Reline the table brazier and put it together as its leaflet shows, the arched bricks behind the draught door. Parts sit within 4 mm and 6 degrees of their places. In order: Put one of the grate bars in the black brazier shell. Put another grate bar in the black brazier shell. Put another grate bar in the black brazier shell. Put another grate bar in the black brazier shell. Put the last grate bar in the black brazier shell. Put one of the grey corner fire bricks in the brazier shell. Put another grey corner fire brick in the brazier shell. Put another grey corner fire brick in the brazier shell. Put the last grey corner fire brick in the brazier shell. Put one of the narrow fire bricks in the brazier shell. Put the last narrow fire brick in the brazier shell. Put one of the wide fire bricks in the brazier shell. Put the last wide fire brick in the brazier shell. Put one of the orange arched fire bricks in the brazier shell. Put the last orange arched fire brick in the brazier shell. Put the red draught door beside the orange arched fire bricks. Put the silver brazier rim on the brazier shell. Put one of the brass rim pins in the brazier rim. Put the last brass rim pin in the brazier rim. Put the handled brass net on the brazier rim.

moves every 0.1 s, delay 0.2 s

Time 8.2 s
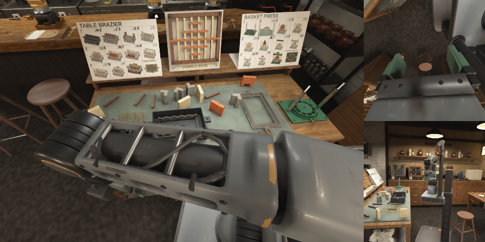C553 R459598276500600501597500475094e539537252 E514553

hold
B500500502
B500500508
B501500516
B501500525
B502500533
B502500541
R500500499 B502500547
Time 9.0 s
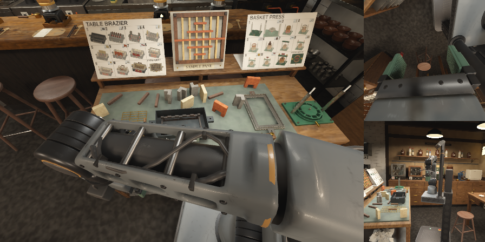C553 R459598276500600501597500475094e539537252 E514553

B502500553
B503500559
B504500565
B504500571
B504500575
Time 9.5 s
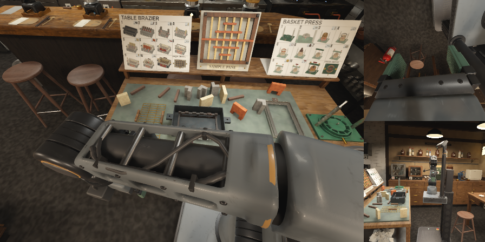C553 R459598276500600501597500475094e539537252 E514553

B504500578
B504500582
R500500500 B504500584
B504500586
B504500587
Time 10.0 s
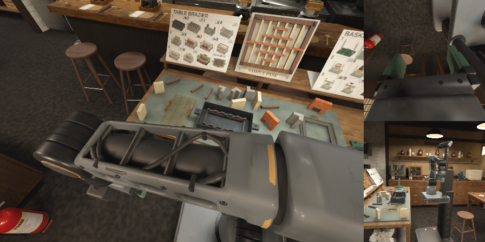C553 R459598276500600501597500475094e539537252 E514553

B504500587
B504500585
B504500584
B504500582
B504500578
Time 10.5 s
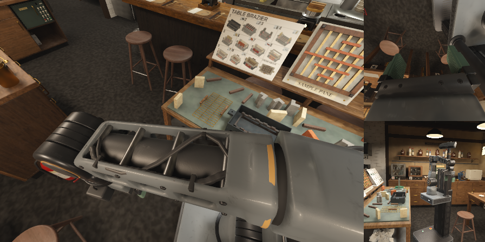C553 R459598276500600501597500475094e539537252 E514553

B504500574
B504500570
B504500565
B503500559
B503500553
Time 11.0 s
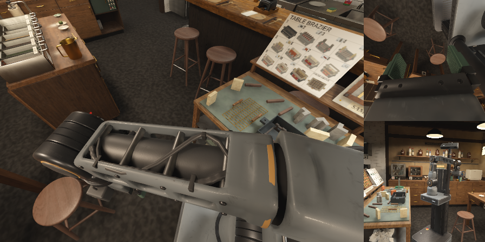C553 R459598276500600501597500475094e539537252 E514553

B502500546
B502500538
B502500530
B501500522
B501500515
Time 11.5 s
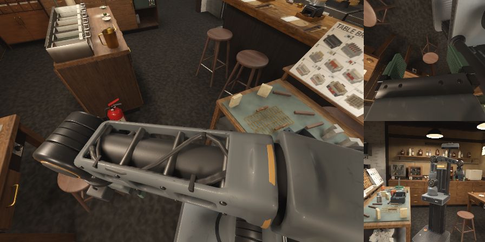C553 R459598276500600501597500475094e539537252 E514553

R500500501
hold
hold
hold
hold
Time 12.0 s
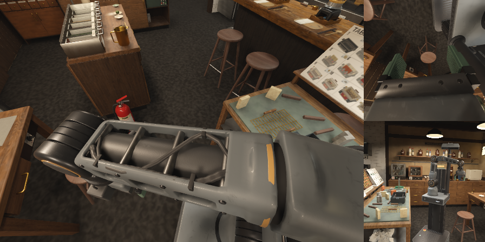C553 R459598276500600501597500475094e539537252 E514553

hold
E490499
E471498
E443495
E413493
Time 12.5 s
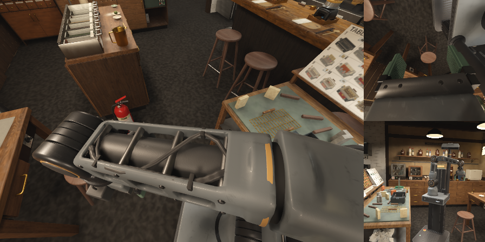C553 R458598275500600501597500477094e539538252 E513553

E385491
E361489
E344487
E333486
E330486
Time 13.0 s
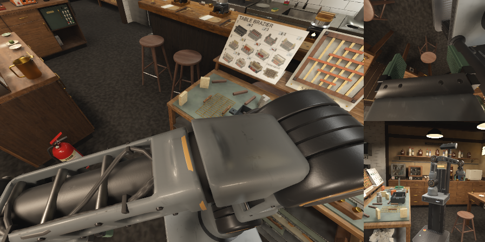C551 R443599256500600501598500521094e526538270 E487551

E335487
E347488
E365489
E390491
E419494
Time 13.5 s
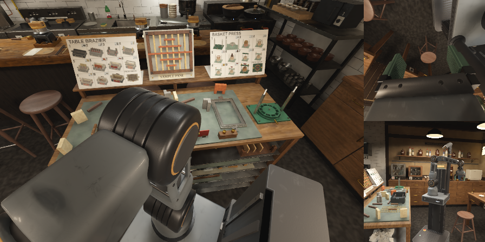C546 R445600204499600500540500592094e481540280 E433547

E451496
hold
hold
hold
hold
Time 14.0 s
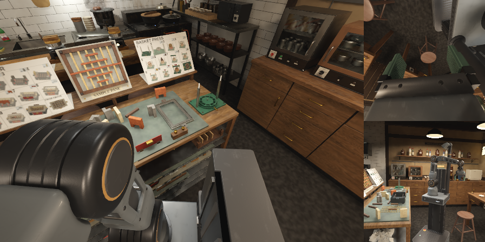C545 R457601189499600500505500600094e465540272 E412545

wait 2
B500500501
B505500510
B514500527
R499500500 B524501546
B530502558
B531502561
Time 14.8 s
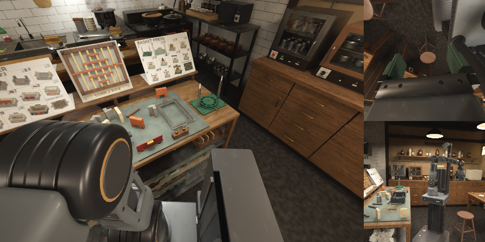C545 R457601189499600500505500600094e463540272 E412545

B528502553
B521501538
B511500519
B509500512
B519501522
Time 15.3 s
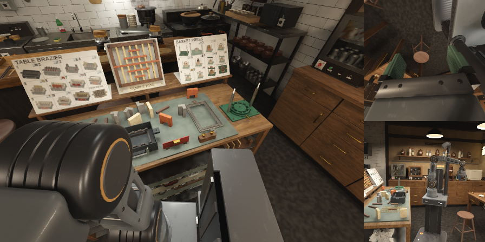C545 R458601189499600500505500600094e465540272 E412545

B532501539
B537502545
B530501537
B516501520
B510500508
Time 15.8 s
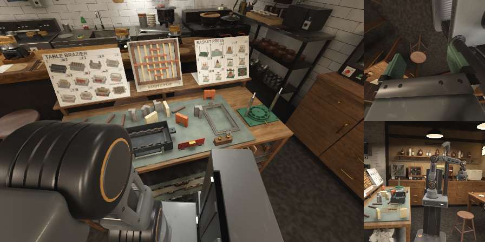C545 R458601188499600500505500600094e463540272 E412545

B518501513
B534501526
B548502537
B556502542
B560503547
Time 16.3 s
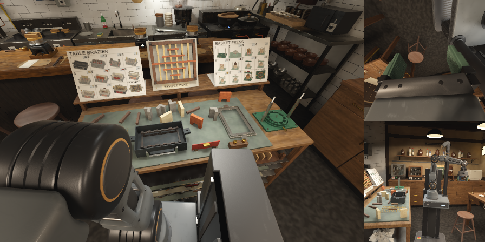C545 R457601188499600500505500600094e464540272 E412545

B559503546
B554502542
B544502532
B531501523
B515501511
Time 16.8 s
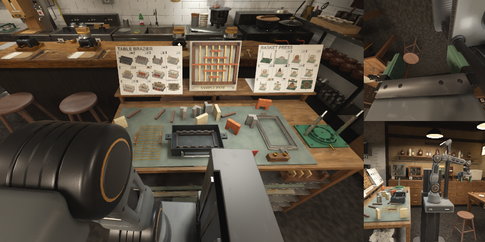C545 R458601188499600500505500600094e463540272 E412545

hold
hold
hold
hold
hold
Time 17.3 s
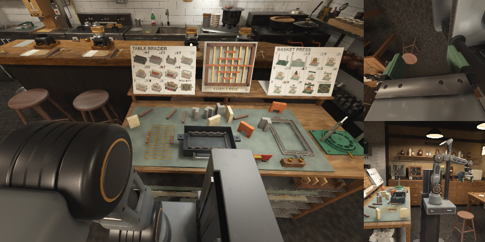C545 R457601189499600500505500600094e464540272 E412545

R482500507500502500460 B500500500
R461500514500503500460
R445500523500503499460
R440501530500502499500
R439502537500500500460
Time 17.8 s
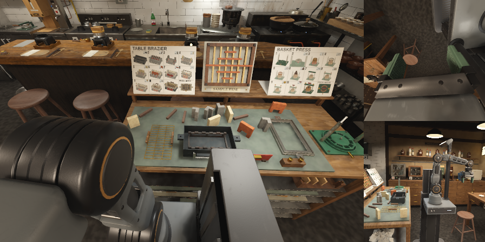C545 R450601191499600500507500600094e465540274 E412545

R440502543500498500460
R443502548500495499460
R447504552500493499466
R451505556500491500500
R454505559501489500500
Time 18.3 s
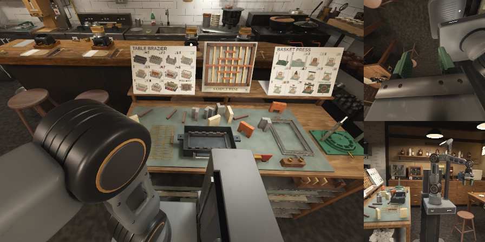C545 R419602212502600499505500600055e469540279 E412545

R458505561501487499500
R462506564501485499500
R467507567501484499500
R471508568501483499500
R474508570501482499500
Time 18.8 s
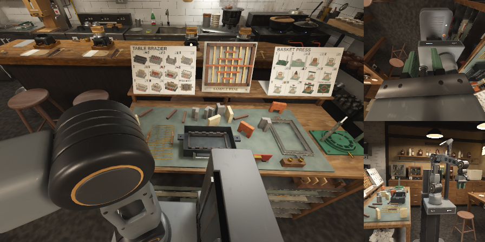C545 R396604243505600500484501599030e470540276 E412545

R478509571502482499500
R483509572502483499500
R486510573502484499500
R490510575502484499500
R495511575502484499500
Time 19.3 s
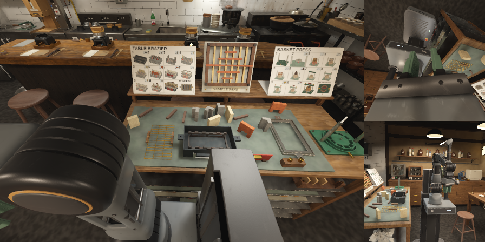C545 R384609279508600503455501589030e463540274 E412545

R500511575502485499500
R503511574502486499500
R508511574502487500500
R512511573502489500500
R517511572503490499500
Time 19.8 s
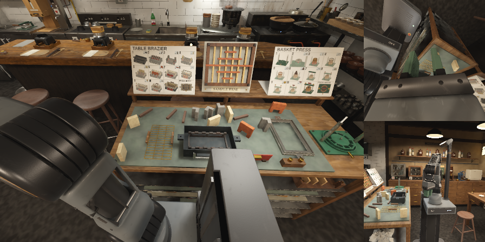C545 R383613314509599506435501576030e452541280 E412545

R520512572503490499500
R525513570502491499500
R529513569502493500500
R532513566502494500500
R536513564502494499500
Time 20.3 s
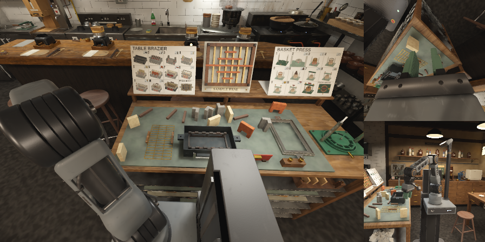C545 R391619352508599510421500562030e446545293 E412545

R539514562502495499500
R542514560501496499500
R546515558501497499500
R549516556502497500500
R551517552
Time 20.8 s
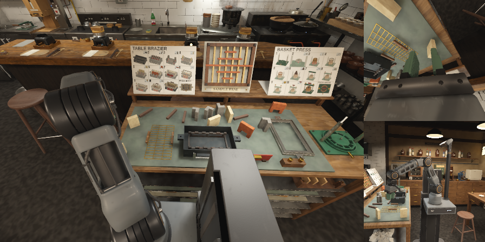C545 R410626385508599512415500553030e446552311 E412545

R553517549
R555518546501500499500
R558520544
R560522541501501499500
R560525537501502499500
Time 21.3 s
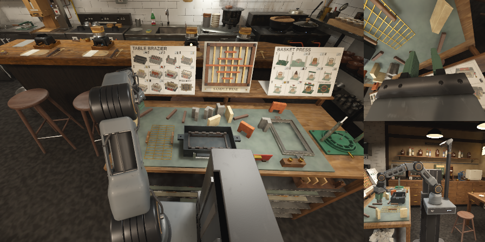C545 R436635412508599513414500551030e453563328 E412545

R558530533501502499500
R554533528501502500500
R541535519501502500500
R525533511
R511521505
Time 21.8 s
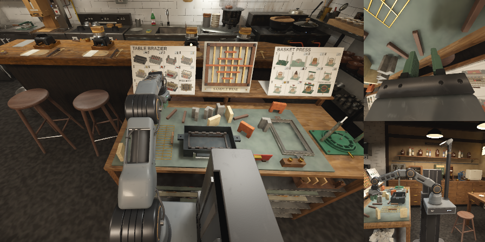C545 R470649433509599514415500553030e465582343 E412545

hold
hold
hold
hold
hold
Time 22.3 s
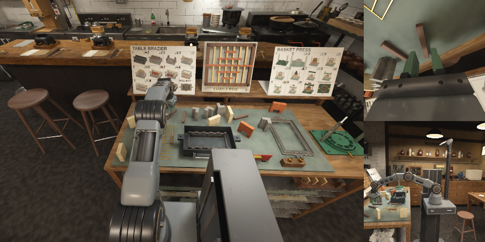C545 R477658436509599514416500554030e468589346 E412545

R499509499
R499518498500501499500
R500524498
R500524499
R501522500
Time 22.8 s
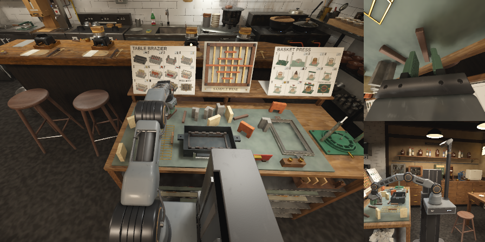C545 R476663435510598514416501555030e468590347 E412545

R501516501
R501508501
R500502500
hold
hold
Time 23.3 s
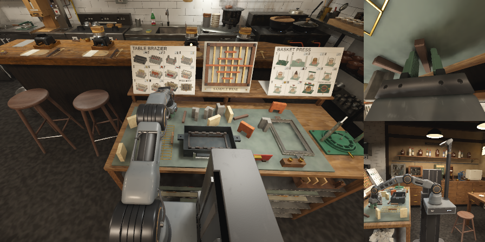C545 R477672435510598514416501555030e468594348 E412545

R500500500500500500470
hold
hold
hold
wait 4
R500497499
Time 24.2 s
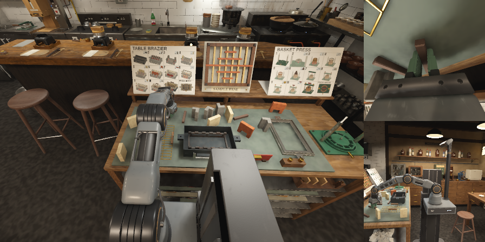C545 R477672435510598514416501555016e468594348 E412545

R500485492
R500469484
R502455476
R506451471500502500500
R520458467499514500500
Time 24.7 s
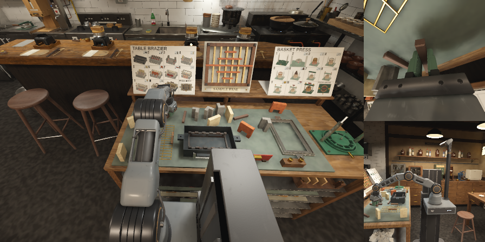C545 R477663431510598515416501555016e468587346 E412545

R533470464499527500500
R541484467499535500500
R541492471500538500500
R539498475500539500500
R536499477499539500500
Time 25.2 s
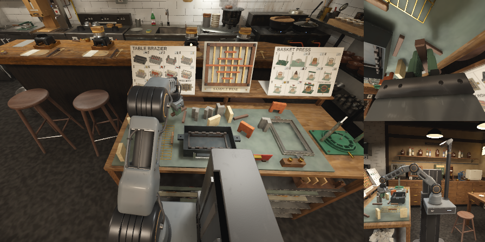C545 R490647414515598509444501583016e472567332 E412545

R534500478499538500500
R533499479500538500500
R532499479500538500500
R531499480499538500500
R531500480499538500500
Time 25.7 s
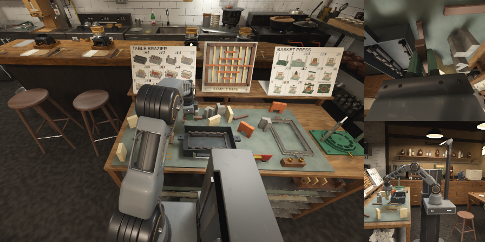C545 R507647403517599499504500600016e479564328 E412545

R531500480500538499500
R532499480500538499500
R532499479500538500500
R533499479500538500500
R535500477499537500500
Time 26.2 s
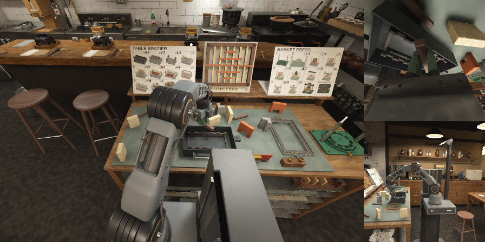C545 R524647392513599488568500574016e487564326 E412545

R538502476499537500500
R539505476500535500500
R533510479500528500500
R524515485500520499500
R512511492499511499500
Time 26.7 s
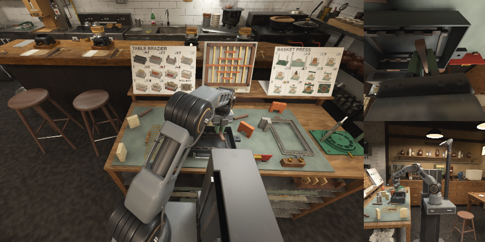C545 R545649378501599483600501509016e498567323 E412545

hold
R500499500500500500500
hold
hold
hold
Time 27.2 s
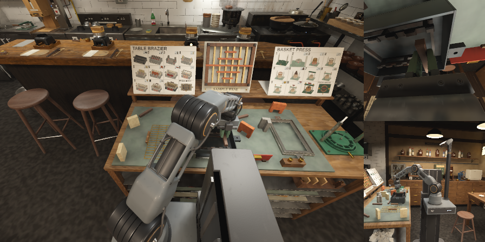C545 R550653375499598483600500495016e502570322 E412545

hold
R500502501
R501504502500499499500
R501507502
R500509501
R500509500
R500508500
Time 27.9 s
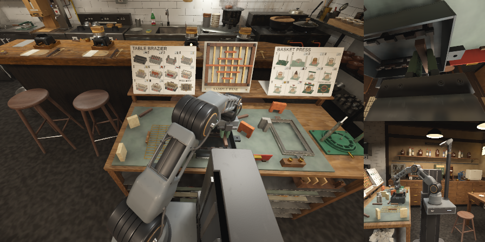C545 R550654376500598483600499496016e503571323 E412545

R500506500
R500504500
hold
hold
hold
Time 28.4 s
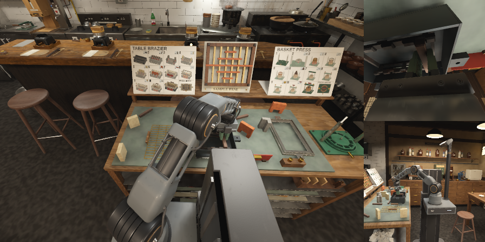C545 R550659376500598483600499496016e503572324 E412545

R500501500500500500510
hold
hold
hold
hold
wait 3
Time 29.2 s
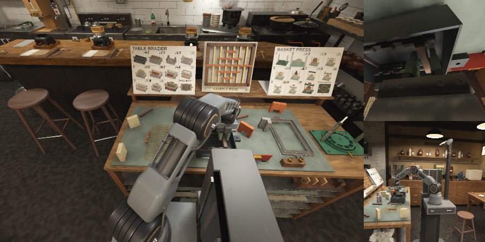C545 R550659376500598482600499496026e504573324 E412545

R498483501500500500504
R493467503
R476464512502502500500
R458475521503504500500
R447487528504507500500
R444496529505508500500
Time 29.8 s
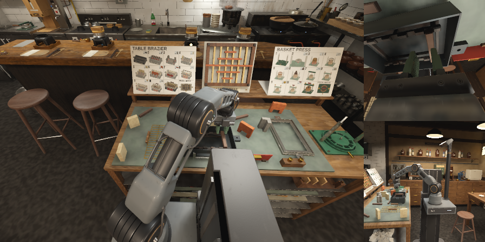C545 R543647380500599484600499494030e500568323 E412545

R444499530507509500500
R443500530508510499500
R443500530508511499500
R443500531508512499500
R444500531509512498500
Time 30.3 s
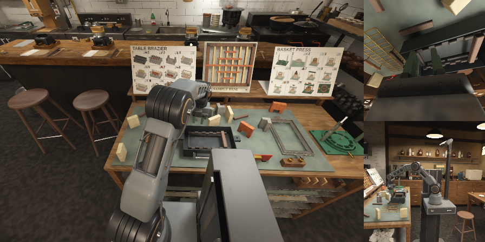C545 R514645395500600496598499478030e486563325 E412545

R444500530509512497500
R444500530509512497500
R444500531509512497500
R444500530508512497500
R444500530508512496500
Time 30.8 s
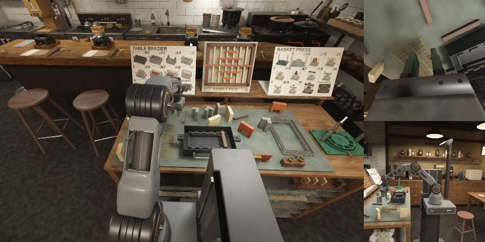C545 R484645412506599511590499457030e473563328 E412545

R445500530507511496500
R444500530507510496500
R445500530506510496500
R445501529505509496500
R448510527504506497500
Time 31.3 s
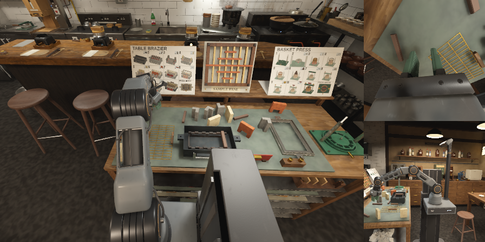C545 R454645428517596522580500440030e458571336 E412545

R454521524504504498500
R472530515
R489531507501501500500
R499520502
hold
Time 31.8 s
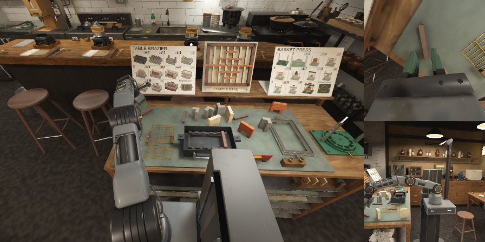C545 R433653439523594525574500433030e445595346 E412545

hold
hold
hold
hold
R502508502
R504517504
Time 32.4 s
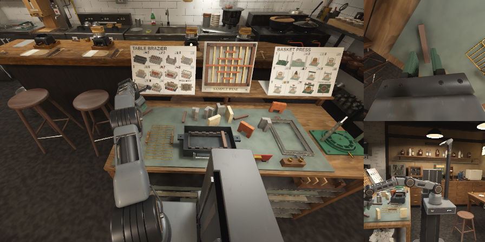C545 R433658440523594525574500433030e444598347 E412545

R504523504
R503522504
R502519503
R502515502
R501508501501501499500
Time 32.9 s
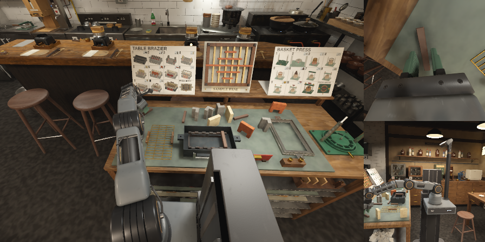C545 R434666442523594525574500433030e445605348 E412545

hold
R500499500500500500500
R500499500
hold
hold
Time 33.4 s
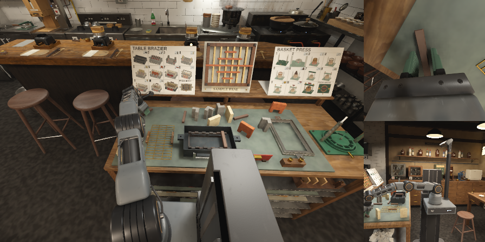C545 R435670442524594526573500432030e445608349 E412545

R500500500500500500470
hold
hold
hold
hold
hold
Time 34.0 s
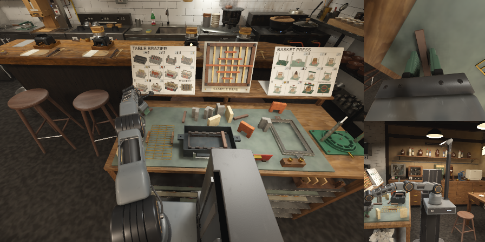C545 R435670442523594525573500432025e445608349 E412545

R500497499
R500483500
R500465500
R503450498
R509445494
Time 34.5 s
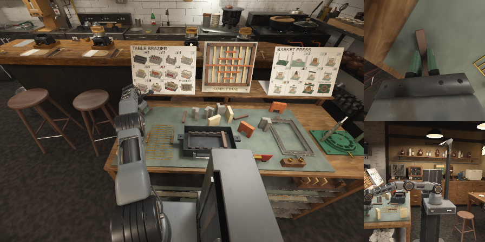C545 R435668442524594525573500432015e445607349 E412545

R520459487500498500500
R530478481500496500500
R536490476500495500500
R543494472500494500500
R549498468500492500500
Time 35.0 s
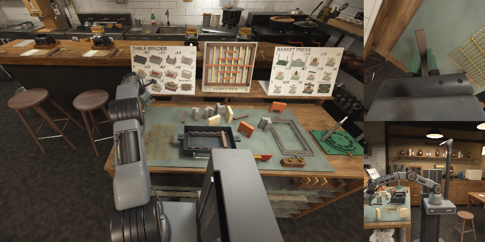C545 R444646436522594527576500435015e449585343 E412545

R553500465499490500500
R553500465499489500500
R552500466500489499500
R552500466500489499500
R552500466499488500500
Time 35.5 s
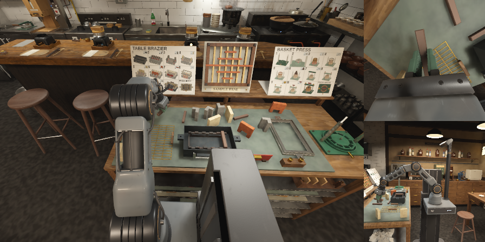C545 R471646419517594530586501449015e462563329 E412545

R553499466499488500500
R553499466500488500500
R552500466500488499500
R552500466500488499500
R552500466500488500500
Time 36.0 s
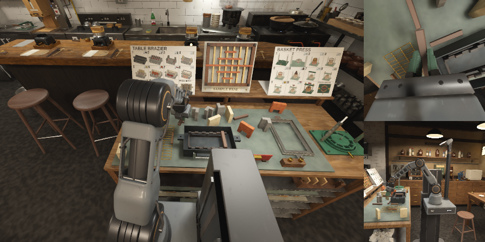C545 R498646401510594533595501469015e474553316 E412545

R553499466500489500500
R552500466499490499500
R551502467499491499500
R548505470500492499500
R537512477500494499500
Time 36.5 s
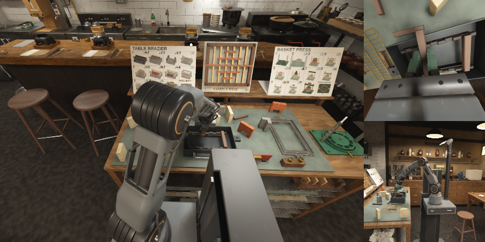C545 R523646384504594534599501487015e485551308 E412545

R523516485
R510511493
R503504498500499500500
hold
hold
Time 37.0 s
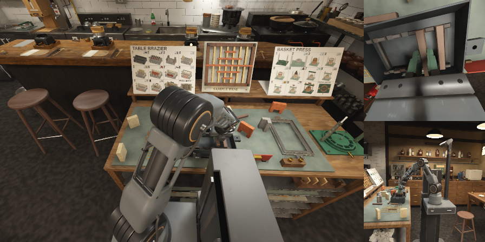C545 R540652373502594534600500495015e494553306 E412545

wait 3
R499501500
R499503501
R499506501
R500508501
R500509500
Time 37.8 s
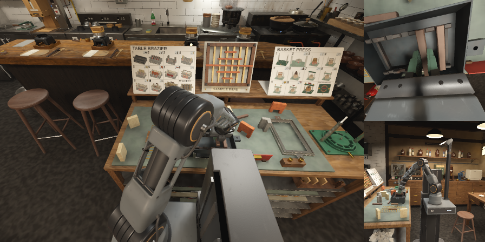C545 R540653374501594534600500496015e494554307 E412545

R500508500
R500506499
R500504499
hold
R500500500
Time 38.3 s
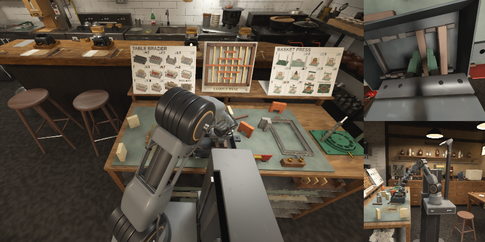C545 R540657374501594534600500496015e496555308 E412545

hold
hold
R499501500500500500511
hold
hold
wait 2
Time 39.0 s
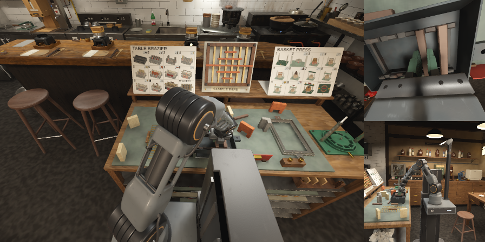C545 R540657374501594534600500496015e496555309 E412545

hold
hold
hold
R499482503500500500504
R495466508
R482466522499501500500
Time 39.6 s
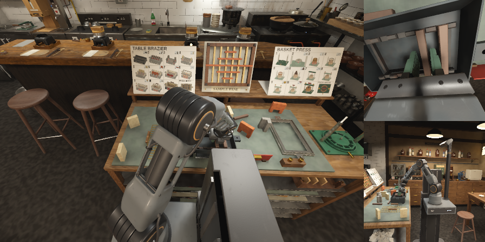C545 R539657374501594534600500496026e496555309 E412545

R468478536497502500500
R461489546495503501500
R459497548495503501500
R459500549494504501500
R458501549494504501500
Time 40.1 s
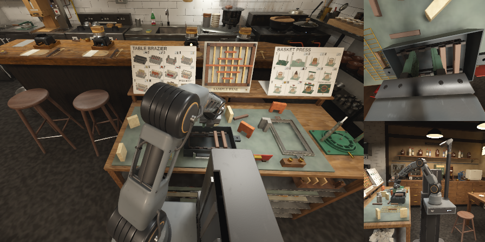C545 R526644390502596529600500493030e488554311 E412545

R458501549495504501500
R459503547495504501500
R462512544496503501500
R467523538497502501500
R480532524
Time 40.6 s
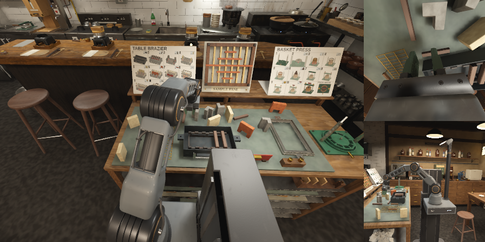C545 R505646416503598519599500485030e482565328 E412545

R492533509500501500500
R500521501
R501507499501500500500
hold
hold
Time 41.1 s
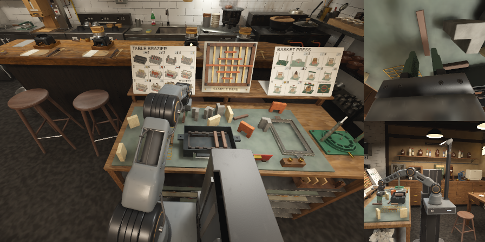C545 R497659424503599517599500483030e479578339 E412545

hold
R502509501
R503518502
R503524502500500499500
R502523502
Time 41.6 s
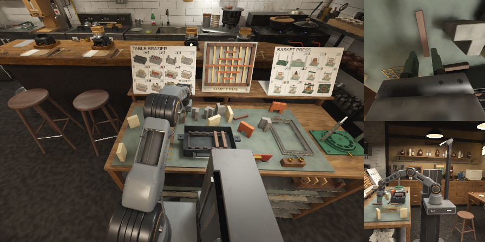C545 R498661424503598517599500484030e479578340 E412545

R500520502
R500515501
R500508501501500500500
hold
R500500500
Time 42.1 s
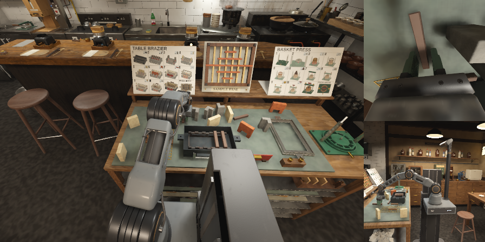C545 R499671425504598517599499484030e480584343 E412545

hold
R500500500500500500470
hold
hold
hold
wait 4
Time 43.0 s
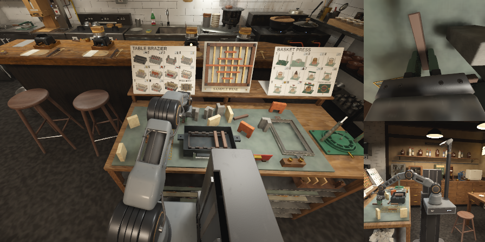C545 R499672426503598518599499484016e480584343 E412545

R500497500
R500484500
R500467499
R500453496
R500446490
R499450476500499500500
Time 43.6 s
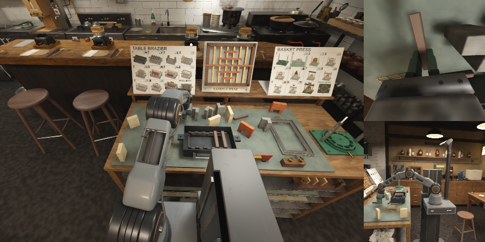C545 R499667425504598518599499484016e480581341 E412545

R499460461500498500500
R499474450499497500500
R498485444499496501500
R497493441499495501500
R498498440500495500500
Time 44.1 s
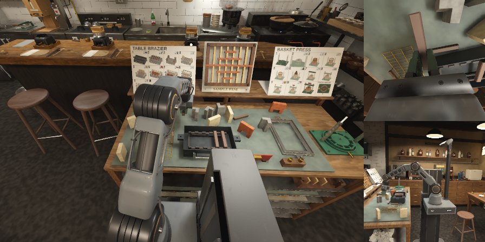C545 R498643410503598518599499486016e478561326 E412545

R498501441500496500500
R498503444499496500500
R498505454
R499507466499498500500
R499505481
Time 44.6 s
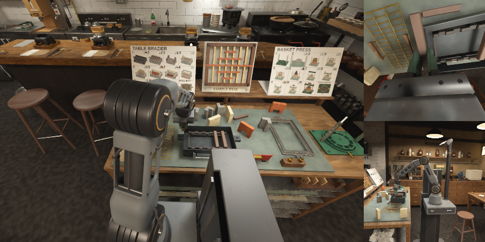C545 R497642380501598518600500494016e474546303 E412545

R500502493
hold
hold
B499500500
B492500499
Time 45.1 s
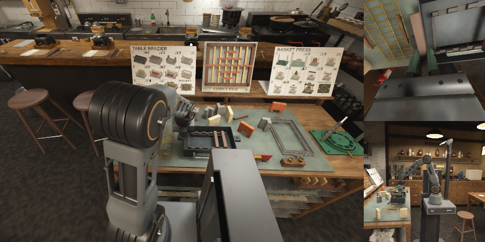C545 R496644370501599517600500496016e473544298 E412545

B478500498
B463500497
B451500495
B444500494
B441500494
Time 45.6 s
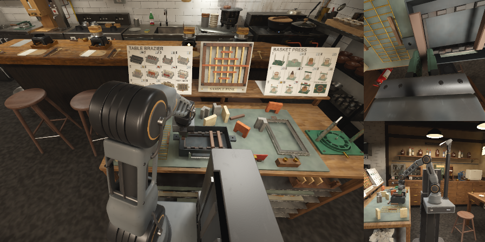C545 R497644371501599517600500496016e474544298 E412545

B444500495
B451500495
B463500496
B478500498
B489500499
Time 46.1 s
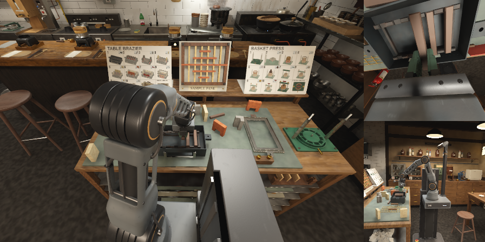C545 R496644371501599517600500496016e475544298 E412545

B488500501
B475500503
B460500505
B448500505
B443500505
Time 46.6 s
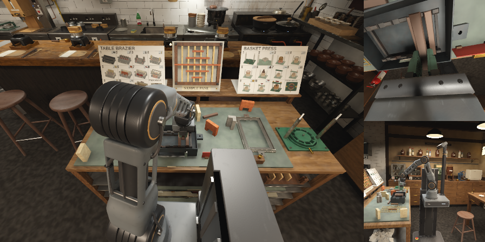C545 R497644371501599517600499496016e474544298 E412545

B442500505
B446500506
B454500505
B467500503
B483500501
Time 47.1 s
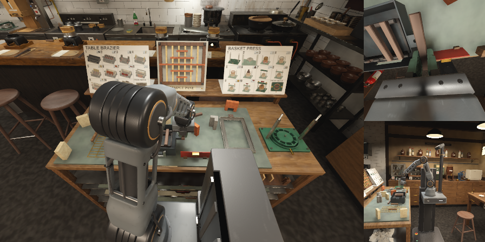C545 R496644371501599517600500496016e473544298 E412545

hold
hold
hold
hold
R483495500
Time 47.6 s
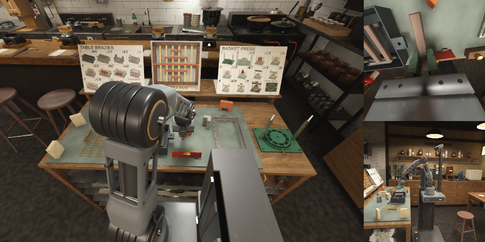C545 R496644371501599517600500496016e473544298 E412545

R463492501
R447493502
R440496503
R435499503
R434502502
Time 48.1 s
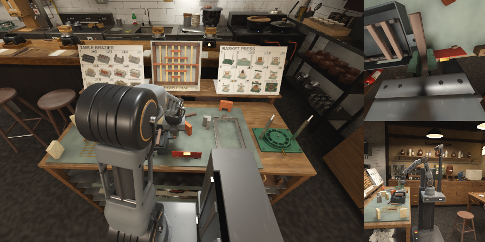C545 R483642371501599517600499496016e469543295 E412545

R436509502
R442516503
R457524502
R474527501
R489518500
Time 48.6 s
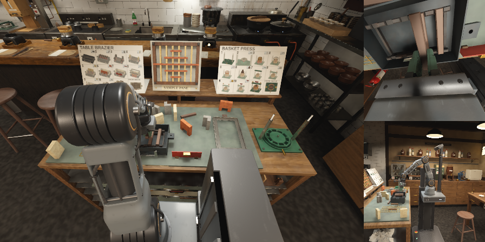C545 R450645373501598517600499496016e461544298 E412545

hold
R500500500
hold
hold
hold
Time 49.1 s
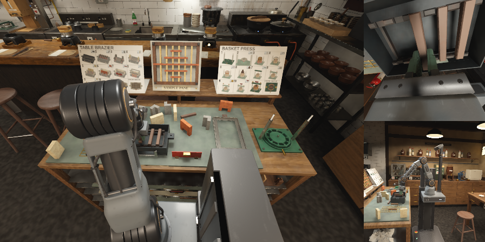C545 R443653373501598517600500496016e458546304 E412545

hold
R501502500
R502504501501500500500
R502507501
R501509501
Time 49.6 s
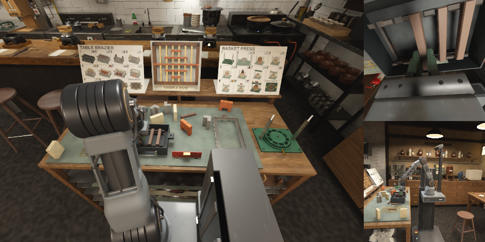C545 R443653373501598517600500496016e458547304 E412545

R500509500
R500508500
R500506499
R500504500
hold
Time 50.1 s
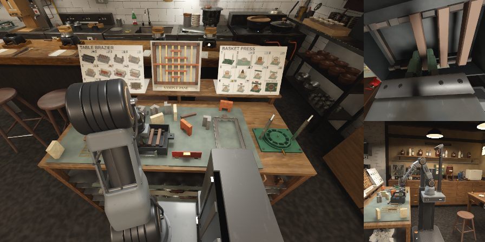C545 R444658374501598518600500496016e457548307 E412545

hold
hold
R500501500500500499510
hold
R500501500500500500500
hold
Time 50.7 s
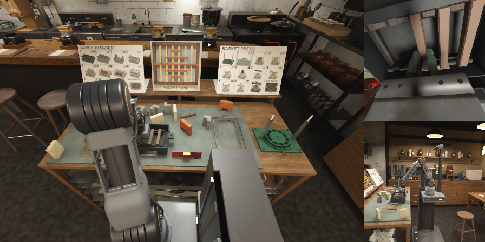C545 R444659374501598518600499496016e457548308 E412545

hold
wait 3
R501483501500500500504
R504468505499498500500
R517467518498490500500
R530476531497481500500
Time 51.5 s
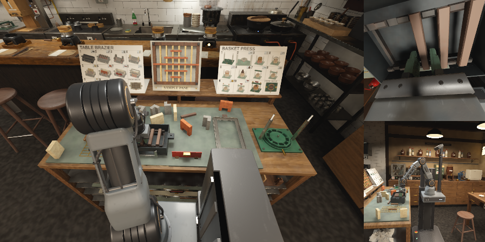C545 R444657374501598518600499496026e457548306 E412545

R537488539495472499500
R537496538494466498500
R535500536494464497500
R534501534495463497500
R532501532495462496500
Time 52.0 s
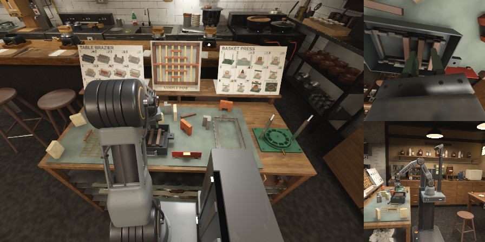C545 R457646387497599512596499528030e463550313 E412545

R531500531496462495500
R531500531497463494500
R532500531497464494500
R533501533498463493500
R534501535499463493500
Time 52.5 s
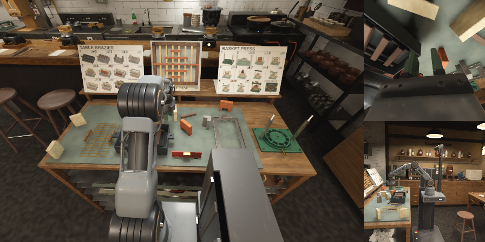C545 R476646406501600499552500586030e469562328 E412545

R537500538500463493500
R539501540501465494500
R536509538502472495500
R531518534502479496500
R521526524502487497500
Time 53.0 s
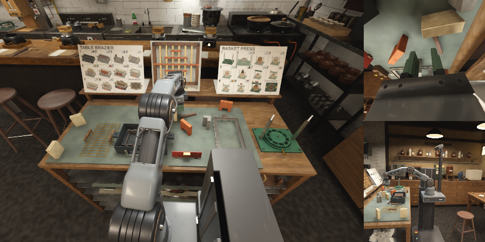C545 R496646424513599501488501599030e476581342 E412545

R510531512
R502523503501499499500
R500511501
hold
hold
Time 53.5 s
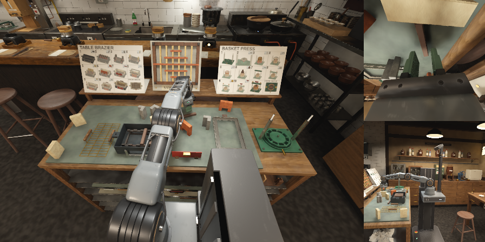C545 R505657434516599505468500595030e480601349 E412545

hold
hold
R500501500
R501509499
R501517498500501500500
R502523498
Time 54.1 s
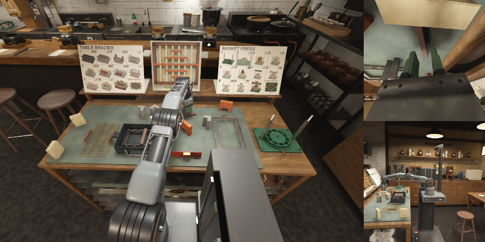C545 R505659435517598506468500595030e480602349 E412545

R502523499
R502520499
R501514500
R501508500
hold
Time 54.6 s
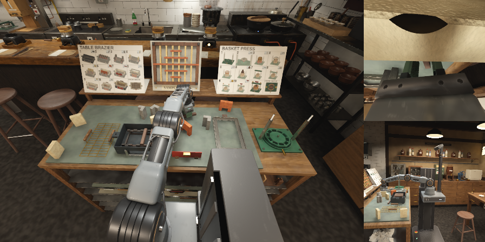C545 R506670434517598505468500595030e481605349 E412545

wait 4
R499499500
hold
hold
hold
R500500500499500500470
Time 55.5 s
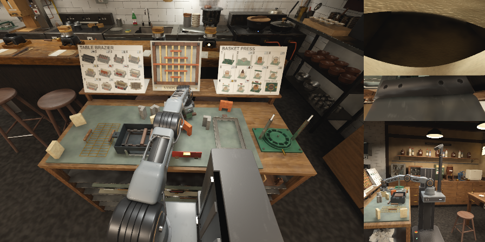C545 R506671434517598506468500595030e481606350 E412545

hold
R499501500500500500500
hold
R500499500
hold
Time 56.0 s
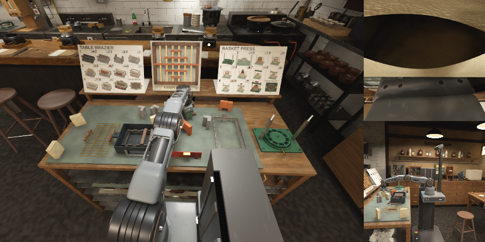C545 R506671434517598505469500595016e481607350 E412545

R500490500
R500474500
R500457500
R499445500
R493448496500498500500
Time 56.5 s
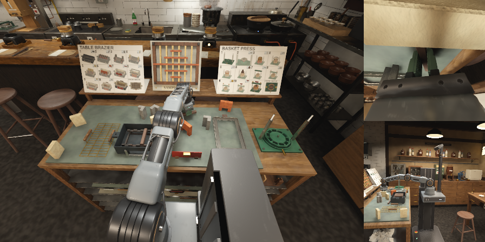C545 R506665434517598505469500595016e481604349 E412545

R483463487500495500500
R476476481500492500500
R470484475500488500500
R461492469500483500500
R453497463500478500500
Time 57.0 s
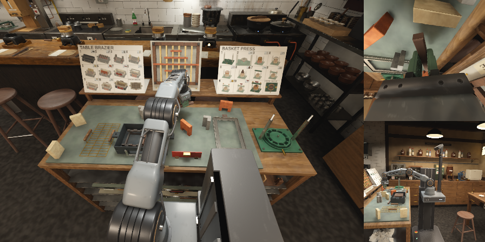C545 R499645429516598507460500592016e477585344 E412545

R450499461499474500500
R452500462499472500500
R452500462499470500500
R451500461500470500500
R451500462500471501500
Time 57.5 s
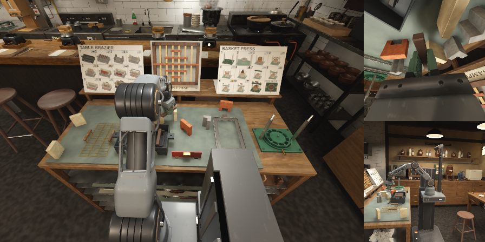C545 R474643410512598513424500566016e467561327 E412545

R451500462499472501500
R451500462499474500500
R452503463499477500500
R454508464499481501500
R463515471500487501500
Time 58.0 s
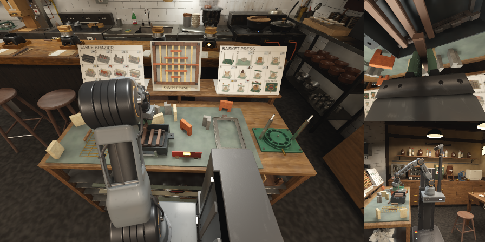C545 R448643390504598518402501520016e459550312 E412545

R476523482500493500500
R489522492
R496512497
hold
R500499500
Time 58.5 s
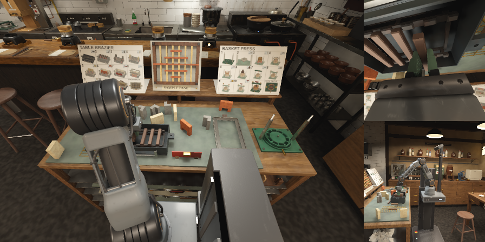C545 R434653379501598517400500504016e454549308 E412545

hold
hold
hold
hold
R500502499
R501504498499500500500
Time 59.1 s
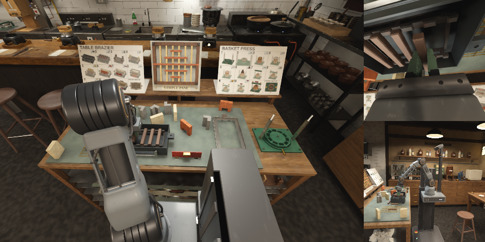C545 R434653380501598517400500504016e453549309 E412545

R501507498
R501509499
R500510499
R500508499
R500506500
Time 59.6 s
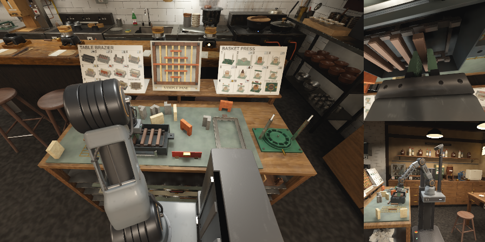C545 R434656379501599516400500504016e453550310 E412545

R500504500
hold
hold
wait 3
R500501500500500499510
hold
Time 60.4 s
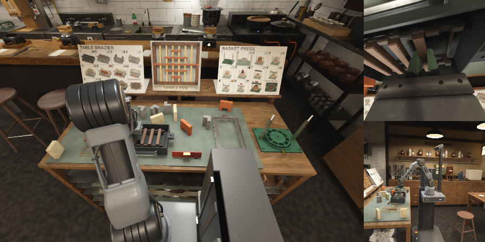C545 R434659379501599517400500504016e452551312 E412545

R500501500500500500500
hold
hold
hold
hold
hold
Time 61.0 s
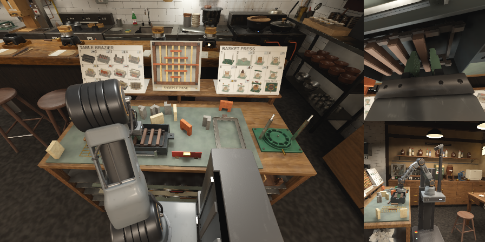C545 R434659379501599517400501504026e452551312 E412545

R500483500
R500466500
R499452502500502500500
R498451507499507499500
R496462515497518498500
R494477520495529496500
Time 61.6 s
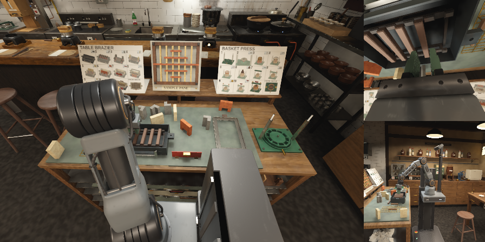C545 R434647379502599517400501505026e454548306 E412545

R493490522494535495500
R493496521494536496500
R494499519494536497500
R494500519494537498500
R493500519493537499500
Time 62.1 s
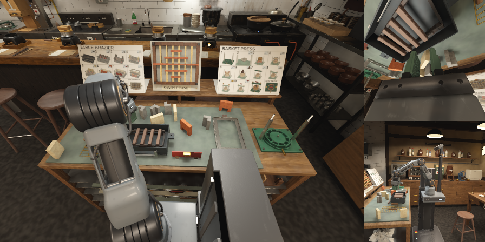C545 R431634390514599503419510558026e451552313 E412545

R493501519493536500500
R492502519493536501500
R491504520493536501500
R491510522494536502500
R491518522495534503500
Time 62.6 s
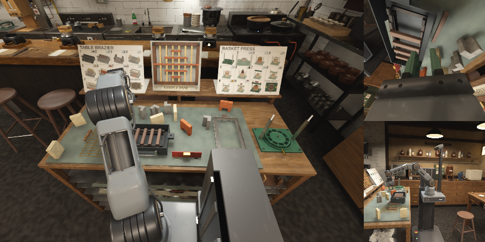C545 R428635399511598484466519592026e447565329 E412545

R493533516497522502500
R497546508499509501500
R498547502
R500536500
R500520500
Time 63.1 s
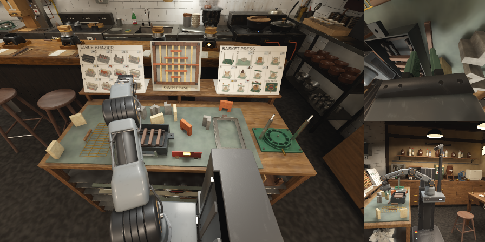C545 R424651408498597474510526596026e447582341 E412545

hold
hold
hold
hold
R500508499
R500518497
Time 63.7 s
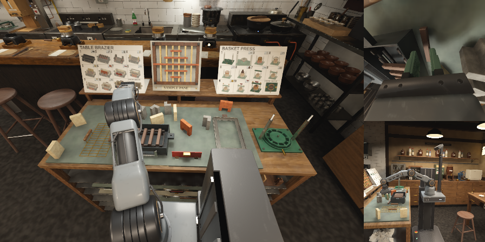C545 R424658408498597474510526596026e446585342 E412545

R500524497
R500523497
R500519497
R500515498
R500508499
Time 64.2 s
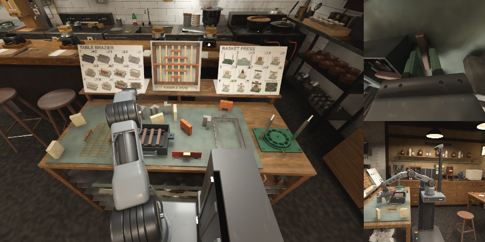C545 R424668407498597474510526596026e446588343 E412545

hold
hold
hold
R500500500
R500500500500500500474
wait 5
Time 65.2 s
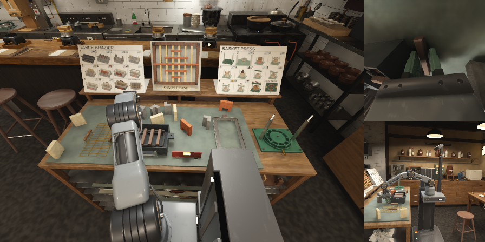C545 R424671406497597474510526596024e446589344 E412545

hold
hold
R500491500
R500473500
R500454499500501500500
R500442498500502500500
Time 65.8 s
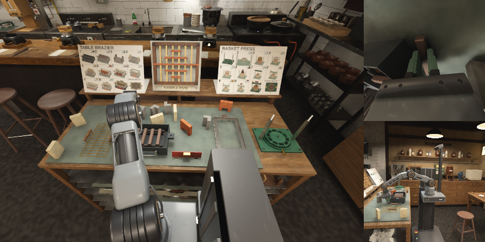C545 R424670406497597474510526596016e446588344 E412545

R499447494501510500500
R499463487504525499500
R499480482505536498500
R499489481505539497500
R500495481504539496500
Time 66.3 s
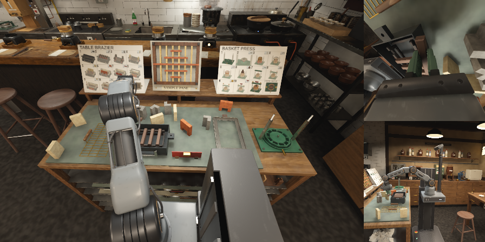C545 R424646403494597478527523594016e448573336 E412545

R500498481504539496500
R501499482504539495500
R501500482503539494500
R501503480502539494500
R501507478501539494500
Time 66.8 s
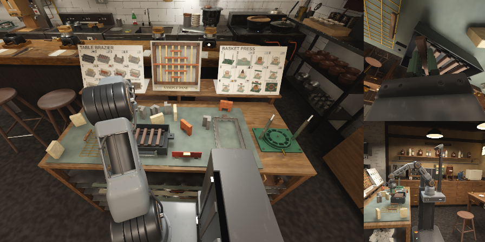C545 R424643394490599494583511554016e450559323 E412545

R501513480500532495500
R500522484500520497500
R500521490500509499500
R501511495
hold
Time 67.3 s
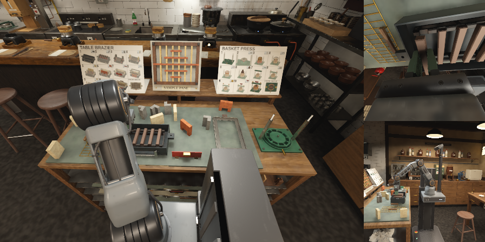C545 R424649384498600500600502498016e449554316 E412545

hold
hold
hold
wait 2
R500501501500500504500
R500503502500500507500
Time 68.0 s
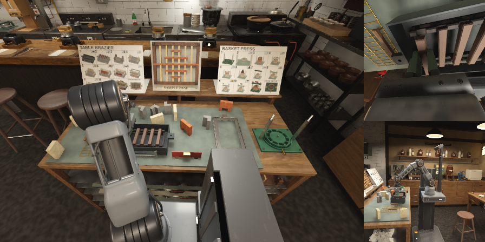C545 R424652382498600500600502496016e449555316 E412545

R501506501500500506500
R500508500
R500509499
R500508500
R500506500
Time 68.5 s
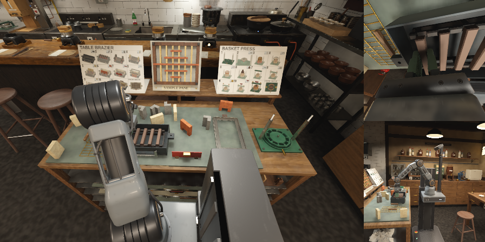C545 R424655383491600500599509496016e450555318 E412545

R500504500
hold
hold
hold
R500500500500500500511
hold
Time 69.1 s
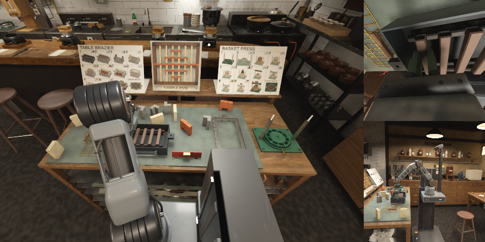C545 R424658383491600501599509496016e450556319 E412545

hold
hold
hold
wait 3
R502485505
R506470512501502499500
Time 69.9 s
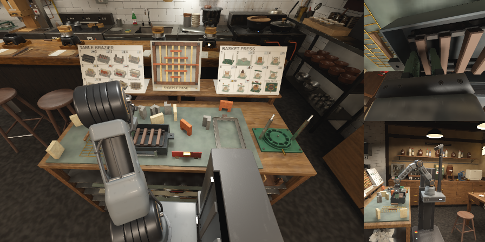C545 R424658383491600501599509496027e450556319 E412545

R514466526503507499500
R520472540505512498500
R525482551507516496500
R528490555508519495500
R529496555508521494500
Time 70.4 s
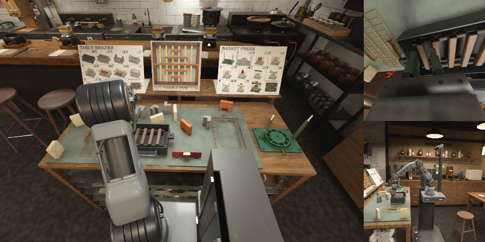C545 R429645393493600505599508487027e453555319 E412545

R529499556508521493500
R528502555508520493500
R527504552507517494500
R523506543505513495500
R517508532503508497500
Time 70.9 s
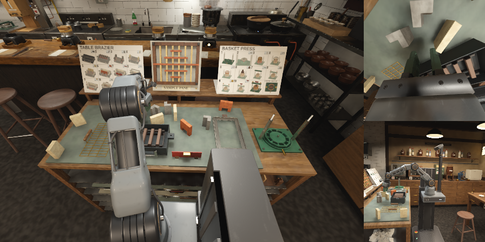C545 R445642422508598519588502453027e455568333 E412545

R509506517502504498500
hold
hold
hold
hold
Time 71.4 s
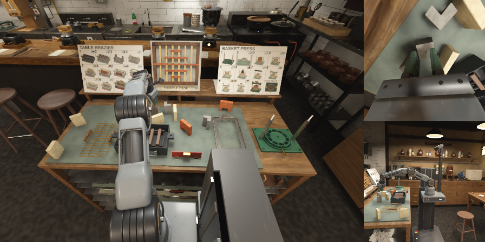C545 R453645436516596522581500441027e456581342 E412545

hold
hold
R500500500500500500536
hold
hold
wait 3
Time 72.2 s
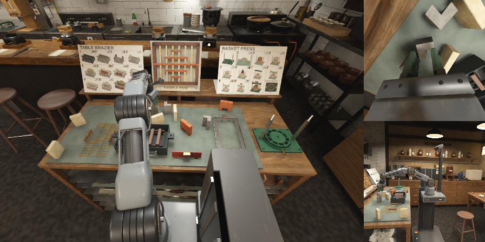C545 R452645436516596522581500442035e455581342 E412545

hold
hold
R501506501500499500500
R502518502501498499500
R503527502501497499500
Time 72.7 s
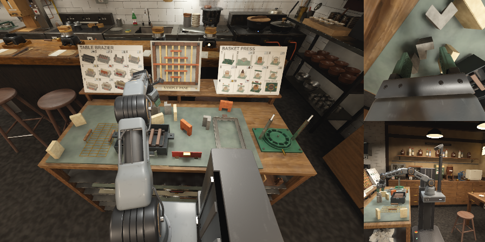C545 R452645436516596522581500442063e455581342 E412545

R502526502
R502517501
R501508501
hold
hold
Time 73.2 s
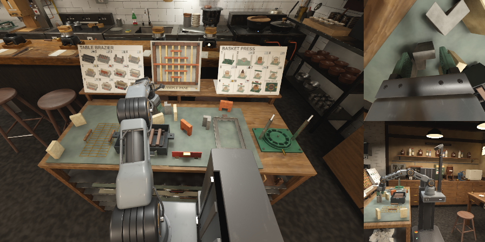C545 R453656437516596524583500444063e456584344 E412545

hold
R500499500500500500460
R500499500500500500460
R500500500500500500460
R500500500500500500460
R500500500500500500460
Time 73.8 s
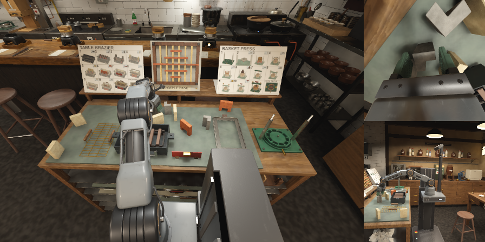C545 R454656437516596524583500444056e456585344 E412545

R500500500500500500460
R500500500500500500490
R500500500500500500490
R500492500500500500490
R500477500
R499460499
R498449498
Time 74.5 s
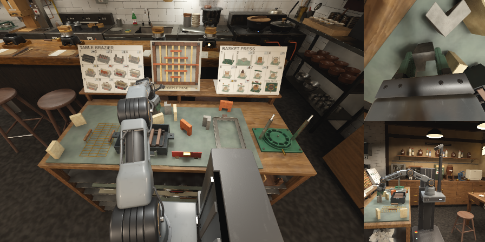C545 R454655437516596524583500444045e456584344 E412545

R491451490500498500500
R480463475500493500500
R469478463500487500500
R463489456499483500500
R462498455499481500500
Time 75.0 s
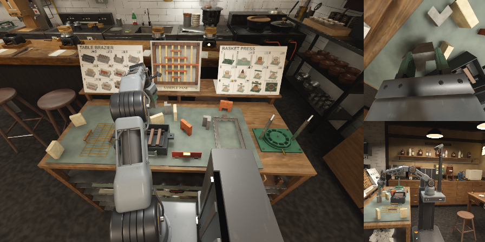C545 R449633432515596525585500448045e455573337 E412545

R463500455499480501500
R464500455499480501500
R464501456499482500500
R468504462499486500500
R475507470499490500500
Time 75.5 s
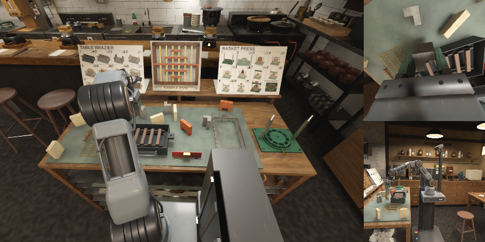C545 R430631409506596528598500480045e451556319 E412545

R485507481500494501500
R493504492
hold
hold
hold
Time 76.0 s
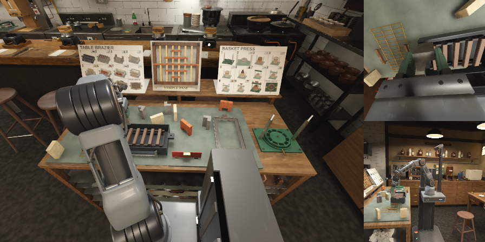C545 R419633396501596528600500496045e449551311 E412545

hold
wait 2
R501501499
R503503497501500499500
R503507498
R501511499
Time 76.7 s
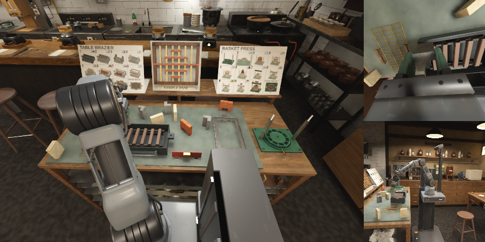C545 R419634395501596528600500496045e449551311 E412545

R499514501
R498515502
R499514501
R500513500
R500515500
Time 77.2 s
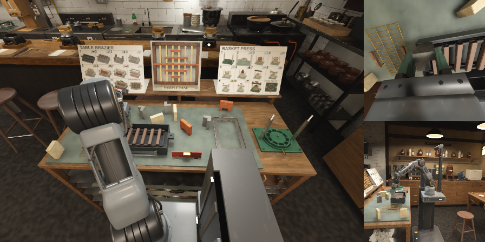C545 R419640395502596529600500496045e448552312 E412545

R500519500
R501519500
R501514500
R501509500
R501506500
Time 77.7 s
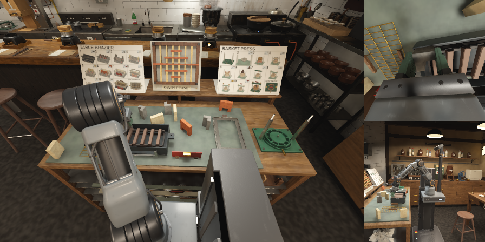C545 R419649395501596529600500496045e447555316 E412545

R501503500
hold
hold
R500500500500500499510
hold
hold
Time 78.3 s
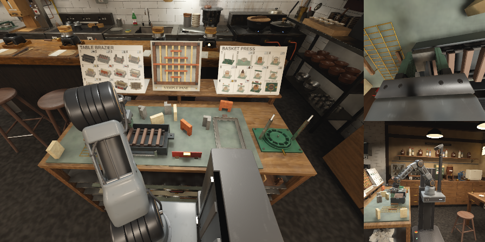C545 R419652396501596529600500496045e446556317 E412545

hold
hold
hold
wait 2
R500483500500500500533
R502467502500501501500
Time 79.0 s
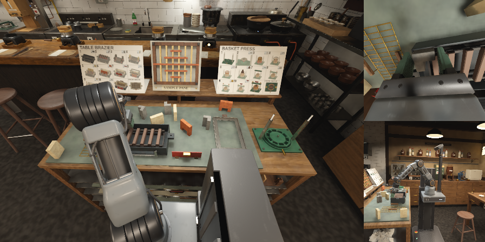C545 R419652396502596529600499496055e446556317 E412545

R515462512498507501500
R529469525496515502500
R537482534495525504500
R541493536495533505500
R540500535495536506500
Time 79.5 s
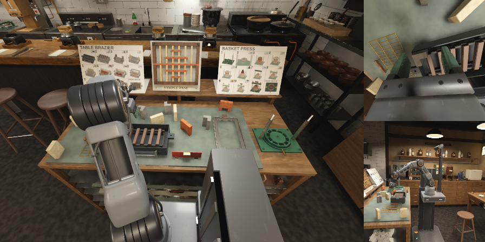C545 R427637403503597525598502481075e450554316 E412545

R538501534496537507500
R536501532497536508500
R535500532498536508500
R537500534499536508500
R539501536500536508500
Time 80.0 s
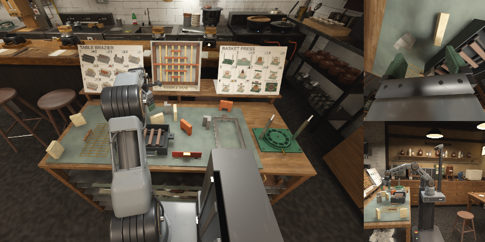C545 R446636419504599515570508429088e456565330 E412545

R540505537501533507500
R538510536502527506500
R528518527502517504500
R516524516502507501500
R506517507
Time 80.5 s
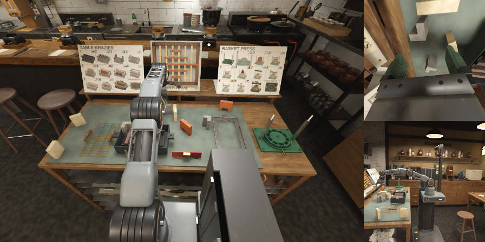C545 R468639438499599514511514402088e466586345 E412545

R501507502
hold
R499499500
hold
hold
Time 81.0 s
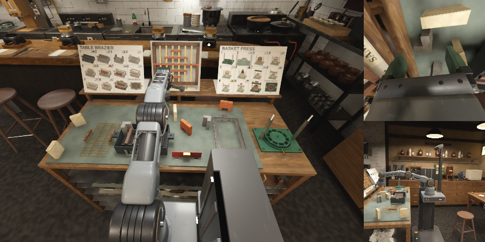C545 R471645441499599516508516402088e468594348 E412545

hold
R501513500
R502525500500501499500
R501529501
R500523501
R500513501
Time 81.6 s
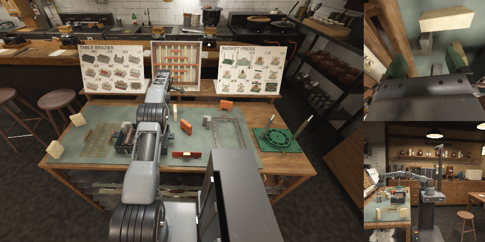C545 R471650441499599516508516402088e468595349 E412545

hold
R500500500
hold
R500500500500500500460
R500500500500500500460
R500500500500500500460
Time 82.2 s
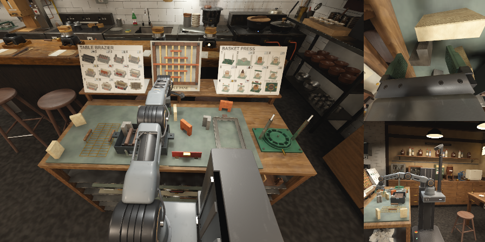C545 R471657441500599516508516402088e468597349 E412545

hold
hold
R500500500500500500460
R500500500500500500460
R500501499499500500460
R500501499499500500460
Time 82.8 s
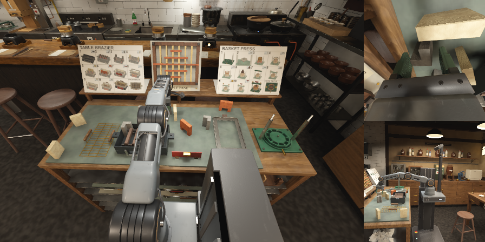C545 R471657441500599516508516402061e468598349 E412545

R500500500500500500460
R500497500500500500490
R500482500500500500490
R499464499500500500490
R494449492
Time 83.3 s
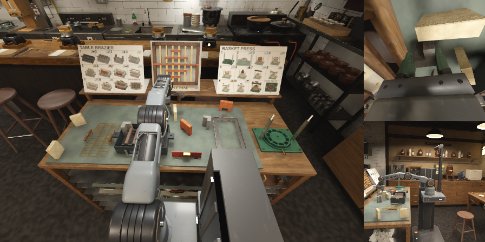C545 R471656441500599515508515401045e468598349 E412545

R487446482
R477455469499501500500
R470469459498502500500
R465483452497502500500
R463491448496502500500
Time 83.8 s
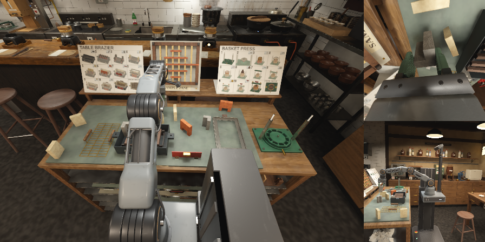C545 R464633432500599515507515401045e465580342 E412545

R461496446496503500500
R461499446495503500500
R461500446495503500500
R461500447495503500500
R461500447496503501500
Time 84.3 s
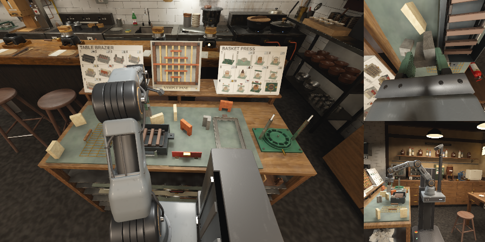C545 R444629405501600509502509400045e458557322 E412545

R462501447496503501500
R462503447496502501500
R463506450496502500500
R469511460497502500500
R477515471
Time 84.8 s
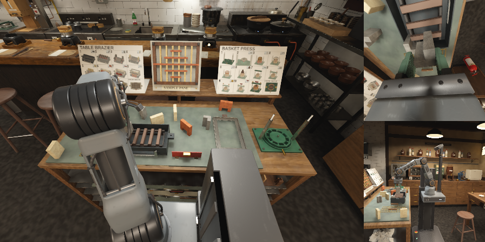C545 R424630377500600502498502400045e453548305 E412545

R488511484
R496505494
hold
hold
hold
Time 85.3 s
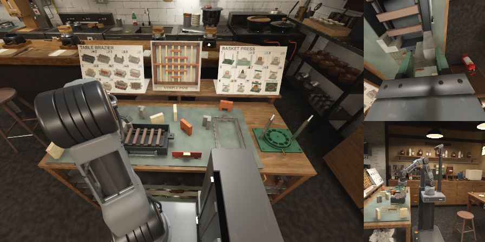C545 R416635367500600501496501400045e451546300 E412545

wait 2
R502501501
R503504501
R503508501
R501511500
R499514499
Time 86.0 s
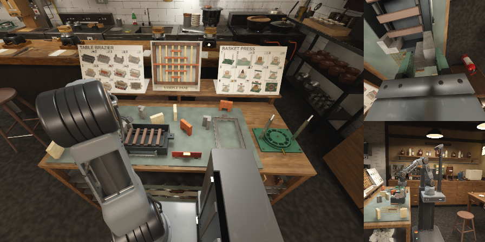C545 R416636367500600500496500400045e451546300 E412545

R498515499
R499514499
R500513499
R500515499
R500519500
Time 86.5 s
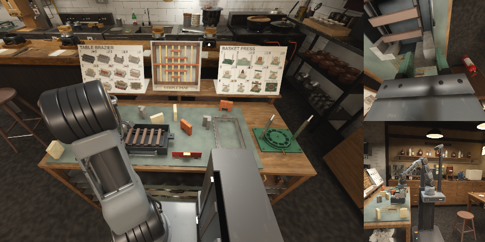C545 R416643367500600500496500400045e449548303 E412545

R500518500
R500514500
R500509500
R500506500
hold
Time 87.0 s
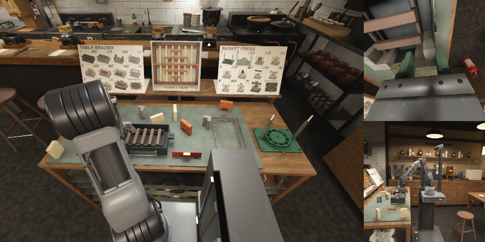C545 R416652367500600500496500400045e447550307 E412545

hold
hold
R500500500500500500510
hold
hold
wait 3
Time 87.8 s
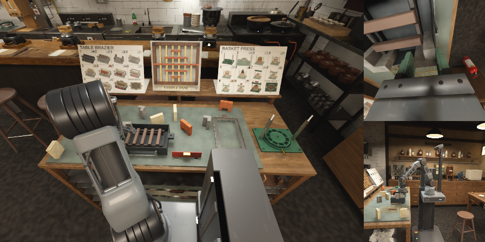C545 R416653367500600500496500400050e447550308 E412545

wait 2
R503483501500500500508
R509468503
R526468510500501500500
R544478516
R555489521500502500500
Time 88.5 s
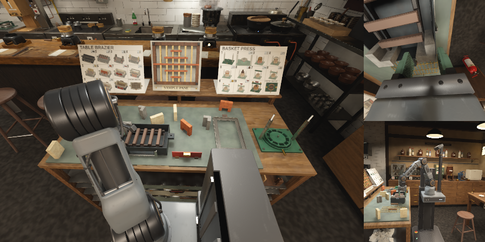C545 R418646367500600501496501400059e449548305 E412545

R558496522
R559500522500502500500
R559501522500503499500
R560501522500503499500
R559501523500502499500
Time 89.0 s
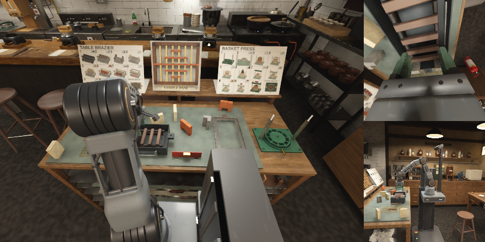C545 R445640377499600500493500400063e459547305 E412545

R559501523500502500500
R559501522500503500500
R560500522501503499500
R560501523500503499500
R560501523500503499500
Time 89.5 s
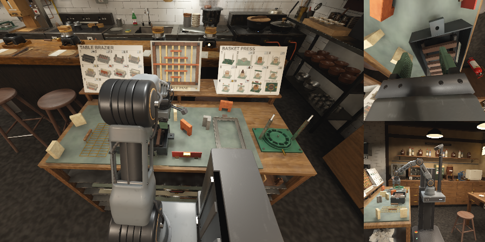C545 R477640388499600500488500401063e469551314 E412545

R559501523500503500500
R559500522
R559501522501502499500
R558503522501502499500
R554505521500502499500
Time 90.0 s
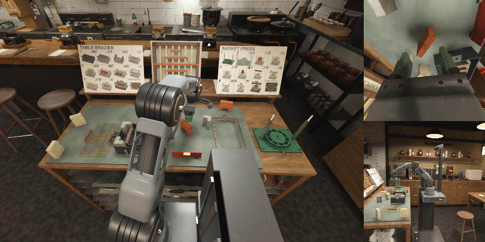C545 R508640400499600500483499401063e483561325 E412545

R543512517
R528518511
R513513505
R504505502
hold
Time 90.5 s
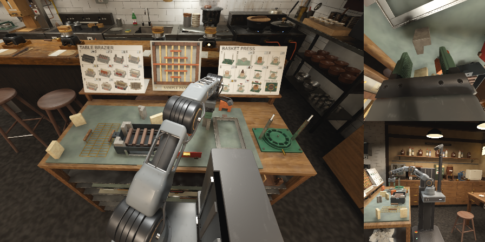C545 R533645408500600499480499402063e495579334 E412545

hold
hold
R500513500
R500525500501500499500
R500529500
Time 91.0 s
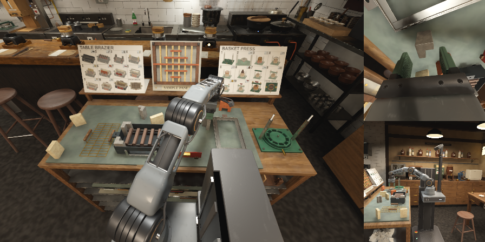C545 R534646409500600500480500402063e496580335 E412545

R499523499
R500513499
R500504500
R500500500
hold
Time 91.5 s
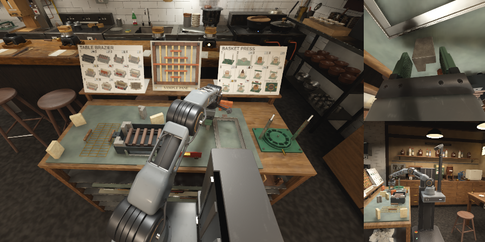C545 R534658409501600500481501402063e497583336 E412545

R500500500500500500460
R500500500500500500460
R500500500500500500460
hold
R500499500500500500460
R500499500500500500460
R500500500500500500490
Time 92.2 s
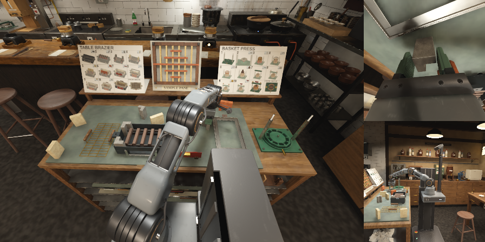C545 R534658409501600501481501402051e497583336 E412545

R500500500500500500490
R500497500500500500490
R500482500
R499464499
R498448495500499500500
R497443489500497500500
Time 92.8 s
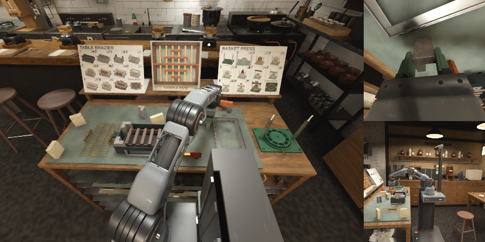C545 R534655409501600500481500402045e496582336 E412545

R493452473500493500500
R489469458499490501500
R488485455499491501500
R490495463499494501500
R494501479
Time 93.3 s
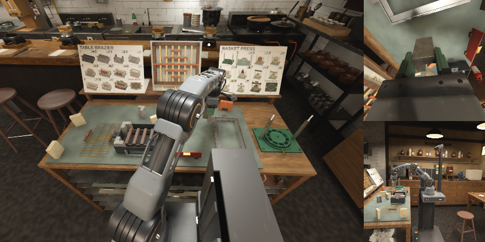C545 R531631398501600501490501401045e492565325 E412545

hold
hold
R500500500
B501500501
B507500501
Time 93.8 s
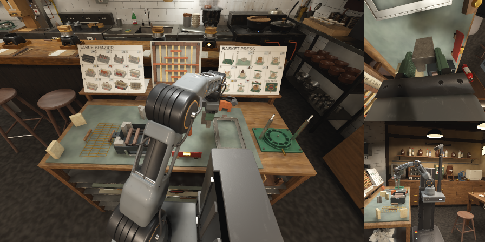C545 R528630388500600500495500400045e489558317 E412545

B519500500
R498499500 B534500500
B546500500
B555500501
B560500500
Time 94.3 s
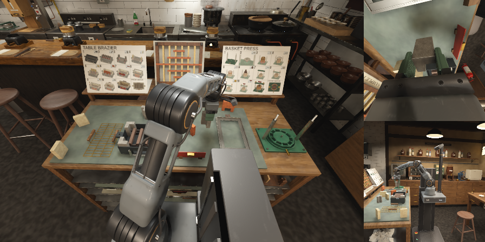C545 R528630388500600500495500400045e488558317 E412545

B563500500
B562500500
B557500501
B548500501
B537500501
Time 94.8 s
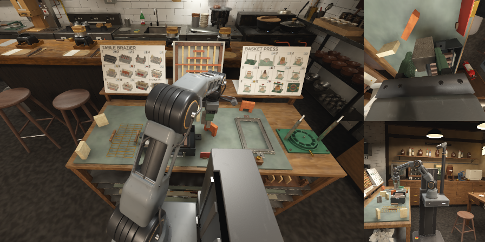C545 R528630388500600500495500400045e489558317 E412545

B524500500
B510500500
hold
hold
R497508500 B501500500
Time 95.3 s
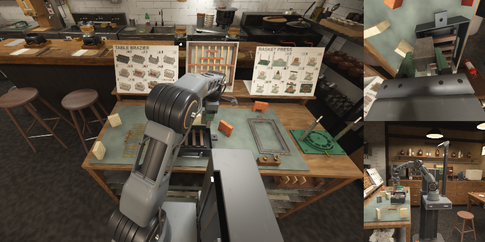C545 R529630388500600500495500400045e489558317 E412545

R495516500
R496513500
hold
hold
hold
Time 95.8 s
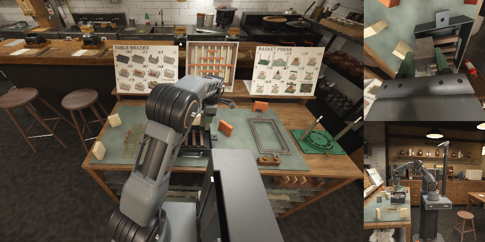C545 R527635388500600499495499400045e489558318 E412545

hold
hold
R500500500
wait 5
R501500500
hold
hold
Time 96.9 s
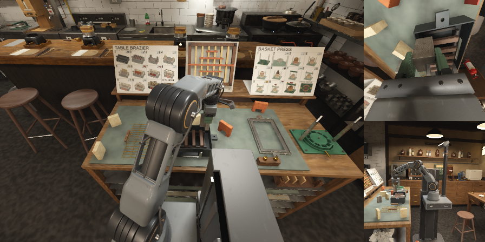C545 R527635388500600500495500400045e489558318 E412545

hold
R503501499501500500500
R505503498502500500500
R504507498
R501511499
R501515501
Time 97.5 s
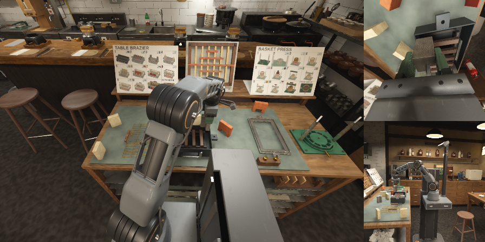C545 R528636388500600501495501400045e489558317 E412545

R502515502
R502513501
R501512500
R500516500
R500519500
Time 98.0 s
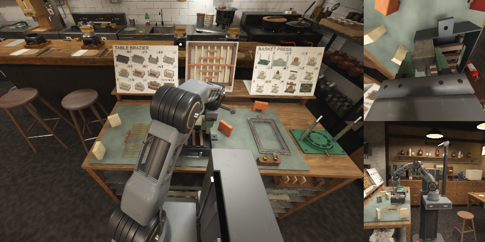C545 R529642388500600501495501400045e491560319 E412545

R500518500
R500514500
R500509500
R500506500
R501503500
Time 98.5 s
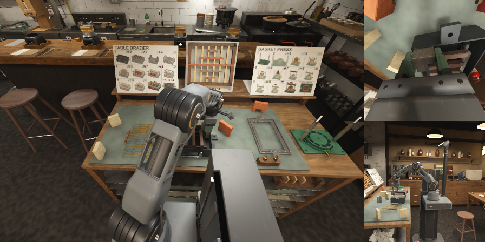C545 R530652388500600501495501400045e492563322 E412545

hold
hold
R501500500500500500510
hold
hold
hold
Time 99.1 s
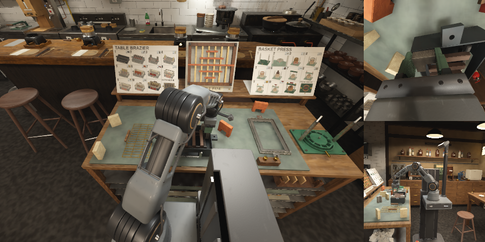C545 R530653388500600501495501400045e493564323 E412545

hold
R499500500
hold
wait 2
R498483502500500500508
R494468506
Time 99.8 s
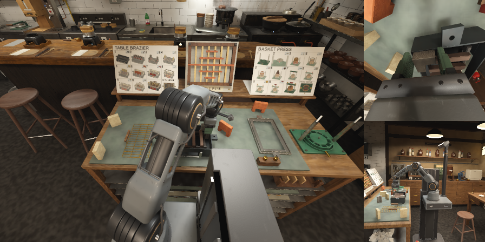C545 R530653388500600501495501400055e493564323 E412545

R481467519500502500500
R468477533500504500500
R459489543499506500500
R456497545499507500500
R456500545500508500500
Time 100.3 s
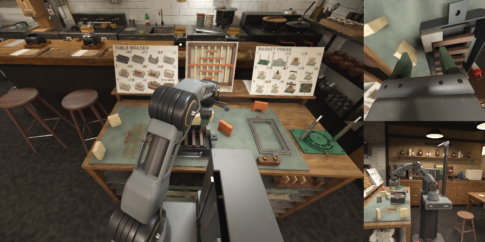C545 R522641396500600501492501400063e488562324 E412545

R456501545500509500500
R456502544500508501500
R459505541500506501500
R468512532500505500500
R479517522500503500500
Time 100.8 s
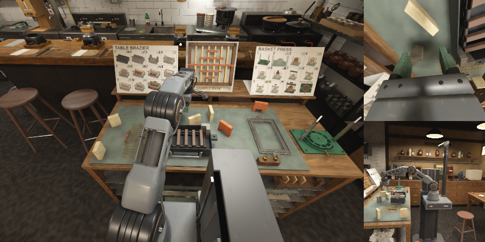C545 R502640418500600500479500402063e480577339 E412545

R490513511
hold
hold
hold
hold
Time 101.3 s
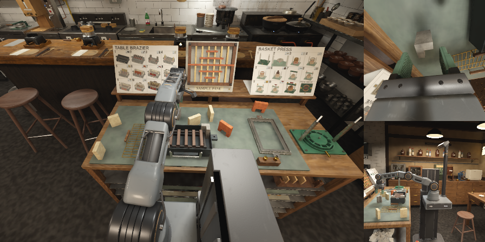C545 R489646430500600500473500404063e476592347 E412545

R501512500500501499500
R501525500
R501529500500500499500
R501523500
R500512500
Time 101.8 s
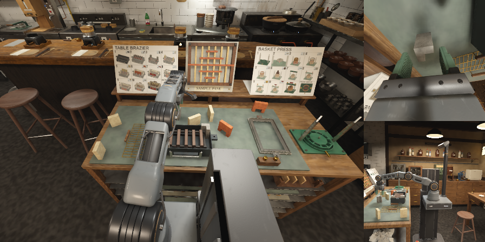C545 R490651430501600500472500404063e476592347 E412545

R500504500
R500500500
hold
R500500500500500500460
R500500500500500500460
R500500500500500500460
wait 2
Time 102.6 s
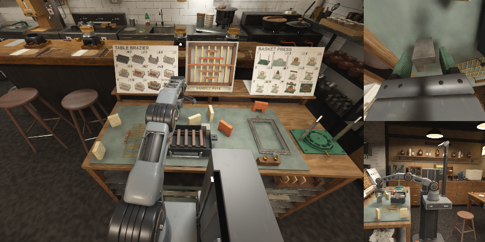C545 R490657430501600500472500404063e476594348 E412545

R500499500500500500460
R500499500500500500460
R500500500500500500490
R500497498500500500490
R499484492500501500490
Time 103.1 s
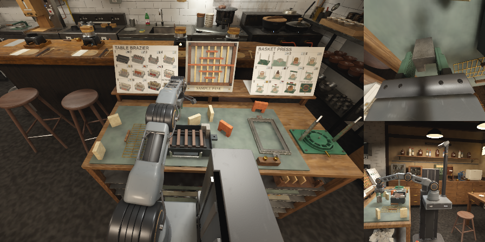C545 R490657430501600500472500404045e476594348 E412545

R498468485
R498454476
R501450469500501500500
R510458460500510500500
R520470452500520500500
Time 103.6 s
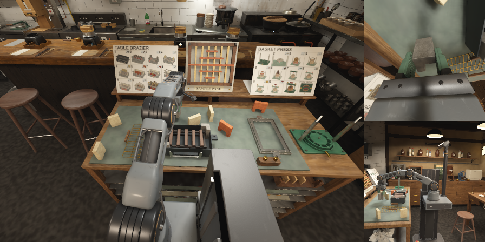C545 R489646424501600500472501404045e476581342 E412545

R528483447499529501500
R533492446499534501500
R534498448499537500500
R534500449499539500500
R533500450500539500500
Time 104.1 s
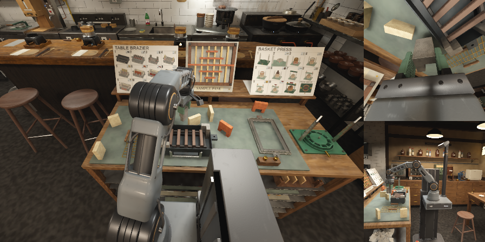C545 R500632400501600500438501422045e478558322 E412545

R534500450500539500500
R535500449500536500500
R533502451500532500500
R528505458499524500500
R521507469499516500500
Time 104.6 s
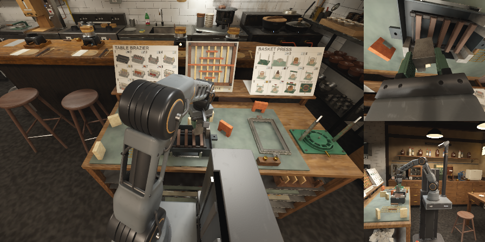C545 R517632373500600501402500479045e481548304 E412545

R512506484
R504502495500502500500
hold
hold
hold
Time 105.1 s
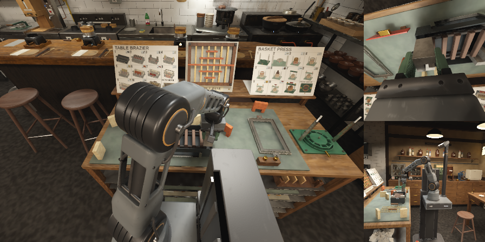C545 R526635359500600500400500504045e482546298 E412545

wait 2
R499502500500501499500
R498504500
R498508500
R499511500
R500514499
R501515498
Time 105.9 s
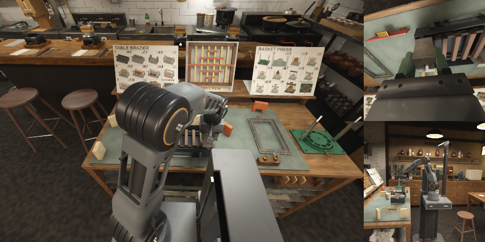C545 R525637359501600500400501505045e482546299 E412545

R502514498
R501513499
R500515500
R500519499
R500518499
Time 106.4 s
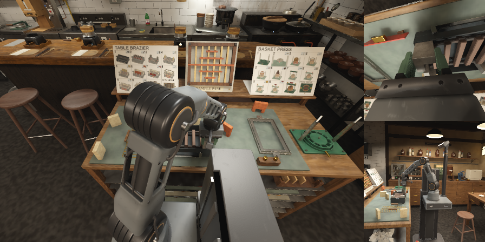C545 R526644359501600500400501505045e484548301 E412545

R500514499
R500509500
R500506500
hold
hold
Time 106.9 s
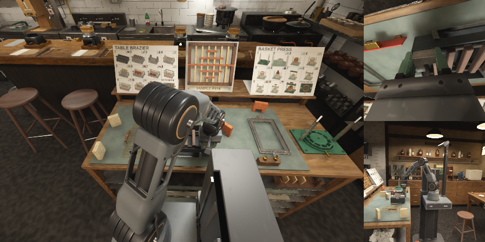C545 R526653359501600500400501504045e487550304 E412545

hold
R500500499500500500510
hold
hold
hold
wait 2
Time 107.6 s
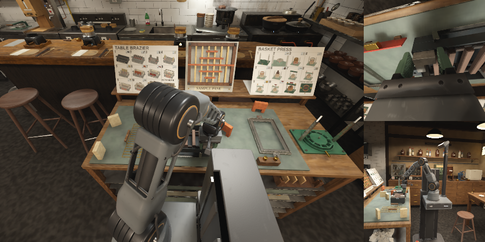C545 R526653359501600500400501504055e487550305 E412545

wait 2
R500482501500500500494
R496465501500499500500
R479460500500493500500
R459468499500485500500
R445481500500475500500
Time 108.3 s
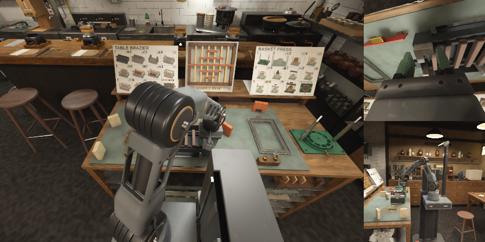C545 R524644359501600500400501503048e484548302 E412545

R439493500500467500500
R439500500499462500500
R442501500499461500500
R446501500500460501500
R449501500500460501500
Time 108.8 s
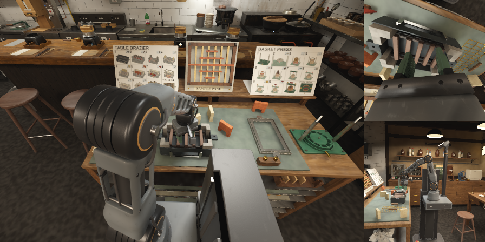C545 R498637359502600500409502458049e472542292 E412545

R451501500500460501500
R452500500500460501500
R453500500500460501500
R454501500500460501500
R455501500500460501500
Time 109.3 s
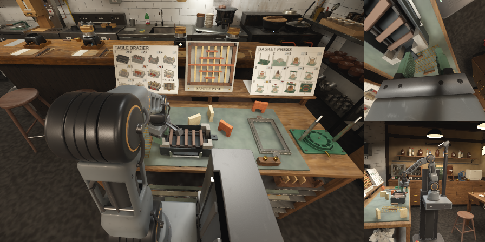C545 R469637359501600501467501406049e466541288 E412545

R454501500500460501500
R454500500500460500500
R453501500500460500500
R452501500500460501500
R452501500500460501500
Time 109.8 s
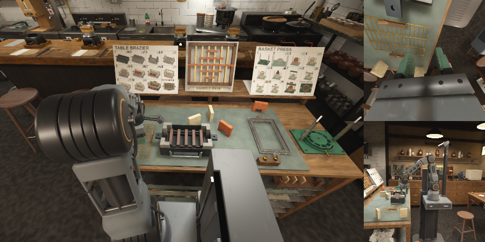C545 R445637360501600501537500407049e462542289 E412545

R450501500500460501500
R446501500500460500500
R442500501500460500500
R439501501500461500500
R438505500499465501500
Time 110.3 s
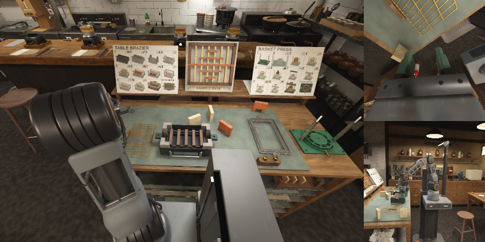C545 R419637360500600500589500455049e454544295 E412545

R442511500499471501500
R458521500500482501500
R476526500
R490519500500498500500
hold
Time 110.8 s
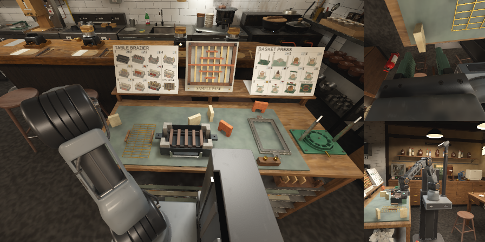C545 R392643360500600500600500503049e440550303 E412545

hold
hold
hold
hold
R500513502501500501489
R499525504502500501500
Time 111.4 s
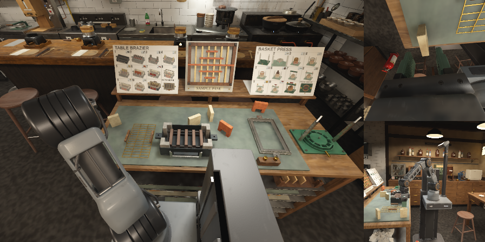C545 R390646360500600499600500504049e437552306 E412545

R499529503
R500523501
R501513500
R500505500
hold
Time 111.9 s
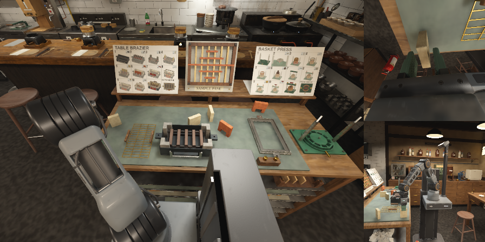C545 R390656361500600501600500504038e434556309 E412545

hold
hold
hold
R500500500500500500462
hold
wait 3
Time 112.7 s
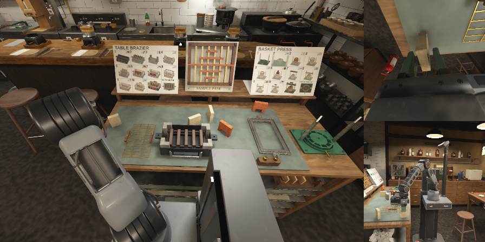C545 R390658361499600501600501504038e434556310 E412545

hold
hold
hold
R500491500
R500475500
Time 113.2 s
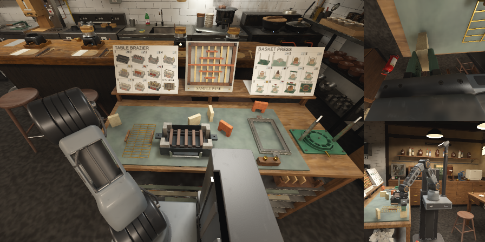C545 R390658361499600501600500504019e434556310 E412545

R503459501
R509449502
R520449504
R535457507500501500500
R548471510
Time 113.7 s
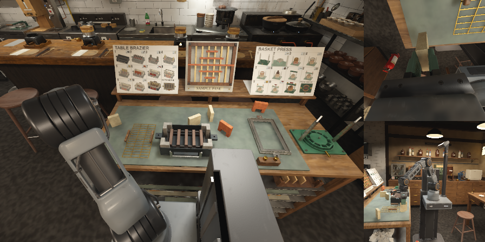C545 R391643362499600501600501504019e439551304 E412545

R555482512499502499500
R558491512499502499500
R559497512500502499500
R560499513500502499500
R560500513500502499500
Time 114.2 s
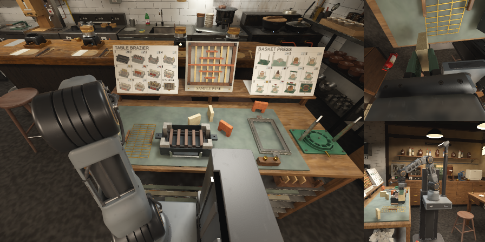C545 R419628367499600500600501501019e452545297 E412545

R560501513500502500500
R560501512500502500500
R559502512500502499500
R557503512500502499500
R551504511500502499500
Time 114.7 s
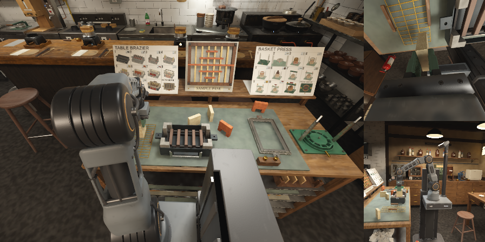C545 R450628373499600500600501498019e461543296 E412545

R541506509
R527507506
R513505503
hold
hold
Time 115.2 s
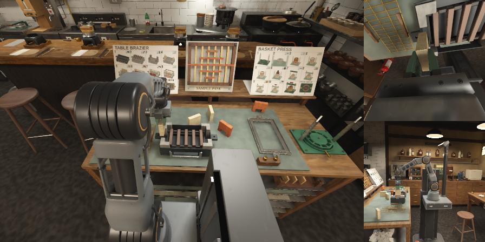C545 R471630377500600500600500495019e466545300 E412545

hold
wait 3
R500502501
R500505503
R500508503
R500510501
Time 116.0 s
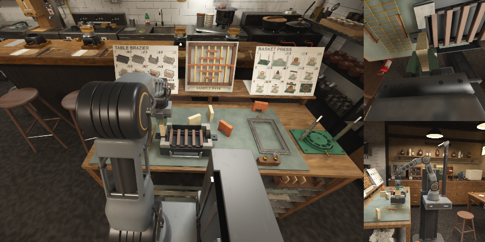C545 R472631377500600500600500495019e467545301 E412545

R500515499
R500520499
R499523500
R499522501
R500523500
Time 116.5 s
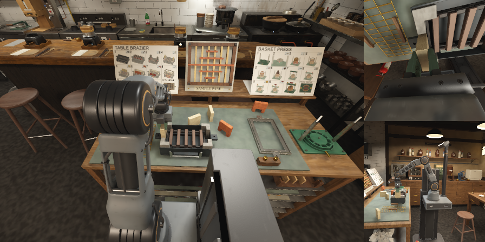C545 R472639378500600500600500496019e467546304 E412545

R500523500
R500520500
R500516500
R500511499
R500507499
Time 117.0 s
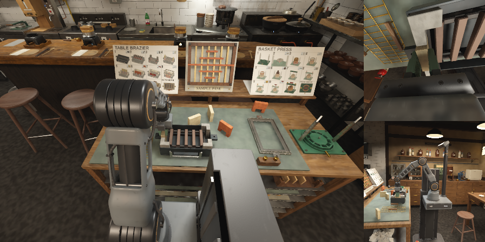C545 R471651378500600500600500496019e467549310 E412545

hold
hold
R500501500500501500500
hold
hold
R501501501500500500511
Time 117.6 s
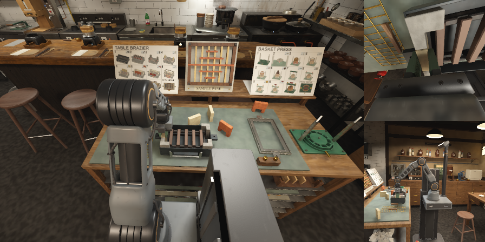C545 R471653378500600501600500495019e467550312 E412545

hold
R500501500
hold
hold
hold
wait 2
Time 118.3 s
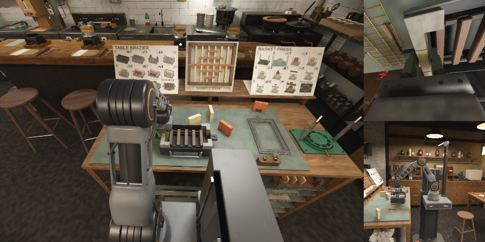C545 R471654378500600501600500495030e467550312 E412545

hold
hold
hold
R497483502500500500508
R492467504
R474466512500505500500
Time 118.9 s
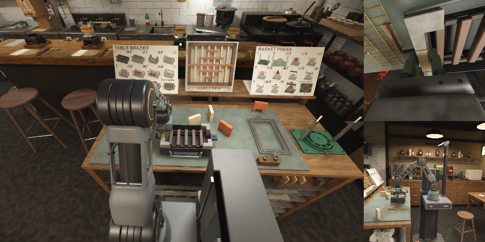C545 R471653378500600501600500495030e467550312 E412545

R456478521499511500500
R444490527499517500500
R441497527499521500500
R441500527500524501500
R441501528500526501500
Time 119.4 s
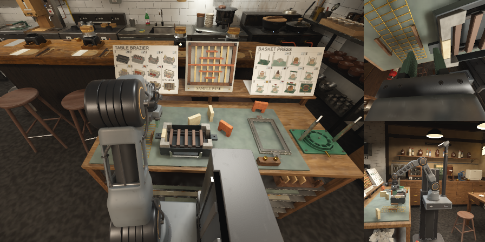C545 R455641386501600500598499480038e462550312 E412545

R441501528500527501500
R441501528500527500500
R441501528500526500500
R442501528500525501500
R446502526500521501500
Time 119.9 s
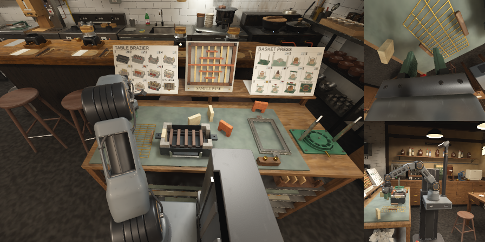C545 R427640399500600500582500442038e448562325 E412545

R450504524500518501500
R458510520501513500500
R468517515501509500500
R482516509500505501500
R493508505500502501500
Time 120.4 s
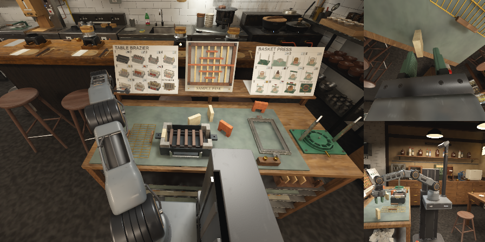C545 R397642414500600500552500415038e434586338 E412545

R499502502
hold
R500500500
hold
hold
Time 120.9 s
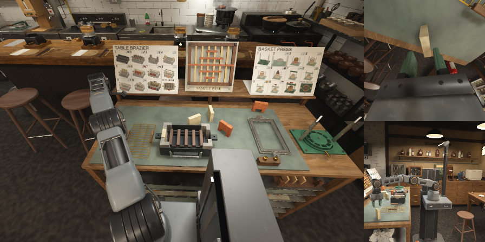C545 R392646416500600500548500412038e431596341 E412545

hold
R501512498500500499500
R503524496501500498500
R502527497
R501522499
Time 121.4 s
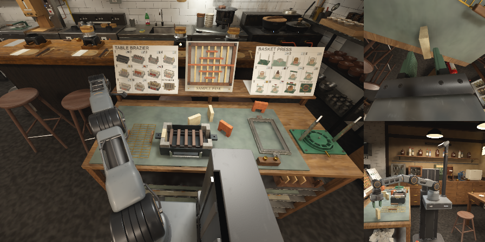C545 R393649416501600500548500412038e431595341 E412545

R500513500
R500505500
hold
hold
R500500500500500500462
hold
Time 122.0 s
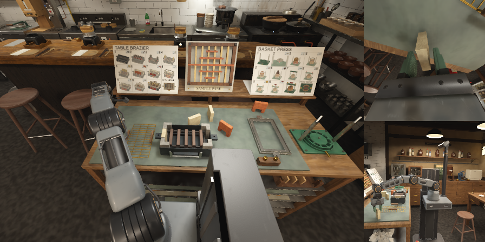C545 R393657415501600501548500412038e431595340 E412545

hold
hold
hold
hold
hold
hold
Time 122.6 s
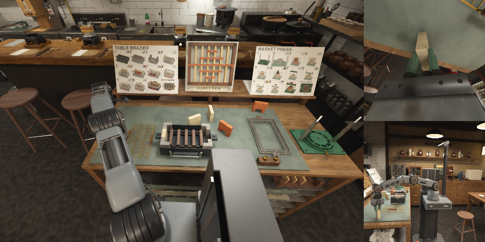C545 R393657415501600501548500412020e431595340 E412545

R500497500
R500482500
R501463500
R504447499
R510441497
R526448493500497500500
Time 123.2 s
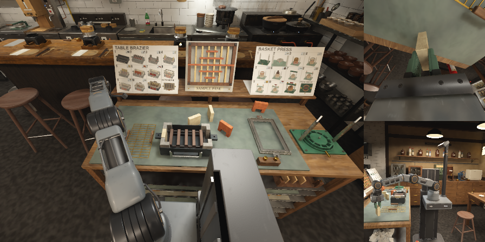C545 R393650415501600501548500412019e431593340 E412545

R543459488500494500500
R555473484500492500500
R559485482499490500500
R561494482499488500500
R562498482500487500500
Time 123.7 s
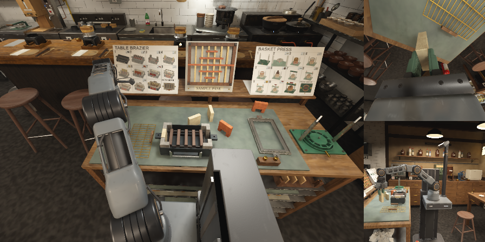C545 R413625410501600502556501417019e441571332 E412545

R563499482500486500500
R562500483500485500500
R562500483500484500500
R562500482500484499500
R562500482499484499500
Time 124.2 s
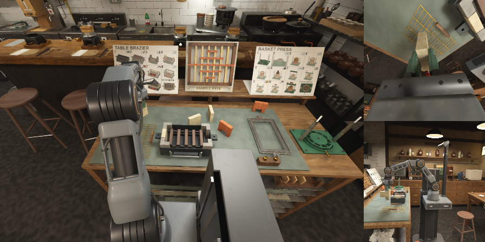C545 R446625400500600501575501434019e457555319 E412545

R562500483499483500500
R562500483500483500500
R562500483500484499500
R562499483500484499500
R563500484500485500500
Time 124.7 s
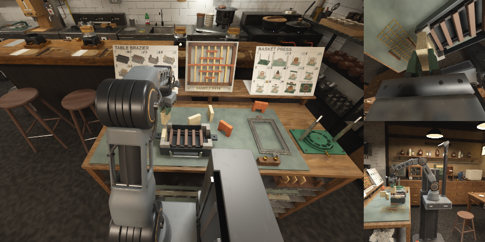C545 R478625390499600501591501460019e468549310 E412545

R563500484500486500500
R563501483500487499500
R562503484500488499500
R559506485500490499500
R548512488499492499500
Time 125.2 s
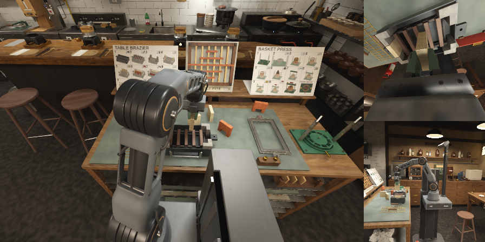C545 R511625380499600500599501485019e478548306 E412545

R534515492500495499500
R518511496500497499500
hold
hold
hold
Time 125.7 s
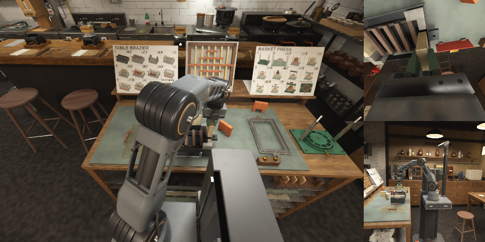C545 R529630375500600500600500496019e486551308 E412545

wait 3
R500501500
R500504500
R499507500500501500500
R499511500
R500515500
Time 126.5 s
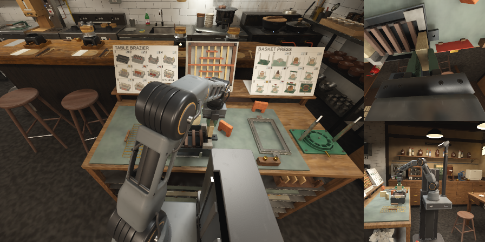C545 R529631375500600500600500495019e487552308 E412545

R501519500
R501522500
R500523500
R500524500
R500524500
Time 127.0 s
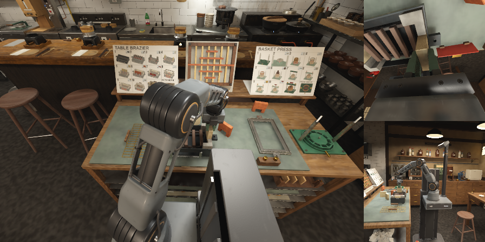C545 R530640375500600500600500495019e488554311 E412545

R500520500
R500516500
R500510500501500499500
R500507500
hold
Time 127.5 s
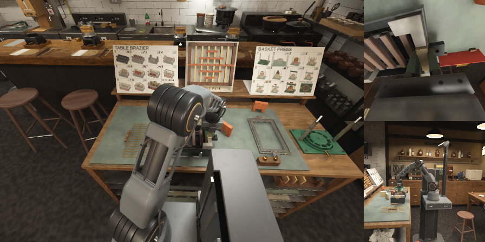C545 R530651375500600500600500495019e491557315 E412545

hold
hold
R500501500500500500511
hold
hold
hold
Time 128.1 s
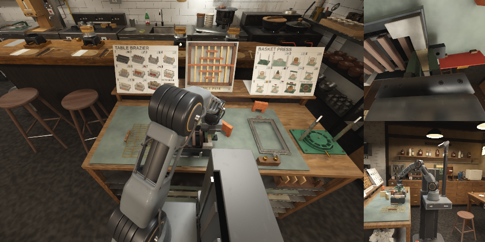C545 R530653375501600501600499495019e491557315 E412545

hold
hold
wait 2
R499485501500500500508
R497471506500502500500
R491469520500511500500
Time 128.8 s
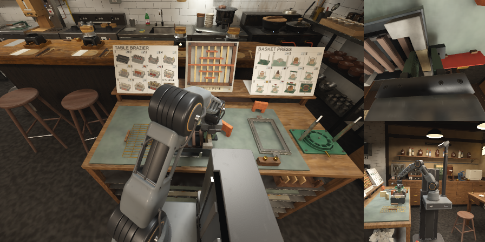C545 R530653375501600501600499495030e491557315 E412545

R486477534499522501500
R483487541499530501500
R484495540500533501500
R484499537500535500500
R485501537500535500500
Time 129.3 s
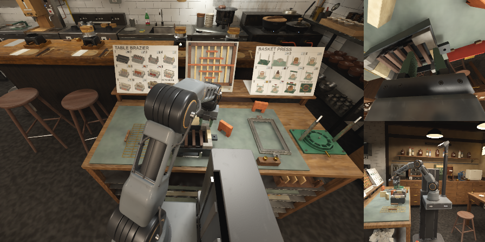C545 R525641387501600500594499467038e488558318 E412545

R485503538500534501500
R484506537501532501500
R487512531500525500500
R491516522500515500500
R496512511501507500500
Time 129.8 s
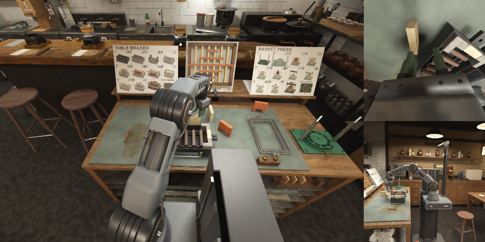C545 R516642408500600500558500418038e487570331 E412545

hold
hold
R500499500500500500500
R500500500
hold
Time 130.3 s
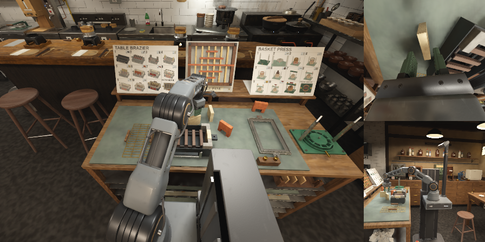C545 R514646414500600500545500411038e487576336 E412545

hold
hold
R500512499500499499500
R499525498500498499500
R499528498
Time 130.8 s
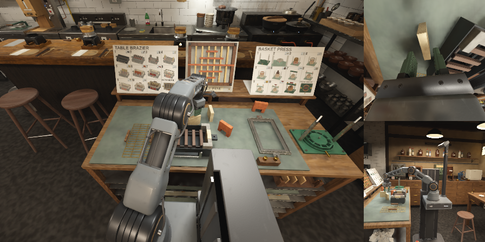C545 R514646413500600500545500411038e487576336 E412545

R500523499
R500513500
hold
R500500500
hold
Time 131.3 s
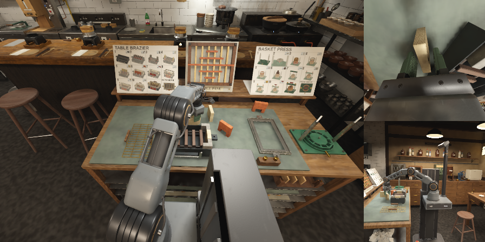C545 R514657413501600500547500412038e487579338 E412545

R500500500500500499462
hold
R500499500500500500500
hold
R500500500
hold
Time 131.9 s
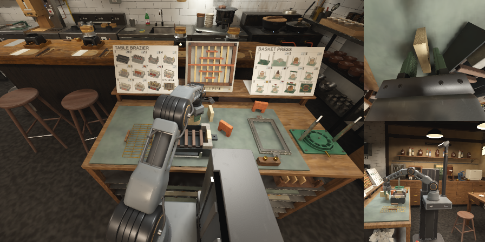C545 R514657413502600500547499412038e487579338 E412545

hold
hold
R500498499
R500484500
R500467500
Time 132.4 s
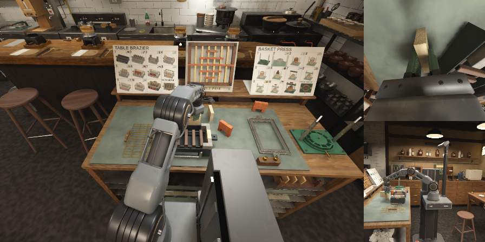C545 R514657413501600500547499412019e487579338 E412545

R500452499
R499445497500502500500
R498444489500510500500
R497450478500519501500
R496469464500527501500
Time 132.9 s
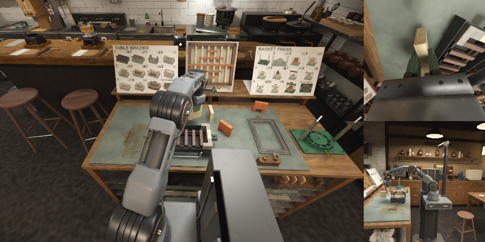C545 R514640412501600500546500411019e486573334 E412545

R495489457499531501500
R495507463499526501500
R497516475500518501500
R499513488500509500500
hold
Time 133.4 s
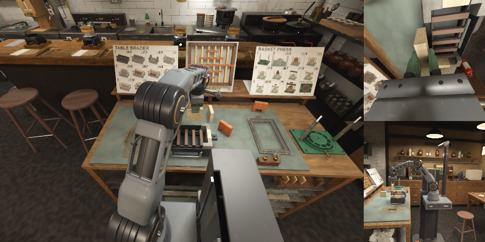C545 R511628394500600500500500400019e482557319 E412545

R500500500
hold
hold
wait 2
R500501499499500500500
R500503499498499499500
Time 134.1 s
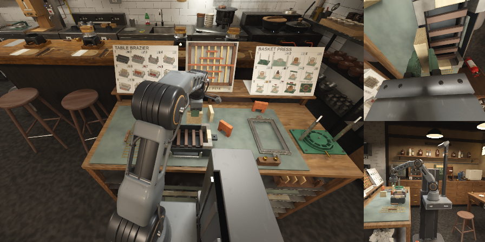C545 R511630392500600500495500400019e482555317 E412545

R500507499
R500511500
R500516500
R500519500
R500522500
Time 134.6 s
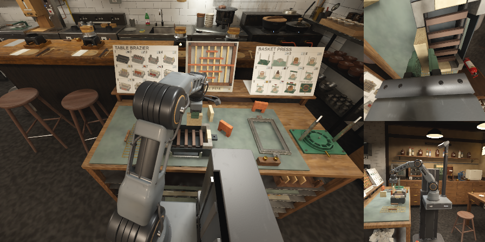C545 R512634392501600498496499400019e482556318 E412545

R501523500
R501523500
R500523499
R500520499
R500516500
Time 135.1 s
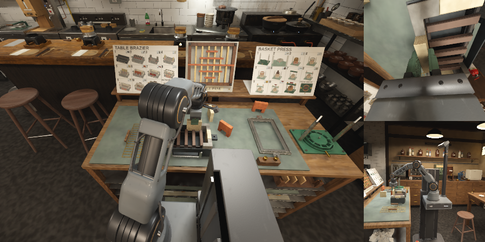C545 R512645392501600498496498400019e483559322 E412545

R500511500
R500507500
hold
hold
hold
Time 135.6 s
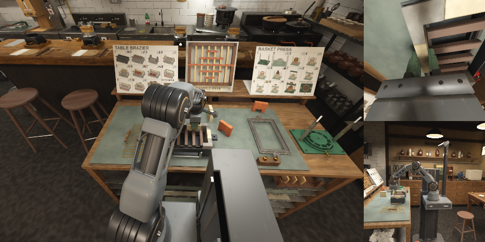C545 R512653392501600499496499400019e484562324 E412545

R500501500500500500511
hold
hold
hold
hold
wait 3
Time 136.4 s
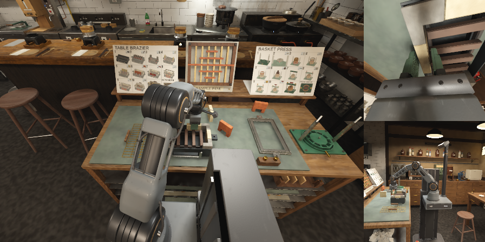C545 R512653392501600499496499400030e484562324 E412545

R502482501500500500508
R504466505500503501500
R513465516501514504500
R522476527502527508500
R526488531503535510500
R524495529504537510500
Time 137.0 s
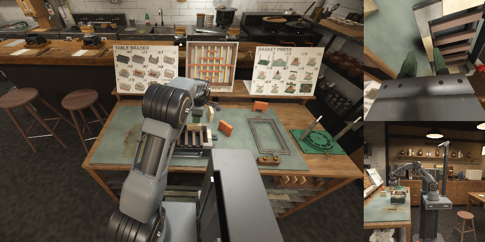C545 R514643395499600500488499401038e485561323 E412545

R521499528506537510500
R521500528507538509500
R522500527508538507500
R522500527509538506500
R525501529510537505500
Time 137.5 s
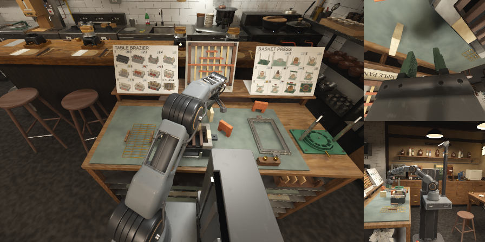C545 R528639412485597516424499435038e495573330 E412545

R526504530510536503500
R523511526509528501500
R517517520507520500500
R510513511504511500500
hold
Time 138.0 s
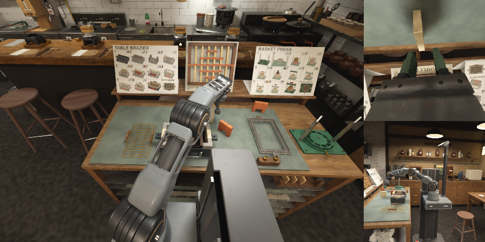C545 R540642426495592539401500489038e500582334 E412545

hold
hold
hold
R499513501499499499500
R498525503
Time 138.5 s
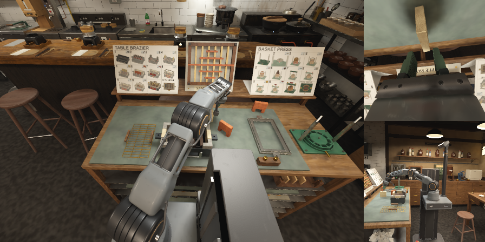C545 R542644428498591541400500495038e501585335 E412545

R498529504
R499521504
R499512502
hold
hold
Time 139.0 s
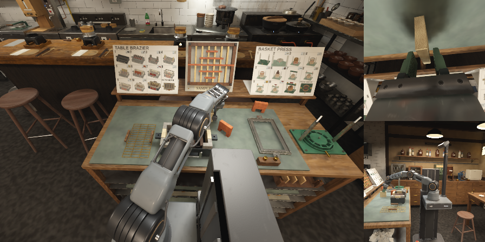C545 R541655429498592540400500494038e501590337 E412545

hold
R500500500500500499462
hold
R500500500500500500500
hold
hold
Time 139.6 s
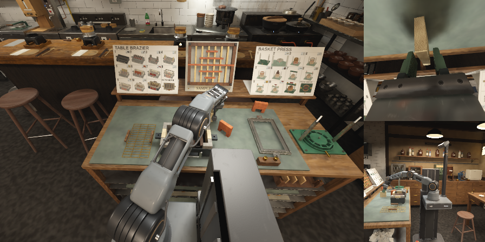C545 R541656429499591540400501494038e501590337 E412545

hold
hold
hold
R500490500
R500474500
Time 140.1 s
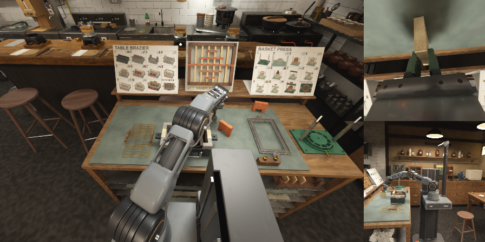C545 R541656429499591540400501494020e501590337 E412545

R498456499
R495445496
R485445490500493500500
R471452481500480500500
R462466473500470500500
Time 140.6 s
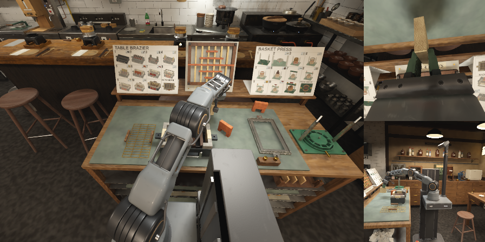C545 R540637428498591540400501493019e499584335 E412545

R459479470500464501500
R458490470500462501500
R459496471500461501500
R460499471500461500500
R461500471500461500500
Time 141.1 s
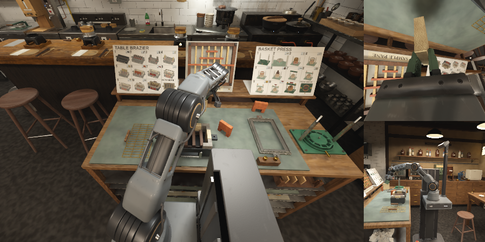C545 R522624416479591535416501445019e492566325 E412545

R460502469499462501500
R458504467499462501500
R462509470500467500500
R469514476500475500500
R481514484499485501500
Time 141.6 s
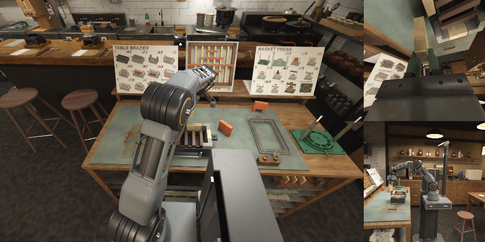C545 R500624400461591512471500404019e485558319 E412545

R491508493499493501500
R498501498500498500500
hold
hold
hold
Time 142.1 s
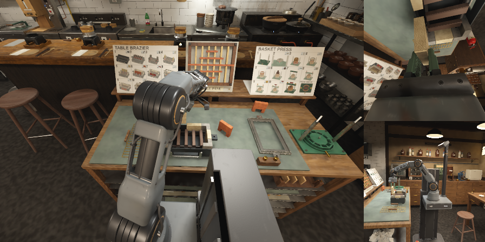C545 R491628393459591502496500400019e482556318 E412545

hold
R500500500
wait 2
R501502499
R502505499
R502508499
R501511499
R500515500
R500520500
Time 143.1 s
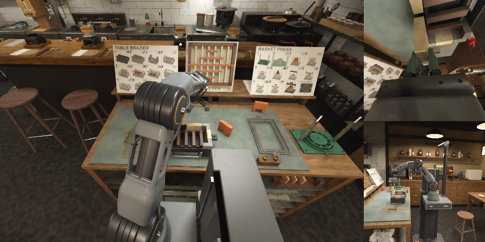C545 R492630393459591502496500400019e483556318 E412545

R500523500
R500523500
R500523500500500499500
R500523500
R500520500
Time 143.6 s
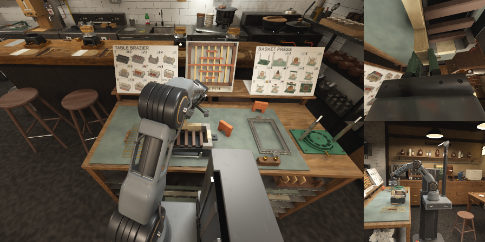C545 R492641393459591502496500400019e484559321 E412545

R500516500
R500511500
R500506500
R500502500
hold
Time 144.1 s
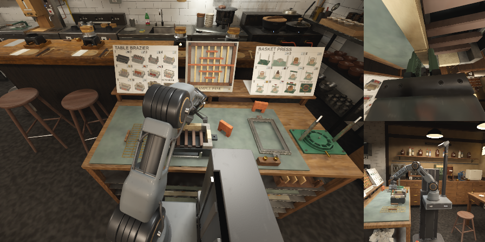C545 R492650393460592502496500400019e485562324 E412545

hold
R500500500
hold
hold
hold
R500500500500500500511
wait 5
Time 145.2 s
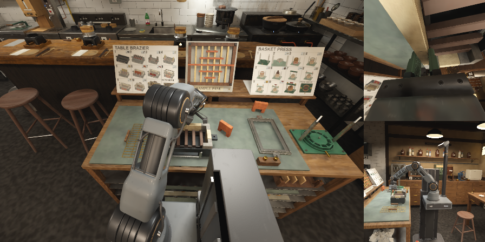C545 R492651393460592502496500400024e485562325 E412545

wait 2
R506484500500501500508
R516470501500502499500
R536471503499509496500
R554484505498517492500
R566494506497523489500
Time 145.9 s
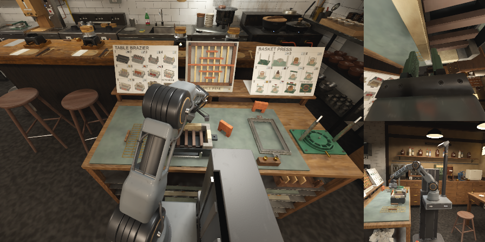C545 R495645393460592503494500400030e485561323 E412545

R569499505496527487500
R570501505495529486500
R569502505493529486500
R568503504492527487500
R565505504492524490500
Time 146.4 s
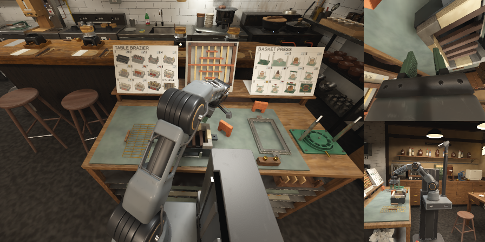C545 R524641395479597509459499409038e495565323 E412545

R551512503495518493500
R534519502497511495500
R517514501
R505506501499501499500
hold
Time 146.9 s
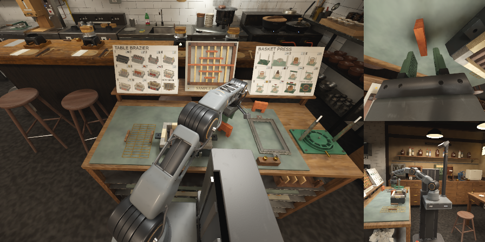C545 R557645397499600501425500434038e507582329 E412545

R499500500
hold
hold
R499512499500500499500
R497525499499500499500
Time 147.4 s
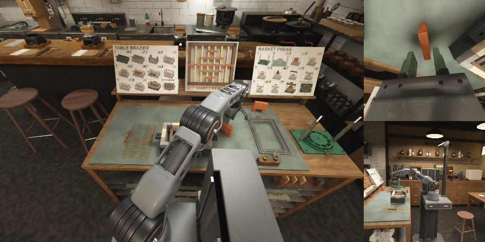C545 R558646397500600500424500435038e507584330 E412545

R497528499
R499522500
R500513500
hold
hold
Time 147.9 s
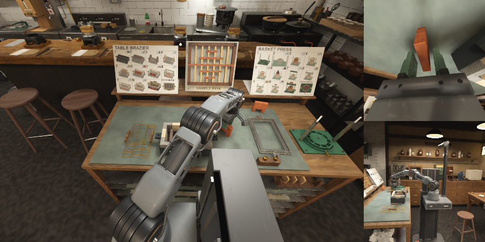C545 R557656396501600499424500435038e508586331 E412545

hold
hold
R500500500500500500462
hold
hold
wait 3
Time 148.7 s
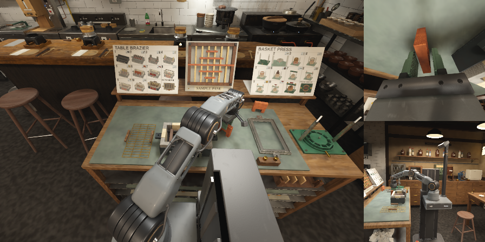C545 R558658397501600499424500435033e508587331 E412545

hold
hold
R500497500
R500482500
R499465499
R495450496
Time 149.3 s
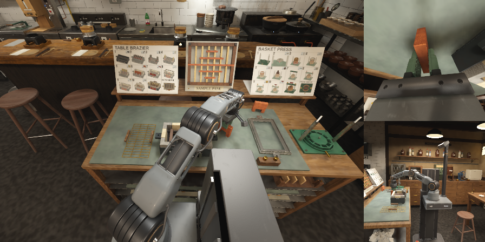C545 R557657396501600499424500435019e508587331 E412545

R488446490500498500500
R476452481500491500500
R464464471500483500500
R456478464500477500500
R453488461500474501500
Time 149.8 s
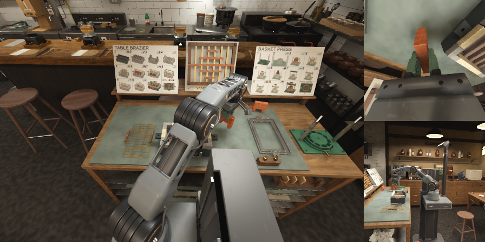C545 R554636394501600500426501433019e502572325 E412545

R451495461500472501500
R451499461499471501500
R451502461499473501500
R454503463500476501500
R462505469500482501500
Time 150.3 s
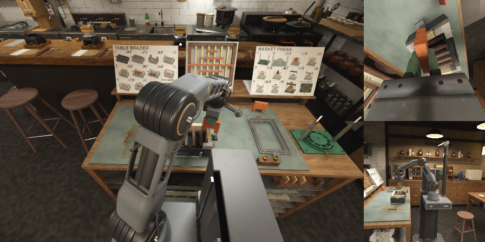C545 R528628373501600500467501406019e485550305 E412545

R472507477499488500500
R485506488499494500500
hold
hold
R500500500
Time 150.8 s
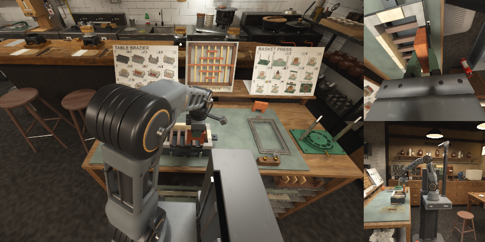C545 R511630360500600500495500400019e475543292 E412545

hold
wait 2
R499501501
R499503501500499499500
R499507500
R500511500
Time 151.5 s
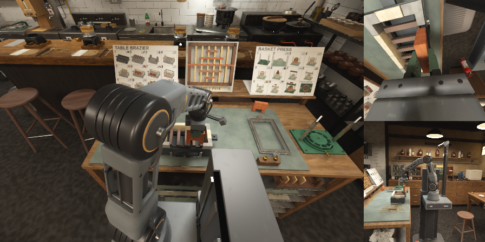C545 R510631359500600500495500400019e475543292 E412545

R500516500
R500520499
R500522499
R501522499
R501524499
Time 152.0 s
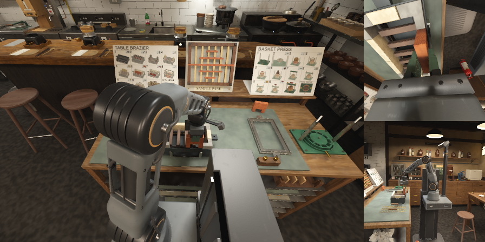C545 R510639359501600500496500400019e476544295 E412545

R500523500
R500520500
R500516500
R500511500
R500507500
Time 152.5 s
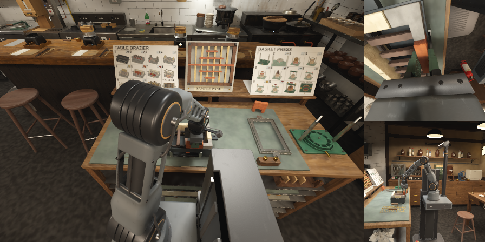C545 R510650359501600500496500400019e479546301 E412545

hold
hold
hold
R500501500500500500511
hold
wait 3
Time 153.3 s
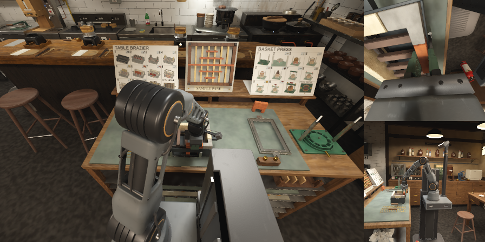C545 R510653359501600500496500400019e480547303 E412545

hold
hold
hold
hold
R497485506500500500540
R494470515500501500540
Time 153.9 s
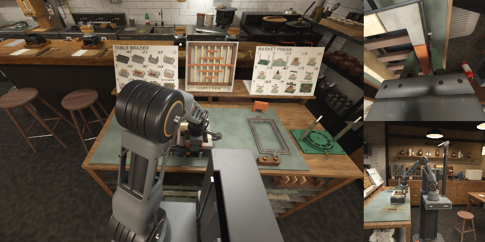C545 R510654359501600500496500400030e480547303 E412545

R488468530502502500540
R482475544503503500540
R479484554504504500540
R477492557506504500536
R477497558507505500500
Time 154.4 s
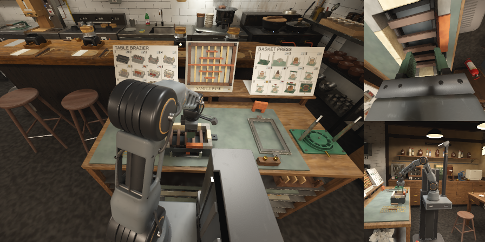C545 R505642371501600502493502400043e477547304 E412545

R477499559507505500500
R477501559507505500500
R477501559507505499500
R477501559507505499500
R477501559507505499500
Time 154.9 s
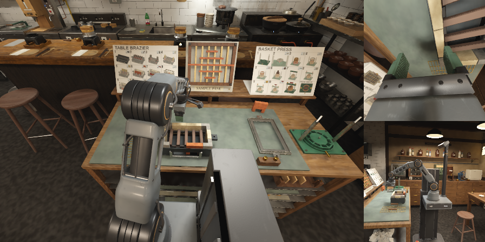C545 R492639405502599514484514402079e475556320 E412545

R478502557506505499500
R479503555505504499500
R483506546504502500500
R488508535503501500500
R494506519502501500500
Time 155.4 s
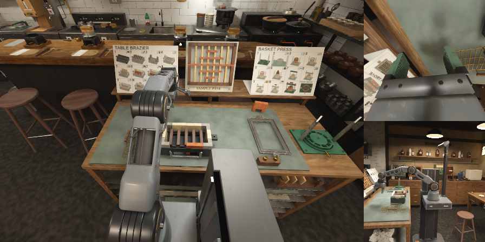C545 R481640434506597523476524406079e471574338 E412545

hold
hold
hold
hold
R500500500 B496500500
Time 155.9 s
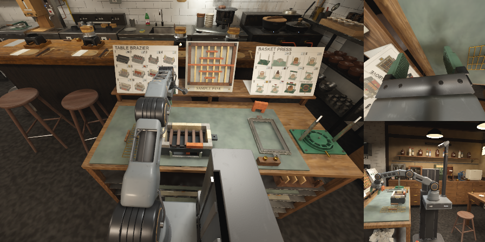C545 R479642441506597525475526407079e470585345 E412545

B489500500
B481500500
B474500500
B467500500
B460500500
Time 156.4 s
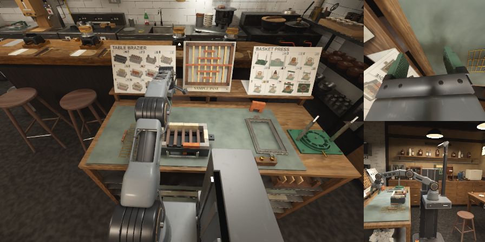C545 R479642441506597525475526407079e468585345 E412545

B453500499
B447500499
B442500499
B438500500
B434500500
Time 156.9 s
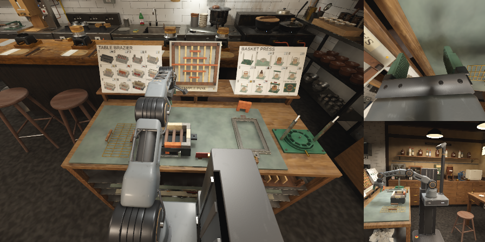C545 R479642441506597525475526407079e470585345 E412545

B431500500
B428500500
B427500500
B427500500
B427500499
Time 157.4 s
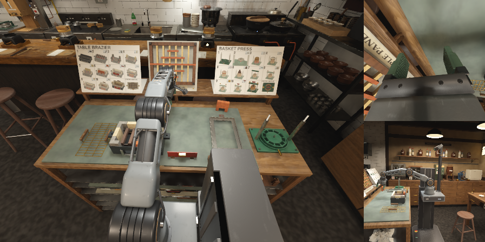C545 R479642441506597525475526407079e470585345 E412545

B428500499
B430500499
B432500500
B436500500
B441500500
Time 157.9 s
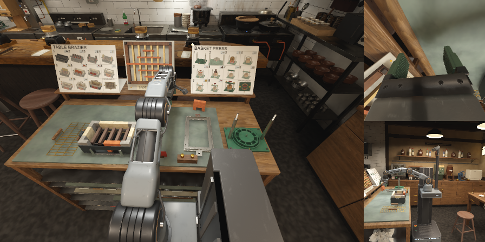C545 R479642441506597525475526407079e466585345 E412545

B446500500
B451500500
B457500500
B464500500
B471500500
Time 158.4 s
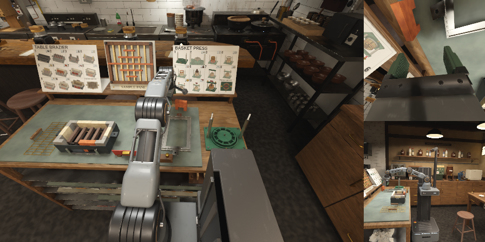C545 R478642441506597525475526407079e467585345 E412545

B479500500
B486500500
hold
hold
hold
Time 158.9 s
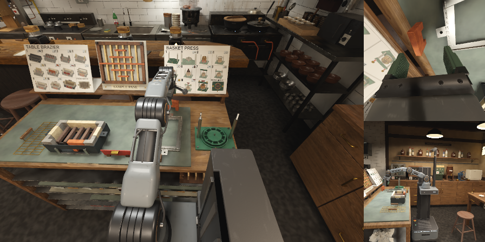C545 R479642441506597525475526407079e469585345 E412545

hold
hold
R499508510
R499515518
R499515514
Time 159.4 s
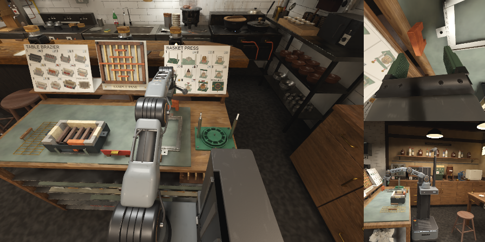C545 R479642442506597525475526407079e470585345 E412545

hold
hold
hold
hold
R502512501500500499500
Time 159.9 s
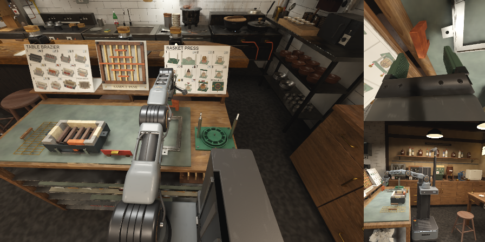C545 R478646446506597525475526407079e470597349 E412545

R504524503500499499500
R504529504500499499500
R502522503
R500512501
hold
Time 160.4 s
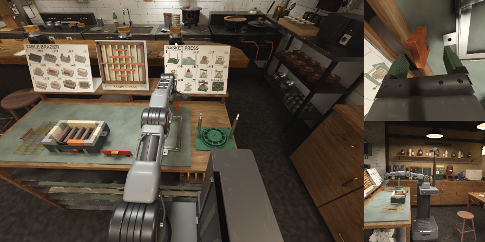C545 R480655447507597525476526406079e470601350 E412545

R500500500
hold
hold
R500500500500500500460
R500499500500500500460
R500499500500500500460
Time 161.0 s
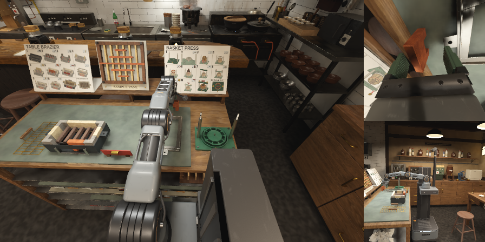C545 R480657447507597525476526406079e470603351 E412545

R500500500
hold
R500500500500500500460
R500500500500500500460
R500500500500500500460
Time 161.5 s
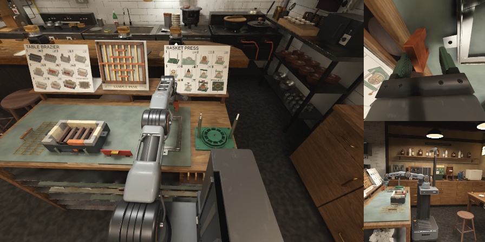C545 R480657448507596525476526406057e470603351 E412545

R500500500500500500460
R500500499500500500461
hold
R500499500
hold
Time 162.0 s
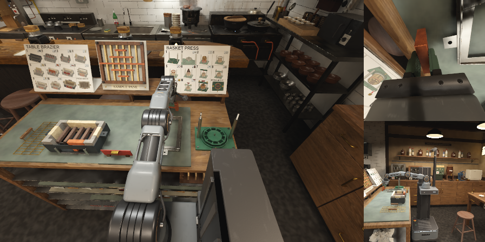C545 R480658447507597525476526406020e470603351 E412545

hold
R500496499
R500481497
R499463493
R499447489
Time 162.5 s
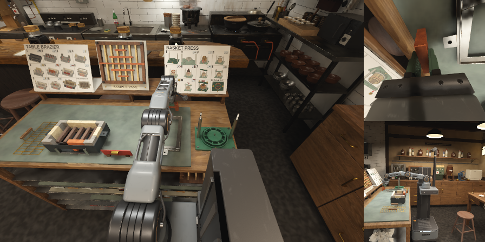C545 R480656447507597525476526406019e470603350 E412545

R496440486
R487444476499500500500
R476455464498499501500
R466470454497498501500
R461484450496497501500
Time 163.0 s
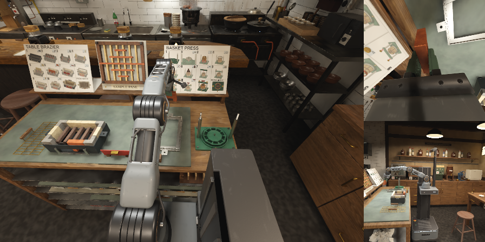C545 R476630438507597525477526406019e469583343 E412545

R457494448494496501500
R456498447494496501500
R456501447494495501500
R456501447493495502500
R456501448493496502500
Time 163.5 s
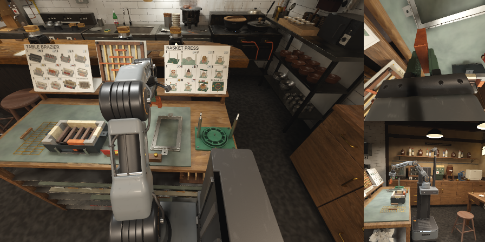C545 R457623415504598519481519404019e461558323 E412545

R456500447493496501500
R456500447493495501500
R456500448494495501500
R457502449494496501500
R458503451495497501500
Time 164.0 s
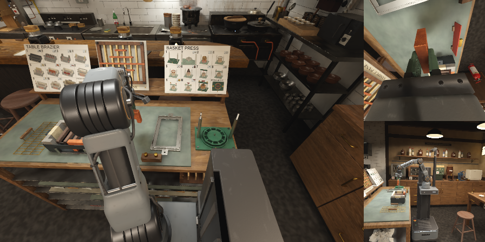C545 R432623385501600507491507401019e456548306 E412545

R465505459496498501500
R473507469497499500500
R485506483498499500500
hold
hold
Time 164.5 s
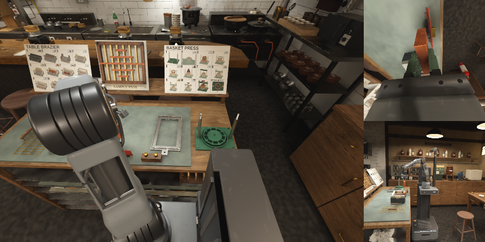C545 R415625365500600501495501400019e453544296 E412545

hold
hold
hold
B503500500
B511500500
B524500500
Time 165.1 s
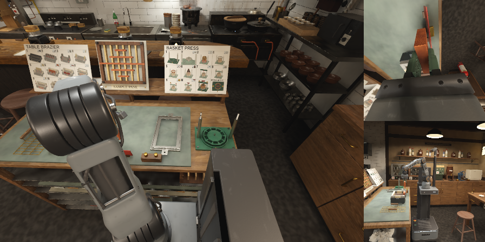C545 R413626363500600500495500400019e452544295 E412545

B536500500
B547500500
B555500499
R499500500 B562500499
B565500499
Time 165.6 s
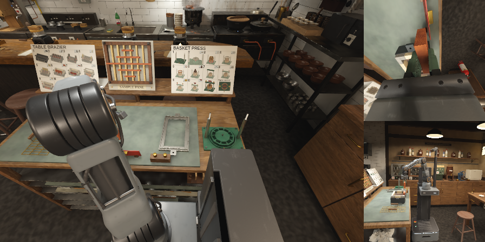C545 R413626364500600500495500400019e452544295 E412545

B566500500
B564500500
B560500500
B553500500
B544500500
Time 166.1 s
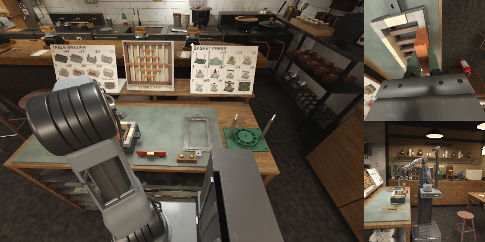C545 R413626364500600500495500400019e453544295 E412545

B532500499
B520500499
hold
hold
hold
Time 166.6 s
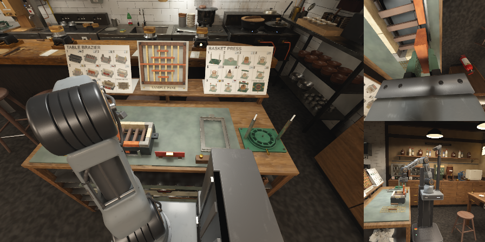C545 R413626364500600500495500400019e453544296 E412545

hold
hold
hold
hold
hold
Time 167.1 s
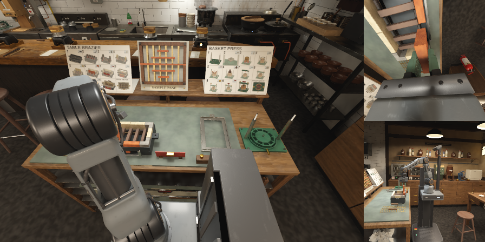C545 R413626364500600500495500400019e452544295 E412545

R500508499
R500515498500499500500
R499512498
hold
hold
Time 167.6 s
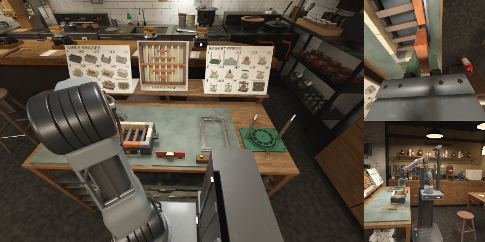C545 R413629363500600500496500400019e452545296 E412545

hold
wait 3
R501501502499500499500
R501503503
R500507502
R500511500
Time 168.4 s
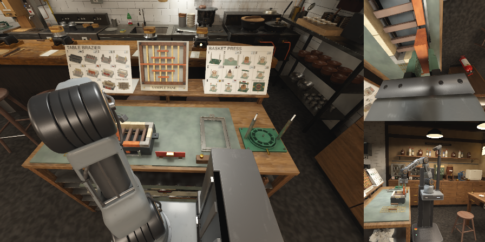C545 R413630363501600499496499400019e451545297 E412545

R500516499
R500520500
R500522500
R501523499
R501523499
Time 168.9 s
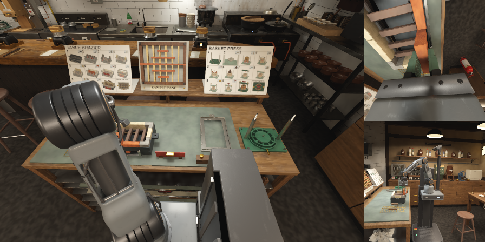C545 R413639364501600499496499400019e450546300 E412545

R500523500
R500520500
R500516500
R500510500
R500507500
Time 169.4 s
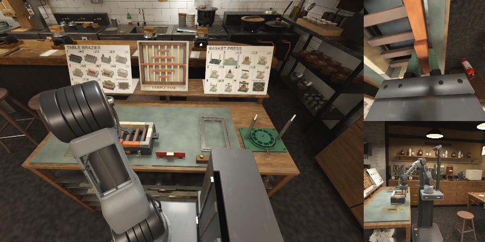C545 R413650363501600499496499400019e447549305 E412545

hold
hold
hold
R500500500500500499511
hold
hold
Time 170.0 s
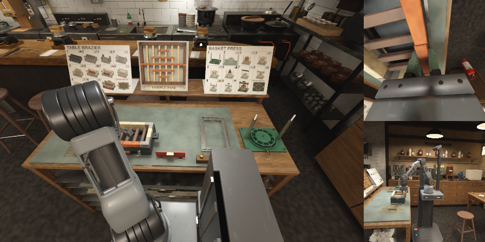C545 R413653363501600499496499400019e446550307 E412545

hold
hold
hold
hold
hold
R507486499500499500524
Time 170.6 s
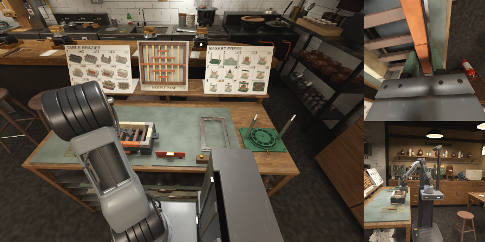C545 R413653364502600499496499400030e446550307 E412545

R517474497500495500500
R534475493500485500500
R547486490500474499500
R551494490501467499500
R549498491501464499500
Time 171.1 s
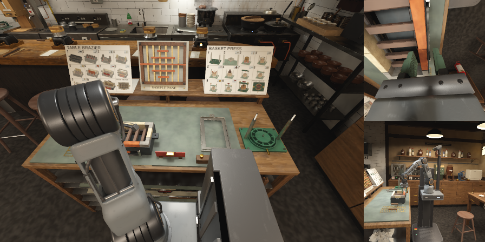C545 R423645362502600499511499401042e451546301 E412545

R545500492501463499500
R543501492501462498500
R542500492501463498500
R542500492501463499500
R545500492501463499500
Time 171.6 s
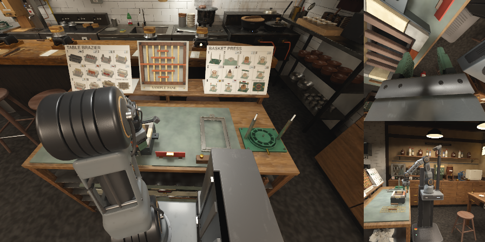C545 R446644357503600502565500424054e461542291 E412545

R547501491502464499500
R549506490502466499500
R549512491501470499500
R537520494500482499500
R521524496500493499500
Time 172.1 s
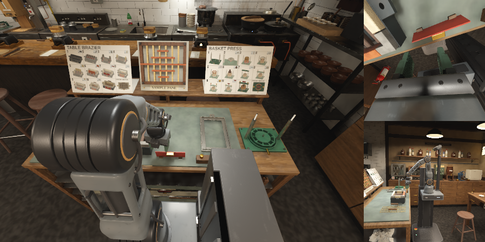C545 R472645352501600507599500485054e465541284 E412545

R508517498
hold
hold
hold
hold
R500513500505500500500
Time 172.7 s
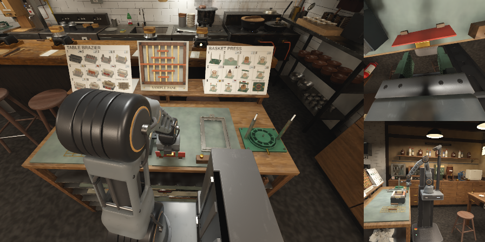C545 R480653350501600507600500496054e468542289 E412545

R499526500508500500500
R499529501506500500500
R500524502
R500514502
hold
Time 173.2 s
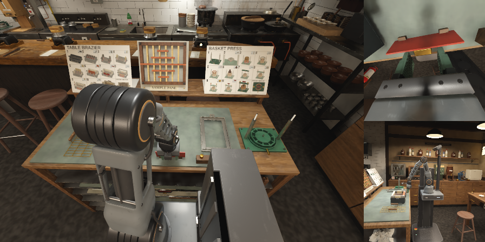C545 R480662350500599514600500496054e469543295 E412545

R500500500
hold
R500500500500500500460
R500500500500500500460
R500500500500500500460
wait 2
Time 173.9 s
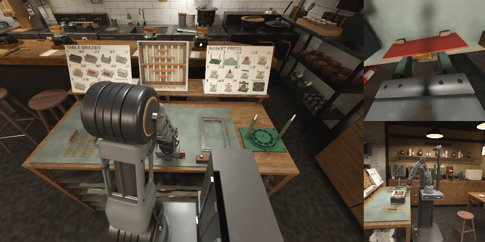C545 R480665351500599514600500496054e470544298 E412545

R500500500500500500460
R500500500500500500462
hold
R500497500
R500481500
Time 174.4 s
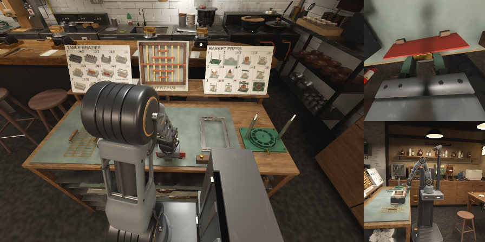C545 R480665351501599514600500496036e470544298 E412545

R500462500
R500446500
R497439501
R486441501
R471450500498500500500
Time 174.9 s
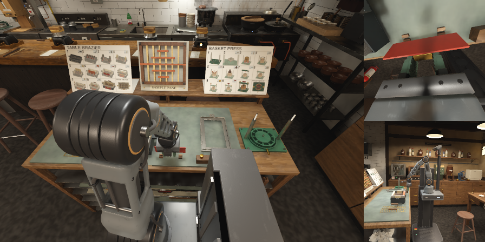C545 R480651351501599514600500496036e467541285 E412545

R453469500496500500500
R440487501495500501500
R434497501495500501500
R433500500494500501500
R433501499494500501500
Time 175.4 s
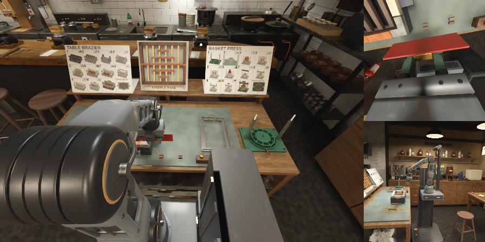C545 R462630351501599510600499496036e465540271 E412545

R434504500495500501500
R443518500496500501500
R457534500
R476540500499500501500
R491537499
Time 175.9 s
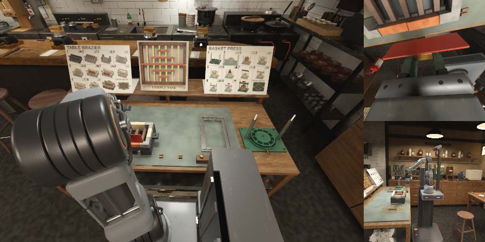C545 R429633351501600501600499496036e460541284 E412545

R499523499
hold
hold
hold
R500500500
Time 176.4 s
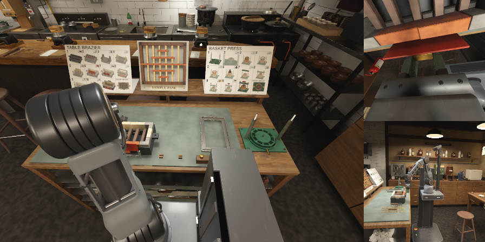C545 R423647351500600500600500496036e454543294 E412545

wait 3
R499501503
R499502506501499500500
R499503506
R500504504
R500505501
R500506500
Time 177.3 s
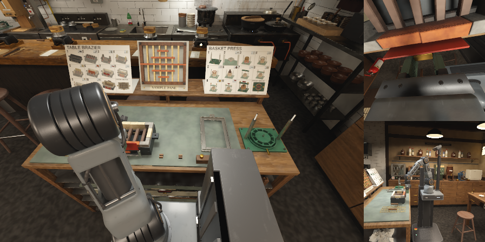C545 R422648353500600501600500497036e453544295 E412545

R500508500
R500511500
R500514500
R500515500
R500513500
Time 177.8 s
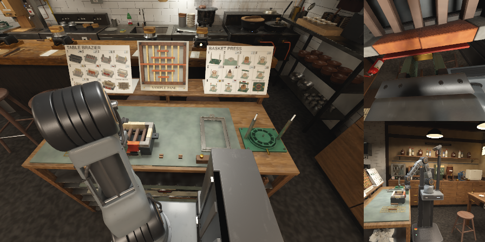C545 R422653353500600501600500497036e452545298 E412545

R500511500
R500508500
R500505500
hold
R500501500
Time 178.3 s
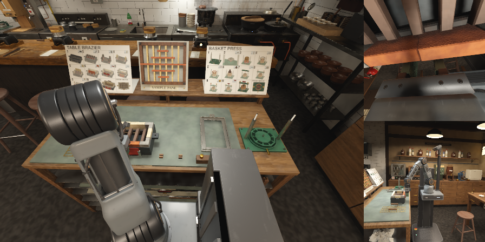C545 R422660353500600501600500497036e449547303 E412545

hold
hold
R500499500
hold
hold
hold
R500500500500500500510
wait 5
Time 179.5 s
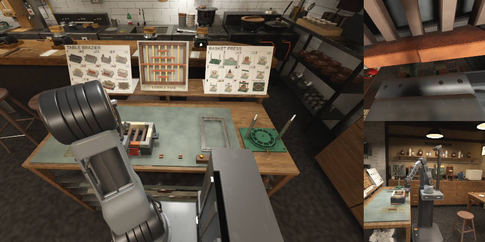C545 R422660353500600501600500497036e449547303 E412545

hold
hold
R501483500500500500494
R504465502
R516454506
R529455511
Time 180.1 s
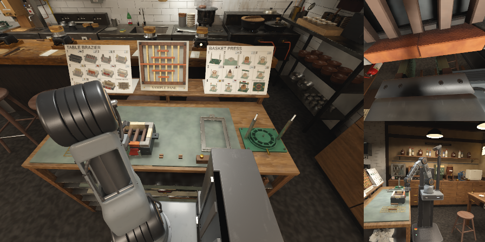C545 R423655353500600501600500497046e450547301 E412545

R544465517
R554477520
R559489522
R560496522
R562500523500501499500
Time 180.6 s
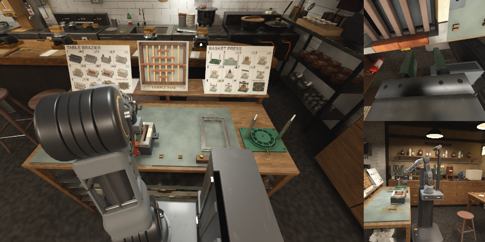C545 R443637361499600501600501497040e460542291 E412545

R562501523
R562501522
R562501522
R562501523
R562502523500501499500
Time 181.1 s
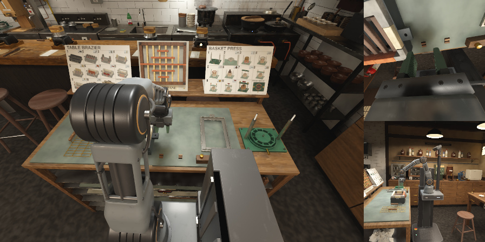C545 R475636372500600500600500496040e467544298 E412545

R562503523
R562506522
R560513522
R556522521
R545537517
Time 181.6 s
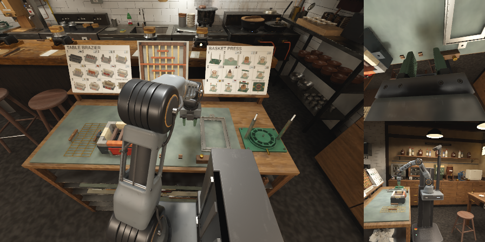C545 R504637382500600500600500495040e478550310 E412545

R533548511
R518548506
R506540502
R500524500
hold
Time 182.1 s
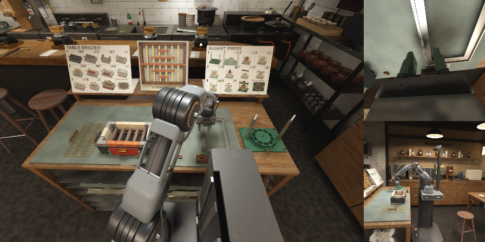C545 R525657389500600500600500495040e491564324 E412545

R500501500
hold
hold
R501509505500501500500
R501519510
R501524513499501500500
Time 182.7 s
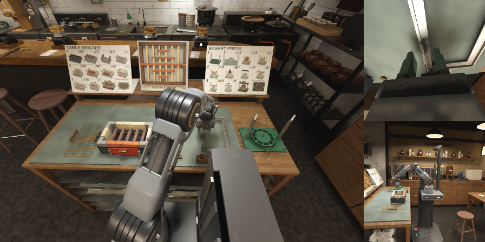C545 R525661390500600500600500495040e492566326 E412545

R501523514
R501519512
R501515509
R501508505
hold
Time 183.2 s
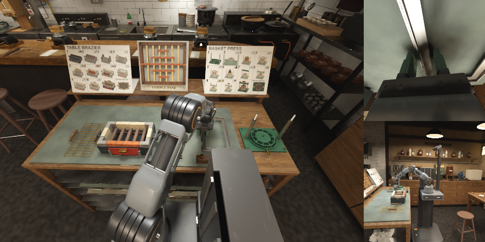C545 R526672395500600499600500494040e494575332 E412545

hold
hold
R499502500500500500460
hold
hold
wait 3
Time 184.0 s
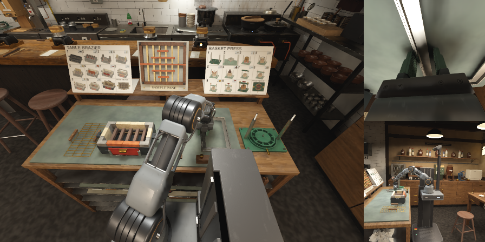C545 R526673397501600500600499494036e494577334 E412545

hold
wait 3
R500499500
R500492500
R500482500
R500471500
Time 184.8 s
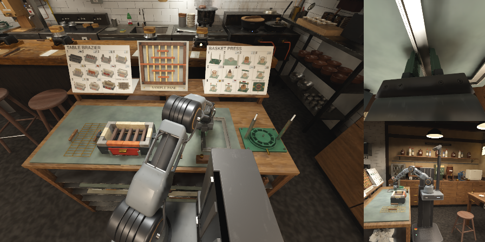C545 R526673397501600500600499494025e494577334 E412545

R501460500
R501453500
R496450500500501498500
R486452500500502499500
R473461500500506499500
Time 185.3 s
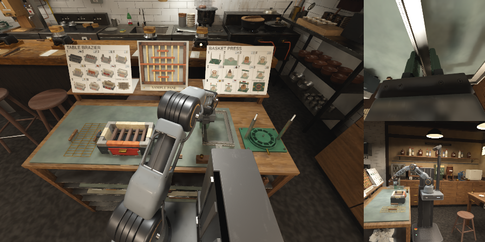C545 R526656397499600500600500493025e492570329 E412545

R461476500500511499500
R456489499500514499500
R458496499500515499500
R462498499500515499500
R464499499499515499500
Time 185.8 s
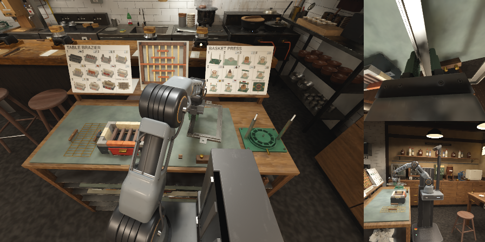C545 R511642397500600500597500478025e483560323 E412545

R466498500499515499500
R468499499499515499500
R469498499499515499500
R469498499499515499500
R470498499500514499500
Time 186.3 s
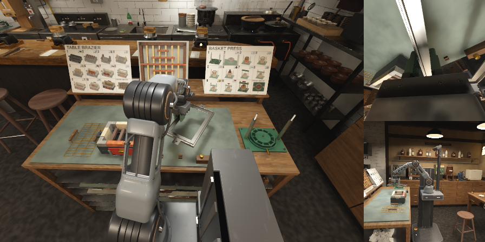C545 R490642397500600500585500448025e475557321 E412545

R471499499500514499500
R471498499499515500500
R471498499498515500500
R471498499499515499500
R470498499499515499500
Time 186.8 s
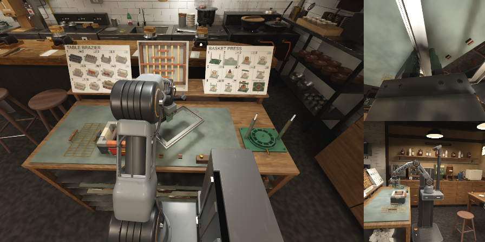C545 R474642397499600501567501425025e469556320 E412545

R470498499499515499500
R470498499499515500500
R469498499499515500500
R468498499498515500500
R467498499498515500500
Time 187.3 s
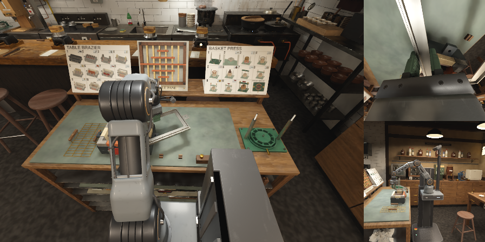C545 R458642397499600501542501409025e463555320 E412545

R466499499499515500500
R464498498499515499500
R463498499499514500500
R463499499499512500500
R465500499498511500500
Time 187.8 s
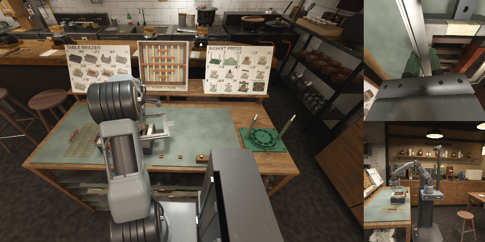C545 R440642397500600501514501401025e456556321 E412545

R470502499498509500500
R478505499499506501500
R488505499499503501500
R495501499
hold
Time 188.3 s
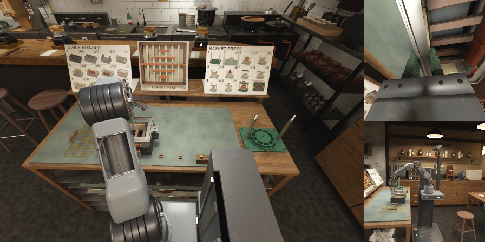C545 R425644397500600501498501400025e449559323 E412545

hold
R501498499498500500500
hold
hold
R500498499498500500500
hold
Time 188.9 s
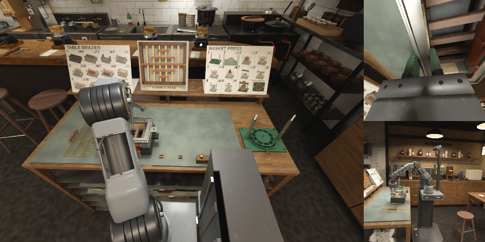C545 R424645397500600501497501400025e448560323 E412545

hold
R501499499497500499500
R502501498495500499500
R502504498
R502506499
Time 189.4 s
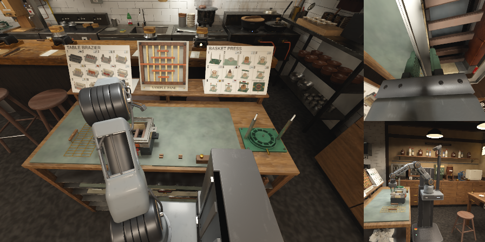C545 R424645397500600499497499400025e448560324 E412545

R501506499
R500505499
R500504499
R500503499
R500503499
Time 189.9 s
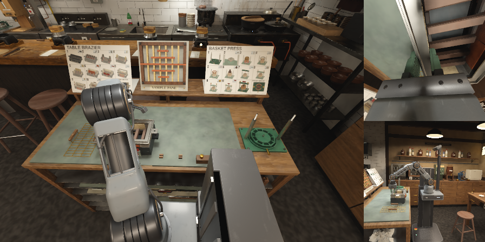C545 R424649396501600497496497400025e448562325 E412545

R500503500
R501502500
R501501500
hold
hold
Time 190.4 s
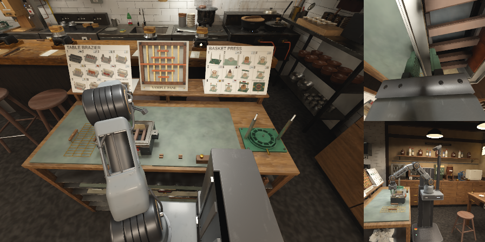C545 R424651396501600497497497400025e448563326 E412545

hold
R500498500
hold
hold
hold
R500500499500500500510
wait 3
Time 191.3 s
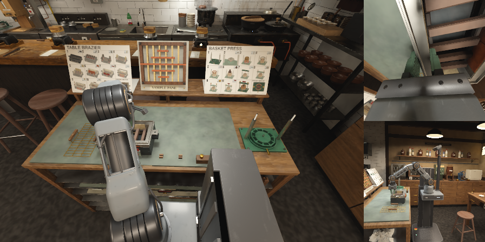C545 R425651397501600497496498400025e448563326 E412545

hold
R500500500
hold
hold
R500482500
R503465498
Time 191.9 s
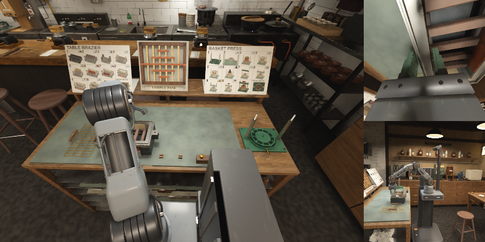C545 R424651396501600497497497400035e448563326 E412545

R518458491
R535464485
R549478480
R556492476
R560499474
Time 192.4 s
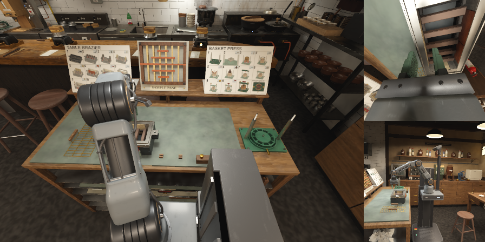C545 R434635392500600497496497400035e452555319 E412545

R561500474501500500500
R561500474
R561500474
R561501474500500499500
R561501474501500499500
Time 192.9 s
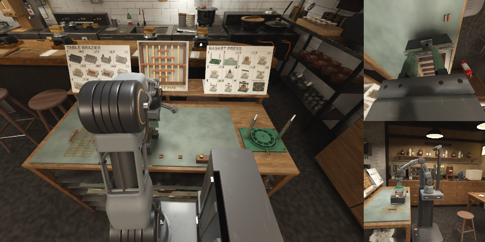C545 R463634380500600498496498400035e464546305 E412545

R561500474
R561500475
R560501475500500500500
R561501475
R561501474
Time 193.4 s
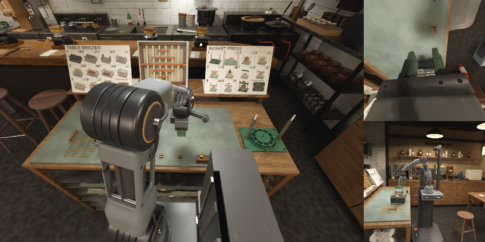C545 R498634364500600499496499400035e472543295 E412545

R559505475500500499500
R550520479
R539534484
R522541491
R508537497
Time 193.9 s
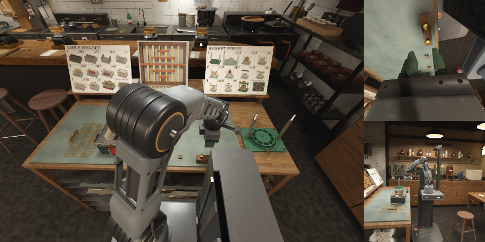C545 R524637353500600500496500400035e480544295 E412545

R501523500
hold
R500501500501501500500
hold
R500500500500500500500
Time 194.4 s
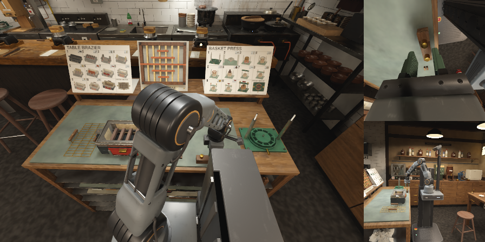C545 R530652350500600499496499400035e487548300 E412545

hold
hold
R500509500
R500517500500500499500
R500522499
R500522499
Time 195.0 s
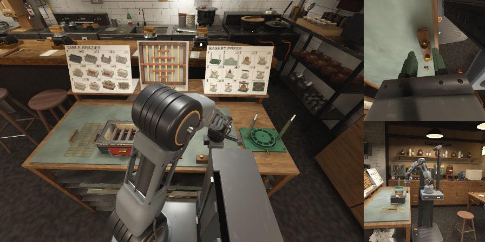C545 R530652350500600500496500400035e488549301 E412545

R500519499
R500514500
R500508500
hold
hold
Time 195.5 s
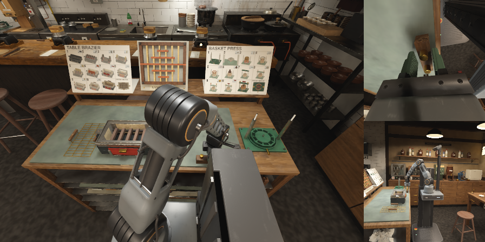C545 R530663350501600500496500400035e492552305 E412545

hold
R499500500501500500465
hold
hold
hold
hold
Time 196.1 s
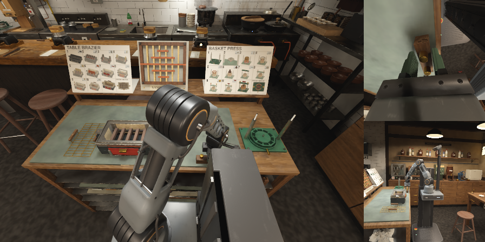C545 R530664350501600501496501400034e492552306 E412545

hold
R500489500
R501472500
R501454501
R500442500
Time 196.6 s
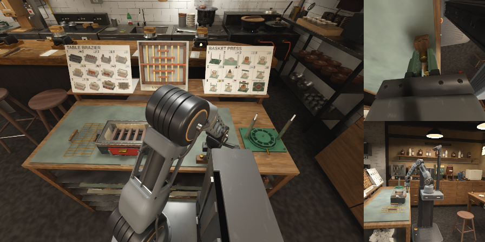C545 R530664350501600501496501400016e491552305 E412545

R493438502
R482439504
R466450507
R451464510
R440479512499499501500
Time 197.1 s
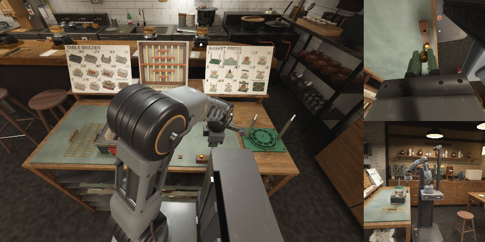C545 R527634351501600501496501400016e479544292 E412545

R436490513
R435496513
R433499513
R433501513
R434501514
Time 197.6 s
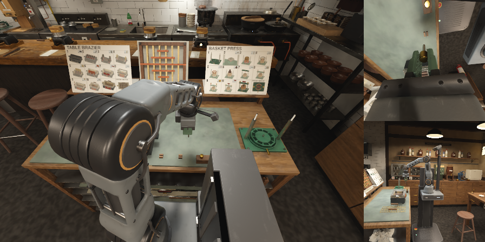C545 R497622357501600500497500400016e468541284 E412545

R434501514
R434501513
R433501513
R433501514
R433501514499500501500
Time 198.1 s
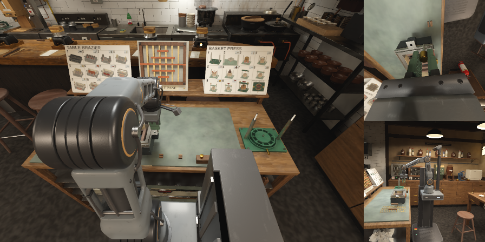C545 R463622364501600500497500400016e464541286 E412545

R433501513
R433501513
R433501514
R434502514
R433504514
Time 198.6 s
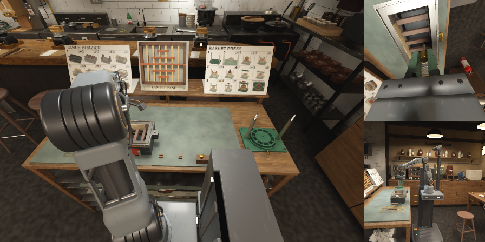C545 R428622372501600500497500400016e456544297 E412545

R435510513
R438518512
R449526510
R466532506
R483527503
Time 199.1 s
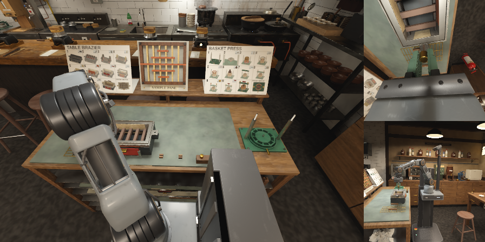C545 R395625379501600500497500400016e440554311 E412545

R494515502
hold
hold
hold
hold
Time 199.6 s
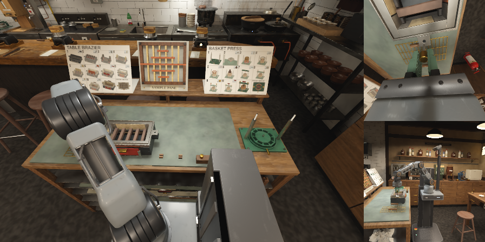C545 R385635381500600500497500400016e433560316 E412545

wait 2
R500503499500501500500
R500506499500501499500
R500508499
R499509500
R500510500
R500512500
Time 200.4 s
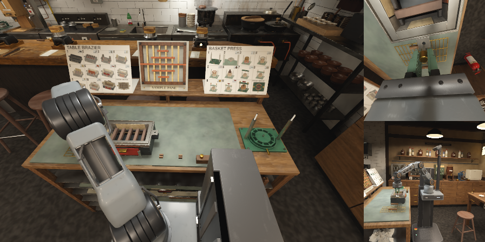C545 R385638381501600500496500400016e433561316 E412545

R500512500
R500512500
R500509500
R500508500
R500507500
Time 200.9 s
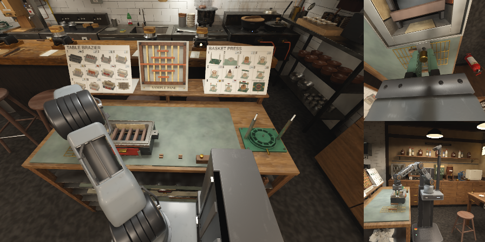C545 R385644381501600500496500400016e432562318 E412545

R500507500
R500505500
R500503500
hold
hold
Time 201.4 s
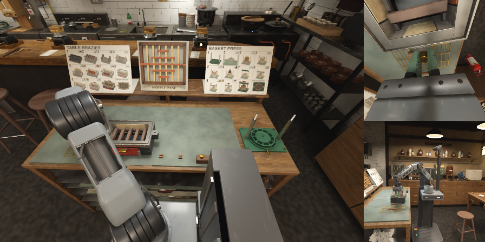C545 R385647381501600500496500400016e431564319 E412545

R500500500
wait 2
R500500500501500500511
hold
R500500499500500500500
hold
R500500500
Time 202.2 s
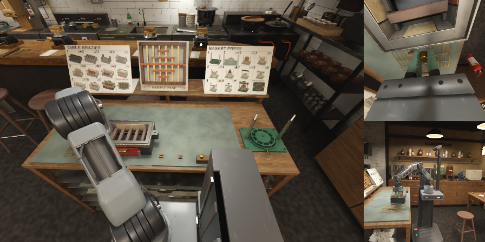C545 R385648381501600501496501400016e431563319 E412545

hold
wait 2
R503482499
R509466498500499500500
R529466494500490500500
R549478490500480500500
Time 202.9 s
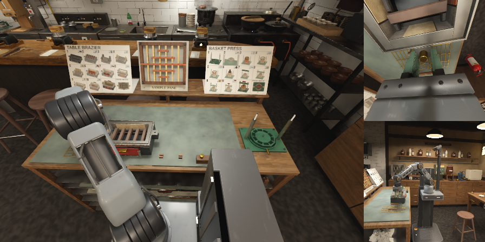C545 R386647381501600500496500400027e432563318 E412545

R560488487500471500500
R562495486500465500500
R561500486500461500500
R558501488500460500500
R554500488500460500500
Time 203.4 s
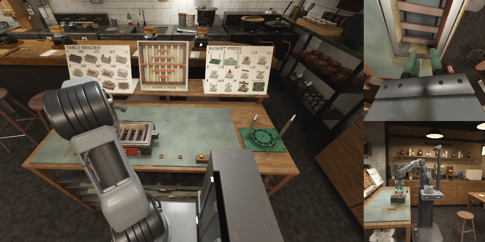C545 R410634375501600501534501406027e447550307 E412545

R552500489500460499500
R550500489500460499500
R548501490500459499500
R548501490500459500500
R548500490500459500500
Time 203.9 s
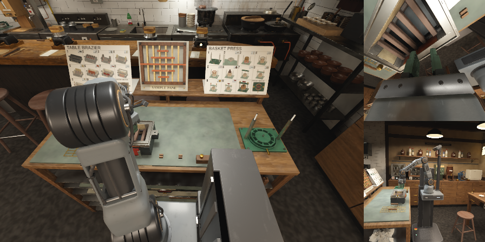C545 R438634369500600501588501453027e458544297 E412545

R548500490500460499500
R547500490500460499500
R548500490500459499500
R549500490501459499500
R551501489501460499500
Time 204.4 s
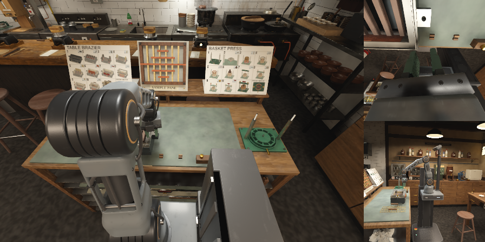C545 R460635364499600500599501517027e465542290 E412545

R553500489500460499500
R556500488500459499500
R559500488500460499500
R562501487501462499500
R563505487501466499500
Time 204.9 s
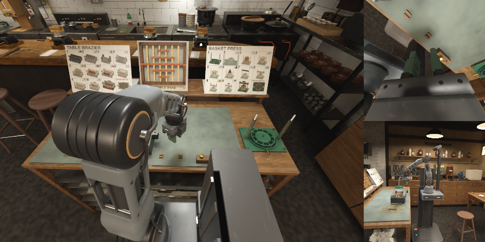C545 R490635357499600500555500583027e469541287 E412545

R555519489500475499500
R542534492500484499500
R524541495
R509537498500498499500
R501523500
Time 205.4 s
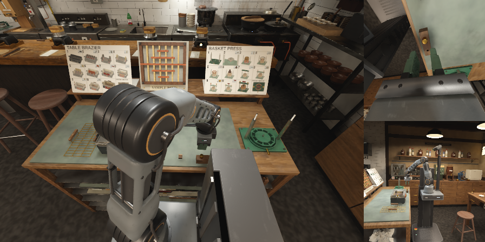C545 R517640351499600500509500600027e479544293 E412545

hold
R500500500500500499500
hold
hold
R499513501500499500508
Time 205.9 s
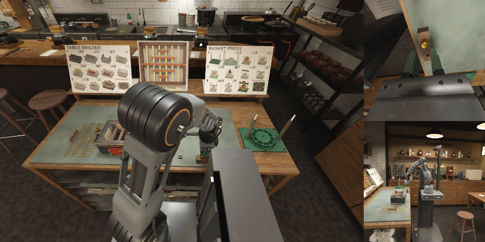C545 R521652350500600500504500600027e483546298 E412545

R499526502
R499529502
R500523501
R499513499
R500505500
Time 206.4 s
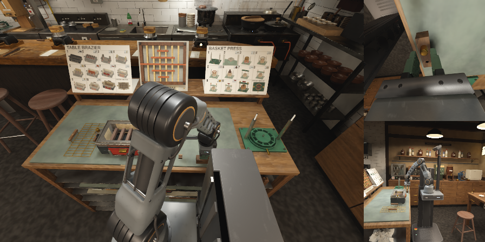C545 R520660350500600500503500600029e486549303 E412545

hold
hold
hold
hold
R500500500500500500465
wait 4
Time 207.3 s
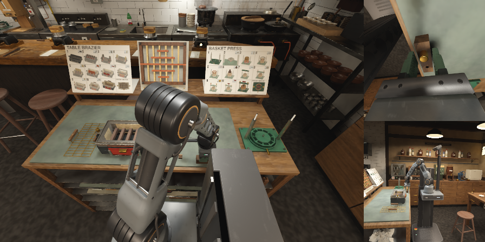C545 R520664350500600500503500600035e487550305 E412545

hold
hold
hold
R500491500
R500475500
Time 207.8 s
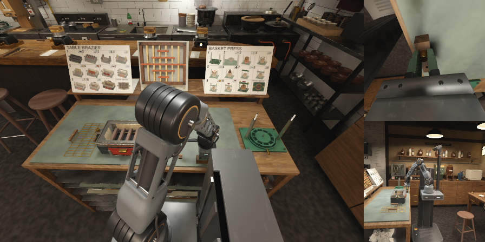C545 R520664350500600500503500600016e487550305 E412545

R500459500
R500447500
R492446503
R479452509
R465466516
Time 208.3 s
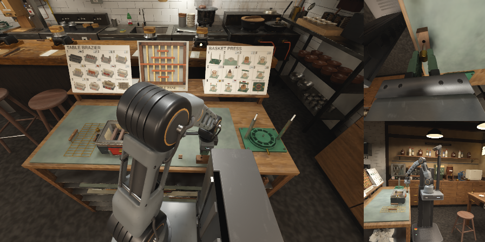C545 R520648350500600500503500600016e481545297 E412545

R453482521
R447494524
R445499525
R444501525
R444501525
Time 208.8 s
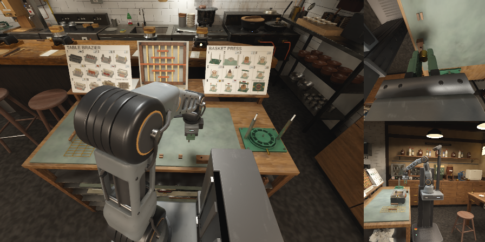C545 R501633359501600500504500600016e472542291 E412545

R445501524500501501500
R446502524
R452504521
R462508517
R476508511
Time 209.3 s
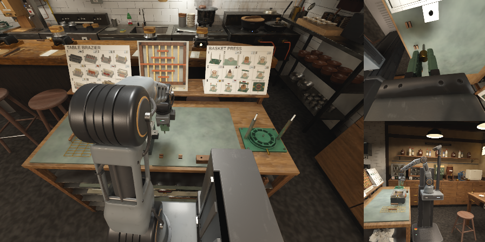C545 R473633372501600500504500600016e467544297 E412545

R489505505
hold
hold
hold
hold
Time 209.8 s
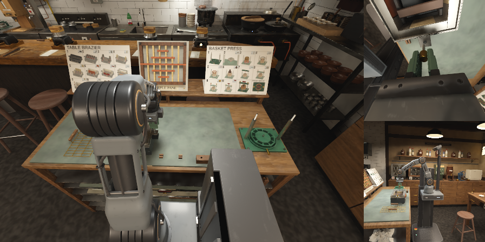C545 R462635377500600500504500600016e464546302 E412545

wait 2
R500502502
R500505503500499500500
R500507502
R500509500
R500510500
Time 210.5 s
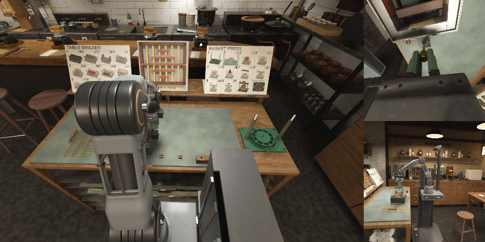C545 R462637378500600500504500600016e464546303 E412545

R500512500
R500512500
R500511500
R500509500
R500508500
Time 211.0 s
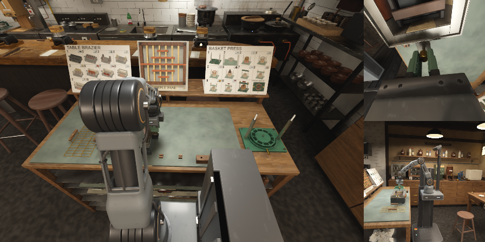C545 R462643378500600500504500600016e464547306 E412545

R500507500
R500507500
R500505500
R500503499
hold
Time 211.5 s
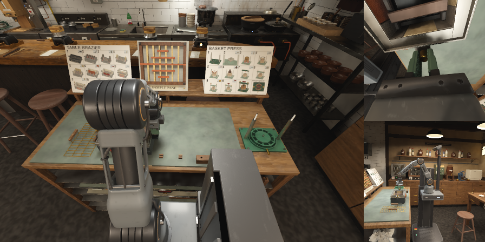C545 R462647378500600500504500600016e464548309 E412545

R500501500
hold
hold
R500500500500500500511
hold
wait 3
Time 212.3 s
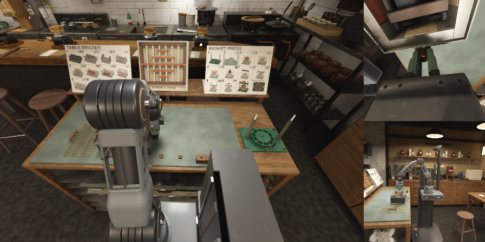C545 R462648378500600500503500600016e464548309 E412545

hold
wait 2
R498484500
R492468501500499500500
R474467503500493500500
R454476505500486500500
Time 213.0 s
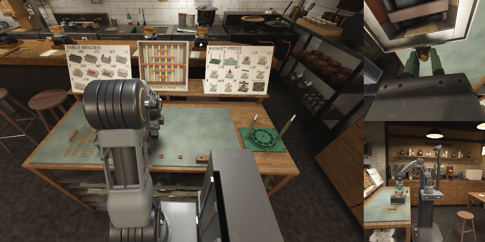C545 R461645378500600500504500600027e464548307 E412545

R442488506500479500500
R439496505500474500500
R438501505500469500500
R437501506500466501500
R437501506500464501500
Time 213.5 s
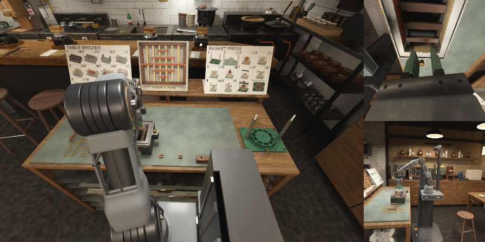C545 R438634380501600501475500597027e457548306 E412545

R438501506500464501500
R437501506500464501500
R437501506500464500500
R437501506500465500500
R437501506500468501500
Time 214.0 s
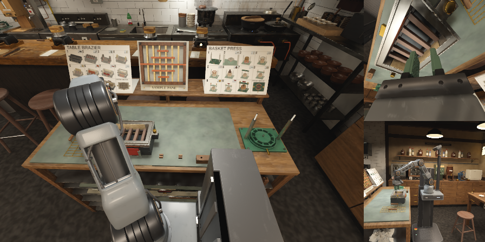C545 R409634383500600500426500568027e443555314 E412545

R438503506500472501500
R441509506500476501500
R453525504500483501500
R468540503500491501500
R485543502
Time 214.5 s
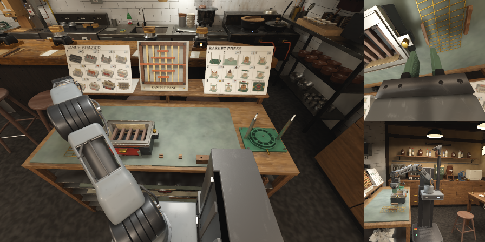C545 R373636387500600500401500513027e425571322 E412545

R496537501
R501521501501500500500
R501508501
hold
hold
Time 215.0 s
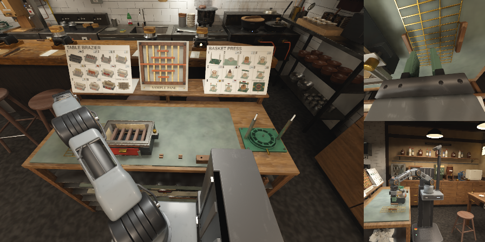C545 R364653388500600500400500504027e419583326 E412545

B501500500
B510500500
B525500501
B540500501
B547500502
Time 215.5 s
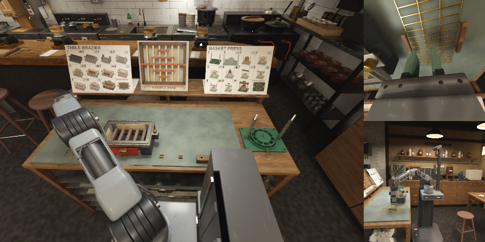C545 R364653388500600500400500504027e418583326 E412545

B545500502
B534500502
B517500501
hold
hold
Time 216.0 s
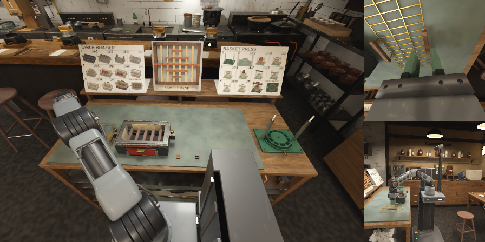C545 R365654388500600500400500504027e420583326 E412545

hold
hold
hold
R501509502500501500500
R502516504500502500500
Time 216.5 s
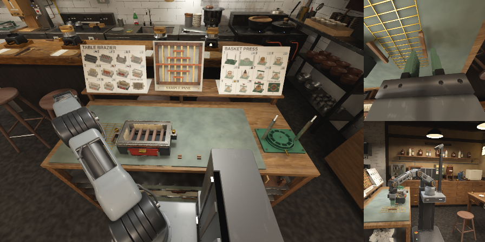C545 R365654388500600500400500504027e419583326 E412545

R502514503
hold
hold
hold
hold
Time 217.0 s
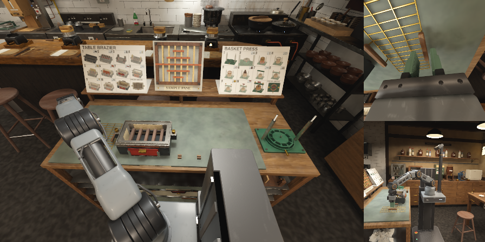C545 R365658389500600500400500506027e418585327 E412545

R500512500500499500500
R500524500
R500528500
R500522500
R500512500
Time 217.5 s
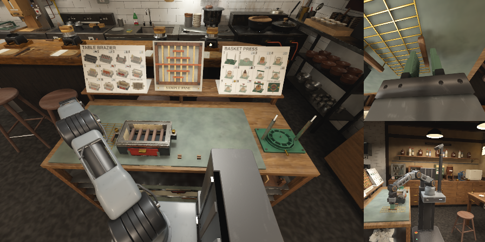C545 R365665389500600500400500505027e418587328 E412545

R500504500
hold
hold
hold
hold
R500500500500500500473
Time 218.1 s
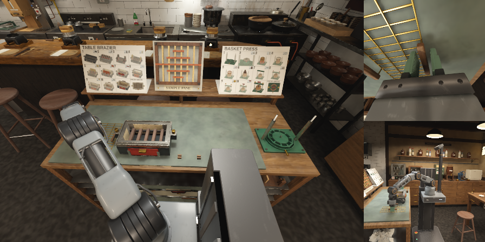C545 R365669389500600500400500505027e417590329 E412545

hold
hold
hold
hold
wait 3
R500490500
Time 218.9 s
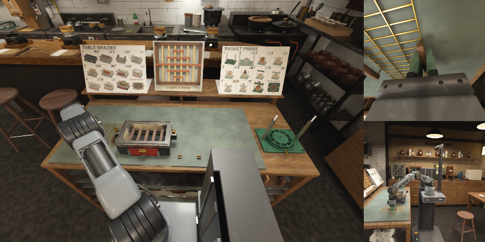C545 R365669389500600500400500505012e417590329 E412545

R500473500
R500454500
R500441500
R500435500
R500434500
R505438500500501499500
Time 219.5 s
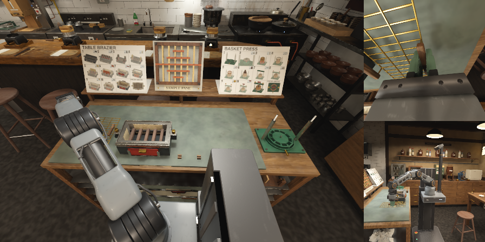C545 R365653389500600500400500505012e419583327 E412545

R515442502500505500500
R531456503500512500500
R546475504500520499500
R552491504499525499500
R551497504499527499500
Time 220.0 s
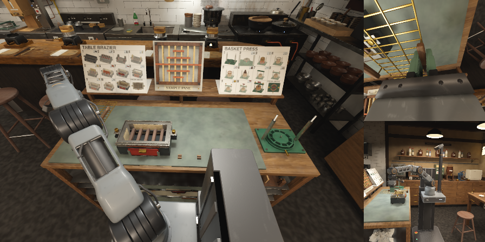C545 R370624389499600501401499511012e425572323 E412545

R547499504500528499500
R544499503500528499500
R542499503499527499500
R542499503499527499500
R541500504499527499500
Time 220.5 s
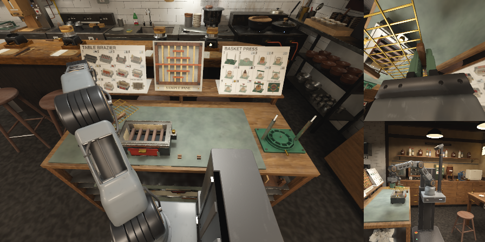C545 R397620391499600501420499560012e439559318 E412545

R541499503500527499500
R543499503500527499500
R545499503499528499500
R548500504499528499500
R552501505499527500500
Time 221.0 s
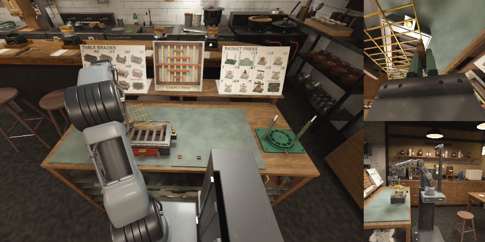C545 R417620393499600501454499589012e449554315 E412545

R551510504499523500500
R545526503499516499500
R529537502499509499500
R513539501
R503528500
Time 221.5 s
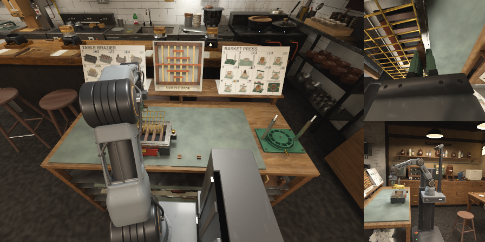C545 R445625395500600501502499600012e458552314 E412545

R500514499
R499502499500500500500
hold
R499499500499500500500
R500499500
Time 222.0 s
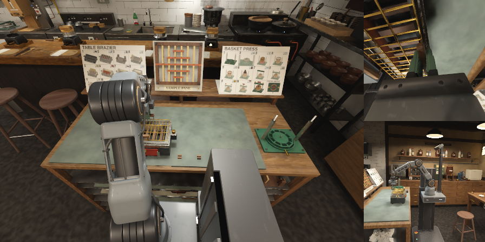C545 R449638395500600500505500600012e459554318 E412545

hold
hold
R499500501501500500500
R499502503502499500500
R499505502502499499500
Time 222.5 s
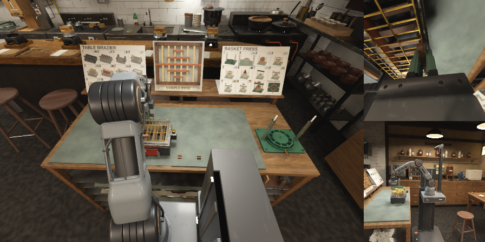C545 R449638395500600501505499600012e459554318 E412545

R500506500502500499500
R500506499
R500504499
R500504498498500500500
R500503497
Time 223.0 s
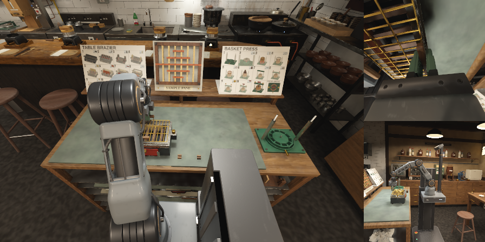C545 R448641396501600505504495600012e459554318 E412545

R500504498497500501500
R500504500496500501500
R500504501496500500500
R500504501497500500500
R500502500498500500500
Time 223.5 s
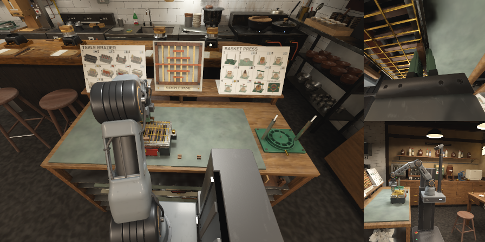C545 R448643395500600500504500600012e459555320 E412545

hold
hold
R500500499500500500510
hold
hold
R500500500
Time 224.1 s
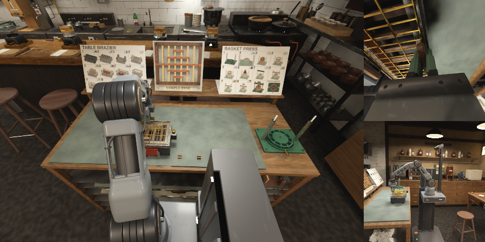C545 R448644396500600499504501600012e458556321 E412545

hold
hold
hold
hold
R500485500500500500538
R501469500
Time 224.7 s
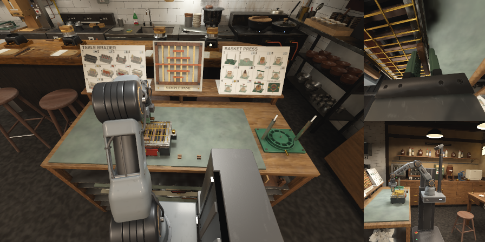C545 R448644396500600499504501600022e458556321 E412545

R507459497
R515459494
R527465490
R536473487
R542482485
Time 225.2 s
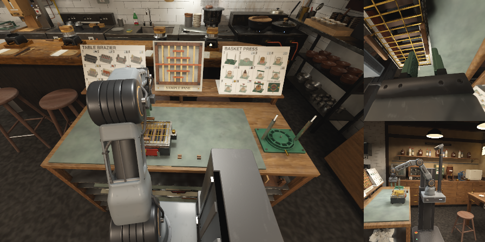C545 R451629394500600499504501600033e460552315 E412545

R544486484
R544488484
R543488484
R537490486
R529492489
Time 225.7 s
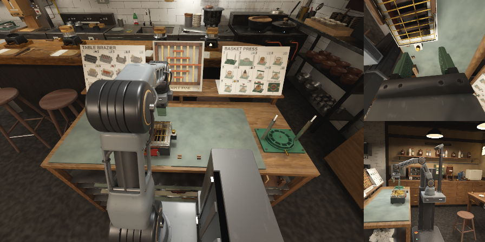C545 R475618386500600499504501600060e467547306 E412545

R516496494
hold
hold
R500500500
hold
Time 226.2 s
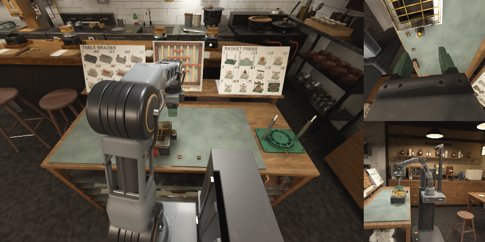C545 R485615381500600498504502600060e470545301 E412545

hold
hold
hold
hold
hold
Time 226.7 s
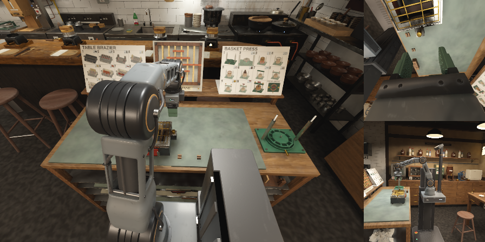C545 R485615381500600498505502600060e470545301 E412545

hold
hold
hold
hold
hold
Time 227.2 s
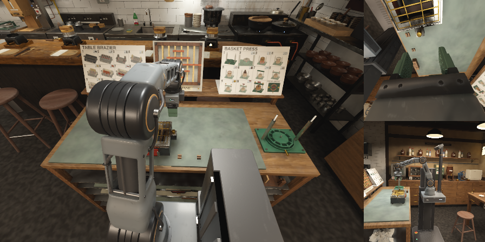C545 R485615381500600498505502600060e470545301 E412545

done
